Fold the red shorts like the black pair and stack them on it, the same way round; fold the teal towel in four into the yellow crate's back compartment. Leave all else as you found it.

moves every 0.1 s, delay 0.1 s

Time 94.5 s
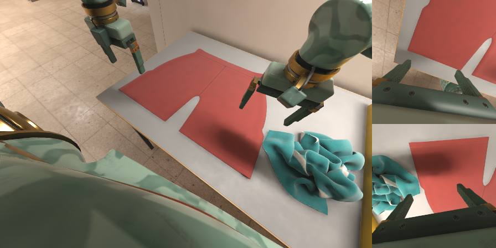C561 R554571296499600500411499545110e611522251 L451568340499600500589500454110e392497301 E527561

hold
E491497
E468491
E436482
E403472
L500499499 E377465
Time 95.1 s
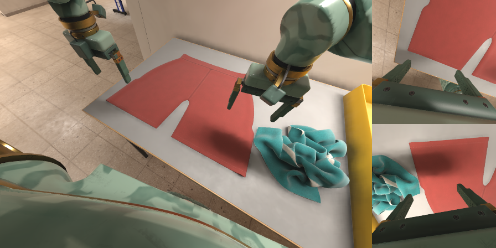C558 R539572304499600500403499525110e604523273 L429569326500600500597500474110e380498275 E515558

E363461
R500499499 E363461
L500500500 E378465
E405473
E441483
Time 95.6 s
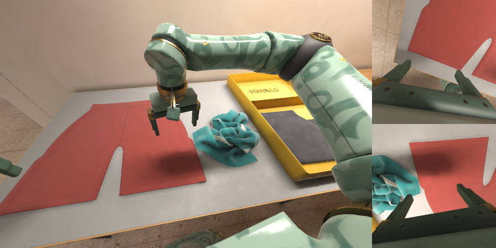C546 R481576308500600500411499455110e551527328 L384574253500600499590500544110e380503182 E474546

hold
hold
hold
hold
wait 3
Re502485498
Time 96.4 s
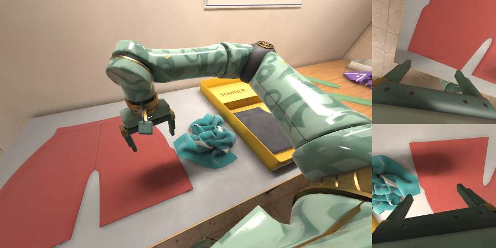C545 R476576307500600500414499450110e544528330 L383574245500600499587500550110e383503174 E470545

Re503467494
Re502458490
Re501458488
R501499500e498459484
Re496459481
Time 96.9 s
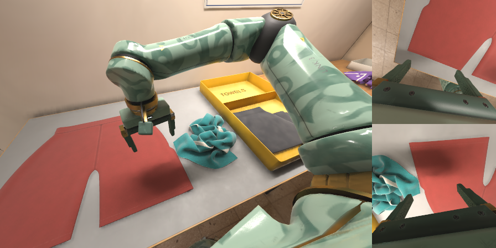C545 R476577307500600500414499450110e545508325 L383574245500600499587500550110e383503174 E470545

Re493459477
Re492460474
Re489462471
R501499500500499500500e486465468
Re486471470
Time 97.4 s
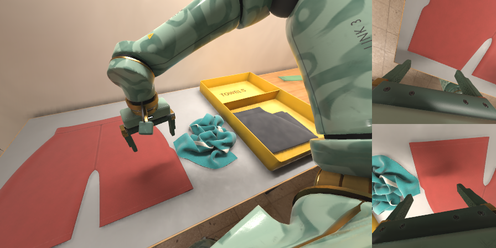C545 R476577307499600500413499450110e539487310 L383574245500600499587500550110e383503174 E470545

R501499500500500500500
hold
R501499500
hold
hold
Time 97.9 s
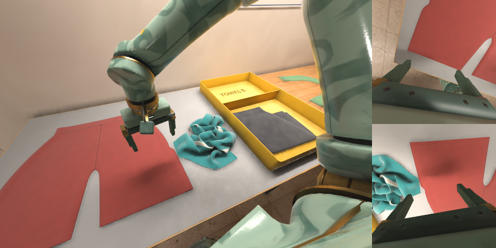C545 R476577307499600499414499450110e538483306 L383574245500600499587500550110e383503174 E470545

E490499
E465496
E435492
E414490
E414490
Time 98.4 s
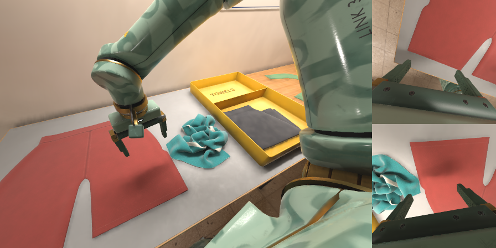C544 R463577302499600499423499436110e524484311 L381575225500600499577500563110e393504156 E461544

E437493
hold
hold
hold
hold
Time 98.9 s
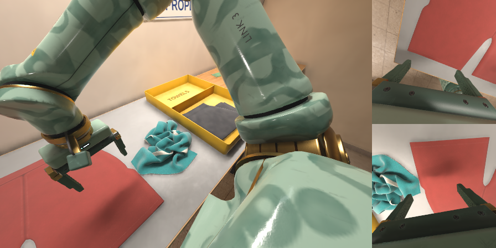C542 R445578288500600499443499418110e501485314 L386576193500600499558500582110e416504129 E445542

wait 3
E507500
E524500
E549501
E577502
E604503
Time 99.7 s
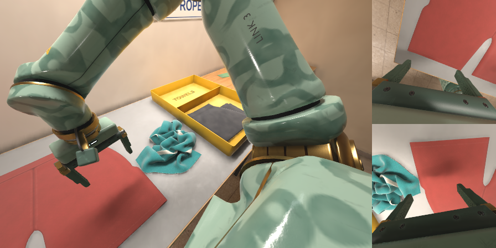C542 R453578295500600499433499425110e511485313 L383575207500600499567500574110e405504140 E452542

E628503
E647503
E661504
E670504
E674505
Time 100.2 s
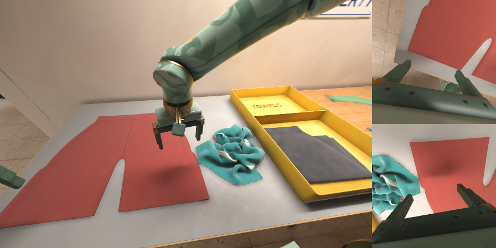C543 R511577310499600500401499489110e567484284 L400575291500600500599500510110e372504227 E494543

E671504
E662504
E648504
E629503
E606503
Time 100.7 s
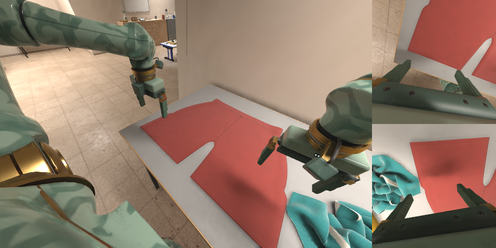C544 R571577272499600500429499570110e587484213 L486575346499600500571500430110e419503326 E545545

E579502
E549501
hold
hold
hold
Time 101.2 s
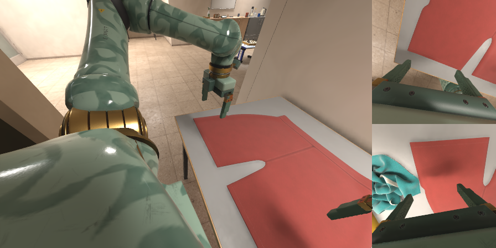C545 R582577246500600501457499590110e576484184 L528574344499600500543500410110e457503349 E565545

hold
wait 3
B500502499
B500508496
B501516493
B502523489
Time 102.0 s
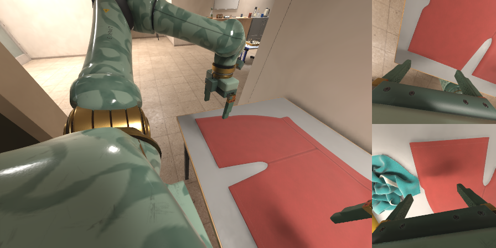C545 R582577245500600501457499590110e576484184 L528574344499600500542501409110e458503349 E565545

B502530486
B502537483
B503543480
B503548478
B503552476
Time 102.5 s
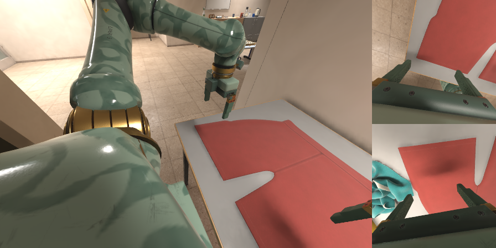C545 R582577245500600501457499590110e575484186 L528574343499600500542500409110e458503352 E565545

B504555474
B505558473
B504560472
B504561472
B504561472
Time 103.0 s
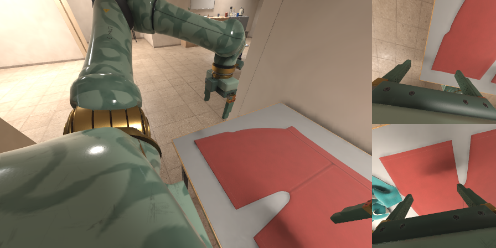C545 R582577245500600501457499590110e575483186 L528574343499600500542500409110e458503352 E565545

B504559473
B504557474
B504553475
B504549477
B503545479
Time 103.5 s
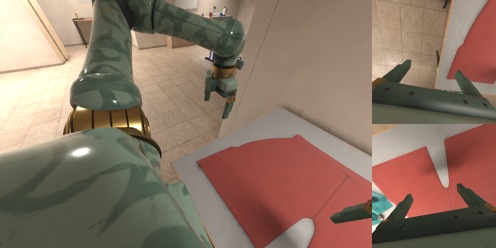C545 R582577245500600501457499590110e575483185 L528574343499600500542500409110e458503351 E565545

B502540482
B502533485
B502526488
B501518491
B501511495
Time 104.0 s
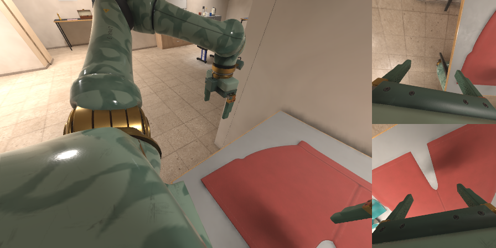C545 R582577245500600501457499590110e576483184 L528574343499600500542500409110e458503349 E565545

hold
hold
hold
hold
hold
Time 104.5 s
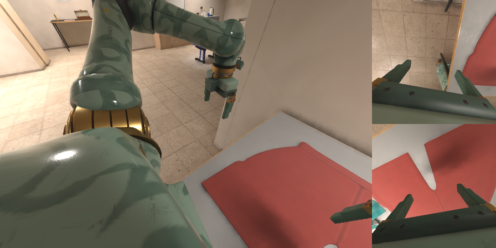C545 R582577245500600501457499590110e576483184 L528574343499600500542500409110e458503349 E565545

hold
L500499501
L501499504501501498500
L503500508503502496500e496502500
L505500512504502495500e495502500
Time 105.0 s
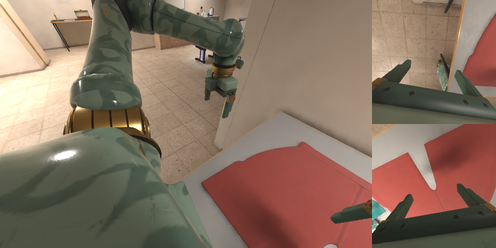C545 R582577245500600501457499590110e576483184 L529574345502600502541501409110e457504349 E565545

L507499516505503493500e493503500
L508498520506504491500e491505500
L509497524508505490500e489507501
L510496527510506490500e489510502
L512495530512508489500e488509501
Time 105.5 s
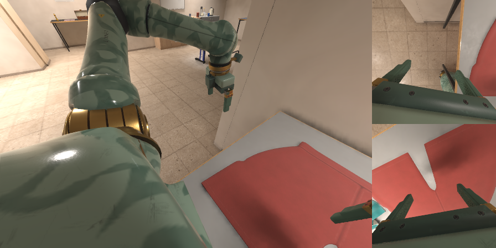C545 R582577245500600501457499590110e576484184 L534574357518597513534507406110e452507349 E565545

L513494533514510487500e487512501
L514491535515511487500e486513501
L514489536517512487500e487514501
L515487536520513487500e488518502
L516485534523515488500e488519502
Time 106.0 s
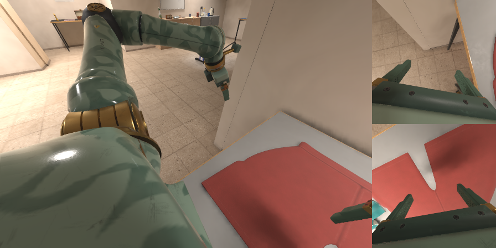C545 R582577245500600501457499590110e576483184 L543568377548581535515532406110e445514350 E565545

L517483532525517488500e490520502
L519481529527518489500e492523503
L520479523530519490500e493523503
L522478517533520492500e495523503
L524477510535522493500e500526504
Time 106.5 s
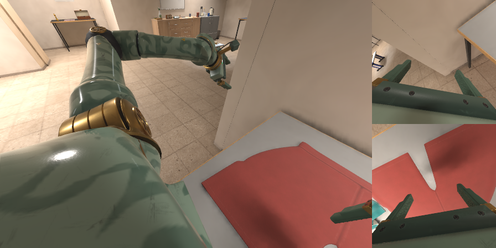C545 R582577245500600501457499590110e576483184 L554558390575547547493575435110e442526352 E565545

L526478501537523494500e502526504
L528478492539523495500e505526505
L530479482542524496500
L531481472544525497500
L531487462545525498500
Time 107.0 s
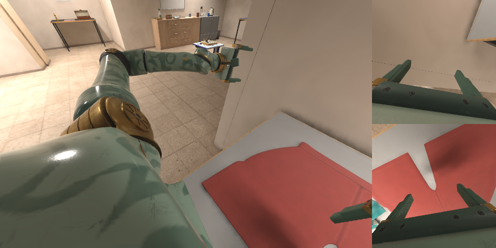C545 R582577245500600501457499590110e576484184 L568549383594514532485599501110e445539354 E565545

L531490454547526498500e517520505
L530494447549527497500e520517505
L528500440551527497500e524514505
L524508437551527498500e526510505
L520514437552527497500e527508504
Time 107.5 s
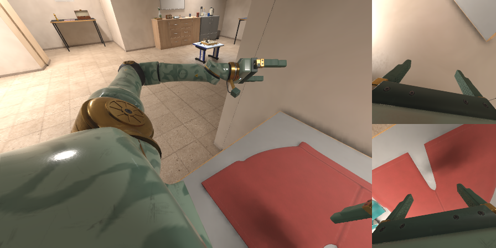C545 R582577245500600501457499590110e576483184 L583548354599500487511558581110e456547356 E565545

L515522440553527497500
L511527445554527497500
L507532452553527497500
L505536461552527498500e528495502
L502537472551526499500e525489502
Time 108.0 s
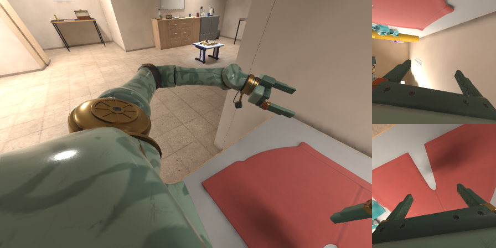C545 R582577245500600501457499590110e576483184 L589565325581531450559461571110e470548358 E565545

L500537483550526499500e524487501
L498535494548525500500
L498532503546524501500
L498527511544522502500
L498522518542520503500
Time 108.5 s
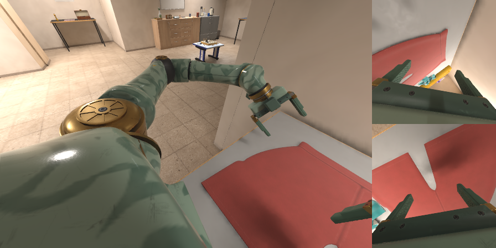C545 R582576245500600501457499590110e576483184 L588581325561569460573432496110e482542357 E565545

L498516524539518504500
L499510527536517505500
L500505528534515505500
L500500529531512505500
L499496528527510505500
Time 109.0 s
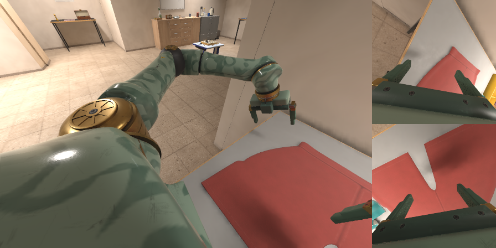C545 R582576245500600501457499590110e576483184 L588587339548588497567461436110e490534356 E565545

L499493526524509505500
L499492523521507505500
L500491519518505504500
L500492516514504503500
L500493512510503503500
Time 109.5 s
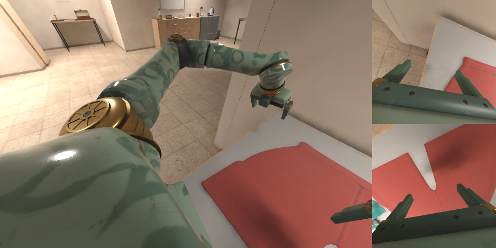C545 R582576245500600501457499590110e576483184 L588583352542588524559493419110e494527354 E565545

L499495508507502502500
L499496504
L499498501501500500500
hold
L500500499
hold
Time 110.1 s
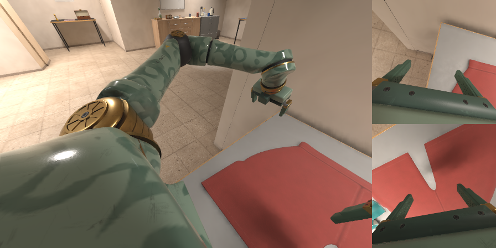C545 R582576245500600501457499590110e576483184 L588581354541587528557500418110e494526354 E565545

hold
hold
hold
L499499499
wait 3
E490502
E466506
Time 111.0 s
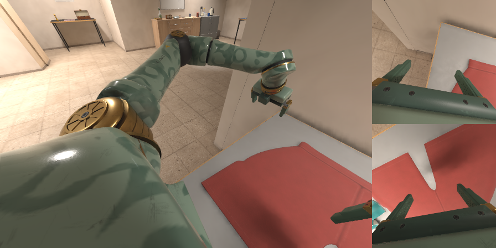C545 R582576245500600501457499590110e576483184 L587581354541587528557500418110e494526354 E565545

E433511
E400517
E374521
E361523
E360523
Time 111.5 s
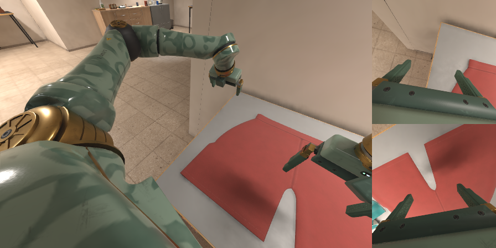C550 R562574284499600500418499557110e588481228 L513579381521587545591500458110e432524335 E535550

E374521
E399517
E434511
hold
hold
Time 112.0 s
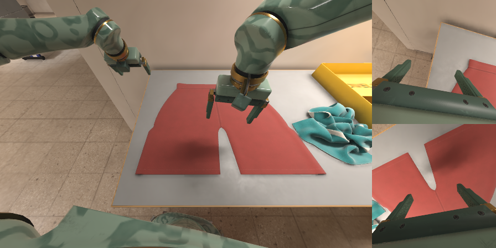C554 R528573308499600500401499511110e577480271 L439578370497587550600500506110e390522291 E507555

hold
hold
hold
hold
R495500497
R489500494500499500492e497503504
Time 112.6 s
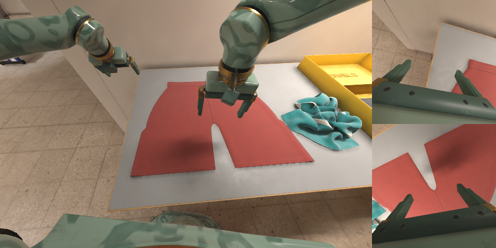C555 R524573308499600500400499508108e576480274 L435578368496587550600500509110e388522287 E505555

R480500491e496507509
R473501488500498500492e492510512 Le500503500
R467503485500497500500e483508511
R464505484500497500493e475504508
R464506484500498500500
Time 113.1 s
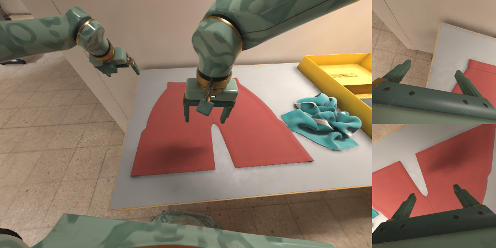C555 R508575301500600500400500504087e568483279 L435578368496587550600500509110e388523288 E505555

R464507483500497501492
R465508483500497501500
R466509484500497500492
R467510485500497500500
R467511484501497501493
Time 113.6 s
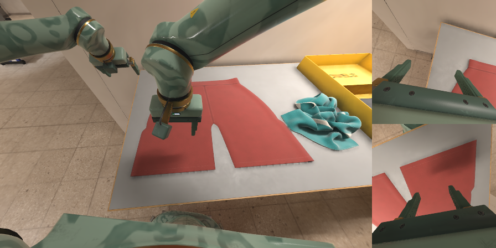C555 R492579294500600500400500499071e551487281 L435578368496587550600500509110e388523288 E505555

R468512484501497501500e469507499
R468513485500497501493e468509498
R469514485e471513500
R470515485500498500494e476520505
R472518486e479527509
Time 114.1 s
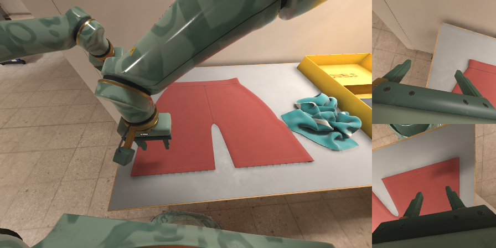C555 R475587286500600500400500494051e535493281 L435578368496587550600500509110e388523288 E505555

R473521486500498501496e480531510
R475522487500498501500e485534511
R479521489501498501500e492546516 Le500500500
R485516492e499547517
R490510495e501538512
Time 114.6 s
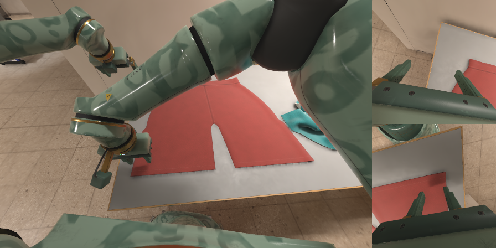C555 R463598280500600500400500491047e529515289 L435578369496587550600500509110e388523288 E505555

Re501521506
R499501499500500500497
R500499499500500500497
R500500499500500500497
hold
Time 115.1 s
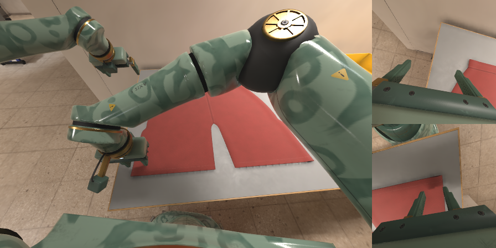C555 R462599279500600500400500491044e529520290 L435578368496587550600500509110e388523288 E505555

hold
hold
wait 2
R501501500
R501503499
R501505499
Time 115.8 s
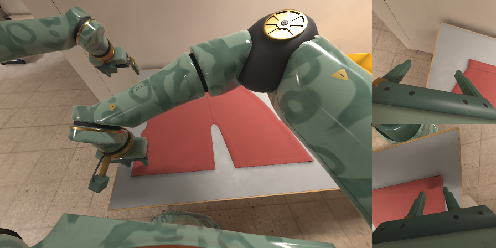C555 R462600279500600500400500491044e529520290 L435578368496587550600500509110e388523288 E505555

R501506499
R501505500
R501505500
R500505500e502507502
R500505499e501508502
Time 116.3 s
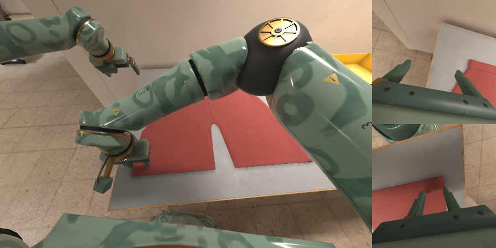C555 R462603279500600500400500491044e529523291 L435578368496587550600500509110e388523288 E505555

R500505499e502508502
R500505499
R500505499
R500506499
R500506500e501507501
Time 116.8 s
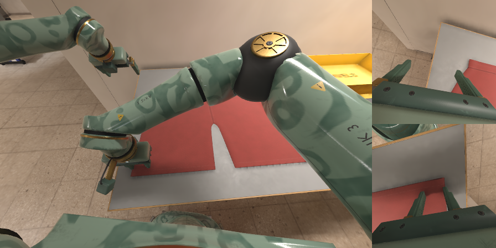C555 R462606279500600500400500491044e529526291 L435578368496587550600500509110e388523288 E505555

R501505500e503508502
R500499500e500499500
Re500499500
hold
hold
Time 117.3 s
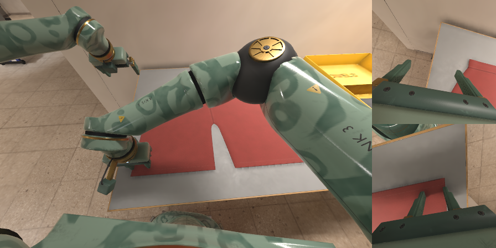C555 R462606279500600500400500491044e529527291 L435578368496587550600500509110e388523288 E505555

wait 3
R501501499
hold
R500502500
R500502500500500500494
R501502500
R502502500500499500495
R502502500
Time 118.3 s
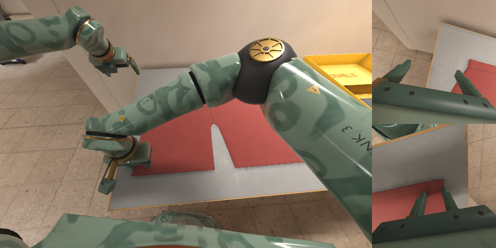C555 R462607279500600500400500491034e529527291 L435578368496587550600500509110e388523288 E505555

R502502500500500501494
R503502500
R503502500500500500496
R503502500
R503502500500500500494
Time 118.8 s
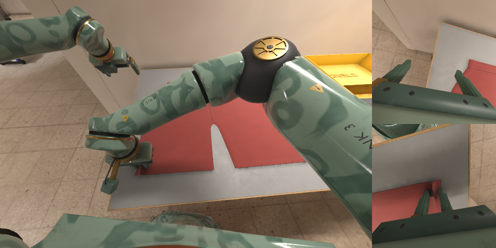C555 R463607279500600500400500491024e530527292 L435578368496587550600500509110e388523288 E505555

R503502500
R503502500500500500495
R503502500
R503502500500500500493
R503502499500500500493
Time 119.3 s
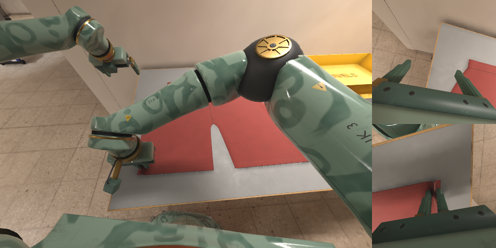C555 R465606280500600500400500491007e531526292 L435578368496587550600500509110e388523288 E505555

R503502499
hold
R502503500
hold
R502502500
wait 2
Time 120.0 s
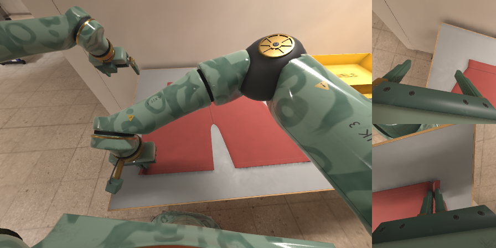C555 R465606280500600500400500490007e532526293 L435578368496587550600500509110e388523288 E505555

R502498500500501500500
R504493501500501501500 L501499501500500500494
R507485501500500502500 L503500502
R510479502500500503500 L505501502500500500490
R512478502500501503500 L507501503
R514478503500501504500 L511502505500500500491
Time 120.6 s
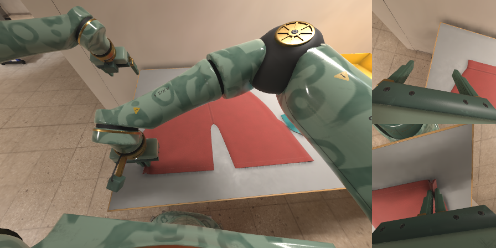C555 R469600280496600500400496491007e539521294 L436578369496587550600500509096e390523289 E505555

R516480504499500504500 L516504507
R518481504499500504500 L522506509500500501492
R518484504500500505500 L526507511
R518485504500500505500 L530508511501500500491
R518486505499500505500 L532510512
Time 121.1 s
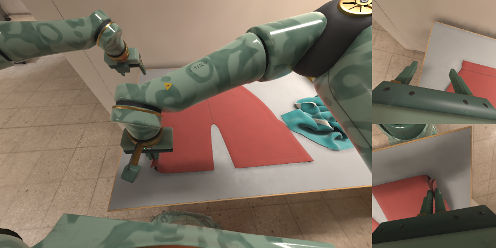C555 R478590283487599500401487492007e555517296 L447582374495587549600500509071e400525297 E505555

R517488504499500505500 L533510512500500500492
R515490503499500504500 L531511511500500500500
R512491502499500503500 L529510510501500500495
R510492502500500503500 L527511509
R509493502500500502500 L527512509500500500494
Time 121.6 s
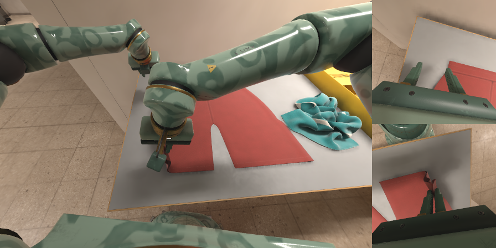C555 R486584285479598498403479492007e568516296 L463588380495587550600500509057e415528304 E505555

R508493502500500502500 L527513508
R506494501500500502500 L526513507501500500495
R505496501500500502500 L523513506
R504497501 L519512506
R502498500499500501500 L514509504
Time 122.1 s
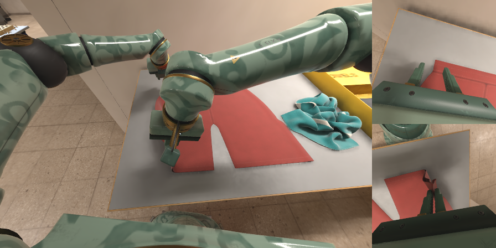C555 R489581286475597498403475492007e574515295 L477595385495587550600500509046e429534308 E505555

R501499500 L510505502
hold
L502500500
hold
hold
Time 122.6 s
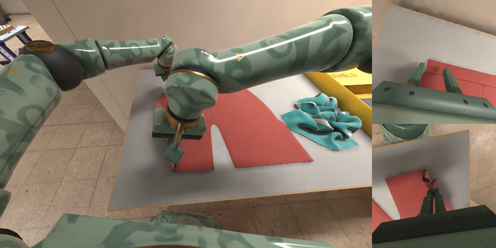C555 R490581286475597498404475492007e574516295 L481597386495586550600500509046e433535308 E505555

hold
hold
R500499498
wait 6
L500500499
L500502499
L501504499
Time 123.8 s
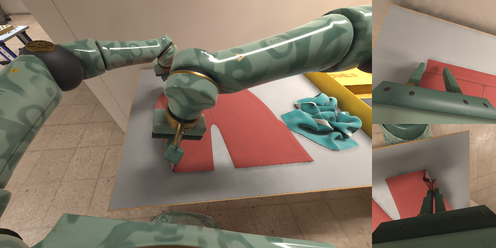C555 R490581286475597498404475492007e574516295 L481598386495586550600500509046e432535308 E505555

L502505499
L502505499
L502504499
L502504499
L501505499
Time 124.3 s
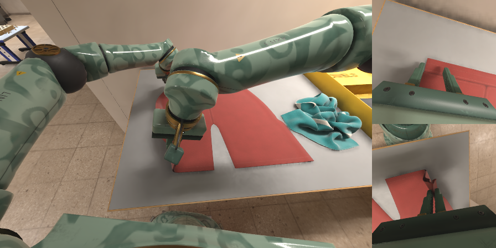C555 R490581286475597498404475492007e574516295 L482601386495586550600500509046e434537308 E505555

L501505499
L500505499
L500505499
L500505500
L500505500
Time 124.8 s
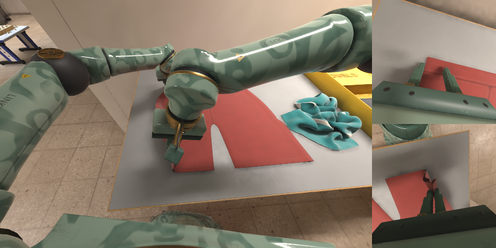C555 R490581286475597498404475492007e574516295 L482604386495587550600500509046e434539308 E505555

L500505499
L500505499
L500505499
L500505500500500500497
L500505500
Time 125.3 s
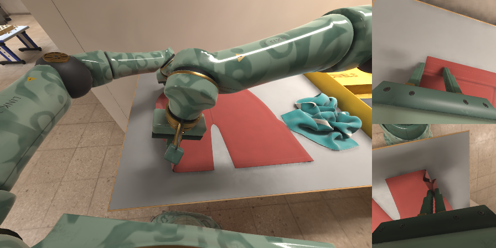C555 R490581286475597498404475492007e574516295 L482607386495586550600500509044e435540308 E505555

L500499499
hold
hold
hold
hold
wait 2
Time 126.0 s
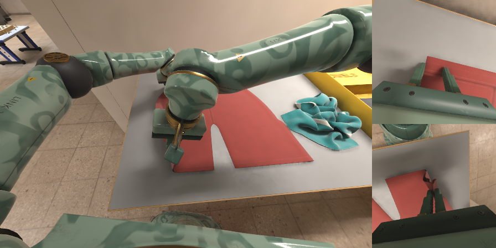C555 R490581286475597498404475492007e574516295 L482607386495586550600500509043e435540308 E505555

L499500500
L500501500
L500502500
hold
L500502500500500500494
L501502500
L501502500500500500495
L501503500
L501503499499500501495
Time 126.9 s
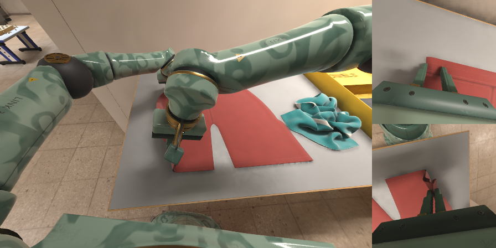C555 R490581286475597498404475492007e574516295 L482607386496586550600499509033e435541308 E505555

L502502500
L501503500500500500494
L502503500500500500500
L501502499500500500495
L502502500
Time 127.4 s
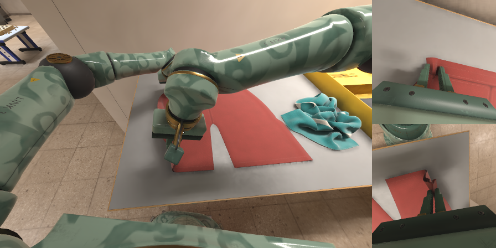C555 R490581286475597498404475492007e574516295 L484607386496586550600500509019e436541309 E505555

L501503500499500501494
L502503500
L502503500500500500493
L502503499500500500493
L501503499
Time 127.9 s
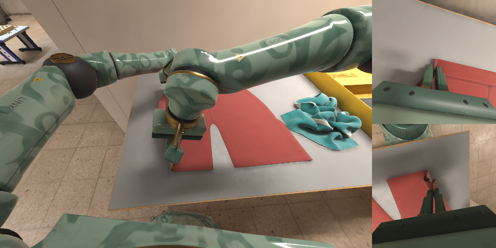C555 R490581286475597498404475492007e574516295 L484607386496586550600500509007e437541309 E505555

L501503500
hold
hold
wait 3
R501496500500500501500 L502499500
R501491500500500503500 L504495500500500500500
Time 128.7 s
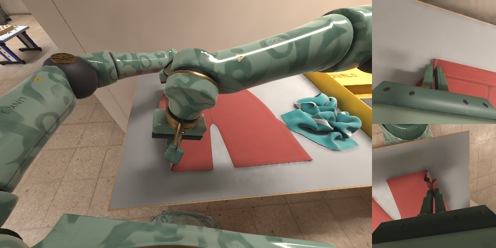C555 R490581286475597498404475492007e575516295 L485607386495586550600500509007e438540309 E505555

R502486501500500506500 L506489500501500500500
R503482500499500507500 L507484500502500500500
R504481500499500508500 L508482499503500500500
R504480500499500508500 L509482500503500500500
R505480500499500508500 L509484500503500500500
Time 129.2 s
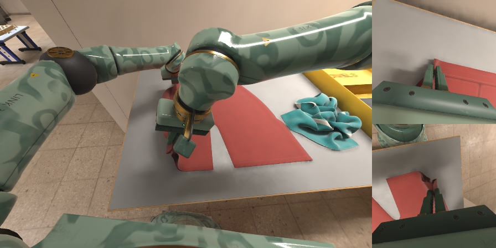C555 R492571286462593497408462492007e584516292 L488599386495585553600500509007e439536309 E505555

R505481500499499508500 L510484500503501500500
R506481501500500508500 L511484499503500500500
R507481500500500508500 L511485500504500500500
R507481500499500508500 L511486500504500500500
R507482500499500508500 L511487500504500500500
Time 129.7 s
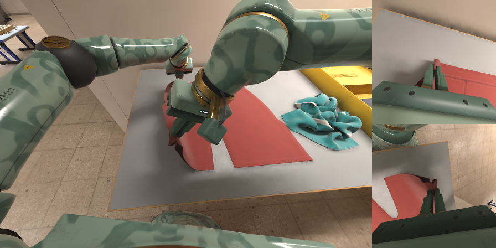C555 R495562287450587496414450492007e595518288 L494592386495581558600500509007e442532309 E505555

R506486500499500506500 L509490500
R505490499499500504500 L506493499502500501500
L503496499
R500498499500500501500
hold
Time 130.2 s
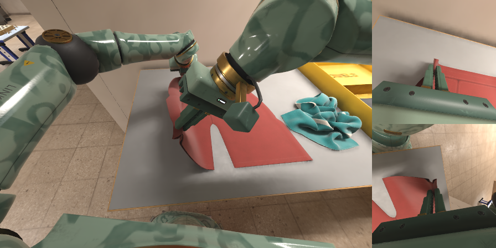C555 R497556287443582495418443493007e600519286 L497588386494579561600500509007e444530308 E505555

hold
R500500500
hold
hold
hold
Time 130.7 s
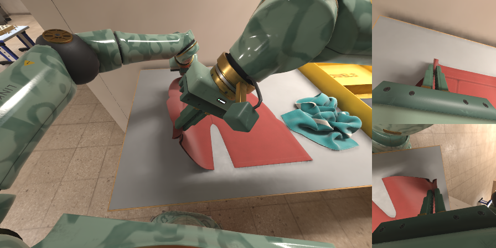C555 R497556287443582495418443493007e600520286 L497588386495579561600500509007e444531308 E505555

hold
hold
hold
hold
hold
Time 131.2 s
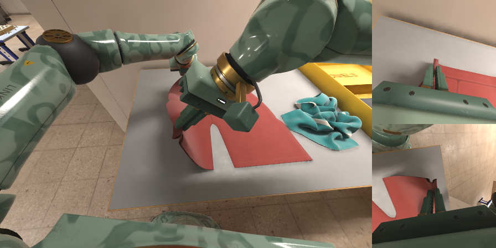C555 R497557287443582495418443493007e600520286 L497588386495579561600500509007e444531308 E505555

hold
hold
hold
hold
hold
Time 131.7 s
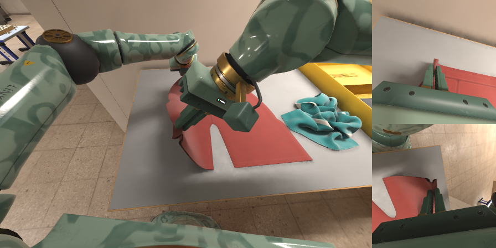C555 R497557287443582495418443493007e600520286 L497588386495579561600500509007e444531308 E505555

hold
hold
hold
hold
hold
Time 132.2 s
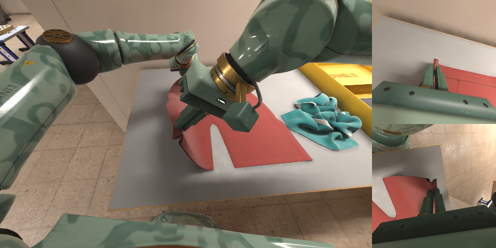C555 R497557287443582495418443493007e600520286 L497588386495579561600500509007e444531308 E505555

hold
B501496500
B502486500
L501499500 B505473500
B507461500
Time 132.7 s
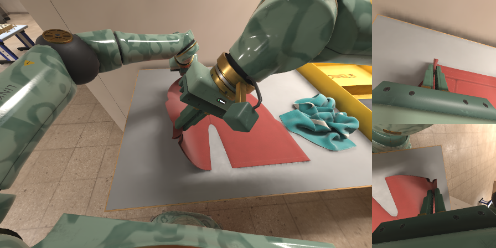C555 R497557287443582495418443493007e601520286 L497588386495579561600500509007e445531309 E505555

B508451499
B510443499
B511440500
B510440500
B510443500
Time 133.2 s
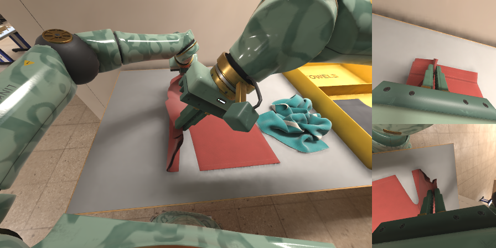C555 R497557287443582495418443493007e600520286 L497588386494579561600500509007e444530308 E505555

B509450500
B507460499
B505472499
B502485500
hold
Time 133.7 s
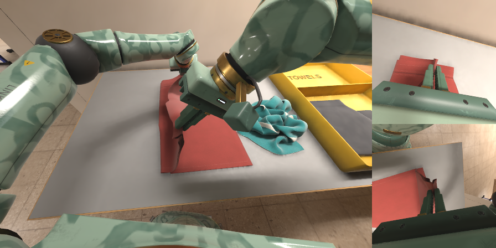C555 R497557287443582495418443493007e599520286 L497588386494579561600500509007e443530308 E505555

hold
hold
hold
hold
hold
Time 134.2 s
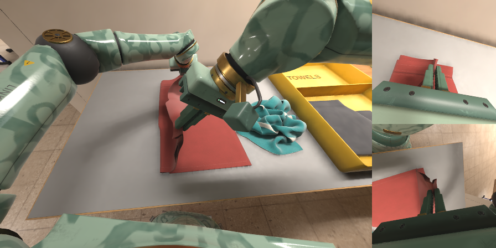C555 R497557287443582495418443493007e600520286 L497588386494579561600500509007e444530308 E505555

hold
hold
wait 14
R502499499
R505499499
R508500500500500501500 L501499499501500501500
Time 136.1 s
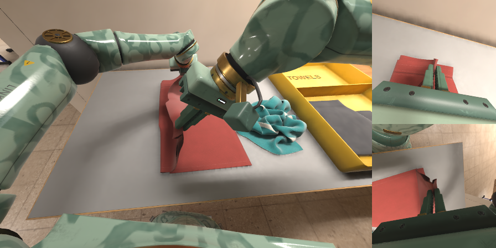C555 R498556287443582495418443493007e601520285 L497588386495579561600500509007e444530308 E505555

R510500500 L502500500
R514501500500500501500 L502500500501500501500
R517501500500500501500 L501500500501500501500
R519502500500499502500 L502500499501500502500
R520503499 L503501500501500502500
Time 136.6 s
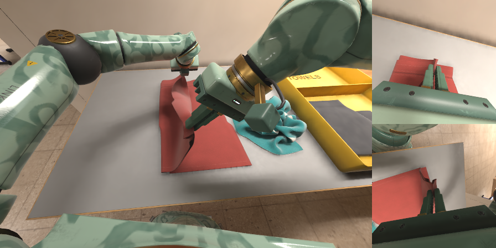C555 R506557287441580495420441493007e609523280 L498589386492578562600503509007e446531308 E505555

R520504499499500501500 L503501500501500502500
R520504500499500501500 L503502500502500502500
R519505500500500502500 L503502500
R518506500 L503502500501500501500
R517508499500500501500 L503501499501500502500
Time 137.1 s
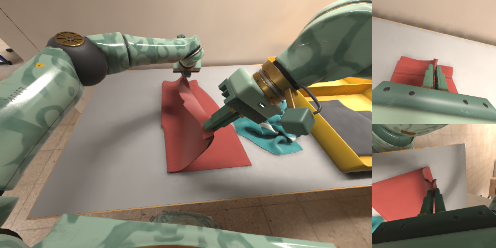C555 R515560288438579495422438493006e619528271 L499590386490577564599505509007e449532308 E505555

R517510499 L503502499
R517512499500500501500 L503503500501500501500
R516514499 L503504500501500501500
R515516499500500501500 L503504500501500502500
R515517499499499501500 L503504500
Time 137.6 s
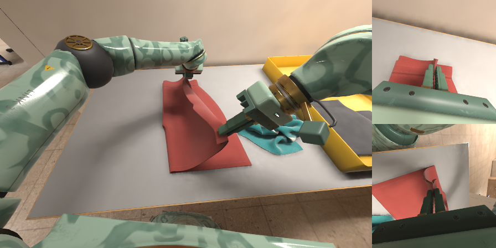C555 R525567288437577495423437493006e626533263 L501592387488575565599508509007e452533308 E505555

R515517499499499501500 L503504500501500501500
R514518500500500501500 L503504500501500501500
R512518499500501501500 L503504499501500501500
R512517498500500501500 L503503500501500502500
R512517499500500501500 L503503500
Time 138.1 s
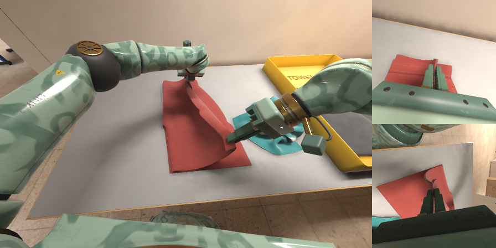C555 R532576288435576494424435493006e631538255 L503594387486574566599510509007e455535307 E505555

R511517499 L503504500501501501500
R511517499 L503505500501501501500
R510517499500500500500 L502504500501500502500
R510518499 L502504500
R510519498 L503504500501500501500
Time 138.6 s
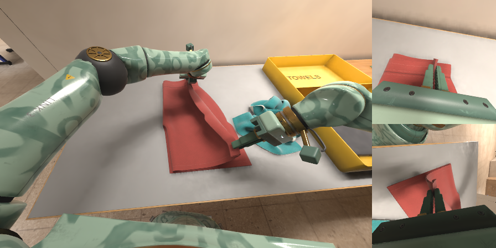C555 R538586288434575494425434493006e633541249 L505597387485573567599513509007e458537306 E505555

R509519498500500500500 L503504500501500501500
R508519498 L502504499501500502500
R508517499e502501495 L502504500
R506515499500500501500 L502504500501500501500
R504513499 L502503500
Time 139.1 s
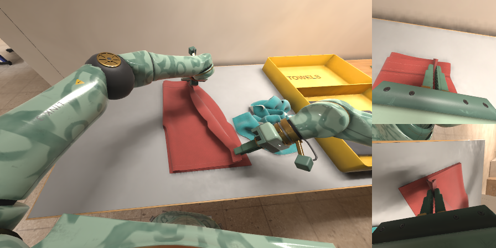C555 R542596287434575494426434493006e634543246 L506599387483572568598515509007e462539306 E505555

R504511499 L501502500
R503507499 L501501500501500501500
R502505499
hold
R500500499
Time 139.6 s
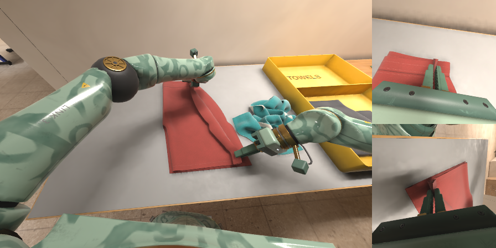C555 R544601287433574494426433493006e634544245 L507600387482571568598516509007e463540305 E505555

hold
hold
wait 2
R500499499500500500505 L500500500500500499505
hold
R500500500500500499500
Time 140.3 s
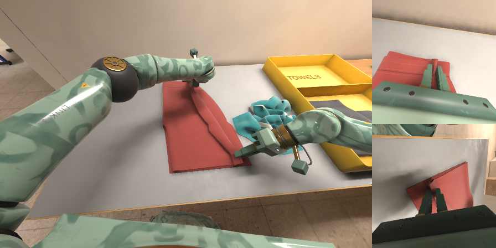C555 R544600287433574494426433493011e634544245 L507601387483571568598515509012e463540305 E505555

R501500500 L501500499500501499500
R502499500500499499508 L502500500500501498508
R502499499 L503499500
R502499500500500499503 L503499500500500499503
R504499500 L504499500500500498500
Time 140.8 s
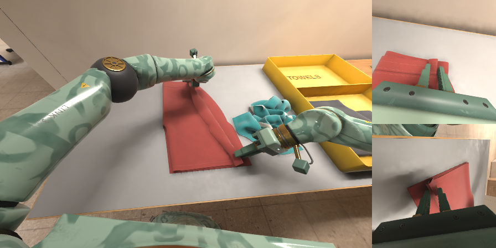C555 R545600287435575493425434493022e634544245 L508601387485571568599513509023e463540305 E505555

R505499500500500498500 L505499500500500496500
R507499500 L508499500501500495500
R509499500501500498503 L511499501501500495500
R511498500501500498500 L513499501500500495500
R511498500500500498500 L512498501500500495504
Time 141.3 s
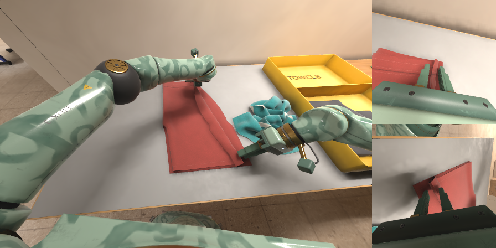C555 R549600287437577494423437493025e635543242 L513601388491572569600505509023e465542304 E505555

R510498501500500497500 L510497500501500496500
R509497501500500497504 L510497499501500496503
R509495501500500497500 L509494498500500497500
R509492501500500497503 L507492498499500497500
R508489501501500496500 L506488497499500498500
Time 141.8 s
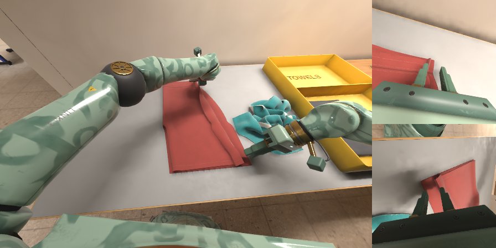C555 R554598288441581494420441493032e636541240 L518598387495573568600498509030e467541304 E505555

R507488501501500496500 L506487496499500498504
R506488501500500497500 L505486495499500498500
R505488501500500498503 L504488496499500498500
R504491501500500498500 L502490497
R502494500 L501493498499500499500
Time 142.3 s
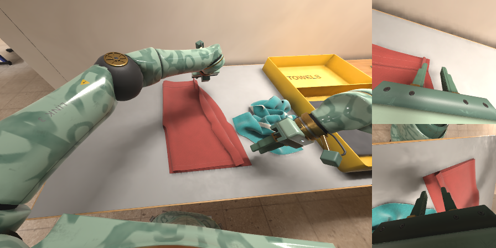C555 R558592289446584495417445492035e636539239 L520592386498574567599495509034e466537304 E505555

hold
R500499499
R500499499
L500499499
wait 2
R499499500500501499500 L495498498500499499503
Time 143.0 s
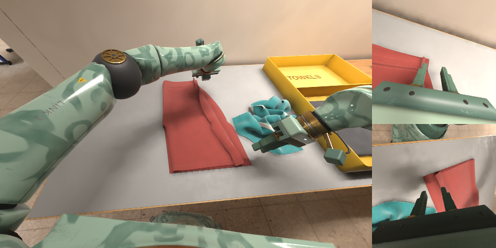C555 R558591289446584495417445492035e636538239 L521591385498575567599495509034e466537304 E505555

R499498501499502498505 L490496495499497498500
R497496503498504497500 L483493493497496497500
R496495505498506495506 L478490491495494496500
R495494506497507494500 L471488488494492495500
R494493507497509493507 L465487485493490494505
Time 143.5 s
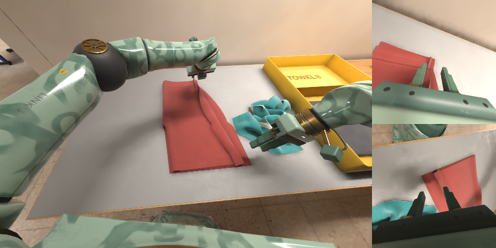C555 R556589291451587496413451502046e635538243 L511588381497578562598489519037e453531307 E505555

R492492508496510492500 L462486483492488493500e458488503
R491493508496511492506 L462487482492488492503
R490495509496511492500e489492525 L463489482492487492500
R489496510496511492506 L465492481491487492500
R489498510496512492500 L468495482491487492500
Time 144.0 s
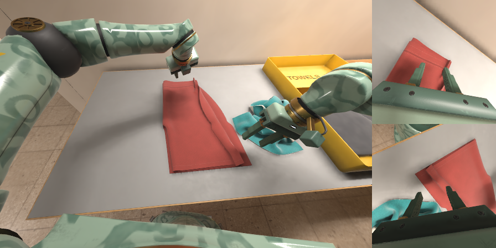C555 R552587295463593497409464521065e630535256 L493582373496586551590481539045e431525308 E505555

R488499510497513493505 L470497482492486492503
R486500511498513494500 L472498481492485493500
R484500511498513495505 L473498480492485493500
R483501512498513495500 L474498479493485492500
R483501512498513495505 L475499479493485492504
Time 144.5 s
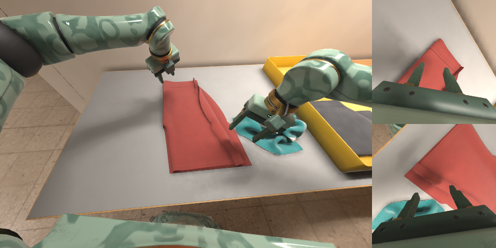C555 R544587302474597499414478547075e622533269 L476581362498593537571476566048e415525304 E505555

R482501513498513494500 L477499479492485493500
R481501513498513494505 L479499479492485493500
R481502512498513495500 L480499479493485492500
R481502511498513495505 L481499479493485492503
R482502511498513494500 L483499479492485493500
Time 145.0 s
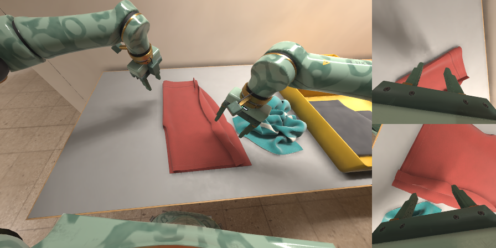C555 R534588309485599499427489567090e609532281 L465580351503597525546477586055e402526298 E505555

R483503511498514494503 L486500480492486493500
R484505510499514496500 L487501480492486493500
R484506510500513496503 L488501479492485494503
R485508510500513496500 L490502479492485495500
R485511510500513496500 L491503480492485495500
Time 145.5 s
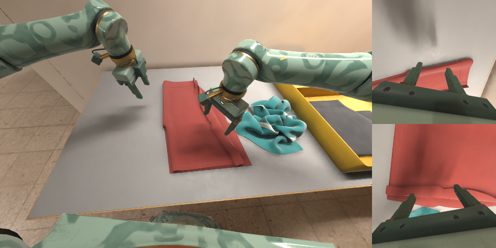C555 R526591314493600499444497583096e596532290 L459581341509599513521485597058e393529293 E505555

R486513509500512497500 L493505481492486495500
R487512507501511497504 L494505482493487495500
R490511506501510497500 L496504485494489496500
R491509504500508498500 L497504487495491497503
R494506503500505499500 L499503491496494498500
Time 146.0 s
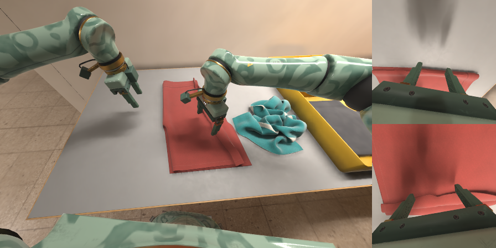C555 R519597319499600499462500593100e586536294 L455583332515599504496497600058e387533288 E505555

R496504502501503499500 L500501494498496498500
R498502501501502500500 L500500497
R499500500500501500500
hold
hold
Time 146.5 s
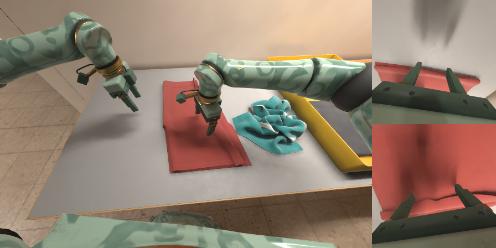C555 R518599320500600500467500594100e585536295 L455584330517598502491499600061e386534287 E505555

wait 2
R501501500
R502502500
R502504499
R502504499
R502504500
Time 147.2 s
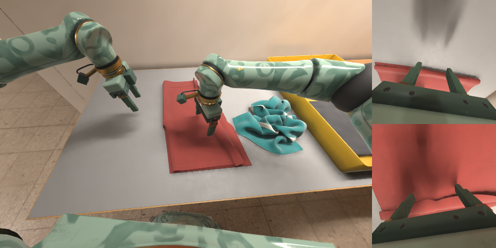C555 R518600320500600500467500594100e585537294 L455584330517599502491499600061e386534287 E505555

R502504500
R502504499
R501504499
R500504500
R500504500
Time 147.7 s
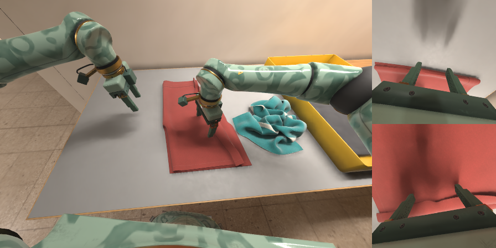C555 R519603320500600500467500594100e586539294 L455584330517599502491499600061e386534287 E505555

R500504499
R500504499
R500504499
R500504499
R500504499
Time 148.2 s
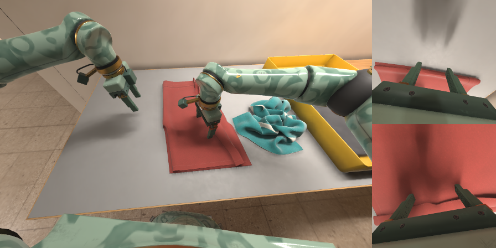C555 R519605320500600500467500594100e585540294 L455584330517599502491499600061e386534287 E505555

R500499499
hold
R500500500
hold
hold
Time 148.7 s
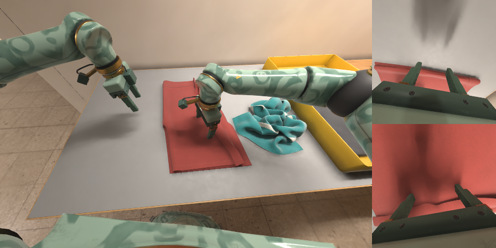C555 R519605320500600500467500594100e585540294 L455584330517599502491499600061e386534287 E505555

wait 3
R500499499
R501498500
R502498500
R503498500
R504498500
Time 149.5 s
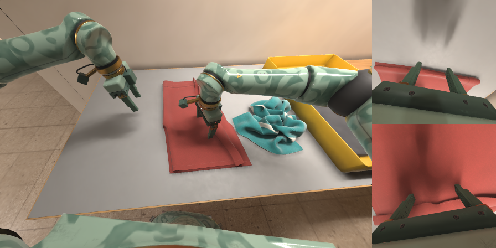C555 R520605320500600500467500594100e586539294 L455584330517599502491499600061e386534287 E505555

R506498501
R507498502
R509499502500501500500
R511499503
R513499503
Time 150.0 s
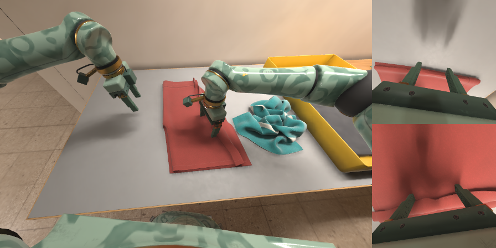C555 R524604321500600500468500595100e589539293 L455584330517598502491499600061e386534287 E505555

R514499504
R515500504
R515499504500501500500
R515499504
R514499504
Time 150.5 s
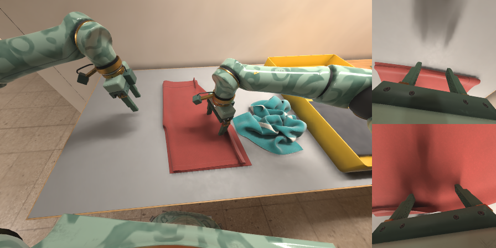C555 R532604324500600500468500595100e595538290 L455584330517598502491499600061e386534287 E505555

R515498503501501500500
R515497503
R516496503500502500500
R515495503
R514494503
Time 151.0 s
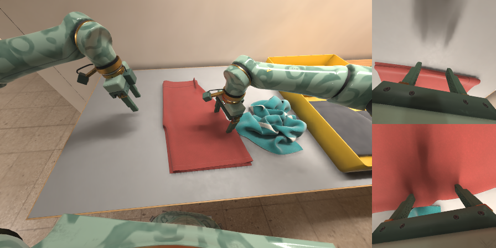C555 R541602326499600500471500596100e600537287 L455584330517598502491499600061e386534287 E505555

R513494502500502500500
R511492502500503501500
R508489502500502502500
R507486502499502503500
R506486502499502503500
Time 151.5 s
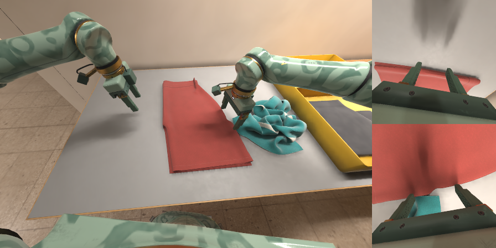C555 R545598327497600500474499597100e605534285 L455584330517598502491499600061e386534287 E505555

R505487502500502502500
R503488501500502502500
R502490500
R501493500500501501500
hold
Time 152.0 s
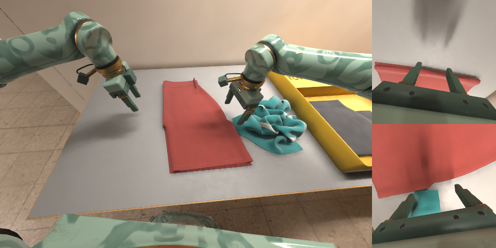C555 R547592328493600500477499597100e607532283 L455584330517599502491499600061e386534287 E505555

hold
hold
R498500500500501501497 L505500498
R495500500500501501492 L511500497
R491500500499502501500 L519502496
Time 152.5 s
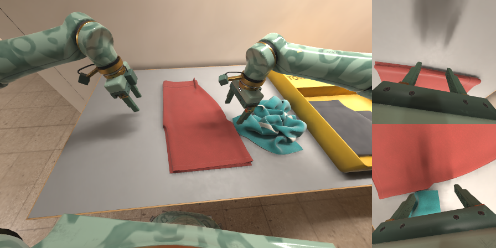C555 R546592328492600499478499598092e607533283 L457584330517599502491499600061e387534288 E505555

R489500500499503502494 L524504495500500500503
R488501501500503503500 L525506494
R489502501500503503493 L524508494
R489503500499503502500 L523510495499500500500
R489504500499503502495 L522510495
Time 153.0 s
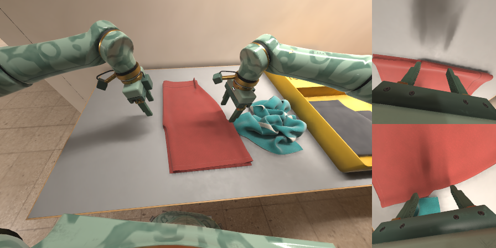C555 R540593329488599498484500599079e604535285 L470588327517599502491500600064e395536295 E505555

R490505501500503503500 L520512495
R491507501500504503495 L519514495
R492511501500504502500 L517517496
R492513501500503502497 L516518496
R494512500 L512516497
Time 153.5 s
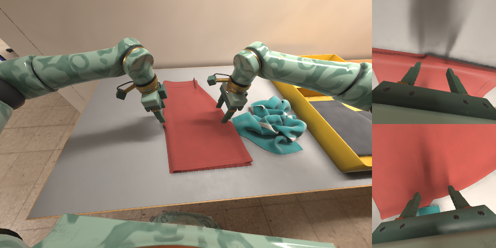C555 R535598329484599498490500599066e602539287 L480596325517599501491500600064e403541299 E505555

R496508500500501501500 L507511498
R498504500 L503505498
L501501499
hold
hold
R501501499 L501502500
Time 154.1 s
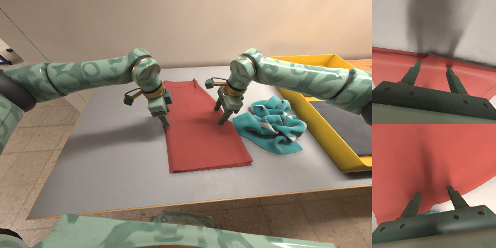C555 R534601330483599498491500600066e601541287 L482600325517599501491500600064e404543299 E505555

R501502499 L502504500
R502504499 L503505500
R502504499 L503505500
R502504500 L503505500
R501504500 L503505500
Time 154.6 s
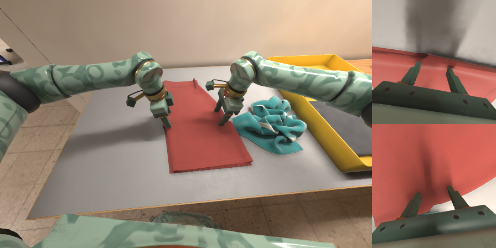C555 R535603330483599498491500600066e601542286 L484602325517599501491500600064e406545300 E505555

R501504499 L503505500
R501503499 L502504500
L501502499
hold
hold
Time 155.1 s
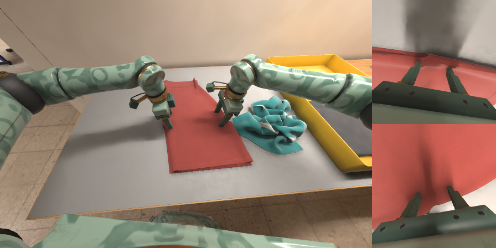C555 R535604330483599498491500600066e602543286 L484604325517598501491500600064e406546300 E505555

hold
R500500499 L500500500
R500502499 L500502500
R500503500 L500503499
R500503500 L500503499
R500503499 L500502500
L500502500
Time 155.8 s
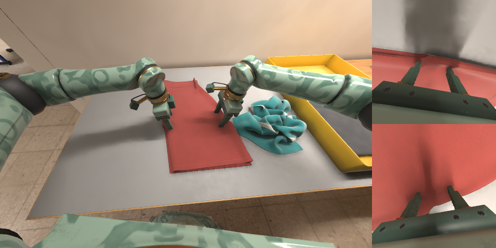C555 R535605330483599499491500600066e602543286 L484606325517598501491500600064e407547300 E505555

L500503500
R500503499 L500503500
R500503499499500500493 L500502500501499500493
L500502500
L500502500500500500500
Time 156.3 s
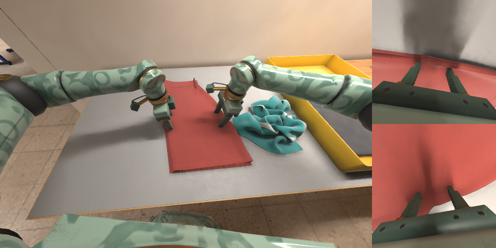C555 R535605330483598498491500600059e601543287 L485607325517598502490499600057e407547300 E505555

hold
R500503499500500500494 L500502499499500500494
hold
L500503499
hold
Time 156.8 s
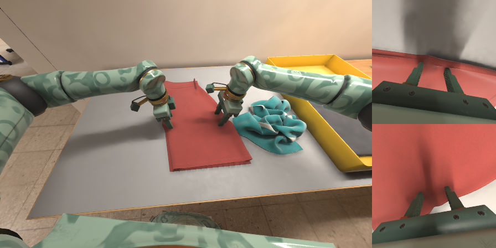C555 R535605330483599499491500600054e601543286 L485607325517598502490500600052e407547300 E505555

R500503500499500500493 L500502499500500500494
hold
L500503499
hold
R501503499500500500494 L500503499499500500494
hold
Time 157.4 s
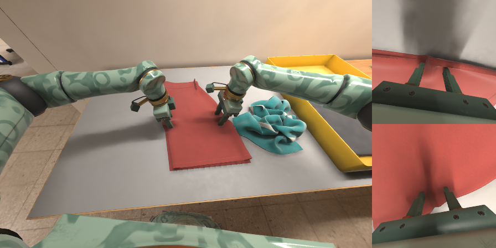C555 R535605330483598498491500600042e601543287 L485607325518598503490499600041e407547300 E505555

hold
hold
R500503500500500500494 L500503500499500500494
hold
hold
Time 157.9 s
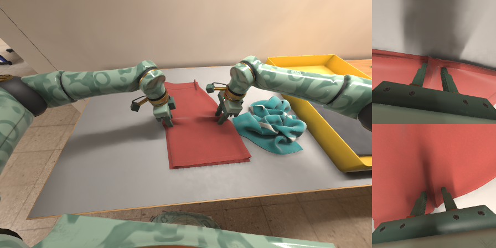C555 R535605330483598499491500600037e602544287 L485607325518598502490500600036e407547300 E505555

hold
R500503499499500500493 L500503499500500500494
hold
hold
hold
R501503500500500500494 L499503499499500500493
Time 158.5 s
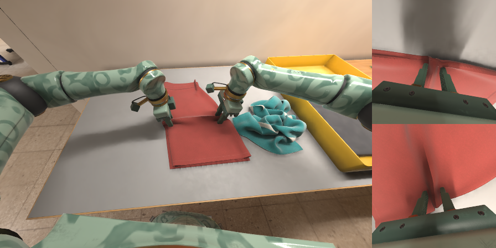C555 R535605330483598498491500600026e601544287 L485607325518598503490499600025e407547300 E505555

hold
L500503499
hold
R500504499500500500492 L500503499499500501494
hold
R500503499 L500503499500500500500
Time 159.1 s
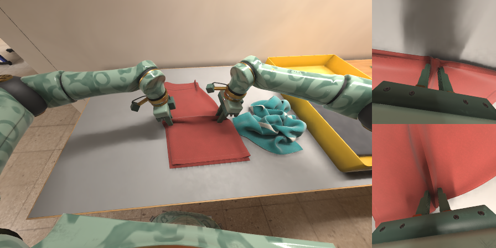C555 R535605330482598499491500600019e602544286 L485607325517598502490500600020e407547300 E505555

hold
R500503499499500500493 L499503499499500500492
hold
R500504499499500500493
R500503499500500500493
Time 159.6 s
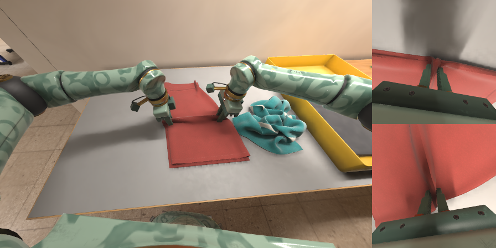C555 R535605330482598498491500600010e601544287 L485607325518598502491500600016e407547300 E505555

R501503500500500500495 L500503500500500500492
R501504500500500500495 L500503500500500500492
L499504500499500500494
R501503500 L499503500499500501494
L500504499499500501494
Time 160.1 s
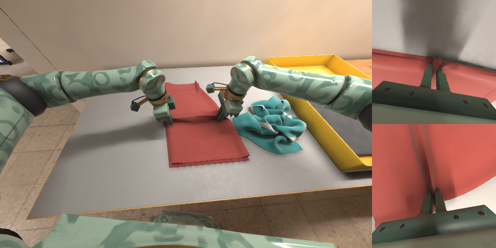C555 R535605330482598499491500600008e602544286 L485607326518598502490499600011e406547300 E505555

L500504499
hold
L499503500
hold
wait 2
R500501500 L500501499
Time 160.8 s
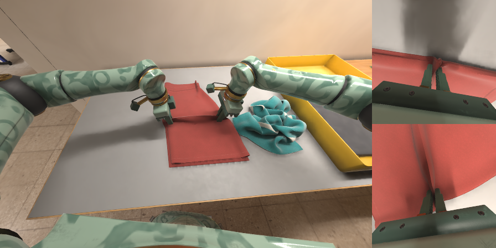C555 R535605330482598499491500600008e602544286 L485606325518598502491500600011e407547300 E505555

R500497500 L500497499
R501490500 L500490499
R501484500 L499484499
R500480500 L499481499
R500479500500500499500 L500479499
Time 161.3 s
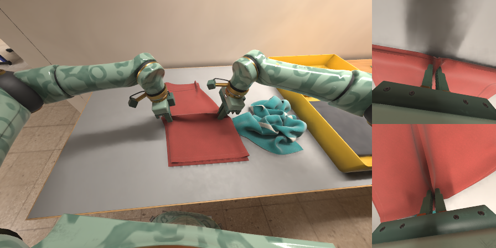C555 R535598330482598499491500600008e602540286 L484599325517598502490500600009e406544300 E505555

R500479500 L500479499
R500480500 L500479499
R500480499 L500479499
R500479499 L500478499
R500479500 L500478499500501500500
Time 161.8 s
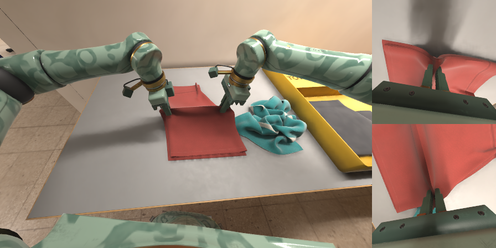C555 R535587330483599499491500600008e602534286 L484588325517599502490500600009e406537301 E505555

R500479500 L500478499
R500479500 L500479499
R500479500 L500479499
R500480499 L500480500
R500482499 L499481499
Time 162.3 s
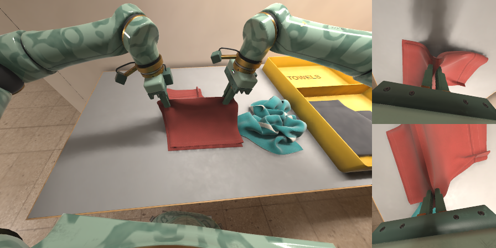C555 R535576330483598498491500600008e602528286 L484577325517599502491500600009e407531301 E505555

R500486500499500499500 L500485499
R500491500 L500490499
R500495500
hold
hold
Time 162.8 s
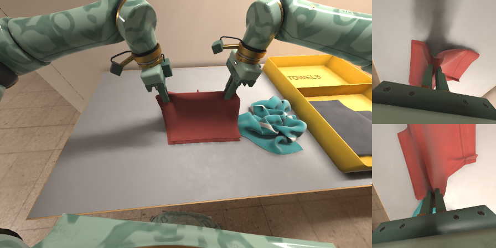C555 R535573330484599498491501600008e601525286 L484574325517599502491500600009e407528301 E505555

hold
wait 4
R500497499 L499496499
R500491498501500500500e500492497 L499491499e500491497
R500485498e499484494 L500485499e501483495
R501480498e497477493 L500479498e502477493
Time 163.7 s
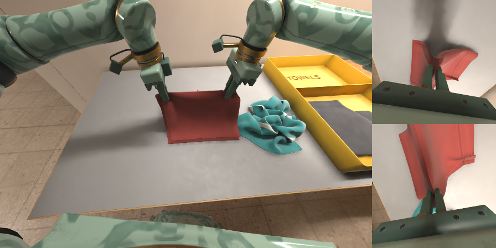C555 R535572331483599498491500600008e601524286 L485573326517599502491500600009e407527301 E505555

R500477498e495475493 L500476498e501474492
R500472499e495471493 L500472499e502471492
R500475499e495474494 L500475499e502474493
R500478499e496478494 L500478499e501477493
R500479500e496478494 L500479500e501478493
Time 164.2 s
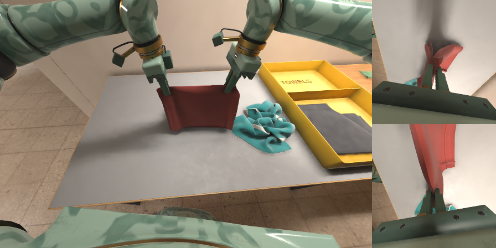C555 R536571336483599498491500600008e599522289 L485571332517599501491500600009e409525303 E505555

R500479500e496478494 L500480499e501478493
R500479499e496478494 L499479499501500500500e501478493
R500479499e496477494 L500478499e501477493
R500480499e496477495 L500479499e502476493
R501480500e496478495 L500480499e502478494
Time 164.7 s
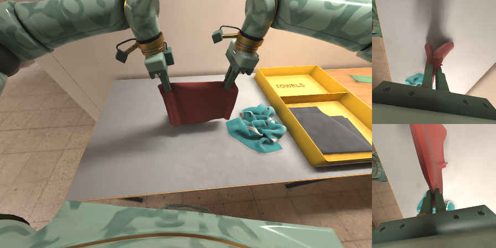C555 R536571342483599498491500600008e596522292 L485572337517599502491500600009e411525305 E505555

R501480500e496479495 L500480500e502479494
R500478499e495477495 L500478500e502477494
R500477499e495476495 L500477499e502475494
R500479499e495477496 L499478499e502476494
R500479500e495477496 L499479500e502477495
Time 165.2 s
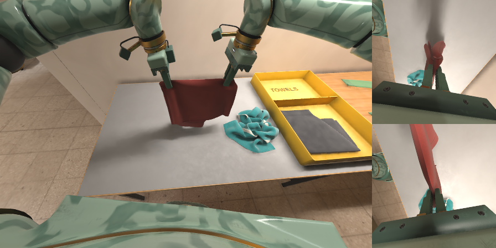C555 R537572346483599498491500600008e594521293 L486572341517599502491499600009e412523306 E505555

R500481500e496480496 L500481500e502479495
R501481500e496480497 L500480500e502478495
R500481500e495479497 L500481500500500500500e503479496
R500485499e495481497 L500485499e502481496
R500491499e497486498 L500490499e501485497
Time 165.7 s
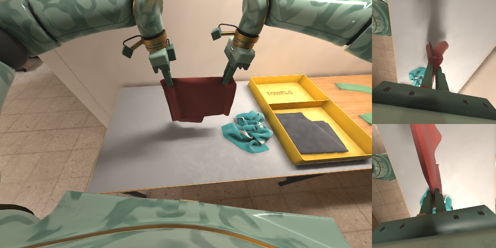C555 R537574350483599498491500600008e592522295 L486575346517599502491500600009e414524308 E505555

R500496500500500500500 L500495500
L499499500499500500500
hold
hold
hold
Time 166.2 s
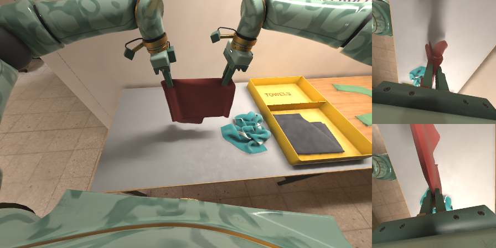C555 R537575351483599498491500600008e592521295 L486575346517599501491501600009e414523308 E505555

hold
E493500
E471500
L500499499 E438500
E404500
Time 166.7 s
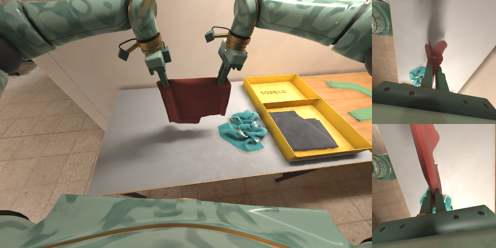C555 R525575354484599496481500598008e585521304 L474575344517599503481501598009e407523299 E499555

E378500
E365500
E366500
E382500
E411500
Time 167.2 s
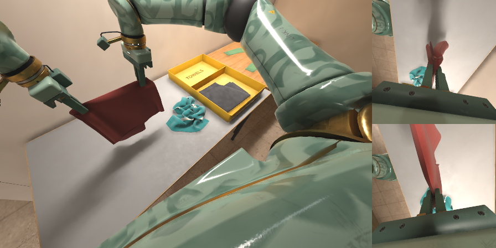C555 R436575338490599486421500561008e514521341 L405575298511599513421501561009e385523219 E457555

E447500
R501499500
hold
hold
hold
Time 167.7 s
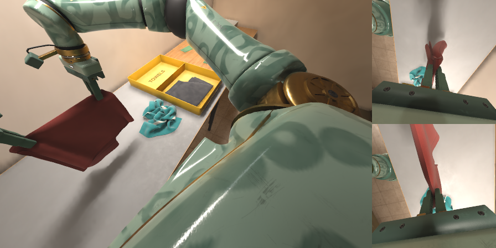C555 R423575329492599485413500550008e499521342 L397575285509599514413501550009e387523204 E450555

hold
hold
hold
hold
hold
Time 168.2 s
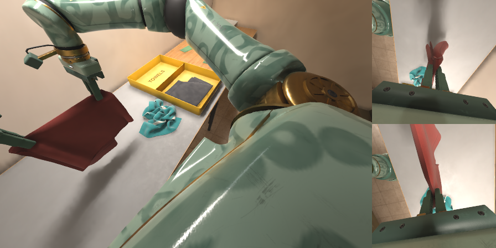C555 R423575329492599485413500550008e499521342 L397575285509599514413501550009e387523204 E450555

B500498500
B500495501
B500490501
B499485502
B499481503
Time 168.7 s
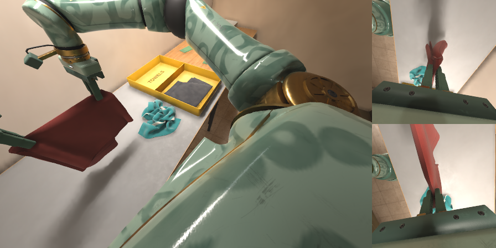C555 R423575329492599485413500550008e499521341 L397575285509599514413501550009e387523204 E450555

B499477503
B500472503
B500468504
B499464505
B499460506
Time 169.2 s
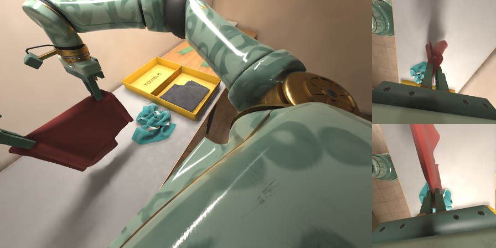C555 R423575329492599485413500550008e500521342 L397575285509599514413501550009e388523204 E450555

B499457506
B499454506
B499451506
B498447507
B498445507
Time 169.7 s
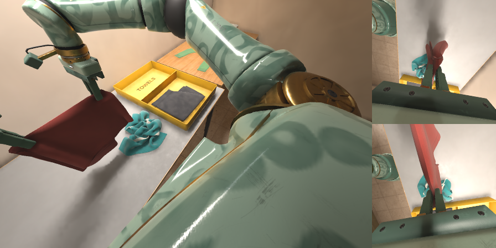C555 R423575329492599485413500550008e500521342 L397575285509599514413501550009e388523204 E450555

B499443508
B499441508
B499439508
B499438508
B498437508
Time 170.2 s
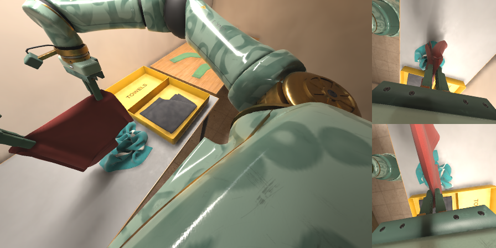C555 R423575329492599485413500550008e497521340 L397575285509599514413501550009e385523202 E450555

B498437508
B499437509
B499436509
B498437508
B498438508
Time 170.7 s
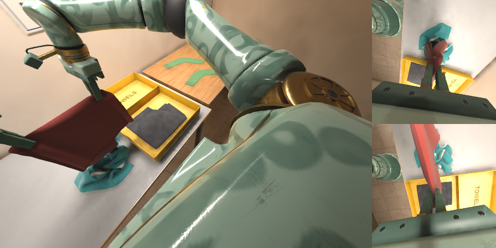C555 R423575329492599485413500550008e499521342 L397575285509599514413501550009e387523204 E450555

B499439508
B499440508
B499442508
B499444508
B498446507
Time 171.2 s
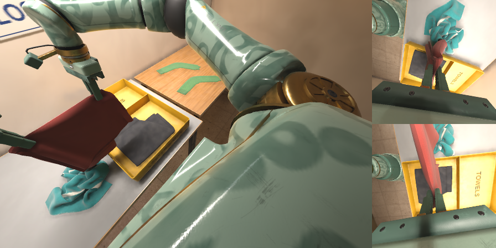C555 R423575329492599485413500550008e499521342 L397575285509599514413501550009e387523204 E450555

B498449506
B499452506
B499455506
B499459506
B499462505
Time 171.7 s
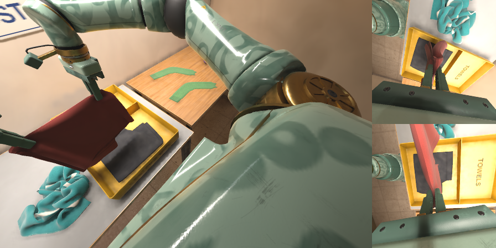C555 R423575329492599485413500550008e499521342 L397575285509599514413501550009e387523204 E450555

B499466504
B499470504
B500474504
B500479503
B500483502
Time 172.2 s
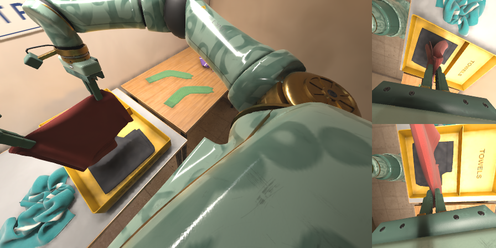C555 R423575329492599485413500550008e499521342 L397575285509599514413501550009e387523204 E450555

B499488501
B499493501
hold
hold
hold
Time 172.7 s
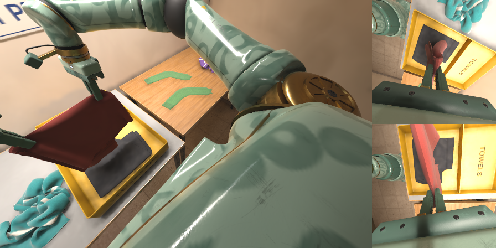C555 R423575329492599485413500550008e499521342 L397575285509599514413501550009e387523204 E450555

hold
hold
E503500
E520499
E550497
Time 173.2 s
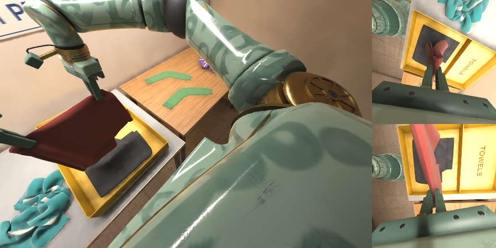C555 R425575331492599485414500552008e502521342 L398575287509599514414501552009e387523206 E451555

E584495
E613493
E629492
E630492
E614493
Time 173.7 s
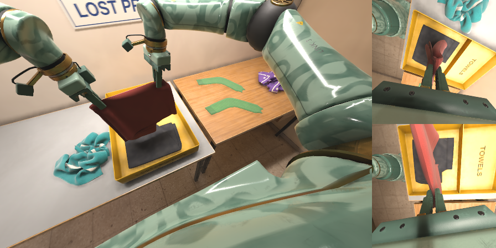C553 R490575355485599492455500589008e561522324 L444576332515599507455501589009e392524270 E483553

E583495
hold
hold
hold
hold
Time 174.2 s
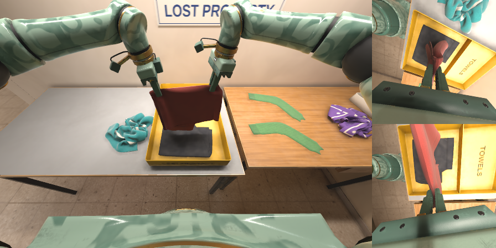C552 R526576353483599497482500598008e586522302 L476576343517599502482501598009e408524299 E500552

hold
hold
hold
hold
R500499500 L500499501
R500499501501501500500 L499499504501501500500
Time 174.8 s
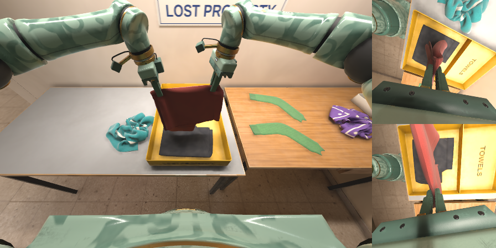C552 R526576353483599497482500598008e586522302 L476576344517599502483501598009e408524299 E500552

R499499503502502500500 L499499506502501500500
R499499504502502500500 L499499509503501500500
R499499505503502500500 L499499512503502500500
R499500507503503500500 L499499515503503500500
R500500509504504501500 L499499518504503501500
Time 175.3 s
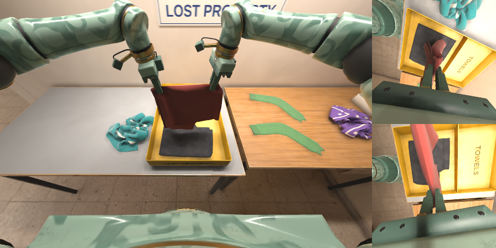C552 R526576356483599502488496599008e585523303 L476576351516598506487496599009e410524300 E500552

R500499511505505501500 L498499520505503501500
R500499513505505501500 L499498521506503500500
R499499514505505500500 L498499521506503500500
R499499514505505500500 L498499522506503500500
R500499514505505500500 L499499522505503500500
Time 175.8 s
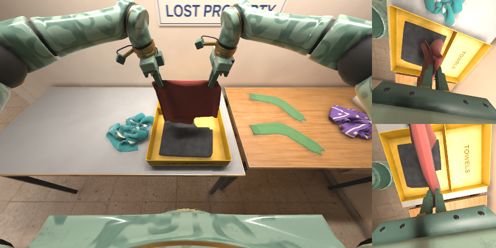C552 R526576363483598511496488599008e584524303 L475576361516598514492488599009e415524302 E500552

R500500515505505501500 L499498521505503500500
R500500516505505501500 L499499521506503501500
R500500516505505500500 L499499521506503501500
R500500516505505500500 L500499521505503500500
R500501518505504500500 L500499523506502500500
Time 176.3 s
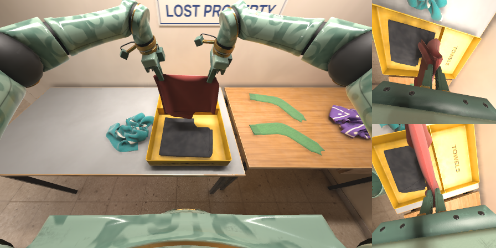C552 R526576372483596521506480598008e581525304 L475577373517596521498479598009e421526304 E500552

R500501521506502500500 L500500524507500500500
R501502524507501500500 L500501525507499500500
R501503526507501500500 L500502526507499500500
R501504525507501500500 L501504525507499500500
R501505521507501500500 L501505521506498500500
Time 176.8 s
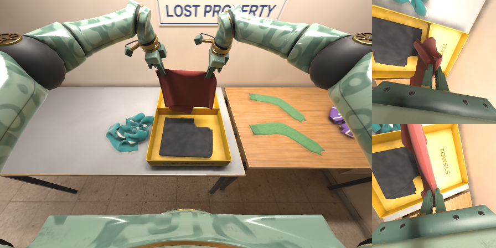C552 R526578385484594531509470595008e573528306 L475578387517594531498469595008e430529306 E500552

R501506514506501500500 L500506513506498500500
R501508507504501500500 L500508506505499500500
R500513500503500500500 L500513500
R500519496 L500519497
R501522494 L499522495501500500500
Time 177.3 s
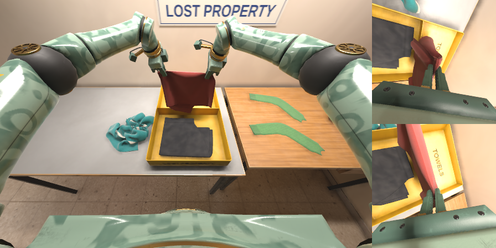C552 R526585388484591538509464593008e574533307 L475585390516592537497463593008e430533307 E500552

R500522493 L499523493
R500521491 L499520492
R500519490 L500519490
R500517488 L500517488
R500515487 L499516487
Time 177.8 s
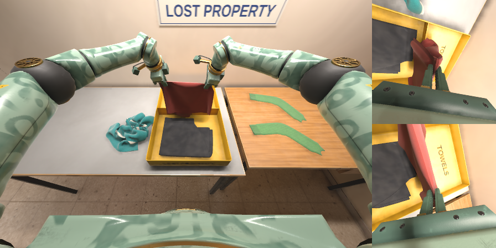C552 R526596384484591538509463593008e578538306 L475597386516591538497462593008e424539306 E500552

R500514487 L499514487
R500512487 L499511488
R500509488 L500509488
R500507490 L499507490
R500505493 L499505492
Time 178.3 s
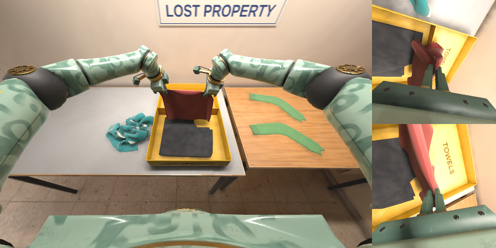C552 R526603378484591538509464593008e583541304 L475603380516591538497462593008e419541304 E500552

R500503495 L499503495
R500501497
hold
L500499499
hold
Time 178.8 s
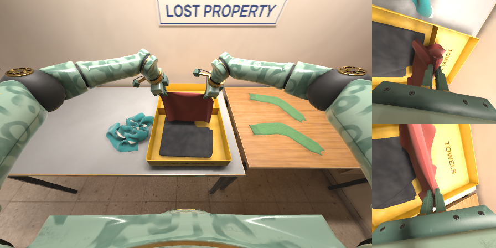C552 R526604377484591537509464593008e583541304 L475604378516591537497463593008e418542304 E500552

hold
hold
hold
hold
R500501498 L500501499
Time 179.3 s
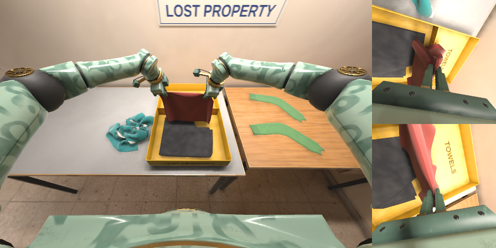C552 R526604377484591537509464593008e583541304 L475604378516591537497463593008e418542304 E500552

R500504497 L500504498
R501508496 L500507496500499501500
R501510494 L500510494
R500511492 L500512491
R500512490 L499513490
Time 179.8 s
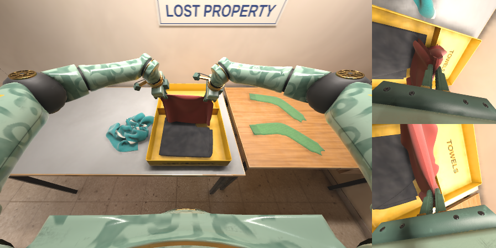C552 R525609374484591537509464593008e584543304 L475609376515591537496463593008e417544303 E500552

R500511489 L499511489
R500509487 L499509488
R500507486 L499508486
R500507484 L499507484
R499506483 L499506484
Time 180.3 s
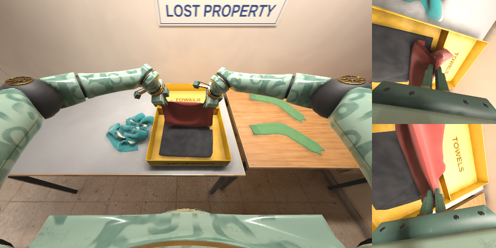C552 R525614367484591538509463593008e588546302 L474614368516591538496463593008e413546302 E500552

R499506483 L499506484
R500506484 L499506484
R500507484 L500507484500500501500
R500507485 L499507484
R500507485 L499507484
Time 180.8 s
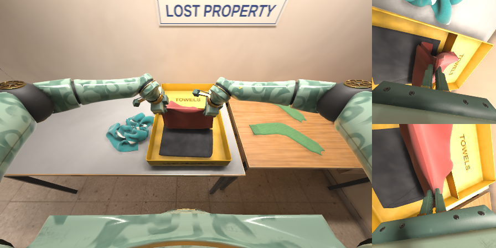C552 R525618359484591538509464593008e592547301 L474618361515591538497462593008e409547300 E500552

R500507484 L499507485
R500507484 L499508485
R500507486 L500507486
R500506488500501501500 L500505488
R500504491 L499504491
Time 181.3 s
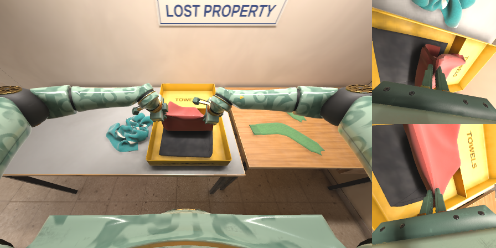C552 R525622351483591538510464593008e595549299 L474622353515591538497462593008e406549298 E500552

R499502494500500500500 L499503494
hold
hold
hold
L500499499
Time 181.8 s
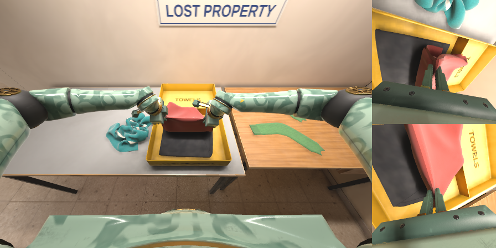C552 R525623350484591537510464593008e595550299 L474623352515591537497463593008e405550298 E500552

hold
hold
hold
hold
hold
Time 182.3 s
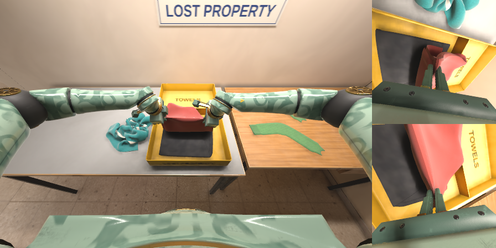C552 R525623351484591537510464593008e595550299 L474623352515591537497463593008e405549298 E500552

hold
hold
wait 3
R500501497 L500501498
R500502496 L500502496
R501504493 L500504493
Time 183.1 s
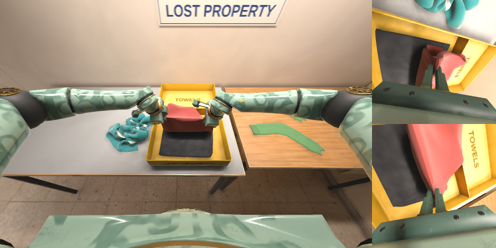C552 R525623350484591537510464593008e595550299 L474623352515591537497463593008e405550298 E500552

R500505491 L500505491
R500507489 L499507489
R500508488 L499508488
R500509487 L500509487
R500509486 L500510486
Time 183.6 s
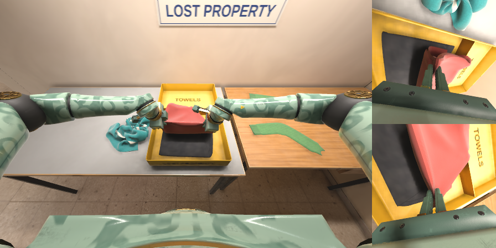C552 R525627345484591538510464593008e596552297 L474627347515591538497463593008e403552296 E500552

R500510486 L499510486
R500510487 L499509487
R500510486 L499510487
R500510486 L499510487
R499509487 L500510487
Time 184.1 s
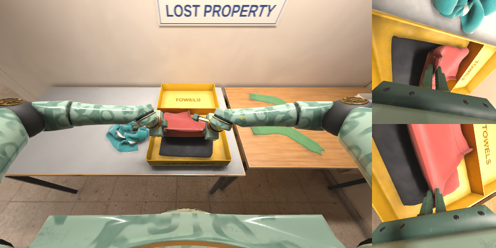C552 R524633337484591537510464593008e597556296 L473633339515591538497463593008e402556294 E500552

R500509487 L499510487
R500510487499500500500 L499511487
R500510487 L499510487499501500500
R500511487 L499511487
R500511486 L500510487
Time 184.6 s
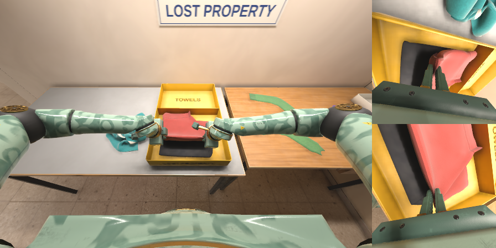C552 R524638331484592537510465593008e598560294 L473638333516592537497463593008e400559292 E500552

R500510487499499500500 L500510487
R500510487 L499511487
R500510487499500500500 L499511488499500500500
R500510487 L500510488
R500509489499500500500 L500509489499500500500
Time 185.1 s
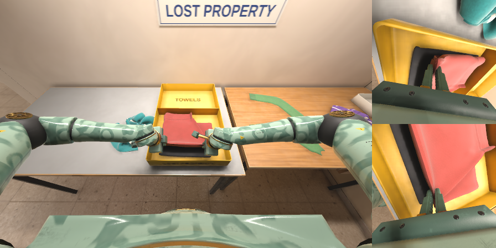C552 R524644325483592535509466593008e598564293 L473644326516592536497464593008e400563291 E500552

R500507491 L500507490
R500505493 L499505493
R500503495 L499503496
R500501497 L500501498
L500500499
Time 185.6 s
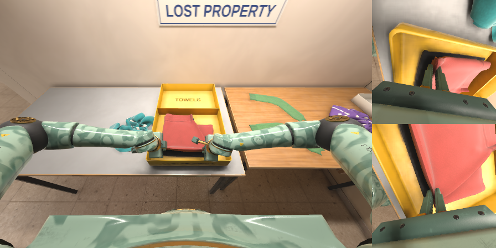C552 R524647321483592535509466594008e598566292 L473647323516592535497465594008e400565290 E500552

hold
hold
R500499499499500500504 L500499499499500500500
R500499499499500500510 L500500499499500500504
L500500500
R500500500 L500499500500500500505
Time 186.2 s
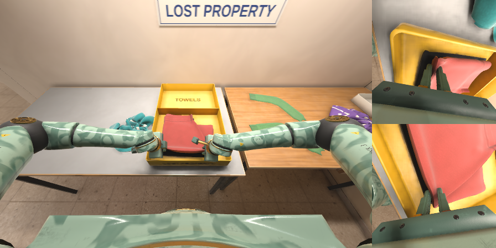C552 R524647321483593534509467594018e598566292 L473648323516593534497466594013e400565290 E500552

R500500500499500500500 L500499500499500500500
R500499500499500500510 L500499500499500500509
L500499500
R500499500499499500507 L500499499499501500508
L500499499
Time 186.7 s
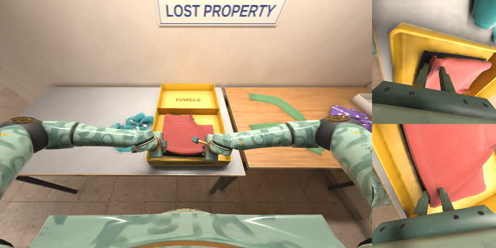C552 R524647321483593532508469595035e598565292 L473647323516593532498467595035e400565290 E500552

R500497499498500500500 L500497500498500500500
R499492498497500500500 L500492498497500500500
R499487497496499500505 L500487497496501500504
R500482497496499499500 L500482496495501499500
R501479497495499499500 L500479497495501500500
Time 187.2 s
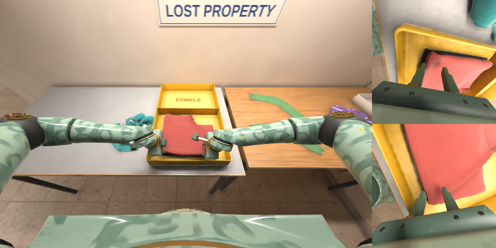C552 R524642320483595527508474596040e598562293 L473642322517595527499473596039e399561291 E500552

R501480500495498499500 L499479498496503501500
R502481503496497499500 L497480501496505501503
R505480510497496498500 L492480506495507502500
R508480516497495498500 L488480510495508502500
R512480523497495498500 L483480514496509502500
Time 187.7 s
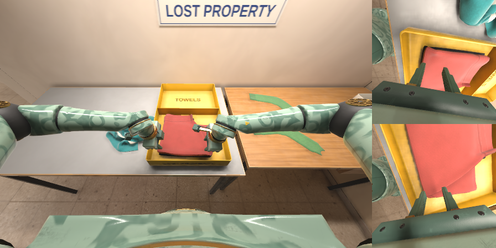C552 R526631324484597519501480598040e600553295 L470631324516597517509481598042e396552292 E500552

R514480528497495498500 L480479518496509502500
R514481528497496498500 L480481518496508502500
R513484526497497498500 L482483516496506502503
R510488520498498498500 L486488512498504502500
R507492513499498499500 L490492508499503501500
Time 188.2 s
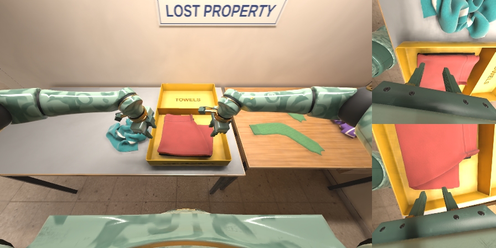C552 R533622338486598513493486599040e600545297 L459622333514599509523488597045e393544291 E500552

R504496506 L495495504
hold
hold
hold
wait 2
R496500502501501500500
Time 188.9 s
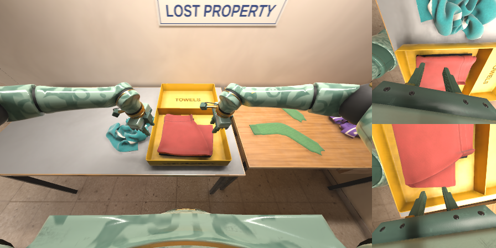C552 R533621339486598513492486599040e600545297 L459621333514599509524488596045e393543291 E500552

R490500506502501500497
R483501511503501501500
R477502516504502501500
R474504519505503501496
R473506520506503502493
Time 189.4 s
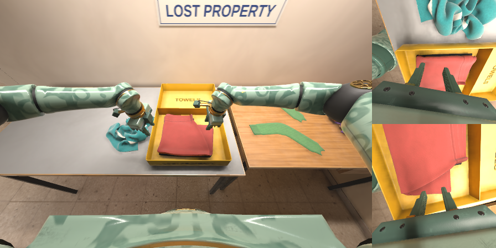C552 R523623347486597520497480598030e591547301 L459621333514599509524488596045e393543291 E500552

R475507521507503502500
R476508521507503502497
R478510522506503501500
R480511522506503501497
R482511522506502502500
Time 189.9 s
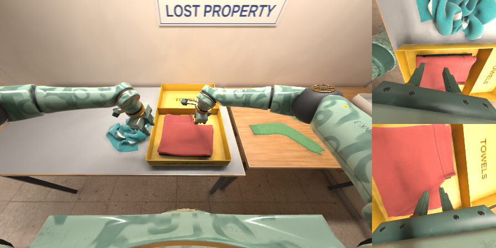C552 R511628359484594531502469595024e577553304 L459621333514599509524488596045e393543291 E500552

R484511522506502502497
R486513522506503501500
R488514522507503501500
R490516523507502501500
R491518523506501501496
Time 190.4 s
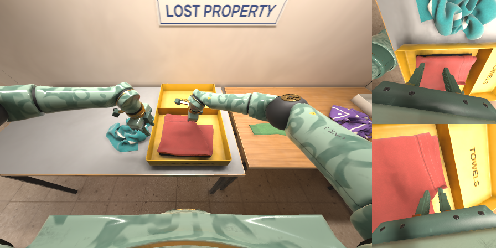C552 R504636370484590540507461592021e564561304 L459621333514599509524488596045e393543291 E500552

R492519522506500500500
R494518519505500500500
R496514514504501500500
R498510509503501500500
R500505504502500500500
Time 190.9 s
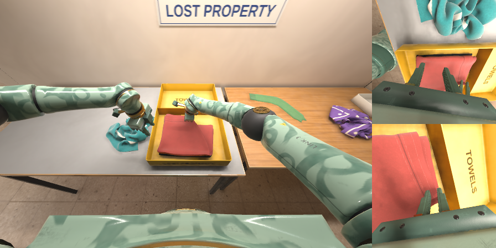C552 R501644379484587546508454589017e550568300 L459621333514599509524488596045e393543291 E500552

hold
hold
hold
hold
R501500501
hold
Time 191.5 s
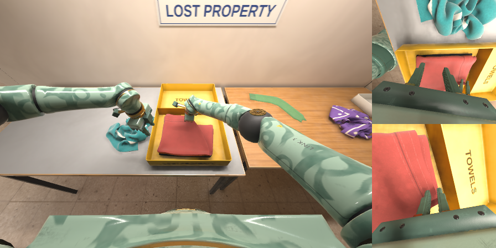C552 R502645379484587547508454588017e549568300 L459621333514599509524488596045e393543291 E500552

R502501500
R503501501
R504502501
R504502501
R504502501
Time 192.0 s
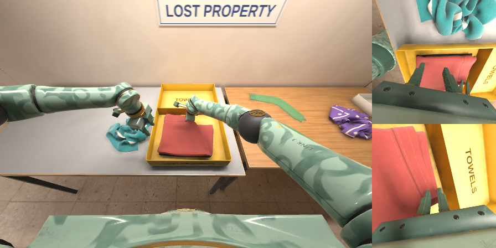C552 R503646380484587547508454588017e549569300 L459621333514599509524488596045e393543291 E500552

R504502501
R504502500
R505501500
R505501500
R505502500500500499497
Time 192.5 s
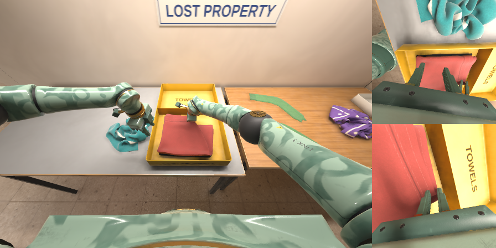C552 R505647381484587547508454588017e550569300 L459621333514599509524488596045e393543291 E500552

R505502500
R505501500
R506501500
R505501500
R505501500
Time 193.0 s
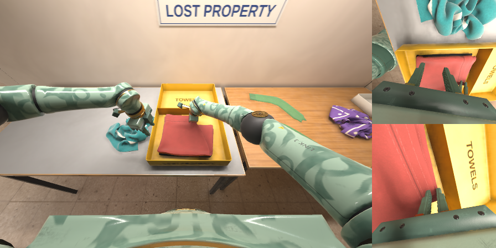C552 R508648381485587547507454588014e552570300 L459621333514599509524488596045e393543291 E500552

R505501500
R506502500500500500503
R506501499
R505501499
R504500500
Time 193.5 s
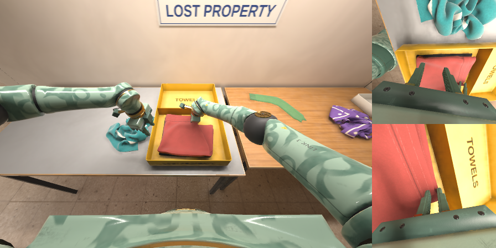C552 R511649381485587547507454588017e554570300 L459621333514599509524488596045e393543291 E500552

R503500500
R502500500
hold
hold
hold
R505498499
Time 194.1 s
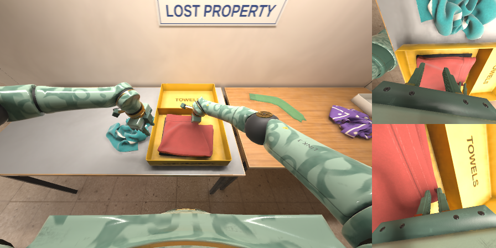C552 R511649381485587547508454588017e555570300 L459621333514599509524488596045e393543291 E500552

R510495498
R516490496500499500500
R519485493498498499507
R520480489496497498500
R518478486495495497509
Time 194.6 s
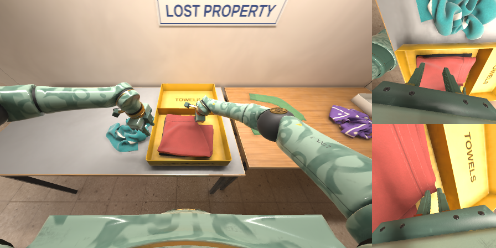C552 R519643378485588545505456589024e569565302 L459621333514599509524488596045e393543291 E500552

R517477484495495496500
R516478482495495496504
R515479481494492496500
R514482480494490496503
R513483479494489495500
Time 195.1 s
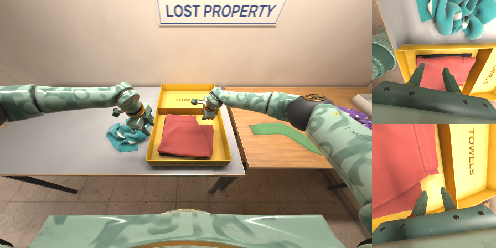C552 R528632369487593535490464593037e583554302 L459621333514599509524488596045e393543291 E500552

R512484479494488495504
R512484478493488495500
R511485477493489495503
R510487477494489495500
R508489478495489496500
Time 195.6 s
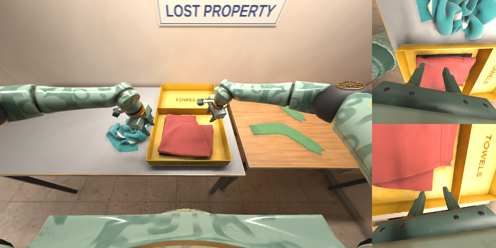C552 R534624358489596524470474592044e592546301 L459621333514599509524488596045e393543291 E500552

R506492482495492497500
R504495487496495497500
hold
R500498498
hold
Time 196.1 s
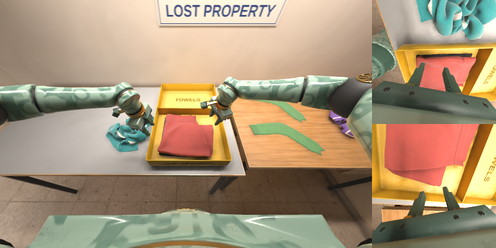C552 R536622351491598517459481589044e594542300 L459621333514599509524488596045e393543291 E500552

hold
hold
B501504500
B502512500
R498500500 B504521500
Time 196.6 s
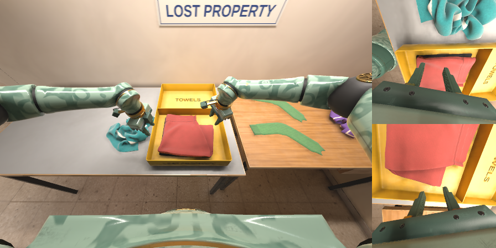C552 R536622352491598517459481589044e594542300 L458621333514599509524488596045e393543291 E500552

B506529500
B507537500
B508545500
B509551500
B510556500
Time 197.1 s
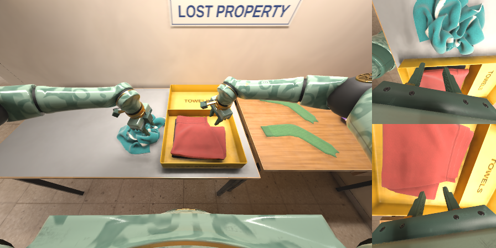C552 R536622352491598517459481589044e594543300 L458621333514599509524488596045e393543291 E500552

L499500500 B512561500
B512564500
B512566501
B513567501
B513567500
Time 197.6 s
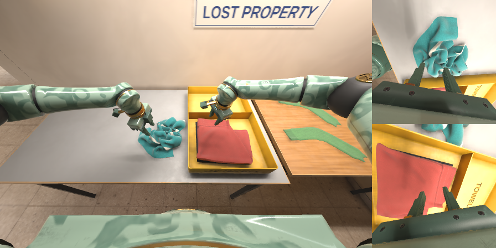C552 R536621352491598517459481589044e598543300 L458621334514599509524488596045e397543291 E500552

B512565500
B511561500
B511557500
B510553500
B509547500
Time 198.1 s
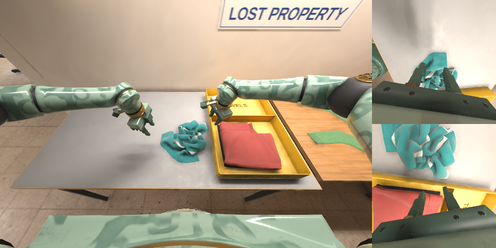C552 R536622351492598517459481589044e594543300 L459621334514599509524488596045e393543291 E500552

B508540500
B506532500
B504523500
B502514500
B501506500
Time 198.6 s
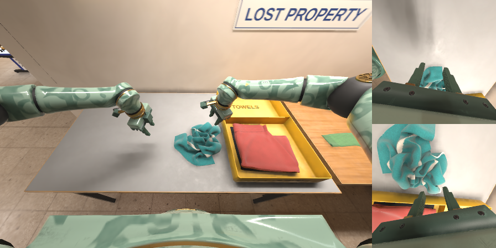C552 R536622351492598517459481589044e594542300 L459621334515599509524488596045e394543291 E500552

hold
hold
hold
hold
R500499497500501500500 L501500500
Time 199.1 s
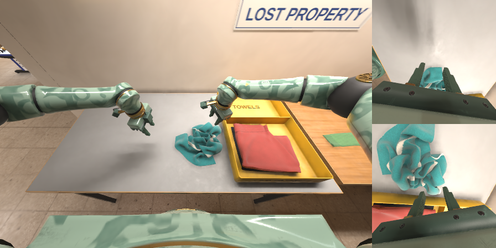C552 R536622352491598517459481589044e594543300 L459621334514599509524488596045e393543291 E500552

R501500493499503501500 L503500500500501500500
R502500488498506502500 L505500501499502500500
R501500484498508502500 L506500502498503500500
R502500481497510503500 L508501503498504500500
R502501478496511503500 L509503503498504501497
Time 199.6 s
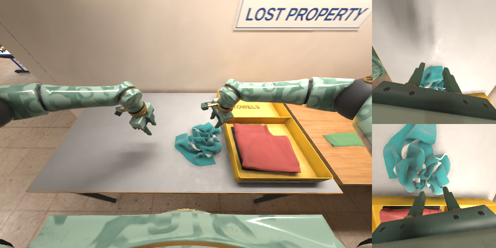C552 R537622345490598515471483594044e598543298 L461622335515599506528490596045e396543293 E500552

R502502476496512503500 L511504503498504501500
R502503476496512504497 L511505503498505500500
R502504477496512504500 L511506504498505500500
R501505478496512503500 L511507504499504500500
R500505479496512503500 L512507504498504501500
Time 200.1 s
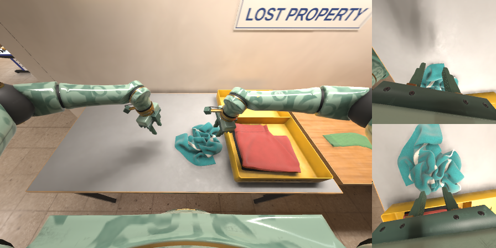C552 R538624333487599511494489599041e604545294 L467625337514599501536494593042e403545297 E500552

R500505479496512504500 L512508504498505501500
R501506480495512504500 L513509504498505500500
R501507481495513504497 L513510503498504500497
R500507481496513503500 L513510504498504500497
R500508482497512503500 L514511504498505500500
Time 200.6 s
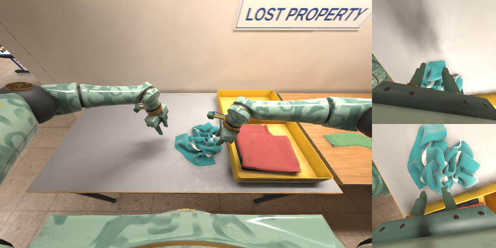C552 R538627322482598506518497598038e609550289 L474630339513599495544499590039e413549301 E500552

R500510482498512503500 L514512504499505500500
R500513483499513502500 L514513505500506500500
R499518484500513502500 L515516504501506500500
R499523484500513502497 L515520504501506500500
R499528485501513501500 L516523505500506500497
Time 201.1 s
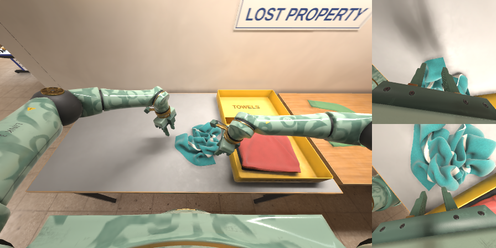C552 R538636314480597509541500591038e612557285 L482639341512599492553500585039e424555303 E500552

R499530486501512501500 L516523505500506500500
R498528488501510501500 L514521504501505500500
R499523490501509501500 L512518503501504500500
R499517493501507501500 L508513502501503500500
R499511496500504500500 L505509502501502500500
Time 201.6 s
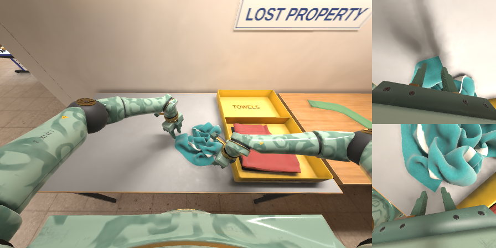C552 R537650308480597514557500582035e611567281 L489650343511599491560500580036e436562303 E500552

R499505498500502500500 L502504502
L501501500
R500500499
hold
hold
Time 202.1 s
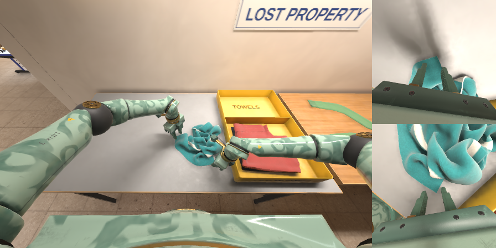C552 R537651307480597514558500581035e611569281 L489651344511599492561500579036e437563303 E500552

R500499500
R500499501
L500500500
hold
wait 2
R500500500499500499500 L500500500
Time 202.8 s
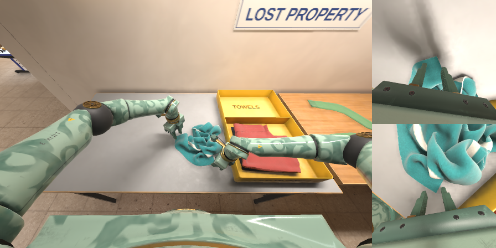C552 R537651308480597514558500581035e611568281 L489651344511599492561500579036e438563303 E500552

R500501500499500498497 L501501500
R499503501498500497500 L502502499501500501500
R499504501498500496500 L502503499501500501497
R499505501497500496500 L502504499501501501500
R499505501497500496500 L502504498
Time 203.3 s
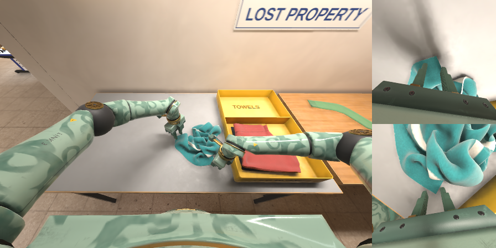C552 R537653308486598510558500581032e607569284 L490653344510599493561500579033e439564302 E500552

R498504501497500496500 L503504498501500502500
R498503502498500496500e489498510 L502504499
R498503502498500496500 L502504499501500501500
R498503502498500497500 L501504499501500501500
R496503502498500497500 L502504499501500502497
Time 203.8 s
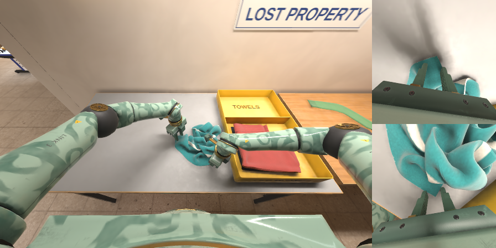C552 R535656309493600505558500581032e602569288 L491655343507600494561500579033e442565302 E500552

R497503503498500497500 L502504499501500502496
R497502502 L502503499501500501490
R498501501499500499500 L501502499501500500503
R498500500499500499497
R499500500500500499496
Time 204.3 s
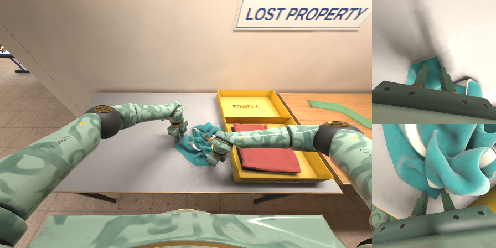C552 R534656310496600503558500581032e598569290 L492656343506600496561500579032e443566302 E500552

R500500500500500500508
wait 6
R500500499
hold
hold
hold
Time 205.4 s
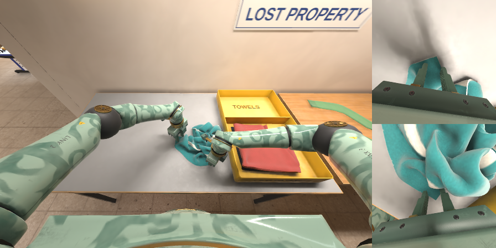C552 R534657310496600503558500581030e598569290 L492656343506600496561500579032e443566302 E500552

L500500500
R500501500 L500501500
R500502500 L500502499
R500502499 L500502499
R500502499 L500502500
L500502500
L500502500
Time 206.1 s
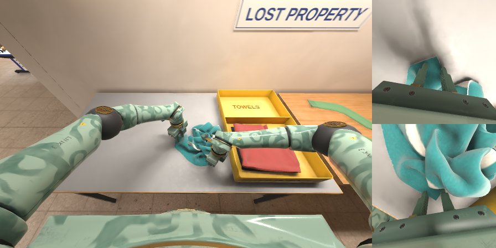C552 R534657310496600503558500581030e598569290 L492658343506600496561500579032e444567301 E500552

L500502500
R500502499500500500495 L500502500500500500494
hold
hold
hold
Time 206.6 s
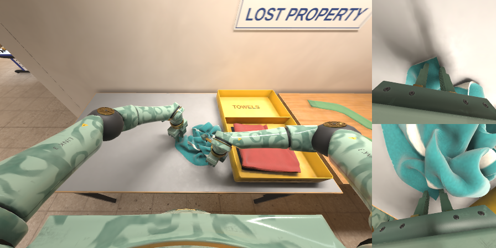C552 R534657310496600503558500581025e598570290 L492658343506600496561500579026e444567301 E500552

R501502500500500500496 L500502500500500500496
hold
hold
hold
R500502499500500500496 L500502499500500500495
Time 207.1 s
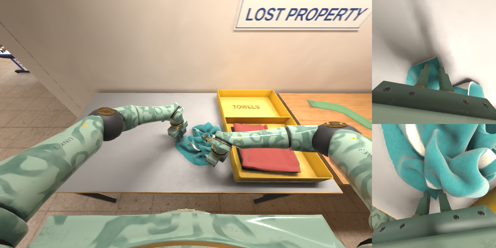C552 R534657311495600503558500581021e598570290 L492658343506600495561500579023e445567301 E500552

hold
hold
hold
R501502500500500499496 L500501500500500500494
hold
L500502500
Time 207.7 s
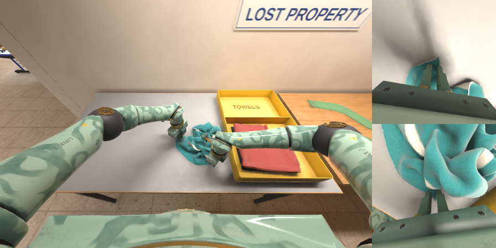C552 R534657311496600504558499581014e598570290 L492658343506600496561500579013e444567301 E500552

hold
R500502499499501500493 L500502499500500500493
R500502499499501500493 L500502499500500500493
R500502499500500500500
hold
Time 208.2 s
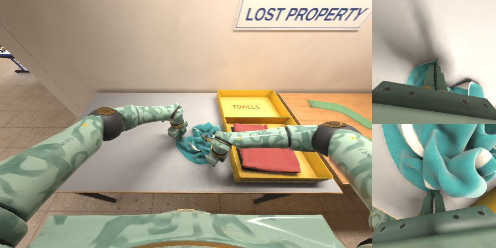C552 R534657310496600503558500581006e598570290 L492658343506600496561500579004e444567301 E500552

hold
R500502500499500500490
hold
R500502500500500500500
hold
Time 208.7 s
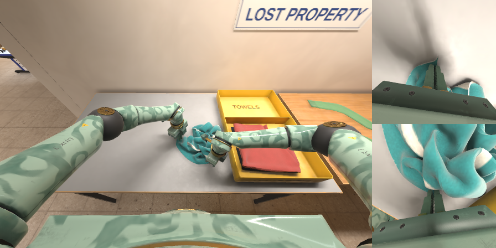C552 R534657311496600503558500581005e598570290 L492658343506600496561500579004e444567301 E500552

hold
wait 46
R501500498 L498500499
R502499496501500501500 L496497498499498500500
R503496493501500502500 L493493496499496499500
R503493490502500503500 L491488494499495498495
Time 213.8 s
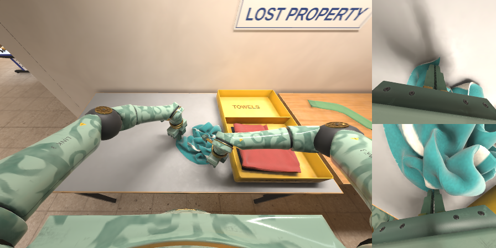C552 R535656309494600504558500581005e600569289 L491657342506600495559500581002e441566301 E500552

R502490491502500504500 L489485493499494498500
R501489492502500504500 L488485493499493498500
R501491495 L490488495499494499500
L495494497
R500499500 L499499499499499500500
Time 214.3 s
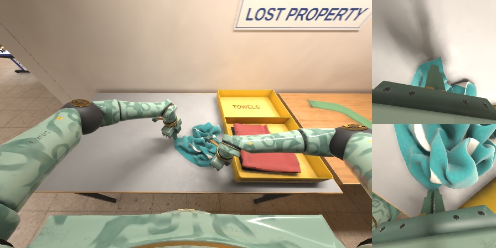C552 R536652306490599507558500581005e605568286 L486651340509599495551500586000e430562303 E500552

hold
hold
L501499499500501500510
L502500499501502501514
L503500500501504501500
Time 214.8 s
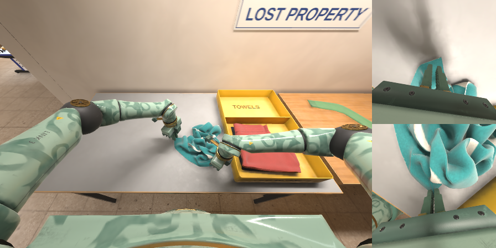C552 R536652306490599507558500581005e605568286 L486651339508600495552500585014e431562303 E500552

L503500500501505501511
L504500499501505501500
L504500499501505502511
L504501499501506502500
L504501499501506501506
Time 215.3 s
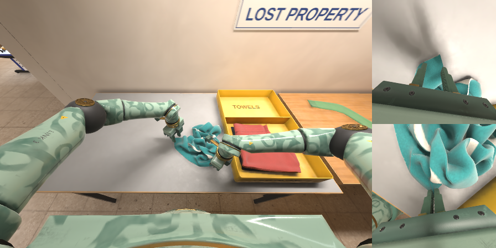C552 R536652306490599507558500581005e605568286 L488651339505600496560500580036e434561303 E500552

L504501499501505501500
L503502500501504501500
L503504500501504501500
L503506499501503501500
L503508499501502501500
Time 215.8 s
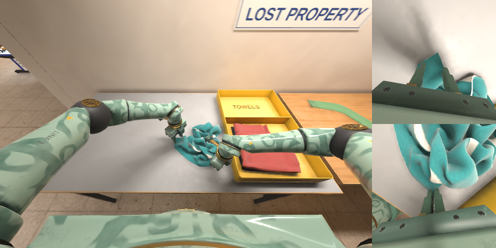C552 R536652306490599507558500581005e605568286 L490653339503600497566500575042e437562303 E500552

L502508499501502501500
L502506499
L502504499500501500500
L501503500500501500500
L500501500
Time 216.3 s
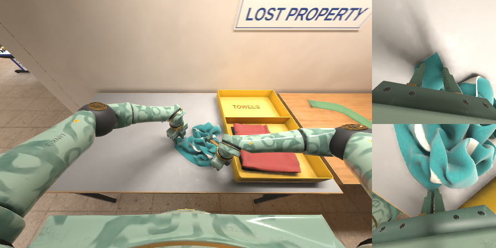C552 R536652306490599507558500581005e605568286 L491657339502600497568500573042e440564302 E500552

hold
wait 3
L500501499
L500502499
L500503500
L500503500
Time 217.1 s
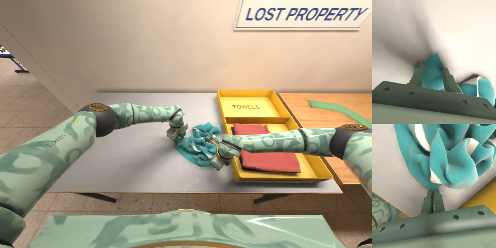C552 R536652306490599507558500581005e605568286 L491657339503600497568500573042e440565302 E500552

hold
hold
L499501500
L499502500500500500494
hold
hold
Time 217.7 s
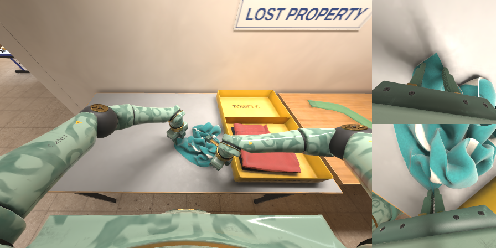C552 R536652306490599507558500581005e605568286 L491658339503600498568500573036e440565302 E500552

L500502500
L500502500500500500496
L499502499
hold
L499502499
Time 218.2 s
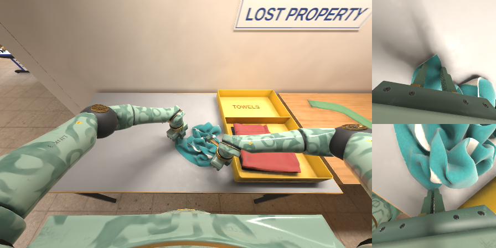C552 R536652306490599507558500581005e605568286 L491658339503600498568499573032e440565302 E500552

L499502499500500501495
hold
hold
hold
L499503499499500501494
hold
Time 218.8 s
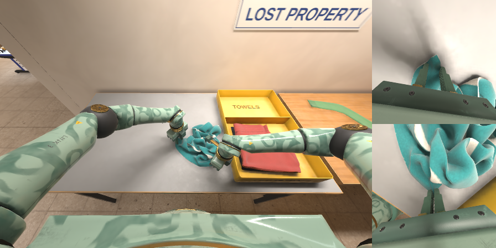C552 R536652306490599507558500581005e605568286 L491658339503600498568499573022e441566302 E500552

L499502499500500500500
hold
L499502499500500501496
hold
hold
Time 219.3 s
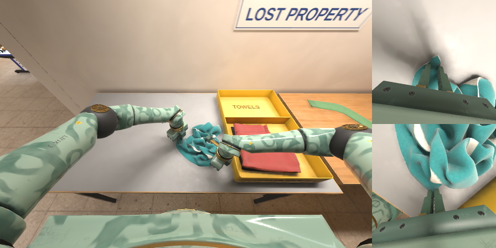C552 R536652306490599507558500581005e605568286 L491658339503600498568500573019e441565302 E500552

hold
L499503499500500500494
hold
L498502499
hold
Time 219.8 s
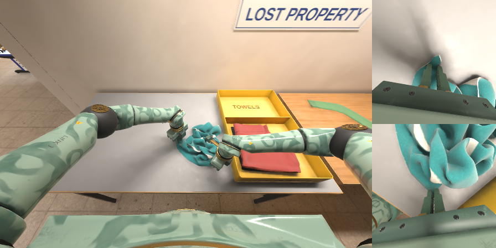C552 R536652306490599507558500581005e605568286 L491658339503600498568499573014e440565302 E500552

L499502499499500501493
L499502499499500501493
hold
hold
hold
L499503499500500500490
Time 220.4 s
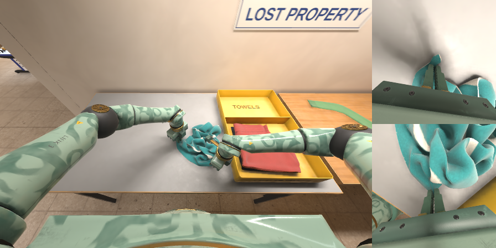C552 R536652306490599507558500581005e605568286 L491658339503600497568500574006e441565302 E500552

hold
L499502498
hold
hold
hold
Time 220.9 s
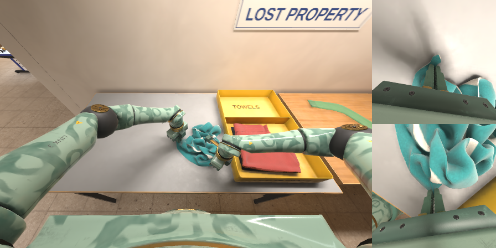C552 R536652306490599507558500581005e605568286 L491658339503600497568500574004e440565302 E500552

hold
L499503499
hold
L499502499
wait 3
R500498500 L499500499
R500497500 L498498498500499500500
R499495499 L497495498499498500500
R499494499 L496491498499497499500
R499492499501500501500 L496487497499497498500
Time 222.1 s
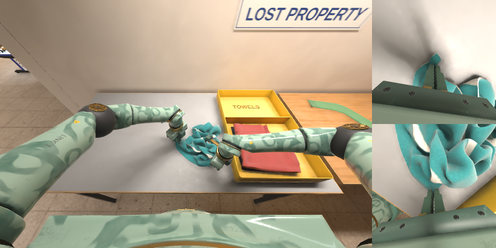C552 R535651306490599507558500581005e605567286 L490656339503600497566500575003e438564302 E500552

R498490499 L495484497499496498500
R498488499 L493481496498494498500
R498486500 L491480495498492498500
R497484501500501500500 L489479495498490499500
R495482501 L488478494499488499500
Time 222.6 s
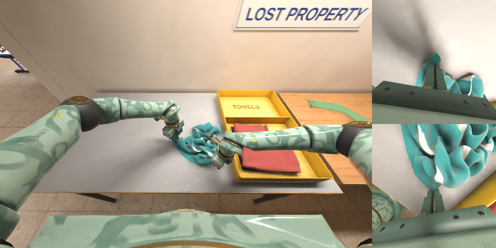C552 R535644306489599508558500581005e607564287 L487647337507600495558499582003e428557303 E500552

R495482502500501500500 L487478493499487499500
R495481503500501500500 L485480492499487499500
R495481504 L484480493499488499500
R494481505500501500500 L484479493499488499500
R494480505 L485479493499487499500
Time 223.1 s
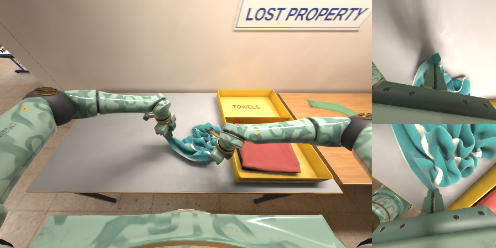C552 R532634307489599508560500580005e606559290 L478635333511599497535499594003e414550302 E500552

R495480505500501500500 L486479492499487499500
R495480505500501500500 L487479493499487499500
R495479505500501500500 L488479493499487499500
R496478506500501500500 L488477493499488499500
R497478506 L489477493499488499500
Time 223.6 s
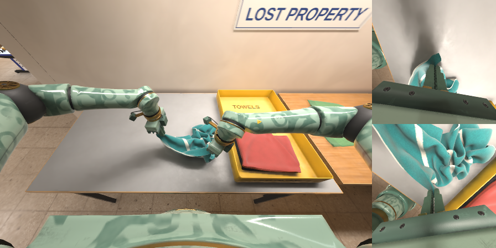C552 R529623310489599508561500579004e605553292 L472624330513599499513500599003e403544297 E500552

R497477507500501500500 L490477493500488500500
R497477506500502500500 L490477492500488500500
R497477507 L490476493500488500500
R497476508500501500500 L490476493499487500500
R497475507500501500500 L491475493499487500500
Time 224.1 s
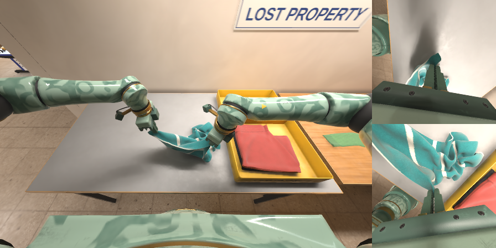C552 R528611314489599509563500578004e604546294 L466612326514599502491499600003e395538293 E500552

R497475507500502500500 L492475493499488500500
R497475507 L492475493500488501500
R497475507 L492475494500488501500
R498474506500501499500 L494475495499488500500
R499474505500502499500 L495475496499488500500
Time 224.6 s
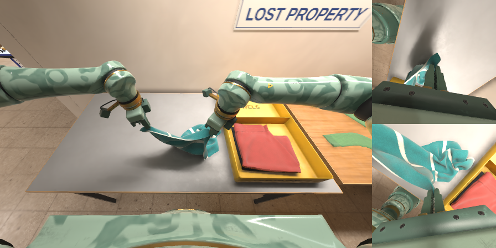C552 R526596318489599509564500577004e602539296 L461597323513599505466500594003e389532289 E500552

R499475504 L496475496500489500500
R499475503 L497475497500490501500
R499474503500501500500 L498474497499491501500
R499474503499502499500 L498474497499492501500
R499474503 L498474498499492501500
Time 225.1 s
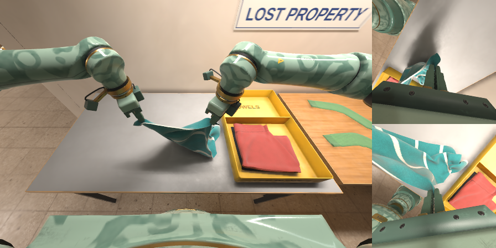C552 R526584320490599509566500575004e600531297 L460585322511599506450500587003e388525286 E500552

R499474503499501499500 L498474498499492501500
R500475502 L498475498499493501500
R500477502500501499500 L499476498499493500500
R500480501 L499479499500493500500
R500482500499501500500 L499482499500494501500
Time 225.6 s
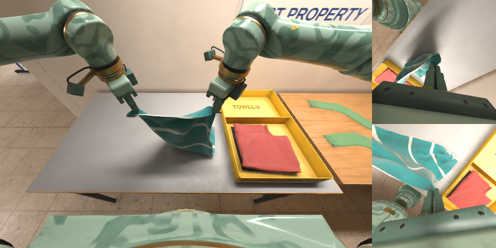C552 R525571321492599508567500574004e599523297 L459572321509599506439501579003e388519285 E500552

R500484500499501500500 L500485499499496501500
R500487500 L501487500499497501500
R500491500 L500491500500497500500
R500494500 L499494499
R500497500 L499497499500499500500
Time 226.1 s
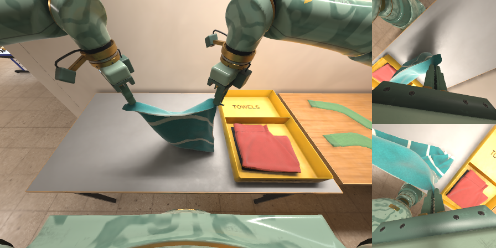C552 R525564321492599507567501574004e598519296 L458565321508599507433500575003e389516285 E500552

hold
R500499500500501500500 L501499500
hold
hold
R500500499
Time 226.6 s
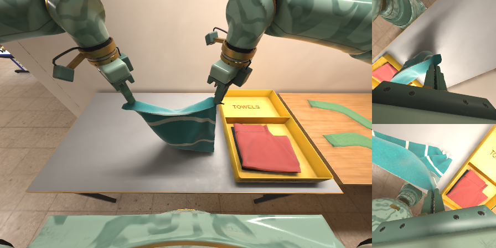C552 R525564321492599507568501573004e598519296 L459564321508600506433500574003e389516285 E500552

hold
hold
hold
hold
hold
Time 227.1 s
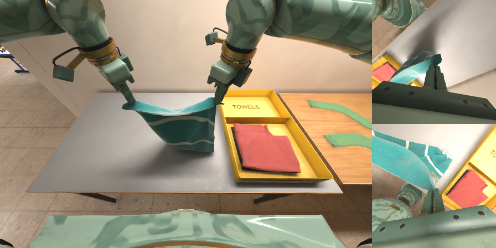C552 R525564321492599507568501573004e598519296 L459564321508600506433500574003e389516285 E500552

hold
hold
hold
R500498499 L500498499
R500495499e500492498 L500495499e500496499
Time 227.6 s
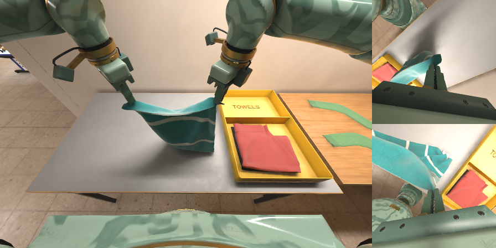C552 R525564321492599507568501573004e598519296 L459564321508600506433500574003e389516285 E500552

R500490499e500486497 L500490499e500491498
R500485499e499483497 L500485499e501487498
R500481499501500500500e499481496 L500481499e501484498
R501478499e499479496 L500478499e501481497
R501475500e499477496 L500476499e501479497
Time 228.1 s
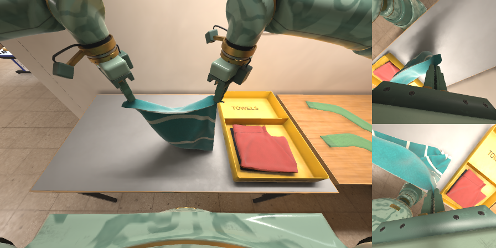C552 R525562323492599507568500573004e598516296 L458563322508600506433500574003e390514286 E500552

R500477499e498476496 L500477499e501479497
R500479499e498478497 L500479499e501481498
R500480499e499479497 L500480500e501481498
R500480500e499478497 L500479500501499500500e501479497
R500481500e498480498 L500481500e501480498
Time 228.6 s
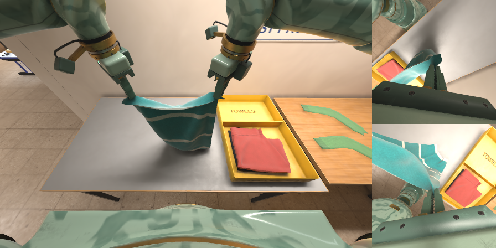C552 R525562325492599507568500573004e597515297 L458563325507600506433500574003e391515287 E500552

R500478499e498478498 L500478499e501479498
R500476499e499476497 L500477499e501478498
R500478500e499477498 L500478499e501479498
R500479500e498478498 L500479500e501479499
R500478500e499477498 L500477500e501478498
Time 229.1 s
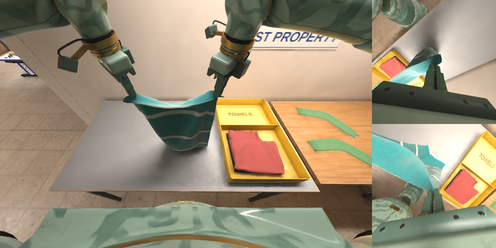C552 R525562328492599507568500573004e596514298 L458563327507599507433500574003e391515288 E500552

R500479499e499478498 L500479500e501479499
R500478499e499478498 L500478499500500500500e501479499
R500479500e499478499 L500479499e501479499
R500479500e499478499 L500479499e501479499
R500479499e499478499 L500479500e501479499
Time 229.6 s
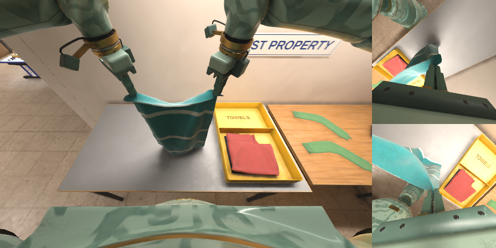C552 R525562329492599507568500573004e596514298 L458563328507599507433500574003e392515289 E500552

R500478499e499478499 L500478500e501479499
R501479500e499479499 L500479499e501479499
R501480500e499479499 L500480499e501480499
R500482499e499481499 L500482500e500482500
R500481499e499481500 L500481500e500482500
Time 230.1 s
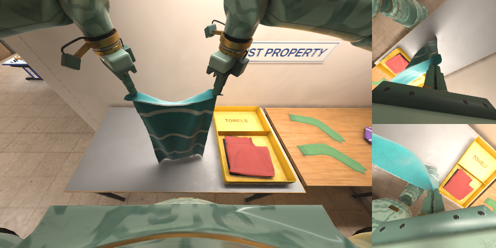C552 R525562330492599507568500573004e596514298 L458563329507599507433500574003e392515289 E500552

R500479500e499479500 L500479500e500480500
R500477500e499477499 L500477499e501478500
R500479499e499478499 L500479499e500480500
R500482499e499480500 L500481499e500481500
R500485499e500482501 L500485500e500483500
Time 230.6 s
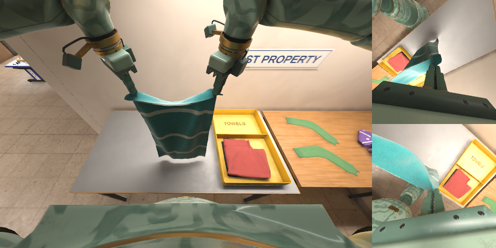C552 R525563331492599507568500573004e596515298 L458564330507599507433500574003e392517290 E500552

R500489500e500487500 L500490500e500488501
R501494500 L500495499
hold
hold
L500498500
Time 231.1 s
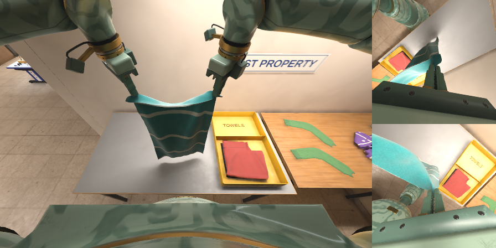C552 R525564331492599507568500573004e596515298 L458565330507599507433500574003e392517290 E500552

hold
hold
hold
hold
hold
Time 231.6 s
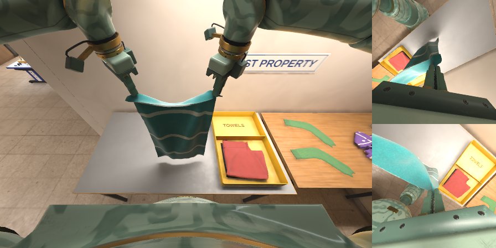C552 R525564331492599507568500573004e596515298 L458565330507599507433500574003e392517290 E500552

hold
hold
hold
hold
hold
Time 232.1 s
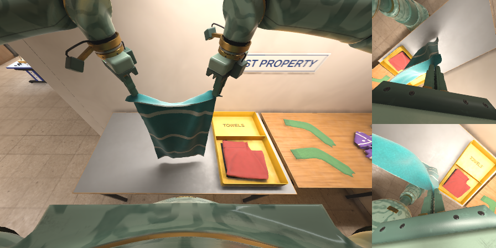C552 R525564331492599507568500573004e596515298 L458565330507599507433500574003e392517290 E500552

hold
hold
hold
hold
hold
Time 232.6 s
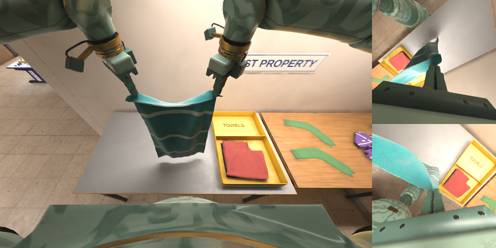C552 R525564331492599507568500573004e596515298 L458565330507599507433500574003e392517290 E500552

hold
hold
hold
hold
hold
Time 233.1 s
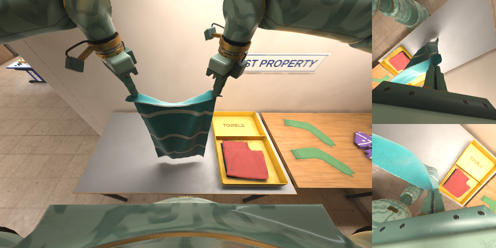C552 R525564331492599507568500573004e596515298 L458565330507599507433500574003e392517290 E500552

hold
hold
hold
hold
hold
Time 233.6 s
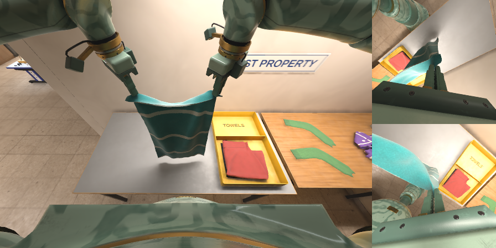C552 R525564331492599507568500573004e596515298 L458565330507599507433500574003e392517290 E500552

hold
hold
hold
hold
hold
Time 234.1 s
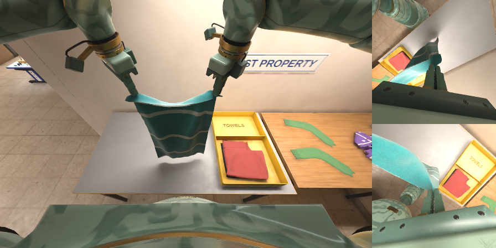C552 R525564331492599507568500573004e596515298 L458565330507599507433500574003e392517290 E500552

hold
hold
hold
hold
hold
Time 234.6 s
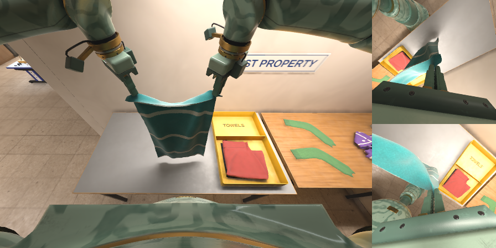C552 R525564331492599507568500573004e596515298 L458565330507599507433500574003e392517290 E500552

hold
hold
hold
L500499499
hold
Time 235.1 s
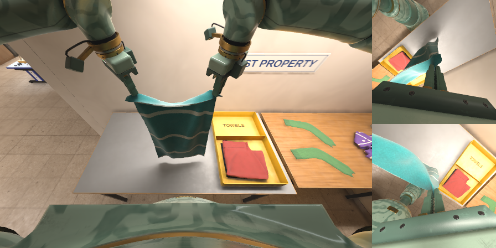C552 R525564331492599507568500573004e596515298 L458565330507599507433500574003e392517290 E500552

R500499499e498500500 Le501501500
Re498503500
Re499504499 Le501504500
Re498503499 Le501504500
Re498503499 Le502504499
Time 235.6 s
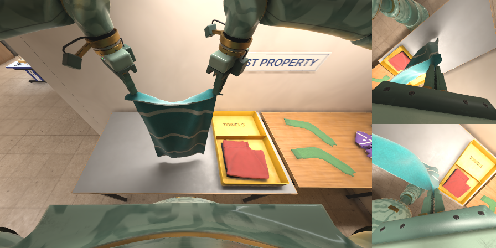C552 R525561330492599507568500573004e596514298 L458562330507599507433500574003e392516289 E500552

Re498505499 L500498499e502505499
R500499500e497506499 Le502506499
Re497505498 Le502506499
Re497506498 Le503507499
R500499499e497507498 Le503508499
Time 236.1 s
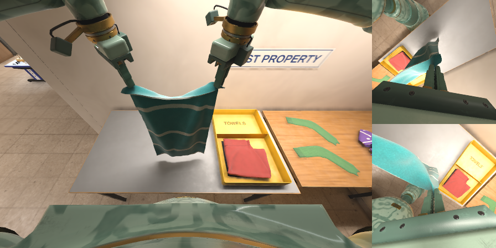C552 R525553330492599507568500573004e595509297 L458554330507599507433500574003e393512289 E500552

Re496508498 Le503508499
Re496508498 Le503508499
Re496508498 Le504508499
Re496508497 Le504508498
Re495509497 L500499499e504509498
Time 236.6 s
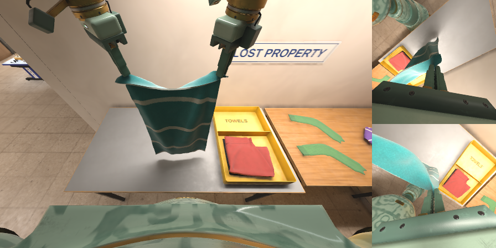C552 R525544330492599507568500574004e593504295 L458545329507599507433500574003e395507287 E500552

Re495509497 Le504510498
R500499500e495509497 Le505510498
Re494509497 Le505509498
Re494509497 L500499499500501500500e505509498
Re494509497 L500499499e505509498
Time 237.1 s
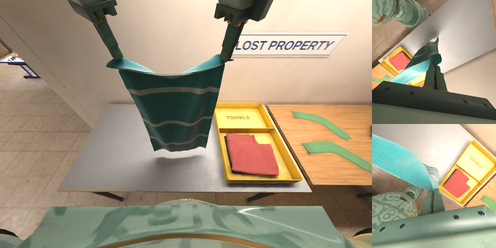C552 R525532329492599507568500574004e591498292 L458533328507599507433500574003e397501285 E500552

Re494509497 Le505509498
Re494509497 Le506509498
Re493509497 Le506509498
Re493509497 L500500499e506509497
Re493508496 Le506509497
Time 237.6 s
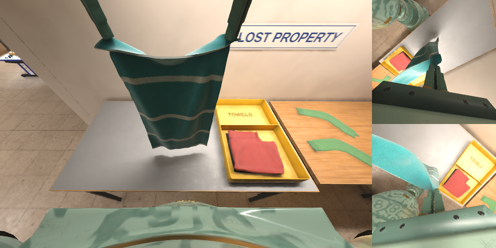C552 R525521327492599507568500574004e588491288 L458522327507599507433500574003e400494282 E500552

Re492509496 Le507509497
R500499500500501499500e491510497 Le507509497
Re491509497 Le507509497
R500500500500500500500e492509496 Le508508497
Re493509495 L500500499e508509497
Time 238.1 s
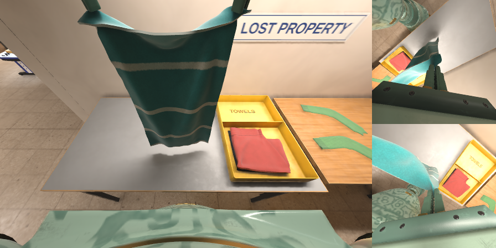C552 R525509325493599507568500573004e584485284 L458510324507600507433500574003e404488279 E500552

Re492509495 Le508509497
Re491509496 Le509508496
Re490510496 Le509508496
Re491508496 Le508507497
Re492506496 L500500499e507506497
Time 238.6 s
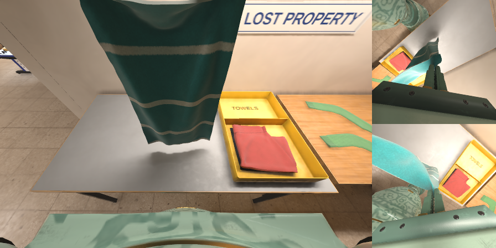C552 R525498322492599507568500574004e579479279 L458499322507600507433500574003e409481274 E500552

Re493505497 Le506505497
Re494505498 Le505504498
Re495505498 Le505504498
hold
Re496503499 Le503503499
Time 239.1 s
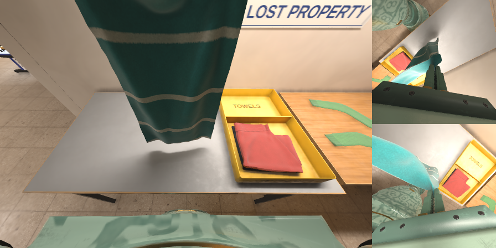C552 R525493320492599507568500574004e576475276 L458493320507600507433500574003e412477271 E500552

hold
L500501500
R500500500
hold
hold
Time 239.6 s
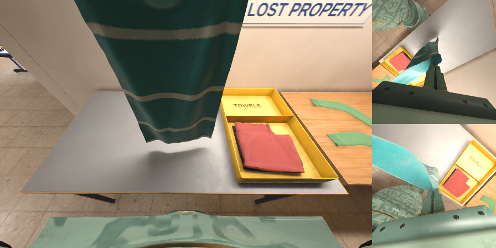C552 R525491320492599507568500574004e575475275 L458492320507600507433500574003e412476271 E500552

hold
hold
hold
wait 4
R500500497 L500500497
R500501495 L500500495
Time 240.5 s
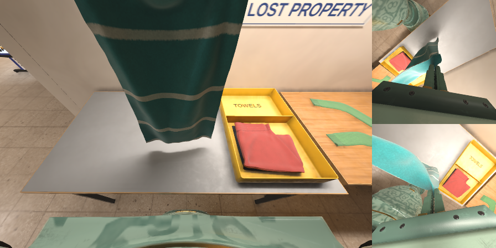C552 R525492320492599507568500574004e576475275 L458493319507600507433500574003e412477271 E500552

R500501493 L499500493
R501501491 L499501491
R501502488 L499502488
R501504486499501500500 L499503486
R500505485 L499505485
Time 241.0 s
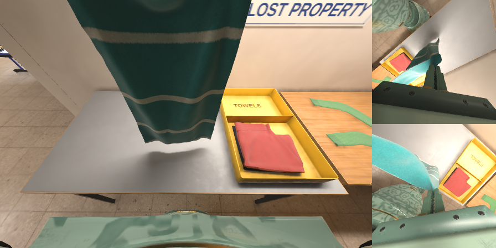C552 R525493315493599507568500573004e580475275 L458494314507600507433499574003e408477269 E500552

R500506484 L499506483499500500500
R500507482 L498507482499499500500
R501508482 L498508482
R501509482499500500500 L499509482
R500510483 L499510483499500500500
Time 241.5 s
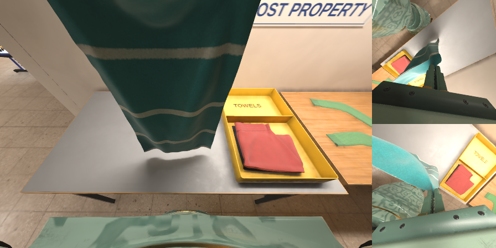C552 R526498305493600507568500573004e587478274 L457498304507600507432500574003e401481268 E500552

R500511484 L499510485
R500512485 L500511485499499500500
R501512486 L500511485
R500512486 L500512486
R500513486 L500514486
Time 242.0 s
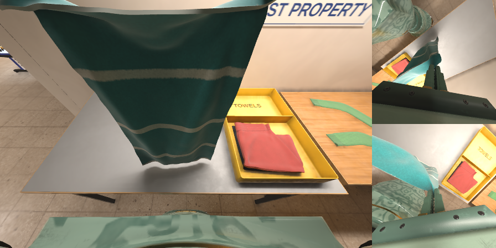C552 R526504298493600506568500573004e592482276 L457504297507600506432500573003e395485268 E500552

R500516486 L500516487
R500517488 L500516489
R500517491 L500517491
R500517496 L500517496
R500517502 L500517502
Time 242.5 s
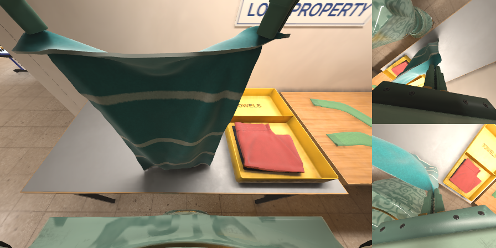C552 R526514293493600506568500573004e595487279 L457513293507600506432500573003e391491270 E500552

R500516508 L500517508
R500516512 L500516512
R501515513 L500514514
R500513514 L500513514
R500511515 L500511515
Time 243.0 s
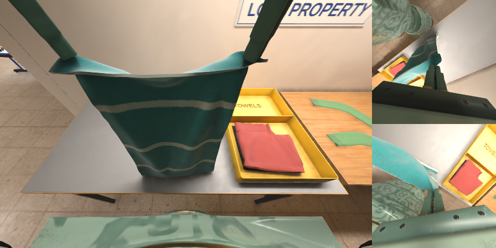C552 R526523300493600506568501573004e596492283 L457523299507600506432501573003e390496273 E500552

R500509516 L500509516
R500508517501500500500 L500507518501500501500
R500508518 L500507518
R501507519 L500507519501499500500
R500507519501500500500 L500507519
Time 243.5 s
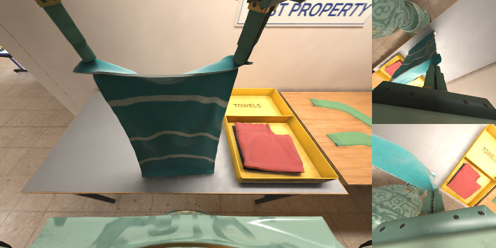C552 R526527310493600506568500573004e596494286 L457527309507600507432500573003e391498277 E500552

R500507518502500500500 L499507518502500500500
R500508517 L500508517
R500508517502500500500 L500508517502500500500
R500508517502501500500 L500508517502499500500
R500508516502501500500 L500507517502499500500
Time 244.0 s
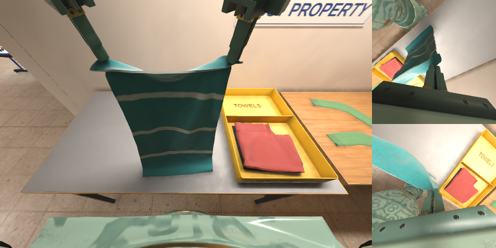C552 R526532319493599509568498573004e594497288 L457531319506599509431498573003e393500280 E500552

R500507515502500500500 L500507516502500500500
R501506513502500500500 L500507513502500500500
R501505511502500500500 L500506511502500500500
R500505509 L500504509
R500504507501500500500 L500503507501500500500
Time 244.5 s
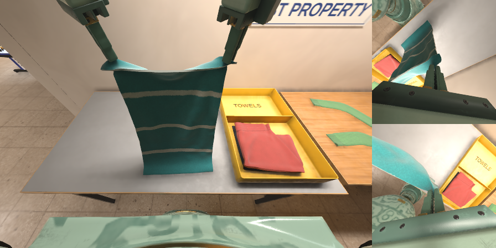C552 R526535326493599511568497573004e593499290 L457535325506599512432496573003e394502282 E500552

R500502505 L500502505
R500501504501500500500 L500502503
L500500501501500500500
hold
hold
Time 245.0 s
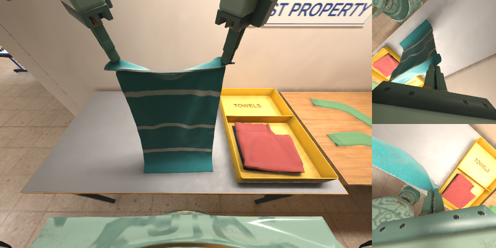C552 R526536328493599512568496573004e593499290 L457536327507599513432495573003e395502283 E500552

hold
hold
hold
hold
hold
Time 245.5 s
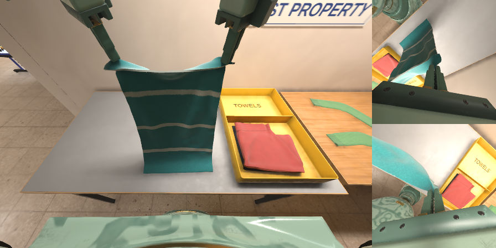C552 R526536328493599512568496573004e593499290 L457535327507599513432495573003e395502283 E500552

hold
hold
hold
hold
hold
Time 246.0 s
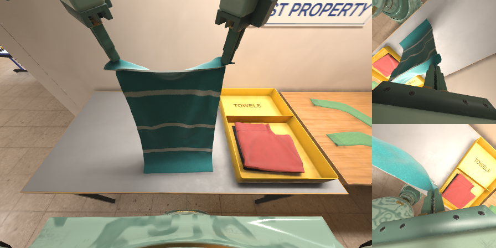C552 R526536328493599512568496573004e593499290 L457535327507599513432495573003e395502283 E500552

hold
R500498501501500500500 L500498501
R500497504 L500497504501499500500
R500495507502501499500 L500495507
R500493509502501499500 L500493510502500500500
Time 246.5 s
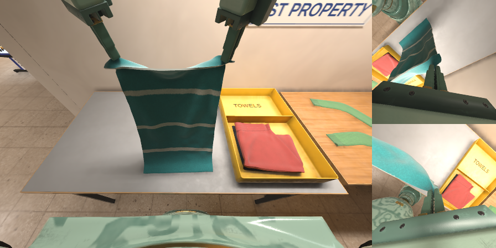C552 R526534330494599514568494573004e592499290 L457534329507599513431495573003e395502283 E500552

R500492511503500500500 L500492511503500500500
R501492512503500500500 L500492512
R501493512503500500500 L500493512502500500500
R500493513503500500500 L500493512503500500500
R500493513 L499494512503499500500
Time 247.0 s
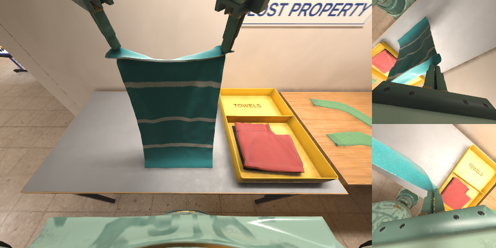C552 R526531336493598518568491573004e589497291 L457531335507598517432492572003e398500284 E500552

R500493512503500499500 L499494513502499500500
R500494512 L500494513503500500500
R500494512503500500500 L500493513
R500495512503500500500 L500494512503500500500
R500495512503500500500 L500495511
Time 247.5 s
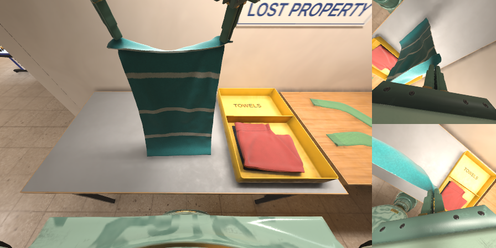C552 R526528343494597522568488572004e586495291 L457528343507598521431489572003e402499286 E500552

R500496510 L500496509502500500500
R500497506 L500497506502500500500
R500498503501500500500 L500498503
L500499500
hold
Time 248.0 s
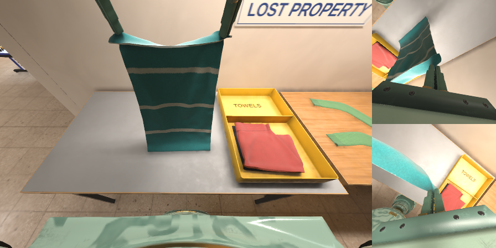C552 R526527346494597523568487572004e584495292 L457527346507597523431488572003e403498286 E500552

hold
hold
hold
R500498498 L500498499
R500496497 L500496498
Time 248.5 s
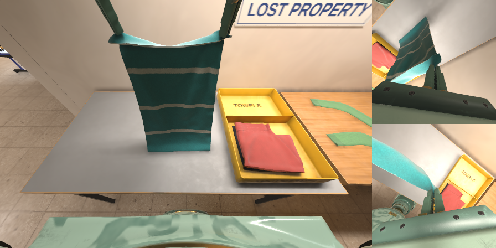C552 R526527346494597523568487572004e584495292 L457527346507597523431488572003e403498286 E500552

R500493497 L500493496499500501500
R500492496499500500500 L500492495
R500490494 L501490494499500500500
R500488493499500500500 L500488493
R500486492498500500500 L500486492499500500500
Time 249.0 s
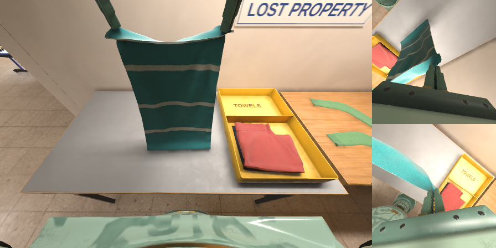C552 R526521343494597522568488572004e583493290 L457521343507597521431489572003e404495285 E500552

R500485490 L500486490498500500500
R500485489498500500500 L500485489498500501500
R500486488498501500500 L500486488498500501500
R500487488498501500500 L501486488498500500500
R500487488498500500500 L500488488498500500500
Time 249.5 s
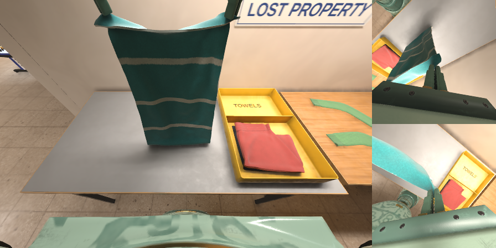C552 R526515338494598518568491572004e582488287 L457515338506598518431491572003e406491282 E500552

R500488487498500500500 L500489487498500500500
R501489486498500500500 L500490486498499500500
R501490485498500500500 L500490485498499500500
R500490485498500500500 L500490484498500500500
R500491484498500500500 L500490483498500500500
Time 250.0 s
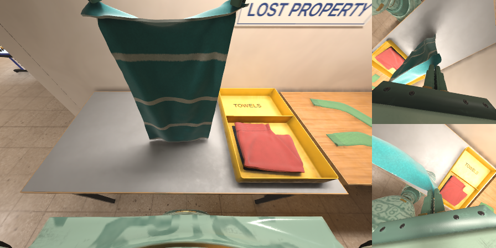C552 R526509330493599514568494573004e582484284 L457509330506599514431494572003e405487279 E500552

R500491483498500500500 L500491483498500500500
R500492482498500500500 L500492483498500500500
R500493482498500500500 L500493482498500500500
R500494482498500500500 L500494481498500500500
R500495482498500500500 L501495481498500500500
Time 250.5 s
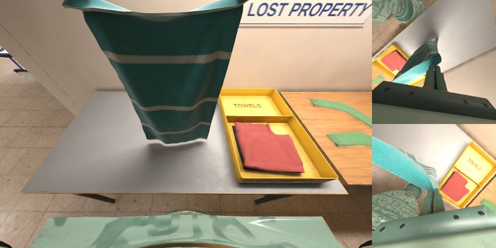C552 R526505321494599511568496573004e584482280 L457505321506599511431496572003e403485275 E500552

R500497482498500500500 L500497482498500500500
R500498482498500500500 L500498482498500500500
R500499482 L500499482
R500499482 L500500482499500500500
R500499482499500500500 L500500482
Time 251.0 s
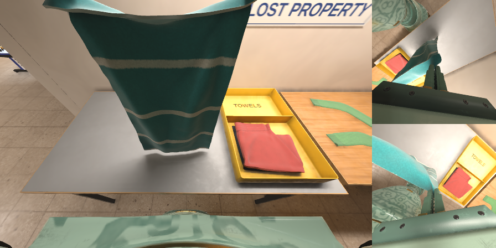C552 R526505312494599509568497573004e588481278 L457505312506599509431498572003e400484271 E500552

R500499482 L500499482499500500500
R500499482 L500499482
R500499482499500500500 L500499482498500500500
R500500482 L501500481
R500500481499500500500 L501500482
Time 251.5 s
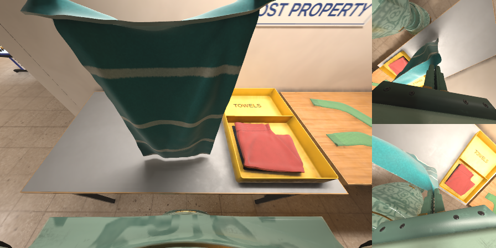C552 R526505302494599508568498573004e590481276 L457505302506600507431499572003e397485269 E500552

R500499482 L500499482
R500499483498501501500 L500499482499500500500
R500499484 L500500484
R500500486499500500500 L500500486
R500499489 L500500489499500500500
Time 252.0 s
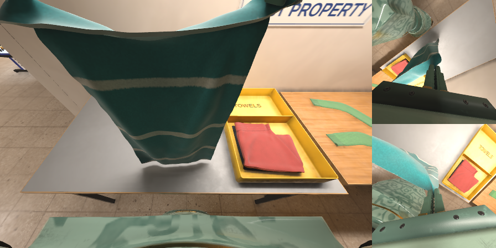C552 R526505294494600507568499573004e593481274 L457505293506600507431499573003e394485266 E500552

R500499491 L500499491
R500499493 L500499493
R500500495 L500499495
R500500497 L500499497499500500500
hold
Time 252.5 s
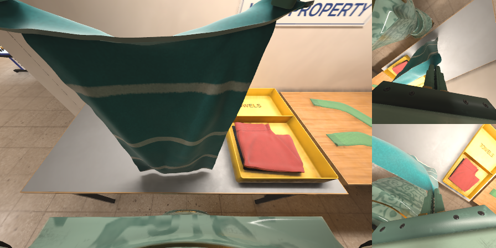C552 R526505291494600506568499573004e593481274 L457505291506600506431500573003e394485266 E500552

hold
hold
hold
hold
hold
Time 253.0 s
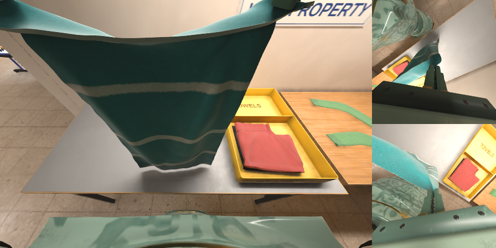C552 R526505291494600506568500573004e593481274 L457505291506600505431500573003e394485266 E500552

hold
hold
hold
hold
hold
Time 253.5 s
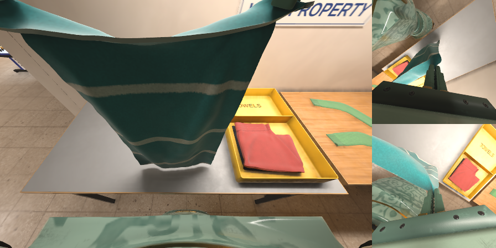C552 R526505291494600506568500573004e593481274 L457505291506600505431500573003e394485266 E500552

hold
hold
hold
hold
hold
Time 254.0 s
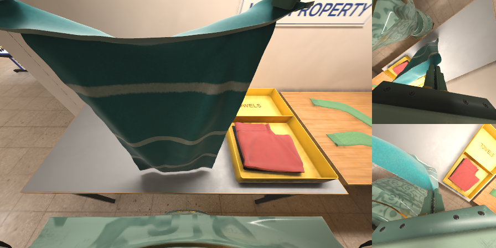C552 R526505291494600506568500573004e593481274 L457505291506600505431500573003e394485266 E500552

hold
hold
hold
hold
hold
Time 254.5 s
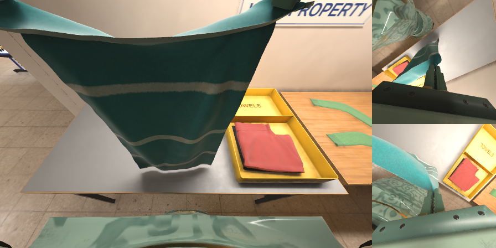C552 R526505291494600506568500573004e593481274 L457505291506600505431500573003e394485266 E500552

hold
hold
hold
hold
hold
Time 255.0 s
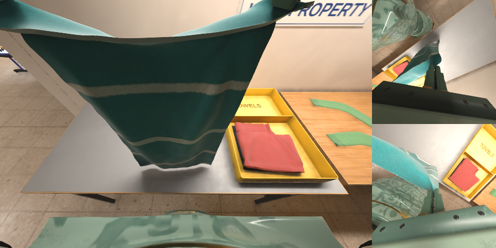C552 R526505291494600506568500573004e593481274 L457505291506600505431500573003e394485266 E500552

hold
hold
hold
hold
hold
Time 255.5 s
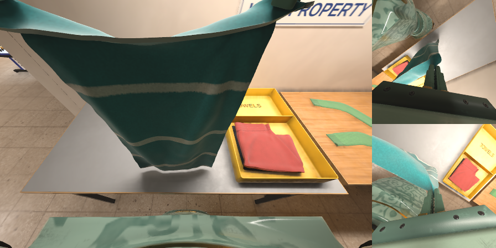C552 R526505291494600506568500573004e593481274 L457505291506600505431500573003e394485266 E500552

hold
hold
hold
hold
hold
hold
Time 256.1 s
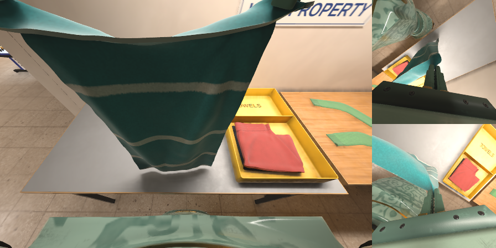C552 R526505291494600506568500573004e593481274 L457505291506600505431500573003e394485266 E500552

hold
hold
hold
hold
hold
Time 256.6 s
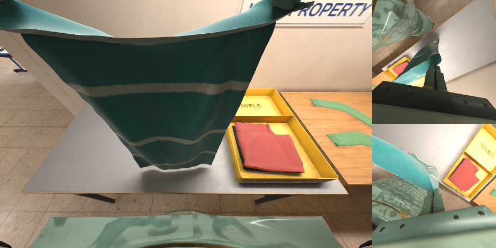C552 R526505291494600506568500573004e593481274 L457505291506600505431500573003e394485266 E500552

hold
hold
hold
hold
hold
B499500500
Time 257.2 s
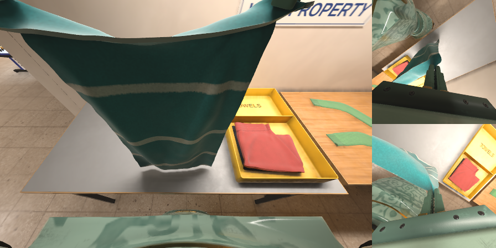C552 R526505291494600506568500573004e593481274 L457505291506600505431500573003e394485266 E500552

B492500500
B478500500
B463500500
B452500500
B445500500
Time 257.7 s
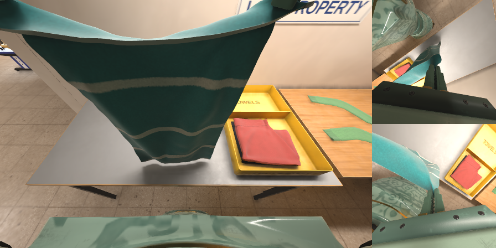C552 R526505291494600506568500573004e593481274 L457505291506600505431500573003e394485265 E500552

B444500500
B449500500
B458500500
B470500500
B485500500
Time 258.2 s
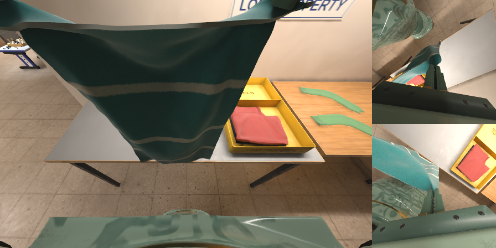C551 R526505291494600507568499573004e593481275 L457505291506600506431500573003e394485267 E500552

hold
hold
R500500502499500500500
hold
hold
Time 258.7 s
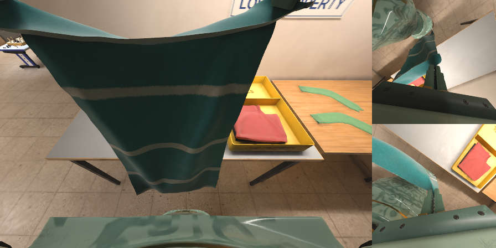C552 R526505291494600506568500573004e593481274 L457505291506600505431500573003e394485266 E500552

hold
hold
hold
hold
hold
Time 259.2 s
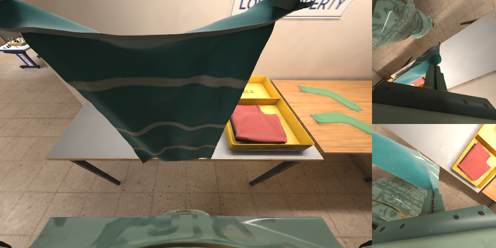C552 R526505291494600506568500573004e593481274 L457505291506600505431500573003e394485266 E500552

R500502499 L500502499
R500506500 L500506500
R500510500 L500510500
R500513499 L500513500
R500515499 L500515499
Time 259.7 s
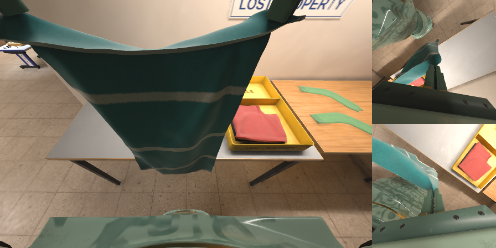C552 R526509291494600506568500573004e594483276 L457509291506600506431500573003e392487267 E500552

R500516499 L500516499
R500516500 L500516500
R500515500 L500516500
R500515500 L500515500
R500515500 L500515501
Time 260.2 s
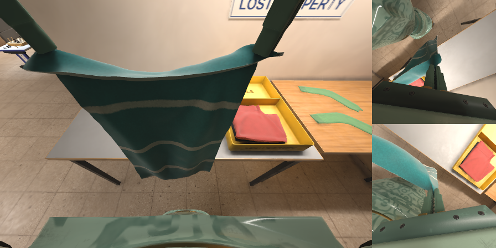C552 R526519291494600506568500573004e596488279 L457519291506600506431500573003e390493270 E500552

R500515502 L500515502
R500515503 L500515504
R500515504 L500515505
R500514505 L500514504
R501511504 L500510503
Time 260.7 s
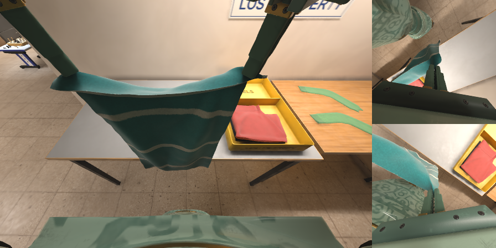C552 R526526294494600506568500573004e598492282 L457526293506600505431500573003e388497272 E500552

R500507502 L500506502
R500503500 L500503501
hold
hold
hold
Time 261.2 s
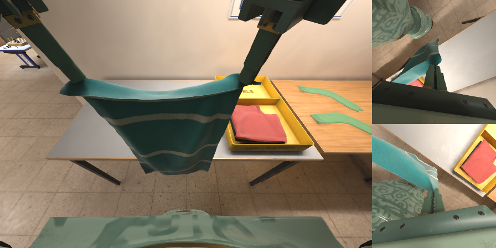C552 R526528294494600506568500573004e598493283 L457528294506600506431500573003e388498273 E500552

hold
hold
B503500500
B508500500
B512500500
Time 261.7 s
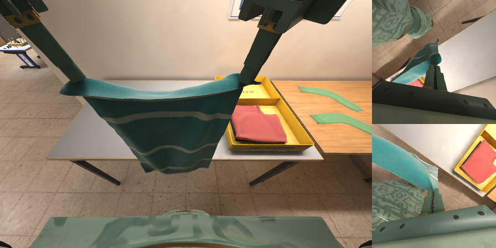C552 R526528294494600506568500573004e598493284 L457528294506600506431500573003e388498273 E500552

B516500500
B520500500
B523500500
B525500500
B526500500
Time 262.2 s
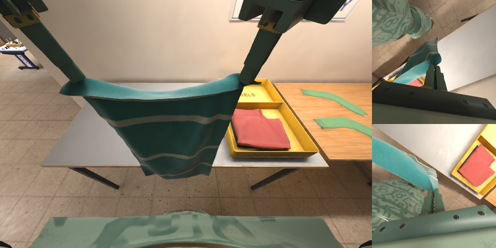C552 R526528294494600506568500573004e598493283 L457528294506600506431500573003e388498273 E500552

B528500500
B529500500
B528500500
B527500500
B526500500
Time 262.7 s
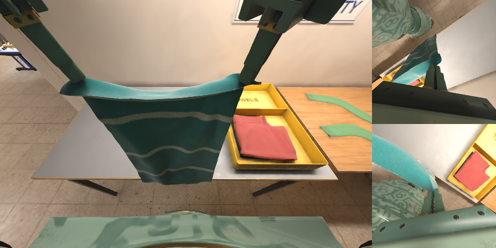C552 R526528294494600506568500573004e598493283 L457528294506600505431500573003e388498273 E500552

B524500500
B521500500
B517500500
B513500500
B510500500
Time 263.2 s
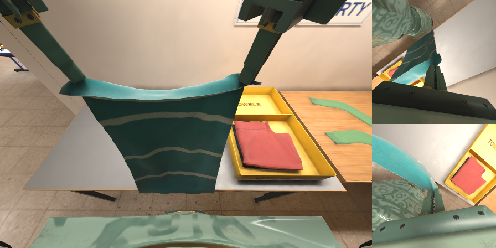C552 R526528294494600506568500573004e598493282 L457528294506600505431500573003e388498272 E500552

hold
hold
hold
hold
hold
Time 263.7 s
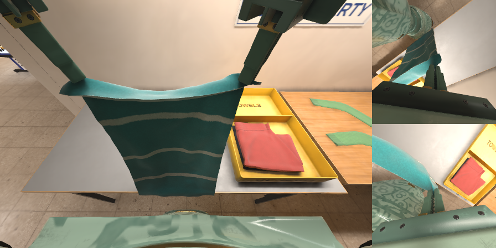C552 R526528294494600506568500573004e598493283 L457528294506600506431500573003e388498273 E500552

hold
R500500502 L500500502
R500500503 L500500503
R500501507 L500501507
R500501510 L500501510
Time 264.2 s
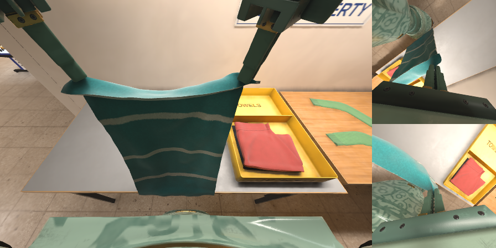C552 R526529297494600506568500573004e598494283 L457528296506600505431500573003e388499273 E500552

R500502513501500500500 L500502513501500500500
R500502515 L500502515
R500503515 L500503515
R500503516 L500503516
R500503516501500500500 L500503516501500500500
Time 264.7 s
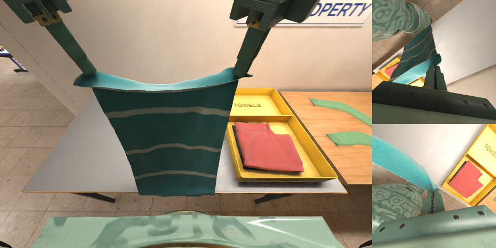C552 R526530304494600506568499573004e597494285 L457530304506600506432500573003e389499275 E500552

R500503515 L500503516
R500503515 L500503515
R500503515501500501500 L500503515501499500500
R500503515502500501500 L500503515502499500500
R501504515502500500500 L500503515502500500500
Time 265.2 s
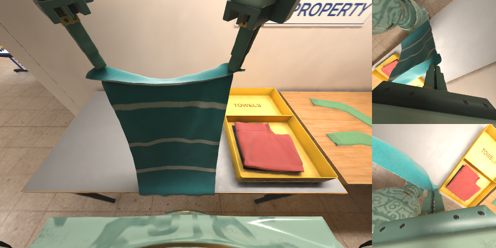C552 R526532312493599508568499573004e596496286 L457532312506600508431499573003e391500278 E500552

R500504515 L500504515502500499500
R500504515501500500500 L500504515
R500504515502500500500 L500504515502500500500
R500504515502500500500 L500504515
R500505515502500500500 L500505515502500500500
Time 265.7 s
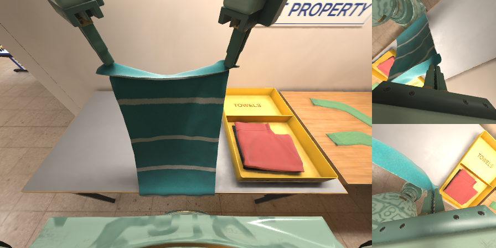C552 R526534321494599510568497573004e594497288 L457534321507599510432497573003e393501280 E500552

R500505515 L499504515
R500504513502500500500 L499504513
R500503510 L500503511501500500500
R500502507 L501502507
R500501505 L500501504501499500500
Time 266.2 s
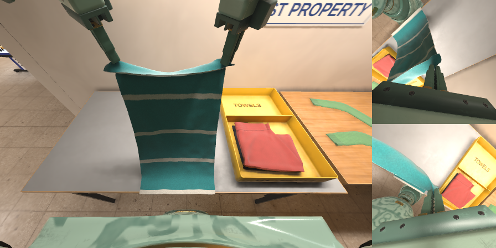C552 R526537328494599512568495573004e592498290 L457537327507599512432496573003e395502283 E500552

R500501502 L500501502
L500500500501500500500
hold
hold
hold
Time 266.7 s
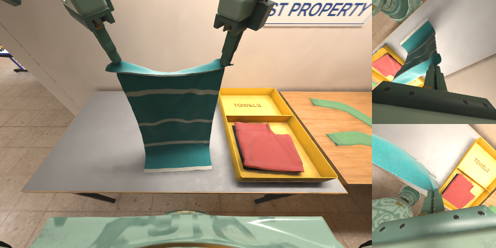C552 R526537328494599513568495573004e592499290 L457537328507599513431495573003e394503283 E500552

hold
hold
R500500501501500500500 L500501502
R500502504 L500502504
R500505507501500500500 L500505507501500500500
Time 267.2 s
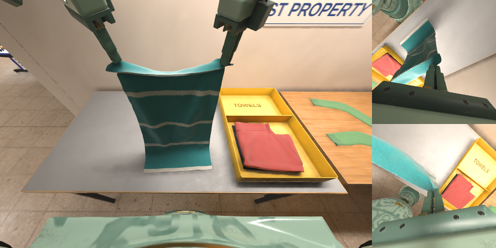C552 R526537329494599513568494573004e592499291 L457537329507599513431495573003e395503283 E500552

R500507509502500500500 L500507509502500500500
R500509513 L499509512502500500500
R500511515502500500500 L500511515503500500500
R500513517503500500500 L500513518
R501514518504500500500 L500514519503500500500
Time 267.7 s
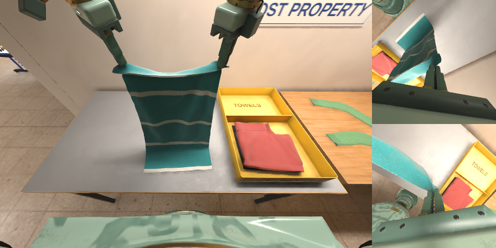C552 R525543337494598516568492573004e591502293 L457543336507598516432493573003e396506286 E500552

R501515518504500500500 L500514519504500500500
R500515518503500500500 L500514518504499500500
R500515518503500500500 L500514518503499500500
R500515518504500500500 L499515518503500500500
R500515518504500500500 L499515518503500501500
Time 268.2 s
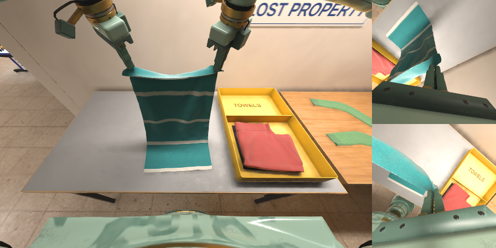C552 R526552348494597523568487572004e589507296 L456552347507597522432488572003e398511289 E500552

R500515517503500500500 L500516518503500501500
R500515517503500500500 L500515518504500500500
R501515517504500500500 L500515517
R500515517504500500500 L500515516503500500500
R500516517503500500500 L500516517504500500500
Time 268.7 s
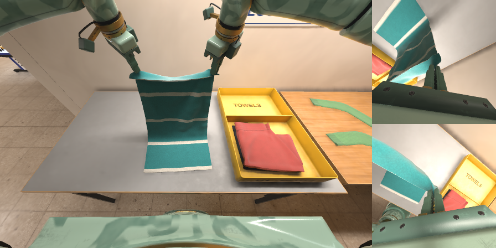C552 R526560357494596527568484572004e587513299 L457560356506596526432485572003e400516293 E500552

R500516516503500500500 L500516517504500500500
R500516516504500500500 L499516517503499500500
R500516516504500500500 L499516517503499500500
R500517516503500500500 L500516516504500500500
R500516516503500500500 L500516516504500500500
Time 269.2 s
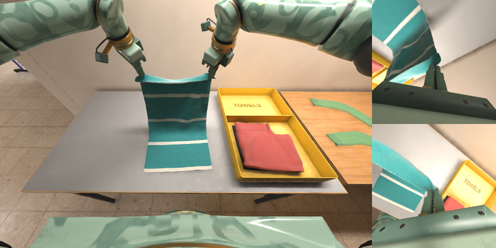C552 R525570367494594532568480571004e584519302 L457570366506595532431481570003e403522296 E500552

R500516516504500500500 L499517516503500500500
R500517516504500500500 L499517516503500500500
R500517515503500500500 L500517516504500500500
R500516514503500500500 L500516515504500500500
R501515513503500500500 L500514513503500501500
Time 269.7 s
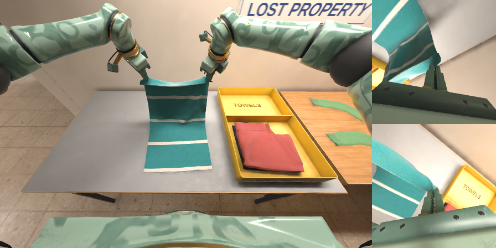C552 R525579374494593537568477570004e581526304 L456579374507593536432478569003e406528299 E500552

R500513511503500500500 L500513511503500501500
R500510509 L500510509
R500507506502500500500 L499507506
R500504504 L500504503501500500500
hold
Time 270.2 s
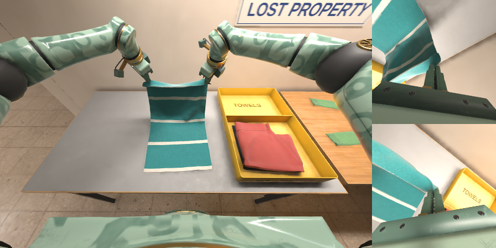C552 R526584379493592540568475569004e579530305 L456584379506592539432475569003e408531300 E500552

hold
L500499500
hold
hold
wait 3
R500501500 L499501499
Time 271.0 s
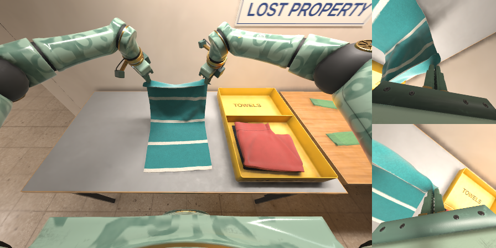C552 R525584379493592540568475569004e579530305 L456584379506592539432475569003e408531300 E500552

R500503501 L499503499501499500500
R499506501 L498506499
R498508501501499500500 L497508499500499500500
R497510501 L497510498
R497511500500499499500 L497511498500499499500
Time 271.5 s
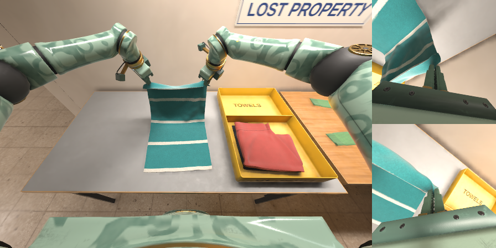C552 R525588380493591540567475569004e578532305 L456588379506592539431475568003e407533300 E500552

R498512500500499499500 L496512498501498499500
R498513499 L496513497
R498513497500499500500 L498513494500499500500
R499512493499499500500 L499512491498499500500
R499511488498500500500 L499512486
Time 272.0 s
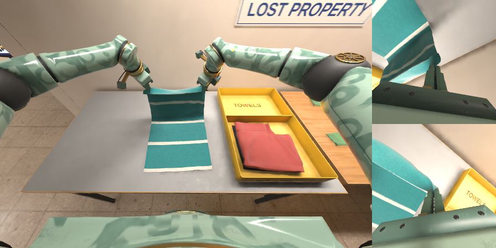C552 R524595379493592539566475571004e577536306 L454595376506592539429476566003e405537299 E500552

R500510483498500500500 L500511482498500500500
R501510479498499500500 L500510479497500500500
R501509477497499500500 L501510477
R502509477 L502510477498500500500
R502510477498500499500 L501510478497499500500
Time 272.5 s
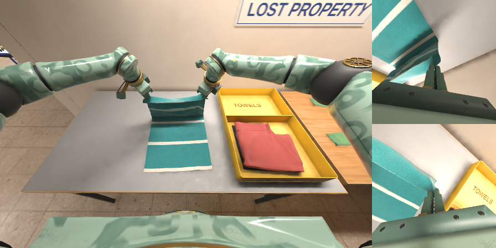C552 R524601367493593535565478572004e583537304 L454602364506593535429479567003e400539296 E500552

R501511479497500500500 L501510479497500500500
R501510481497500500500 L501510480497500500500
R500510481497500500500 L501510481497500500500
R500510481497500500500 L501510481497499500500
R501510481 L500511480
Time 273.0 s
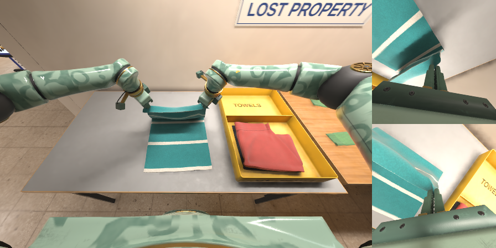C552 R524607358493595531566481573004e587539303 L455607355506595531428483567003e396541293 E500552

R501510482498499500500 L501511481498500500500
R501510482497499500500 L501510481497500500500
R501511481497500500500 L501510481497500500500
R500511481497500500500 L501511481497500500500
R500510481497499500500 L501511481497500500500
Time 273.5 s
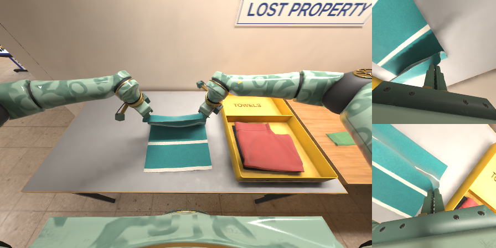C552 R525613348493596526565484574004e590542301 L455613345506596527428485568003e393544291 E500552

R501510482497500500500 L500511482497499500500
R501512482497500500500 L500512482497499500500
R501512482497500500500 L501512482497500500500
R501512482497500500500 L501512482
R501512482497499500500 L501512482498500500500
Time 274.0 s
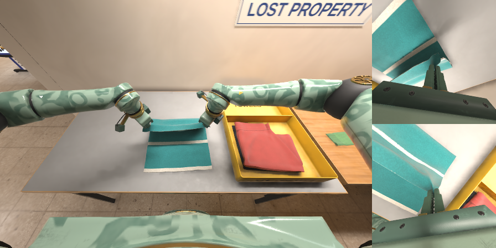C552 R525620338493598521565488575004e593545300 L456620334506597522428489569003e391547289 E500552

R500512483497499500500 L501513482497500500500
R500512483 L500513483497500500500
R501513483498500500500 L500513483497500500500
R501514482497500500500 L501513482497499500500
R501513483497500500500 L501513483498500500500
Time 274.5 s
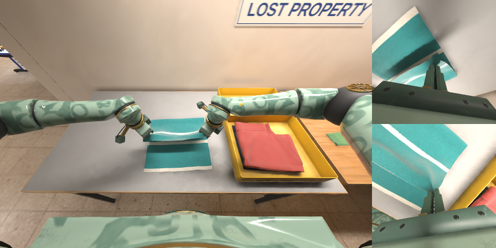C552 R526626330493598517564491576004e594549299 L456626326506598517428492569003e390550287 E500552

R501513483497500500500 L501514483497500499500
R500514483497500500500 L501514484
R500514484 L501514484498500500500
R500514484498500500500 L500514484497500500500
R501513484497500500500 L501514484
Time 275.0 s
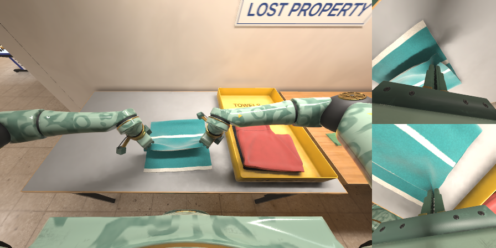C552 R526634321494599513565494576004e595554298 L456634318506599513428496569003e389555285 E500552

R501513484 L500514484498500500500
R500513486498500501500 L500513486498500500500
R500512487498500501500 L500511487498500500500
R500510489 L501510489
R500509490499500500500 L500509490499500500500
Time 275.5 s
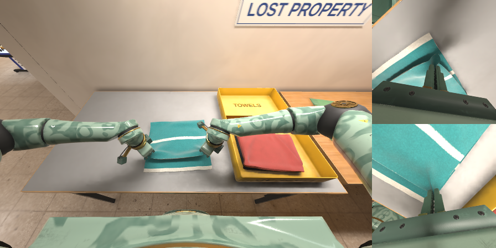C552 R526641314493599509565497576004e595558296 L457642310506599510428498569003e389559284 E500552

R500508491 L500507492499500500500
R500506494499499500500 L500506494
R500504495 L500505495499500500500
R500502496499500500500 L500503497
R500501498 L500501498
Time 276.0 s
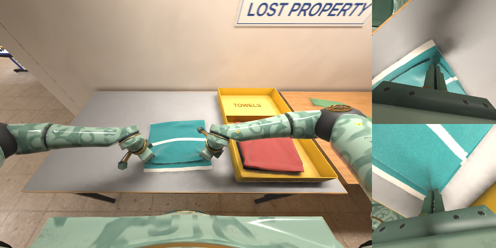C552 R526644311493599508564498577004e595560295 L457644307506599508428499569003e389561283 E500552

hold
hold
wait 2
R501501498 L500501498
R501502496 L500502497499500500500
R500504494499500500500 L500504494
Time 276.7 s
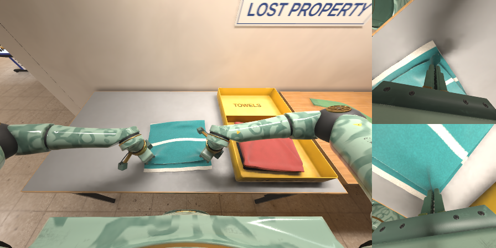C552 R526645310493599508564498577004e595561295 L457645307506599508428499569003e389561283 E500552

R500506493498500499500 L499506493498500501500
R500506492 L499507492
R500506491499501500500 L499506492498500500500
R501506491499501500500 L499506492
R501506492498500499500 L499506492499500501500
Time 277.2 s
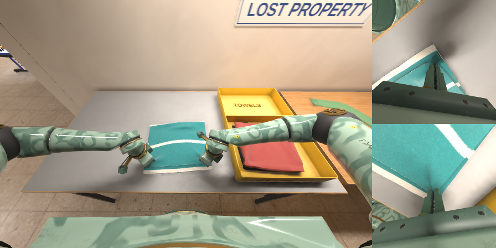C552 R526648306495600505565500576004e594563295 L456649303505600505428500569003e389563282 E500552

R500506492 L499506492499500501500
R500506492 L499505492499500501500
R500505493 L499505492
R500503495499500499500 L499504494499500500500
R500501497
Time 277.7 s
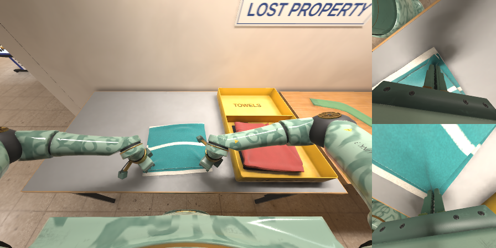C552 R526651303496600504565500576004e593565294 L456651299504600504428500569003e390565282 E500552

hold
hold
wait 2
R500500499500500500510 L500500499500500501510
R500500499500500500505 L500500499500500501506
R500500499500500500508 L500500500500501500504
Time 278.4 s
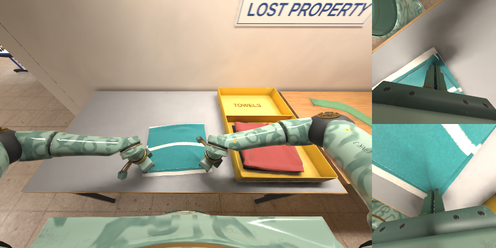C552 R526651302496600503565500576014e593565294 L455651299503600503428500569013e390565282 E500552

R500500500 L500500500
R500500500500500500508 L500500500500500500508
hold
R500500500500500500508 L500500500500500500508
Le501497502
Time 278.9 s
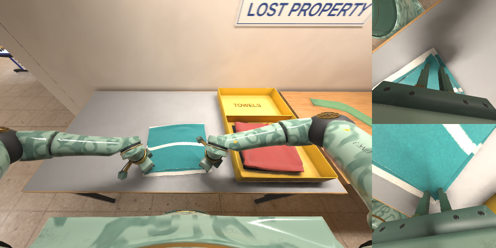C552 R526651302496600503565500576030e593565294 L455651299503600503428500570031e390565282 E500552

R501500499500500500508 L500500499500500500507
L500499499
R501499499 L500498499
R501494500 L499494499
R501489500500500500504 L499488499501500500504
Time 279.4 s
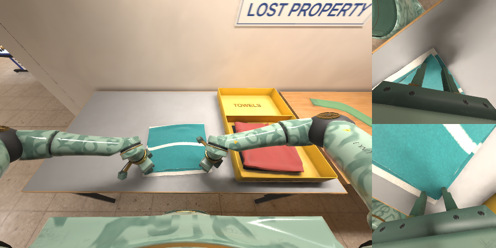C552 R527651302496600503565500576038e594565294 L455651299503600503428500570038e390563282 E500552

R501483499 L499483499
R502479499 L498479500500501500500
R503478500501503501500 L497479502500506500500
R503480501501506501504 L496481504500511500504
R504481502501508501500 L494481509500514499500
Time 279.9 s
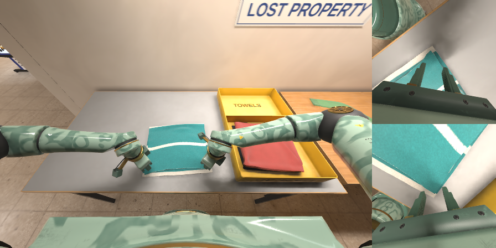C552 R528641302495600505567500574046e598559294 L454642299504600504433500574046e387557282 E500552

R506481503501509500500 L491481515500515499500
R507480504500509500500 L489482520501516499500
R508481504500509501503 L488482523501515499504
R507483505501508501500 L489484523500513499500
R506486504501506500500 L490486521500511499500
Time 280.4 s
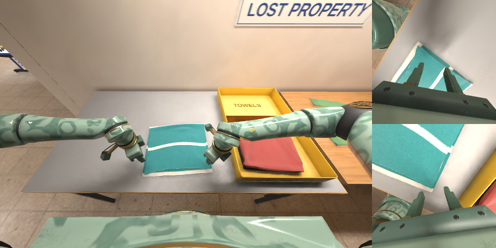C552 R531631304495600507578500562049e603554293 L449632309507600504456500590050e383549281 E500552

R505489503500504500500 L492490515501508499500
R504493502500503500500 L495493510501505499500
R502497501 L498497505
L499499501
hold
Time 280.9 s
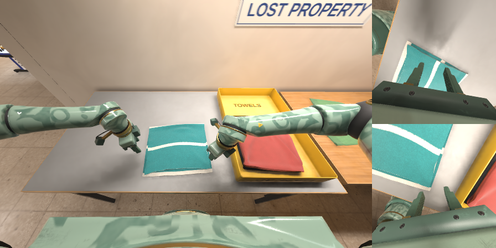C552 R533627306495600507582500558049e605552292 L446628315508600503466500594050e382546280 E500552

hold
R499498499 L501498502500502501500
R498496499500501500500 L502496505500504501500
R497494499500502500500 L503494508500507500500
R496493499501503500500 L504493510500510500500
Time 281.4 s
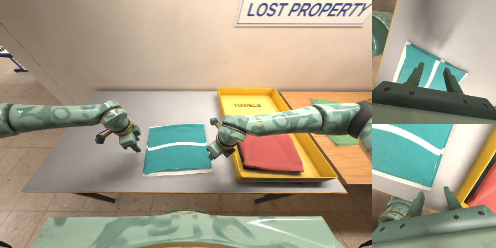C552 R533626306495600507582500557049e604552293 L446627317508600503469500595050e383545282 E500552

R495491499501504501500 L506490513500512501500
R494489499501504501500 L507488516500515501503
R492489499501504500500 L509487519500517501500
R490488499501505500503 L510487519500518501500
R489488499501505501500 L510486519501518501500
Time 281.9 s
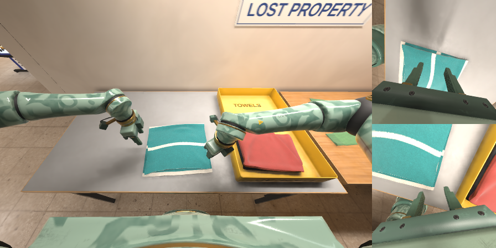C552 R529621305495599510586499551051e602550295 L450622325507600501496500600053e390541288 E500552

R489488499500505501500 L511487519501518501500
R488489498500505501500 L512487518500519501500
R488489499501505500500 L512488518500519501500
R488489499501505500500 L512489518501518501500
R487489499501505500500 L512489517501518501503
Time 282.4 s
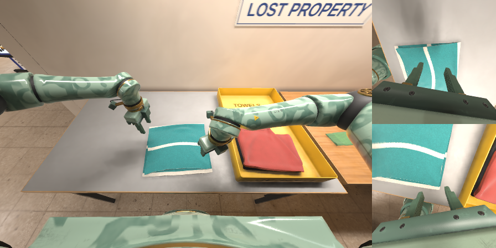C552 R522614305495599511591500541052e596549298 L456615336504600499534500594053e399537295 E500552

R487490499501505501500 L513489516501518501500
R487491499501505501500 L514490515500519501500
R486492499501505501500 L514490515501519501500
R485492499501506500500 L514491514501518500500
R484492499501506500500 L514492514501518500500
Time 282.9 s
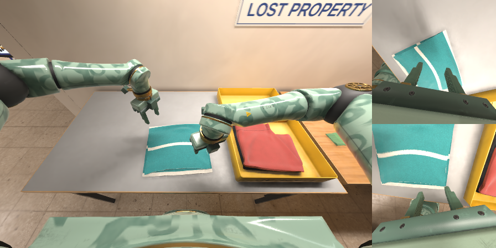C552 R516610304495599513594500533052e589548301 L463610344502600498561500579056e409533301 E500552

R483492500501506500503 L515492514501519500500
R483492501501506500500 L516492514501519501500
R482492501501506500500 L517492513501518501500
R481493501501506501500 L517493513502518500500
R480493501501506501500 L518493513502518500500
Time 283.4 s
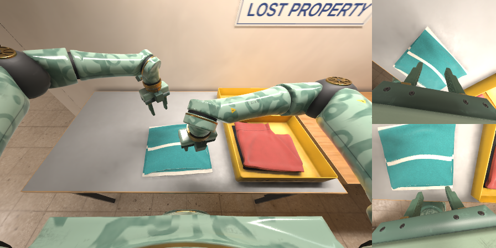C552 R505606305497599516598500521055e578547305 L472606352501600499586500551056e421531304 E500552

R480494501500505500500 L518493512501518500500
R479494502500505500500 L519493512501519500500
R480494503501506500500 L518495511501518500500
R481495502501506501500 L517496510501516500500
R484496501501504501500 L514496508501513501500
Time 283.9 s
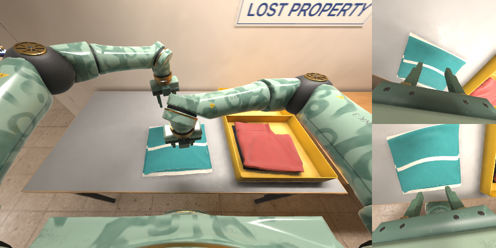C552 R496603306499599516599500511055e567546307 L481603358501600500597500522056e434531307 E500552

R487497501501503500500 L512497506501511501500
R490498501501502500500 L509497504501508500500
R493499501 L506498502501505500500
R497499500500501500500
hold
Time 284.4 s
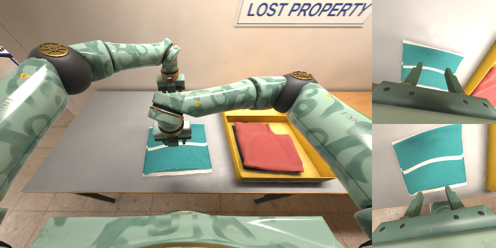C552 R490602307499599517600500507055e562545307 L486602361500600501600500507056e440531307 E500552

hold
hold
R500501499 L500501500
R500506500e500501502 L500506500e500504501
R500512500e500506504 L501513500e498510503
R500518500e499513506 L500519500e496516505
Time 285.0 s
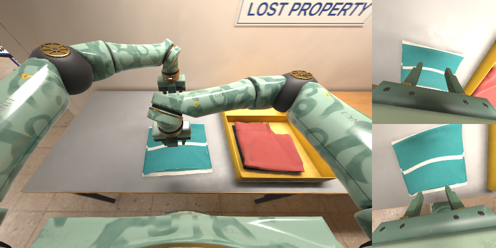C552 R490602306499598517600500507055e562544307 L486602361500600501600500507056e440531307 E500552

R500522500e499518506 L500523500499500500500e495520506
R500526500e499521506 L500526500e496522506
R500526499e499522506 L500526499e496522506
R499522499e499520506 L500523499e495520506
R499518500499500500500e499518506 L500519500e495518506
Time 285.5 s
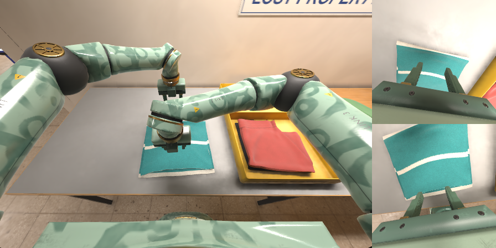C552 R490604301499599517600500507055e561542305 L486605356500600500600500507056e437530305 E500552

R500519500e500519507 L500518500e495517506
R500520499e499520507 L500520500e494518506
R500521499e499520507 L500521499e494519507
R500520500e499520507 L500520500e495519507
R500520500e499520507 L500520499e495519507
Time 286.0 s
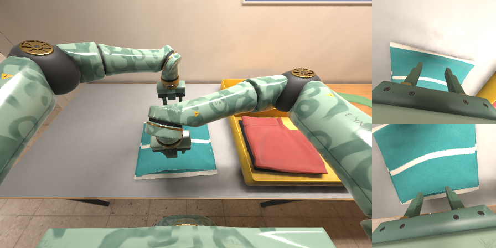C552 R490604297499599516600500507055e560543305 L486604352500600500600500507056e434530304 E500552

R500519499e498519507 L500519499e495518507
R500518499e498518508 L500518500e495517507
R500519499e498519508 L500519499e495518507
R500519500e498519508 L500519499e495518507
R500518499501500500500e498517508 L500517499e495517507
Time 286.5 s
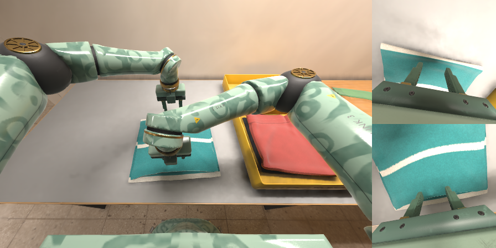C552 R490603292499599516600500507055e559542304 L486604346500600500600500507056e432528303 E500552

R500515499e497515508 L500514499e495515507
R500510499e498511508 L500509499e495510506
Re499504505 L500503499
L500499499
hold
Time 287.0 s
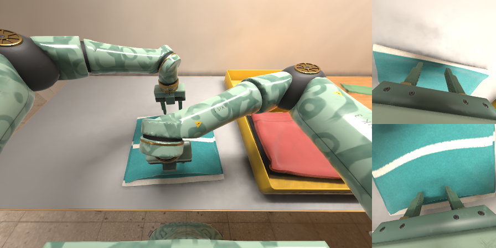C552 R490600288499599517600500507055e558538303 L486600342500600500600500507056e429525301 E500552

hold
hold
R500503499 L501503499
R500505498499500500500 L502505498
R501508498 L502507497501501500500
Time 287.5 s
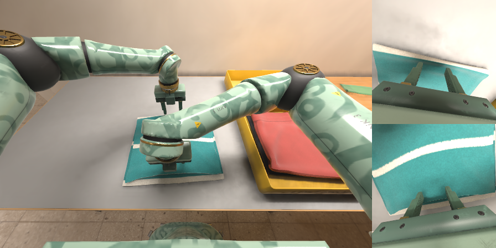C552 R490602288499599516600500507055e558540303 L487602342500600500600500507056e430526301 E500552

R501510498498501501500 L502509497
R501510497498501501500 L502510497
R501509497498501500500 L502509497499501500500
R500508497 L501508497
R500506497498500500500 L501506498
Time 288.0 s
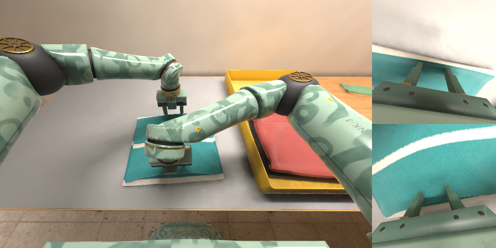C552 R490607287499599513600500505055e558544303 L487606341500600500600500505056e430528302 E500552

R500503498
L500501499
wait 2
L500500500
R500501499 L500501500
R500502499 L500502499
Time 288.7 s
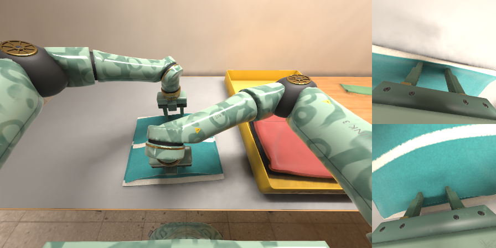C552 R490607286499599512600501505055e559545302 L488608341500600500600500505056e431529302 E500552

R500502500 L500502499
R500502500 L500502500
L500502500
L500502500
R500502500
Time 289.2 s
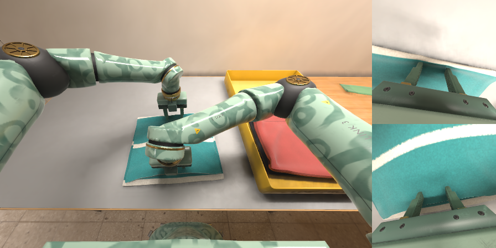C552 R490608286499599512600501505055e559545303 L488609341500600500600500505055e431530302 E500552

R500502500500500500494 L500502500500500500494
hold
hold
R501502499 L500501500
R501502499500500500494 L500501500501500500495
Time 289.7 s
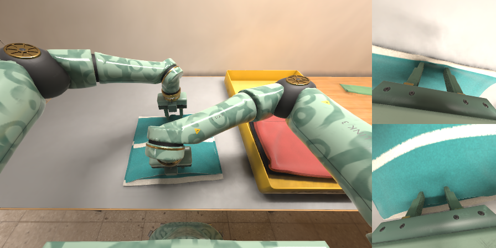C552 R490608286499599512600501505050e559545303 L488609341500600500600500505049e431530302 E500552

L500502500
R500502500
hold
R500502500500500500494 L500502500500500500495
hold
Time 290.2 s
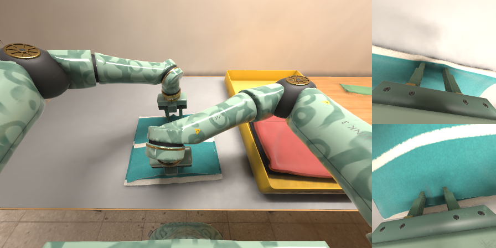C552 R490608286499599512600501505039e559545303 L488609341500600501600500505039e431530302 E500552

hold
hold
R500502500500500500495 L500502500500500500494
hold
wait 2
R500503500500500500494 L500502500500500500494
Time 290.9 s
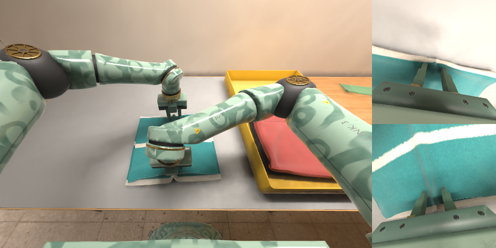C552 R490608286499599512600501505035e559545303 L488610341500600501600500505034e431530302 E500552

hold
R501502500500500500494 L500502500500500500494
hold
R500502500500500500493 L499503500499501500493
hold
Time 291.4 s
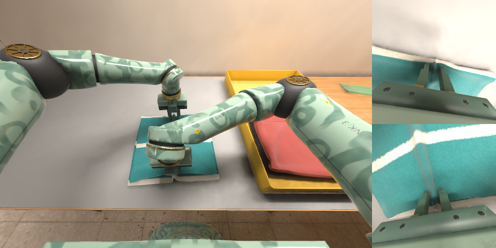C552 R490608286499599512600501505019e559545303 L488609341500600501600500505020e431530302 E500552

R500502500500500500493 L500503500500500500493
L500502500
R501503500500500500492 L499503500500500500492
R501502500500500500492 L499503500500500500492
R501502500500500499495 L500502500500500500494
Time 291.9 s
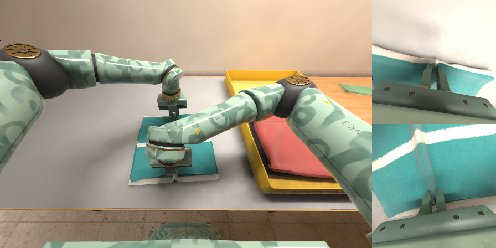C552 R490608286498599513600501505011e559545303 L488609341500600501600500505013e430530302 E500552

R500503500500500499495 L500502500499500500494
R500502500500500500495 L499503500499500500494
hold
hold
L499502500
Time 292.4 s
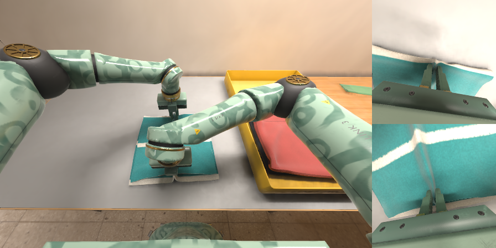C552 R490608286499599513600501505009e559545303 L488609341501600500600499505011e430530302 E500552

R501503500
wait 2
R500501500 L500501500
R500498500 L500498500
R501495500 L500495500
R501492500 L500491500
R500489500 L500488500
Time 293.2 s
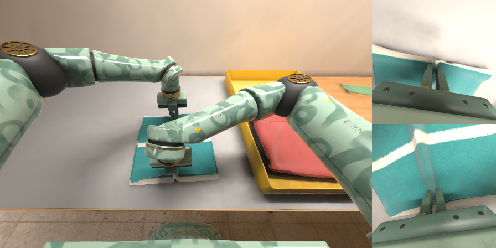C552 R490606286499599513600501505009e559544303 L488607340500600500600500505009e430529302 E500552

R500486499 L500485500
R500483499 L500481499
R500481500499501499500 L500479499499500500500
R500478500 L500477499
R500476500 L500475500
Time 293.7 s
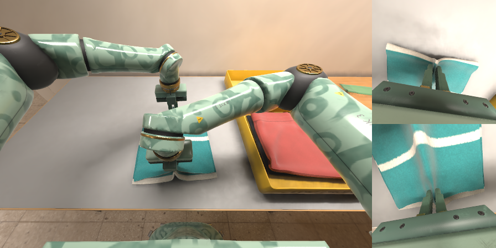C552 R490595286499599512600500505009e559538303 L488596340500600499600500505009e430523301 E500552

R500474500 L500473500499499500500
R501473500499499500500 L500472500
R502472501499498500500 L500471501499499500500
R502471502 L500470502499498500500
R503471502500498499500 L500470502
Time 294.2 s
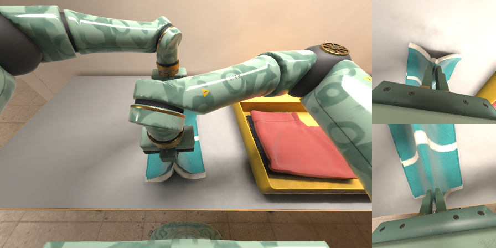C552 R491582287499599511600500507009e560528303 L487582341500600498600500507009e430514299 E500552

R503472503499498499500 L499472502500498500500
R504475503499498500500 L498475502500497500500
R504478504499497500500 L498478502499497500500
R506482505500493499500 L498482502499493500500
R507485506501489499500 L497486501500489499500
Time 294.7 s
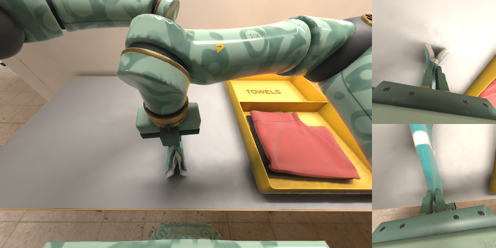C552 R494568289499599510599499516009e564519301 L486569343500600497599500517009e431508297 E500552

R510488506502486500500 L494487500500486499500
R512489507502485500500 L492488500500486499500
R515489509501486499500 L491489499500486499500
R516489510501486499500 L490490499500486499500
R518490511501486499500 L489490499501485499500
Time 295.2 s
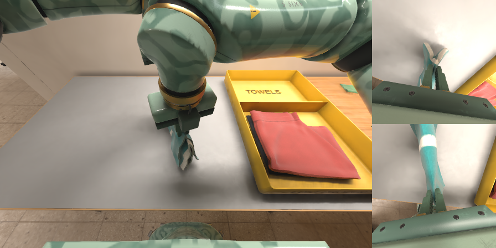C552 R501563294496599512591498541009e573514299 L482563343503600498591498541009e427505295 E500552

R519491512502486499500 L489491498501485499500
R519492513502485499500 L489491498500486499500
R518492513501485499500 L489492499500486499500
R517493513501486499500 L490492499500486499500
R516493513502486499500 L492493498500486499500
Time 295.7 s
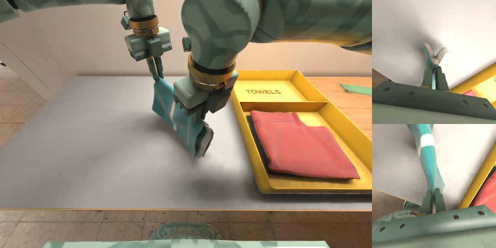C552 R510559301494599513579496562008e585511295 L476559343505600500578496562009e420503293 E500552

R514493513502486499500 L494494498500486499500
R513494513502486499500 L496494499501486499500
R512495513502486499500 L496494498501486498500
R511494513502486499500 L497494496501486498500
R511494514502486498500 L497494496501486498500
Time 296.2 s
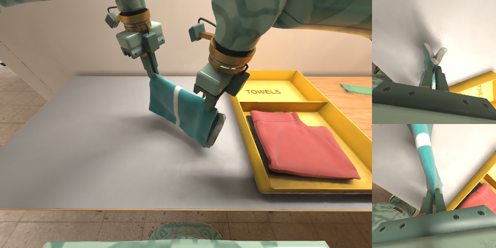C552 R517556308492599515560493580008e593510292 L474556342507600503560493580009e416502291 E500552

R511494515502486498500 L498494495502486497500
R510495516502486498500 L498494494502486497500
R509495516502486498500 L498495493501486498500
R509495516502486498500 L499495493501486498500
R509495517502486499500 L499495492501486498500
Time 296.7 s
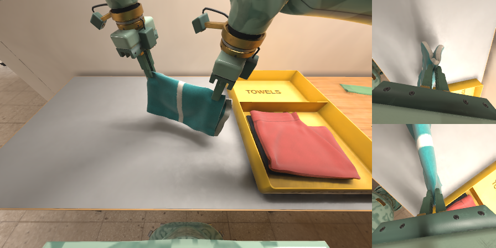C552 R522553317491598516537488592008e596508289 L473554339510599509536488592009e411502288 E500552

R508496517502486499500 L499495491501486498500
R508496517502486499500 L500496491501486497500
R507497516502487498500 L500497492501488498500
R506497515502489498500 L500498492501489498500
R505498513502490499500 L500498493501490498500
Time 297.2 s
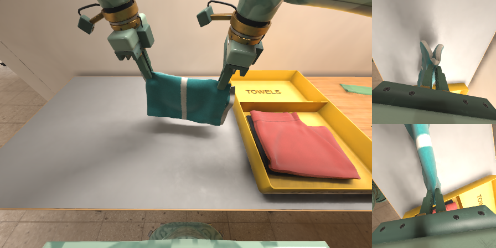C552 R526552326490598517514485598008e597508288 L473552335512598514513485598009e406501286 E500552

R504498512502491499500 L501498493501491499500
R503498510501493499500 L501498494501493499500
R502498508501494500500 L501498495501495499500
R501499505501495500500 L500499497500496499500
R501499503 L500499497500497500500
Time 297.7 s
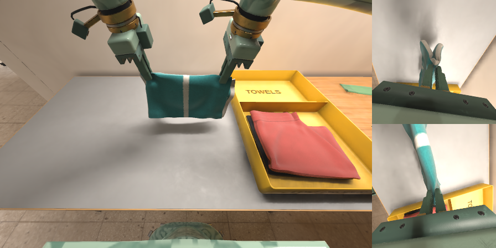C552 R528551332488598518501482598008e597508288 L473551332512598516501483599009e405501285 E500552

R501499501 L500499498500498500500
R500499499500499500500
R500499499
hold
hold
hold
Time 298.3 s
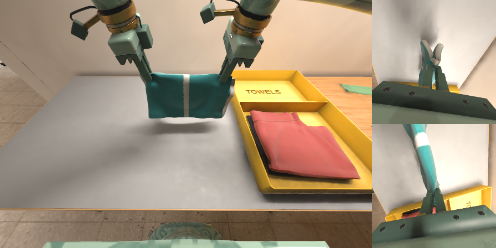C552 R528551332488598517500483598008e597508288 L473551332512598517500483599009e405501285 E500552

hold
hold
hold
hold
hold
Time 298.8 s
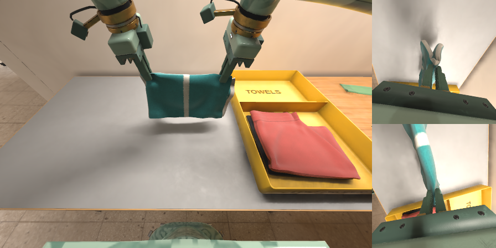C552 R528551332488598517500483598008e597508288 L473551332512598517500483599009e405501285 E500552

hold
B500497500
B501489500
B501480500
B501472500
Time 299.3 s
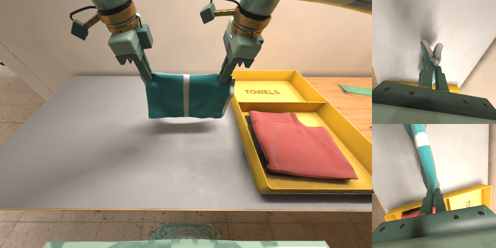C552 R528551332488598517500483598008e598508288 L473551332512598517500483599009e405501285 E500552

R502500499 B501464501
B502456501
B502449501
B502443500
B503439500
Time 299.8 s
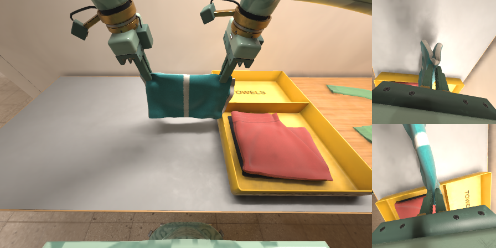C552 R528551332488598517500483598008e594508288 L473551332512598517500483599009e401501285 E500552

B503436501
B503434501
B503433501
B502433501
B502434501
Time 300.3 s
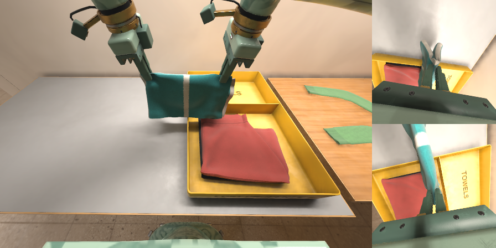C552 R528551332488598517500483598008e594508288 L473551332512598516500483599009e401501285 E500552

B503438500
B503442500
B502447501
B502454501
B501461500
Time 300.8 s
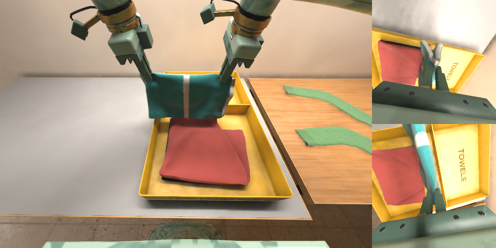C552 R528551332488598517500483598008e597508289 L473551332511598517500483599009e404501285 E500552

B501469500
B501478500
B501486500
hold
hold
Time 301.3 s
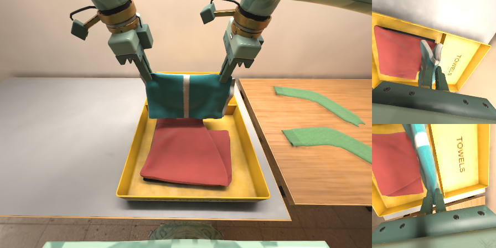C552 R528551332488598517500483598008e597508288 L473551332511598516500483599009e404501285 E500552

hold
hold
hold
hold
hold
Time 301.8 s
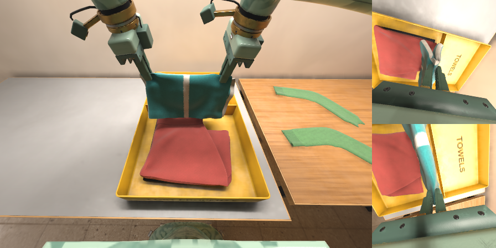C552 R528551332488598517500483598008e597508288 L473551332512598517500483599009e405501285 E500552

hold
hold
hold
hold
hold
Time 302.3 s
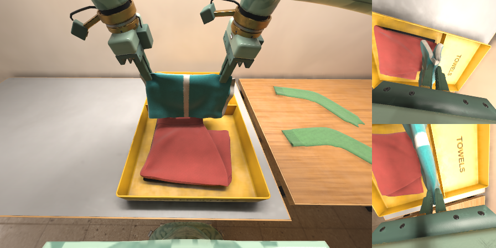C552 R528551332488598517500483598008e597508288 L473551332512598517500483599009e405501285 E500552

hold
hold
R500499501 L500498502
R500498504501500500500 L500498505501500500500
R500497508502500500500 L500497508502500500500
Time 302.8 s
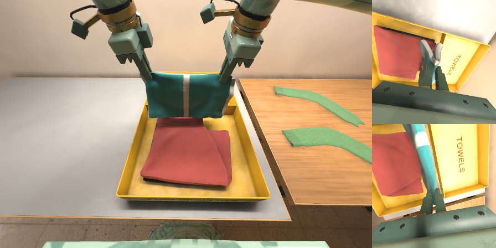C552 R528551333488598518500482598008e597508289 L473551333512598517500483599009e405501285 E500552

R501496512503500500500 L500496511503500500500
R501495515503499500500 L500495515503499500500
R501494518504499500500 L501495518504500500500
R501494521505500500500 L501495521505500500500
R501495523505500500500 L500494523505500500500
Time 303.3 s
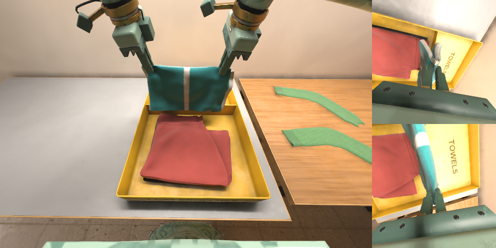C552 R528549342487596523500476597008e594508290 L474549342512597523500477597009e408501287 E500552

R501495524505500500500 L501494524505500500500
R501495524505500500500 L501495525505500500500
R501496524505500499500 L501496525505500500500
R501497524505500499500 L500497524506500500500
R501498524506500500500 L500498524506500499500
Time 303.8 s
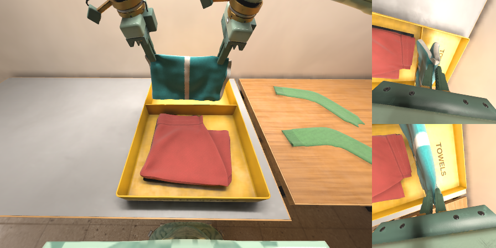C552 R528547357488594532500468595008e589508292 L474547357512594532500468595009e414502290 E500552

R501499524506500500500 L500498524506500499500
R501500525506500500500 L501498525507500500500
R501500525506500500500 L501499526507500500500
R501500526507500500500 L501500527507499500500
R501500527507500500500 L501500527507499500500
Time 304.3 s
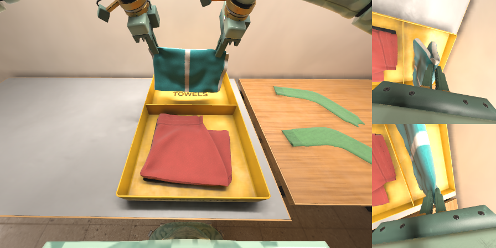C552 R529547371488590541500459591008e584510295 L475547371512590542500458591008e420505293 E500552

R501500526507500500500 L500501526507500500500
R501501526507500500500 L500501526507500500500
R501502525507500500500 L500501525507500500500
R501502524507500500500 L501502524507500500500
R501502523507500500500 L500502523507500500500
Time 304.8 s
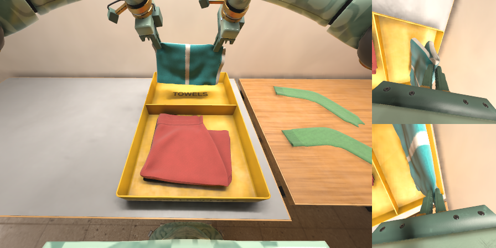C552 R529549383487586550500450587008e578514298 L475548384513586550500449586008e426509297 E500552

R500502521507500500500 L500502521507500500500
R500504519506500500500 L500504519506500500500
R500507518506500500500 L500508518505499500500
R501512517506500500500 L500512517505499500500
R500517515505500500500 L500516516505500501500
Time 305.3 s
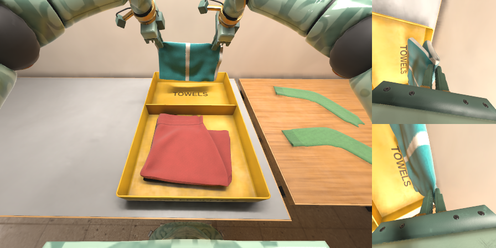C552 R529553394487580558500441581008e572519300 L475553394512581558500442581008e432515300 E500552

R500519513504500500500 L500518514505500501500
R500519511504500500500 L499519511505500500500
R500516508504500500500 L499517509
R500513506503500499500 L499513507503500500500
R500510504502500499500 L500509504
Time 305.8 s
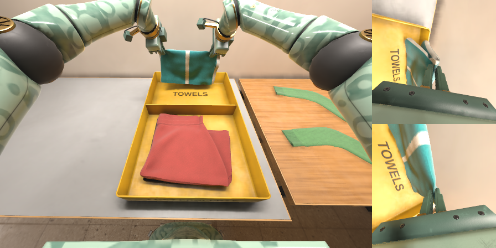C552 R529562400487577563500437578008e570526302 L475562400512577563500437577008e435522301 E500552

R500506502502500500500 L500506502
R500502501 L500503500501499500500
R501500500
L499498500501500500500
hold
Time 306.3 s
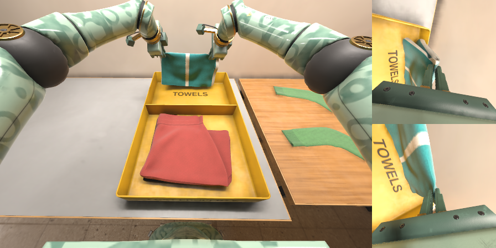C552 R529564401487576564500436577008e570528302 L475564401512576564500436577008e435524302 E500552

L500499499
hold
hold
hold
hold
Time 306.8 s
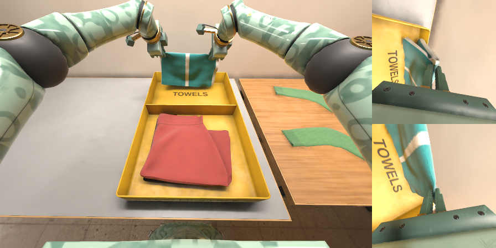C552 R529564401487576564500436577008e570528302 L475564401512576564500436576008e435524301 E500552

hold
R501498499
hold
hold
hold
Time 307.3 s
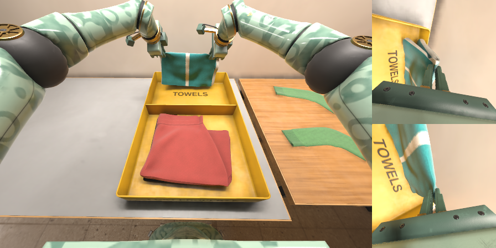C552 R530564401487576564500436577008e570527302 L475564401512576564500436576008e435524301 E500552

hold
hold
hold
R500501498500501500500 L500500498500500500500
R500503497 L499503497
R500506495499500500500 L499506495499500500500
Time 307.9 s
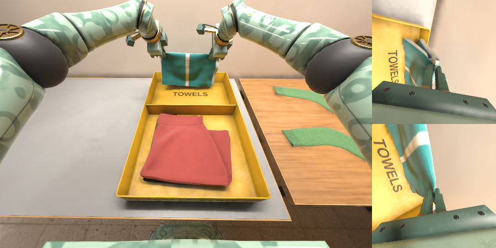C552 R529565401488576563500436577008e571528302 L475565401512576564500436577008e434524301 E500552

R500509493499500500500 L499508493498500500500
R500510491498501499500 L499509491498500500500
R500509489 L499509489498500500500
R500508488498500500500 L499508488498500500500
R501508487497500500500 L500507487498500500500
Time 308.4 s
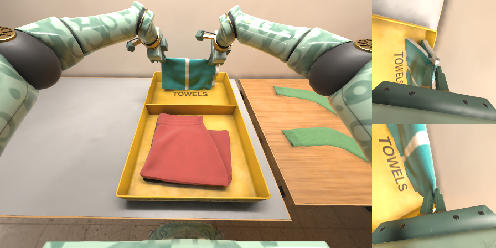C552 R529570396489578561500438579008e575529301 L475570397512578561500439579008e429524301 E500552

R501507486497500500500 L501507486498500500500
R500506485498500500500 L500507486497500500500
R500506485498500500500 L500507485497500500500
R500507486497500500500 L499507486497500501500
R500507487497500500500 L499508486497500500500
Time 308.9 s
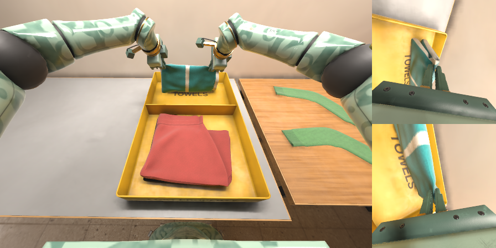C552 R529574389488581558501442581008e580529300 L475574389513581557500442581008e424523300 E500552

R500508487496500500500 L500508487496500500500
R500509486496500500500 L500509487496500500500
R501509487496500500500 L500509487496500500500
R501508488497500500500 L500509488497500500500
R500508489497500500500 L500507490497500500500
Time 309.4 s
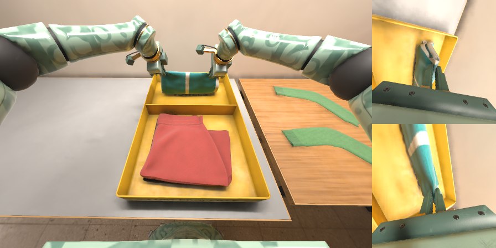C552 R529579382488585552500448585008e584530299 L475580382513584552500448585008e420524299 E500552

R500506492 L500506492
R500504495498500500500 L500504494498500500500
hold
hold
hold
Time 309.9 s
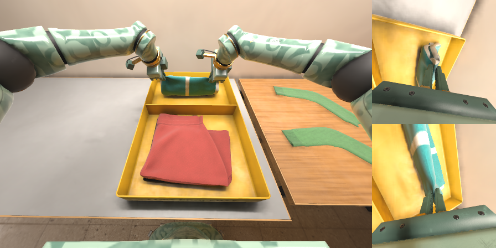C552 R529582380488586550500450587008e585530299 L475582380513586550500450587008e420524299 E500552

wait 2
R500501498 L500501498
R500503496499500500500 L500503496499500501500
R500505493498500500500 L499505494498500501500
R500507491497500500500 L500507492497500500500
R500509490496500500500 L500509490497500500500
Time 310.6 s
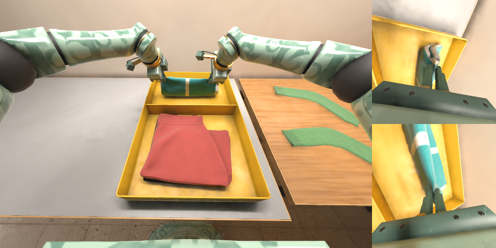C552 R529584378488587548500451587008e585531299 L475583378512587548501451587008e419525299 E500552

R500510490496500500500 L500510489496500500500
R500510490496500500500 L499511490496500500500
R500511490496500500500 L500511490496500500500
R500512490496500500500 L500511491496500500500
R501512490496501500500 L500512491496500500500
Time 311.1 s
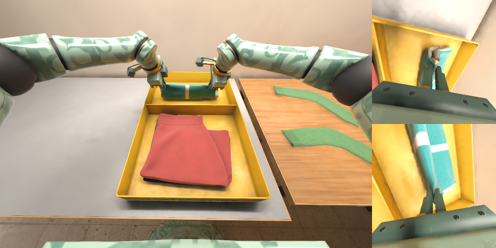C552 R529590373488590542500458591008e586533299 L475590373512590542500457591008e418527299 E500552

R501511491496501500500 L500512491497500500500
R500511492497500500500 L500511491497500500500
R500512492497499500500 L500512492496500500500
R500512492497500500500 L500513492496500500500
R500513492496500500500 L500513492497500500500
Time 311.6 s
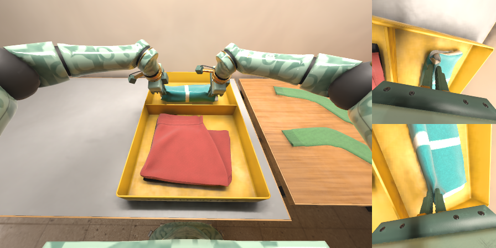C552 R529596369488592536500463593007e587536299 L475596369512592536500463593008e418530299 E500552

R500512492496500500500 L500512492497500500500
R500511493497500500500 L500512493497500500500
R500511494497500500500 L500511495497500500500
R500509496 L500508496
R500506497 L500505497498500500500
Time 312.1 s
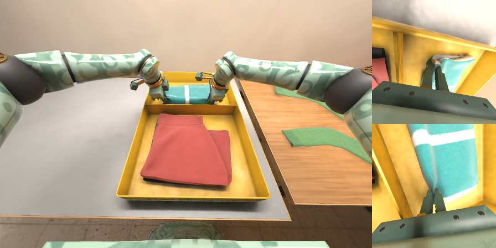C552 R529603365488594531500469595007e587539299 L475603366512594532500468595008e418533299 E500552

R500502498499500500500 L499504498
hold
hold
L500502499
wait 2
L500501499
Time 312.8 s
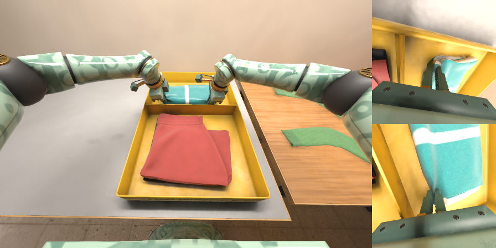C552 R529604365488594530500469595008e587539299 L475603366512594531501469595008e418533300 E500552

R501499499 L500501498
R501498499 L500500498
R500497498 L500499497
R500496497 L500498496
R500496497 L500497496
R500496498 L500497496
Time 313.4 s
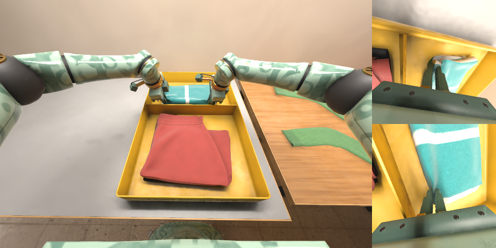C552 R529602364488595530501469595007e588538298 L475602364512594531501469595008e417532299 E500552

R500497498500500500506 L500497497499500500505
R500498498
R500499498499500500509 L500498499499500500511
hold
R500499499499500500509 L500499499499500500509
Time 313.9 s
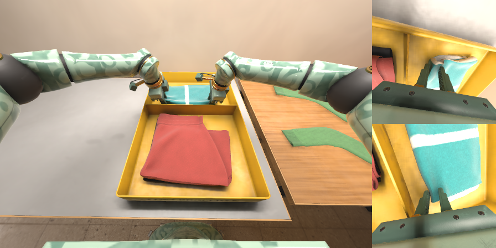C552 R529602363488595530501470595023e588537298 L475602363512595529501470596024e417531299 E500552

R500498499 L500499498
R500497498 L500498498
R500494497499500500500 L500494497499500500500
R500489495498500500500 L500489495498500500500
R500485494498500500500 L500484494497500500500
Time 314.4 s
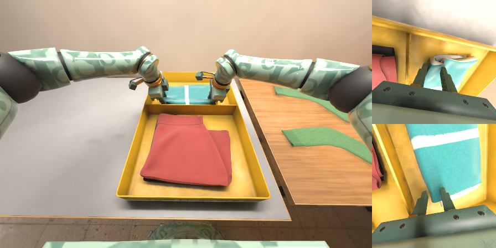C552 R529598362488595527501473596032e588536298 L475599362512596527501473596033e416530299 E500552

R500481493498500500509 L500481493498500500508
R502478493498500500500 L498478493499500500500
R504475493498500500508 L496476492499500500505
R506473492 L495473492498500500500
R507472492499500500508 L493471491498500500508
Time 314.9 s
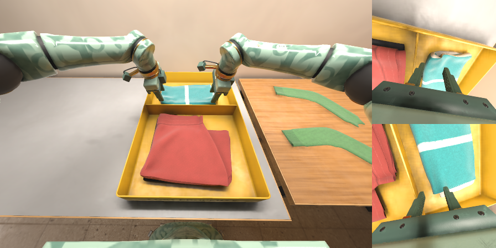C552 R531587359488596525500475597047e591529297 L473588359512596524500475597046e414523297 E500552

R509473491 L491472490
R510475488498500499510 L490475488499500500511
R512477486 L488478486498500501500
R514479484497500499510 L487479484497500501510
R516480482497500499500 L485480481497500501500
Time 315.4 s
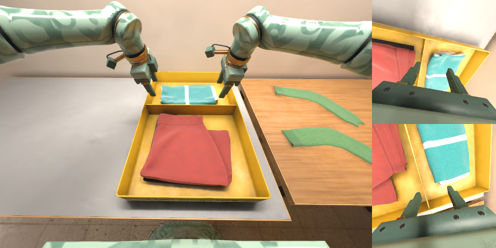C552 R537574352489597522500478598075e597521292 L468575352511597522501478598075e407515292 E500552

R517480480497500499511 L483480479497500501510
R519481477497500499500 L481481477497500501500
R521482474497500499510 L479482474497500501510
R522483472497501499500 L478484472497500501500
R523484471497501499507 L477485471497500501508
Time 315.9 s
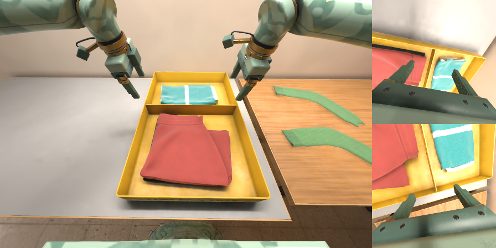C552 R547564340490598518500482598096e608515284 L457565340510598517501482598095e396509283 E500552

R522487473 L477487472
R521489475498500499505 L479489474498500501505
R518491478497500499500 L483492478
R515493482 L485494482498499501500
R510496487 L489496487
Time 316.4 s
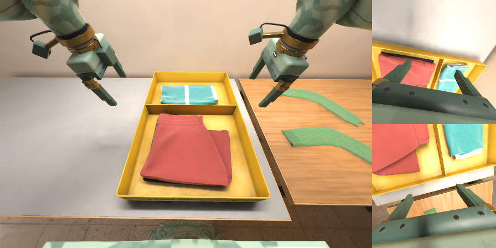C552 R558559327491599515500485599108e618514274 L447559327509599515500485599108e386508273 E500552

R507497490499500500500 L493497491498500500500
R504498495 L496498495
hold
hold
hold
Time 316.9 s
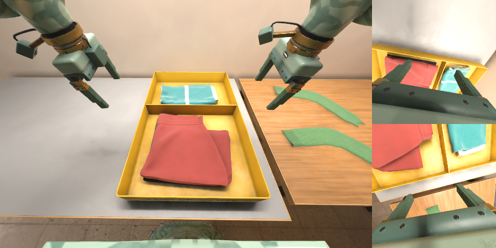C552 R560558325491599514500486599108e620514272 L445559325509599513500487599108e384508271 E500552

hold
hold
hold
hold
hold
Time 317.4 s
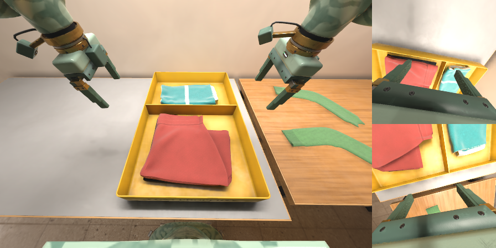C552 R560558325491599514500486599108e620514272 L445559325509599513500487599108e384508271 E500552

done
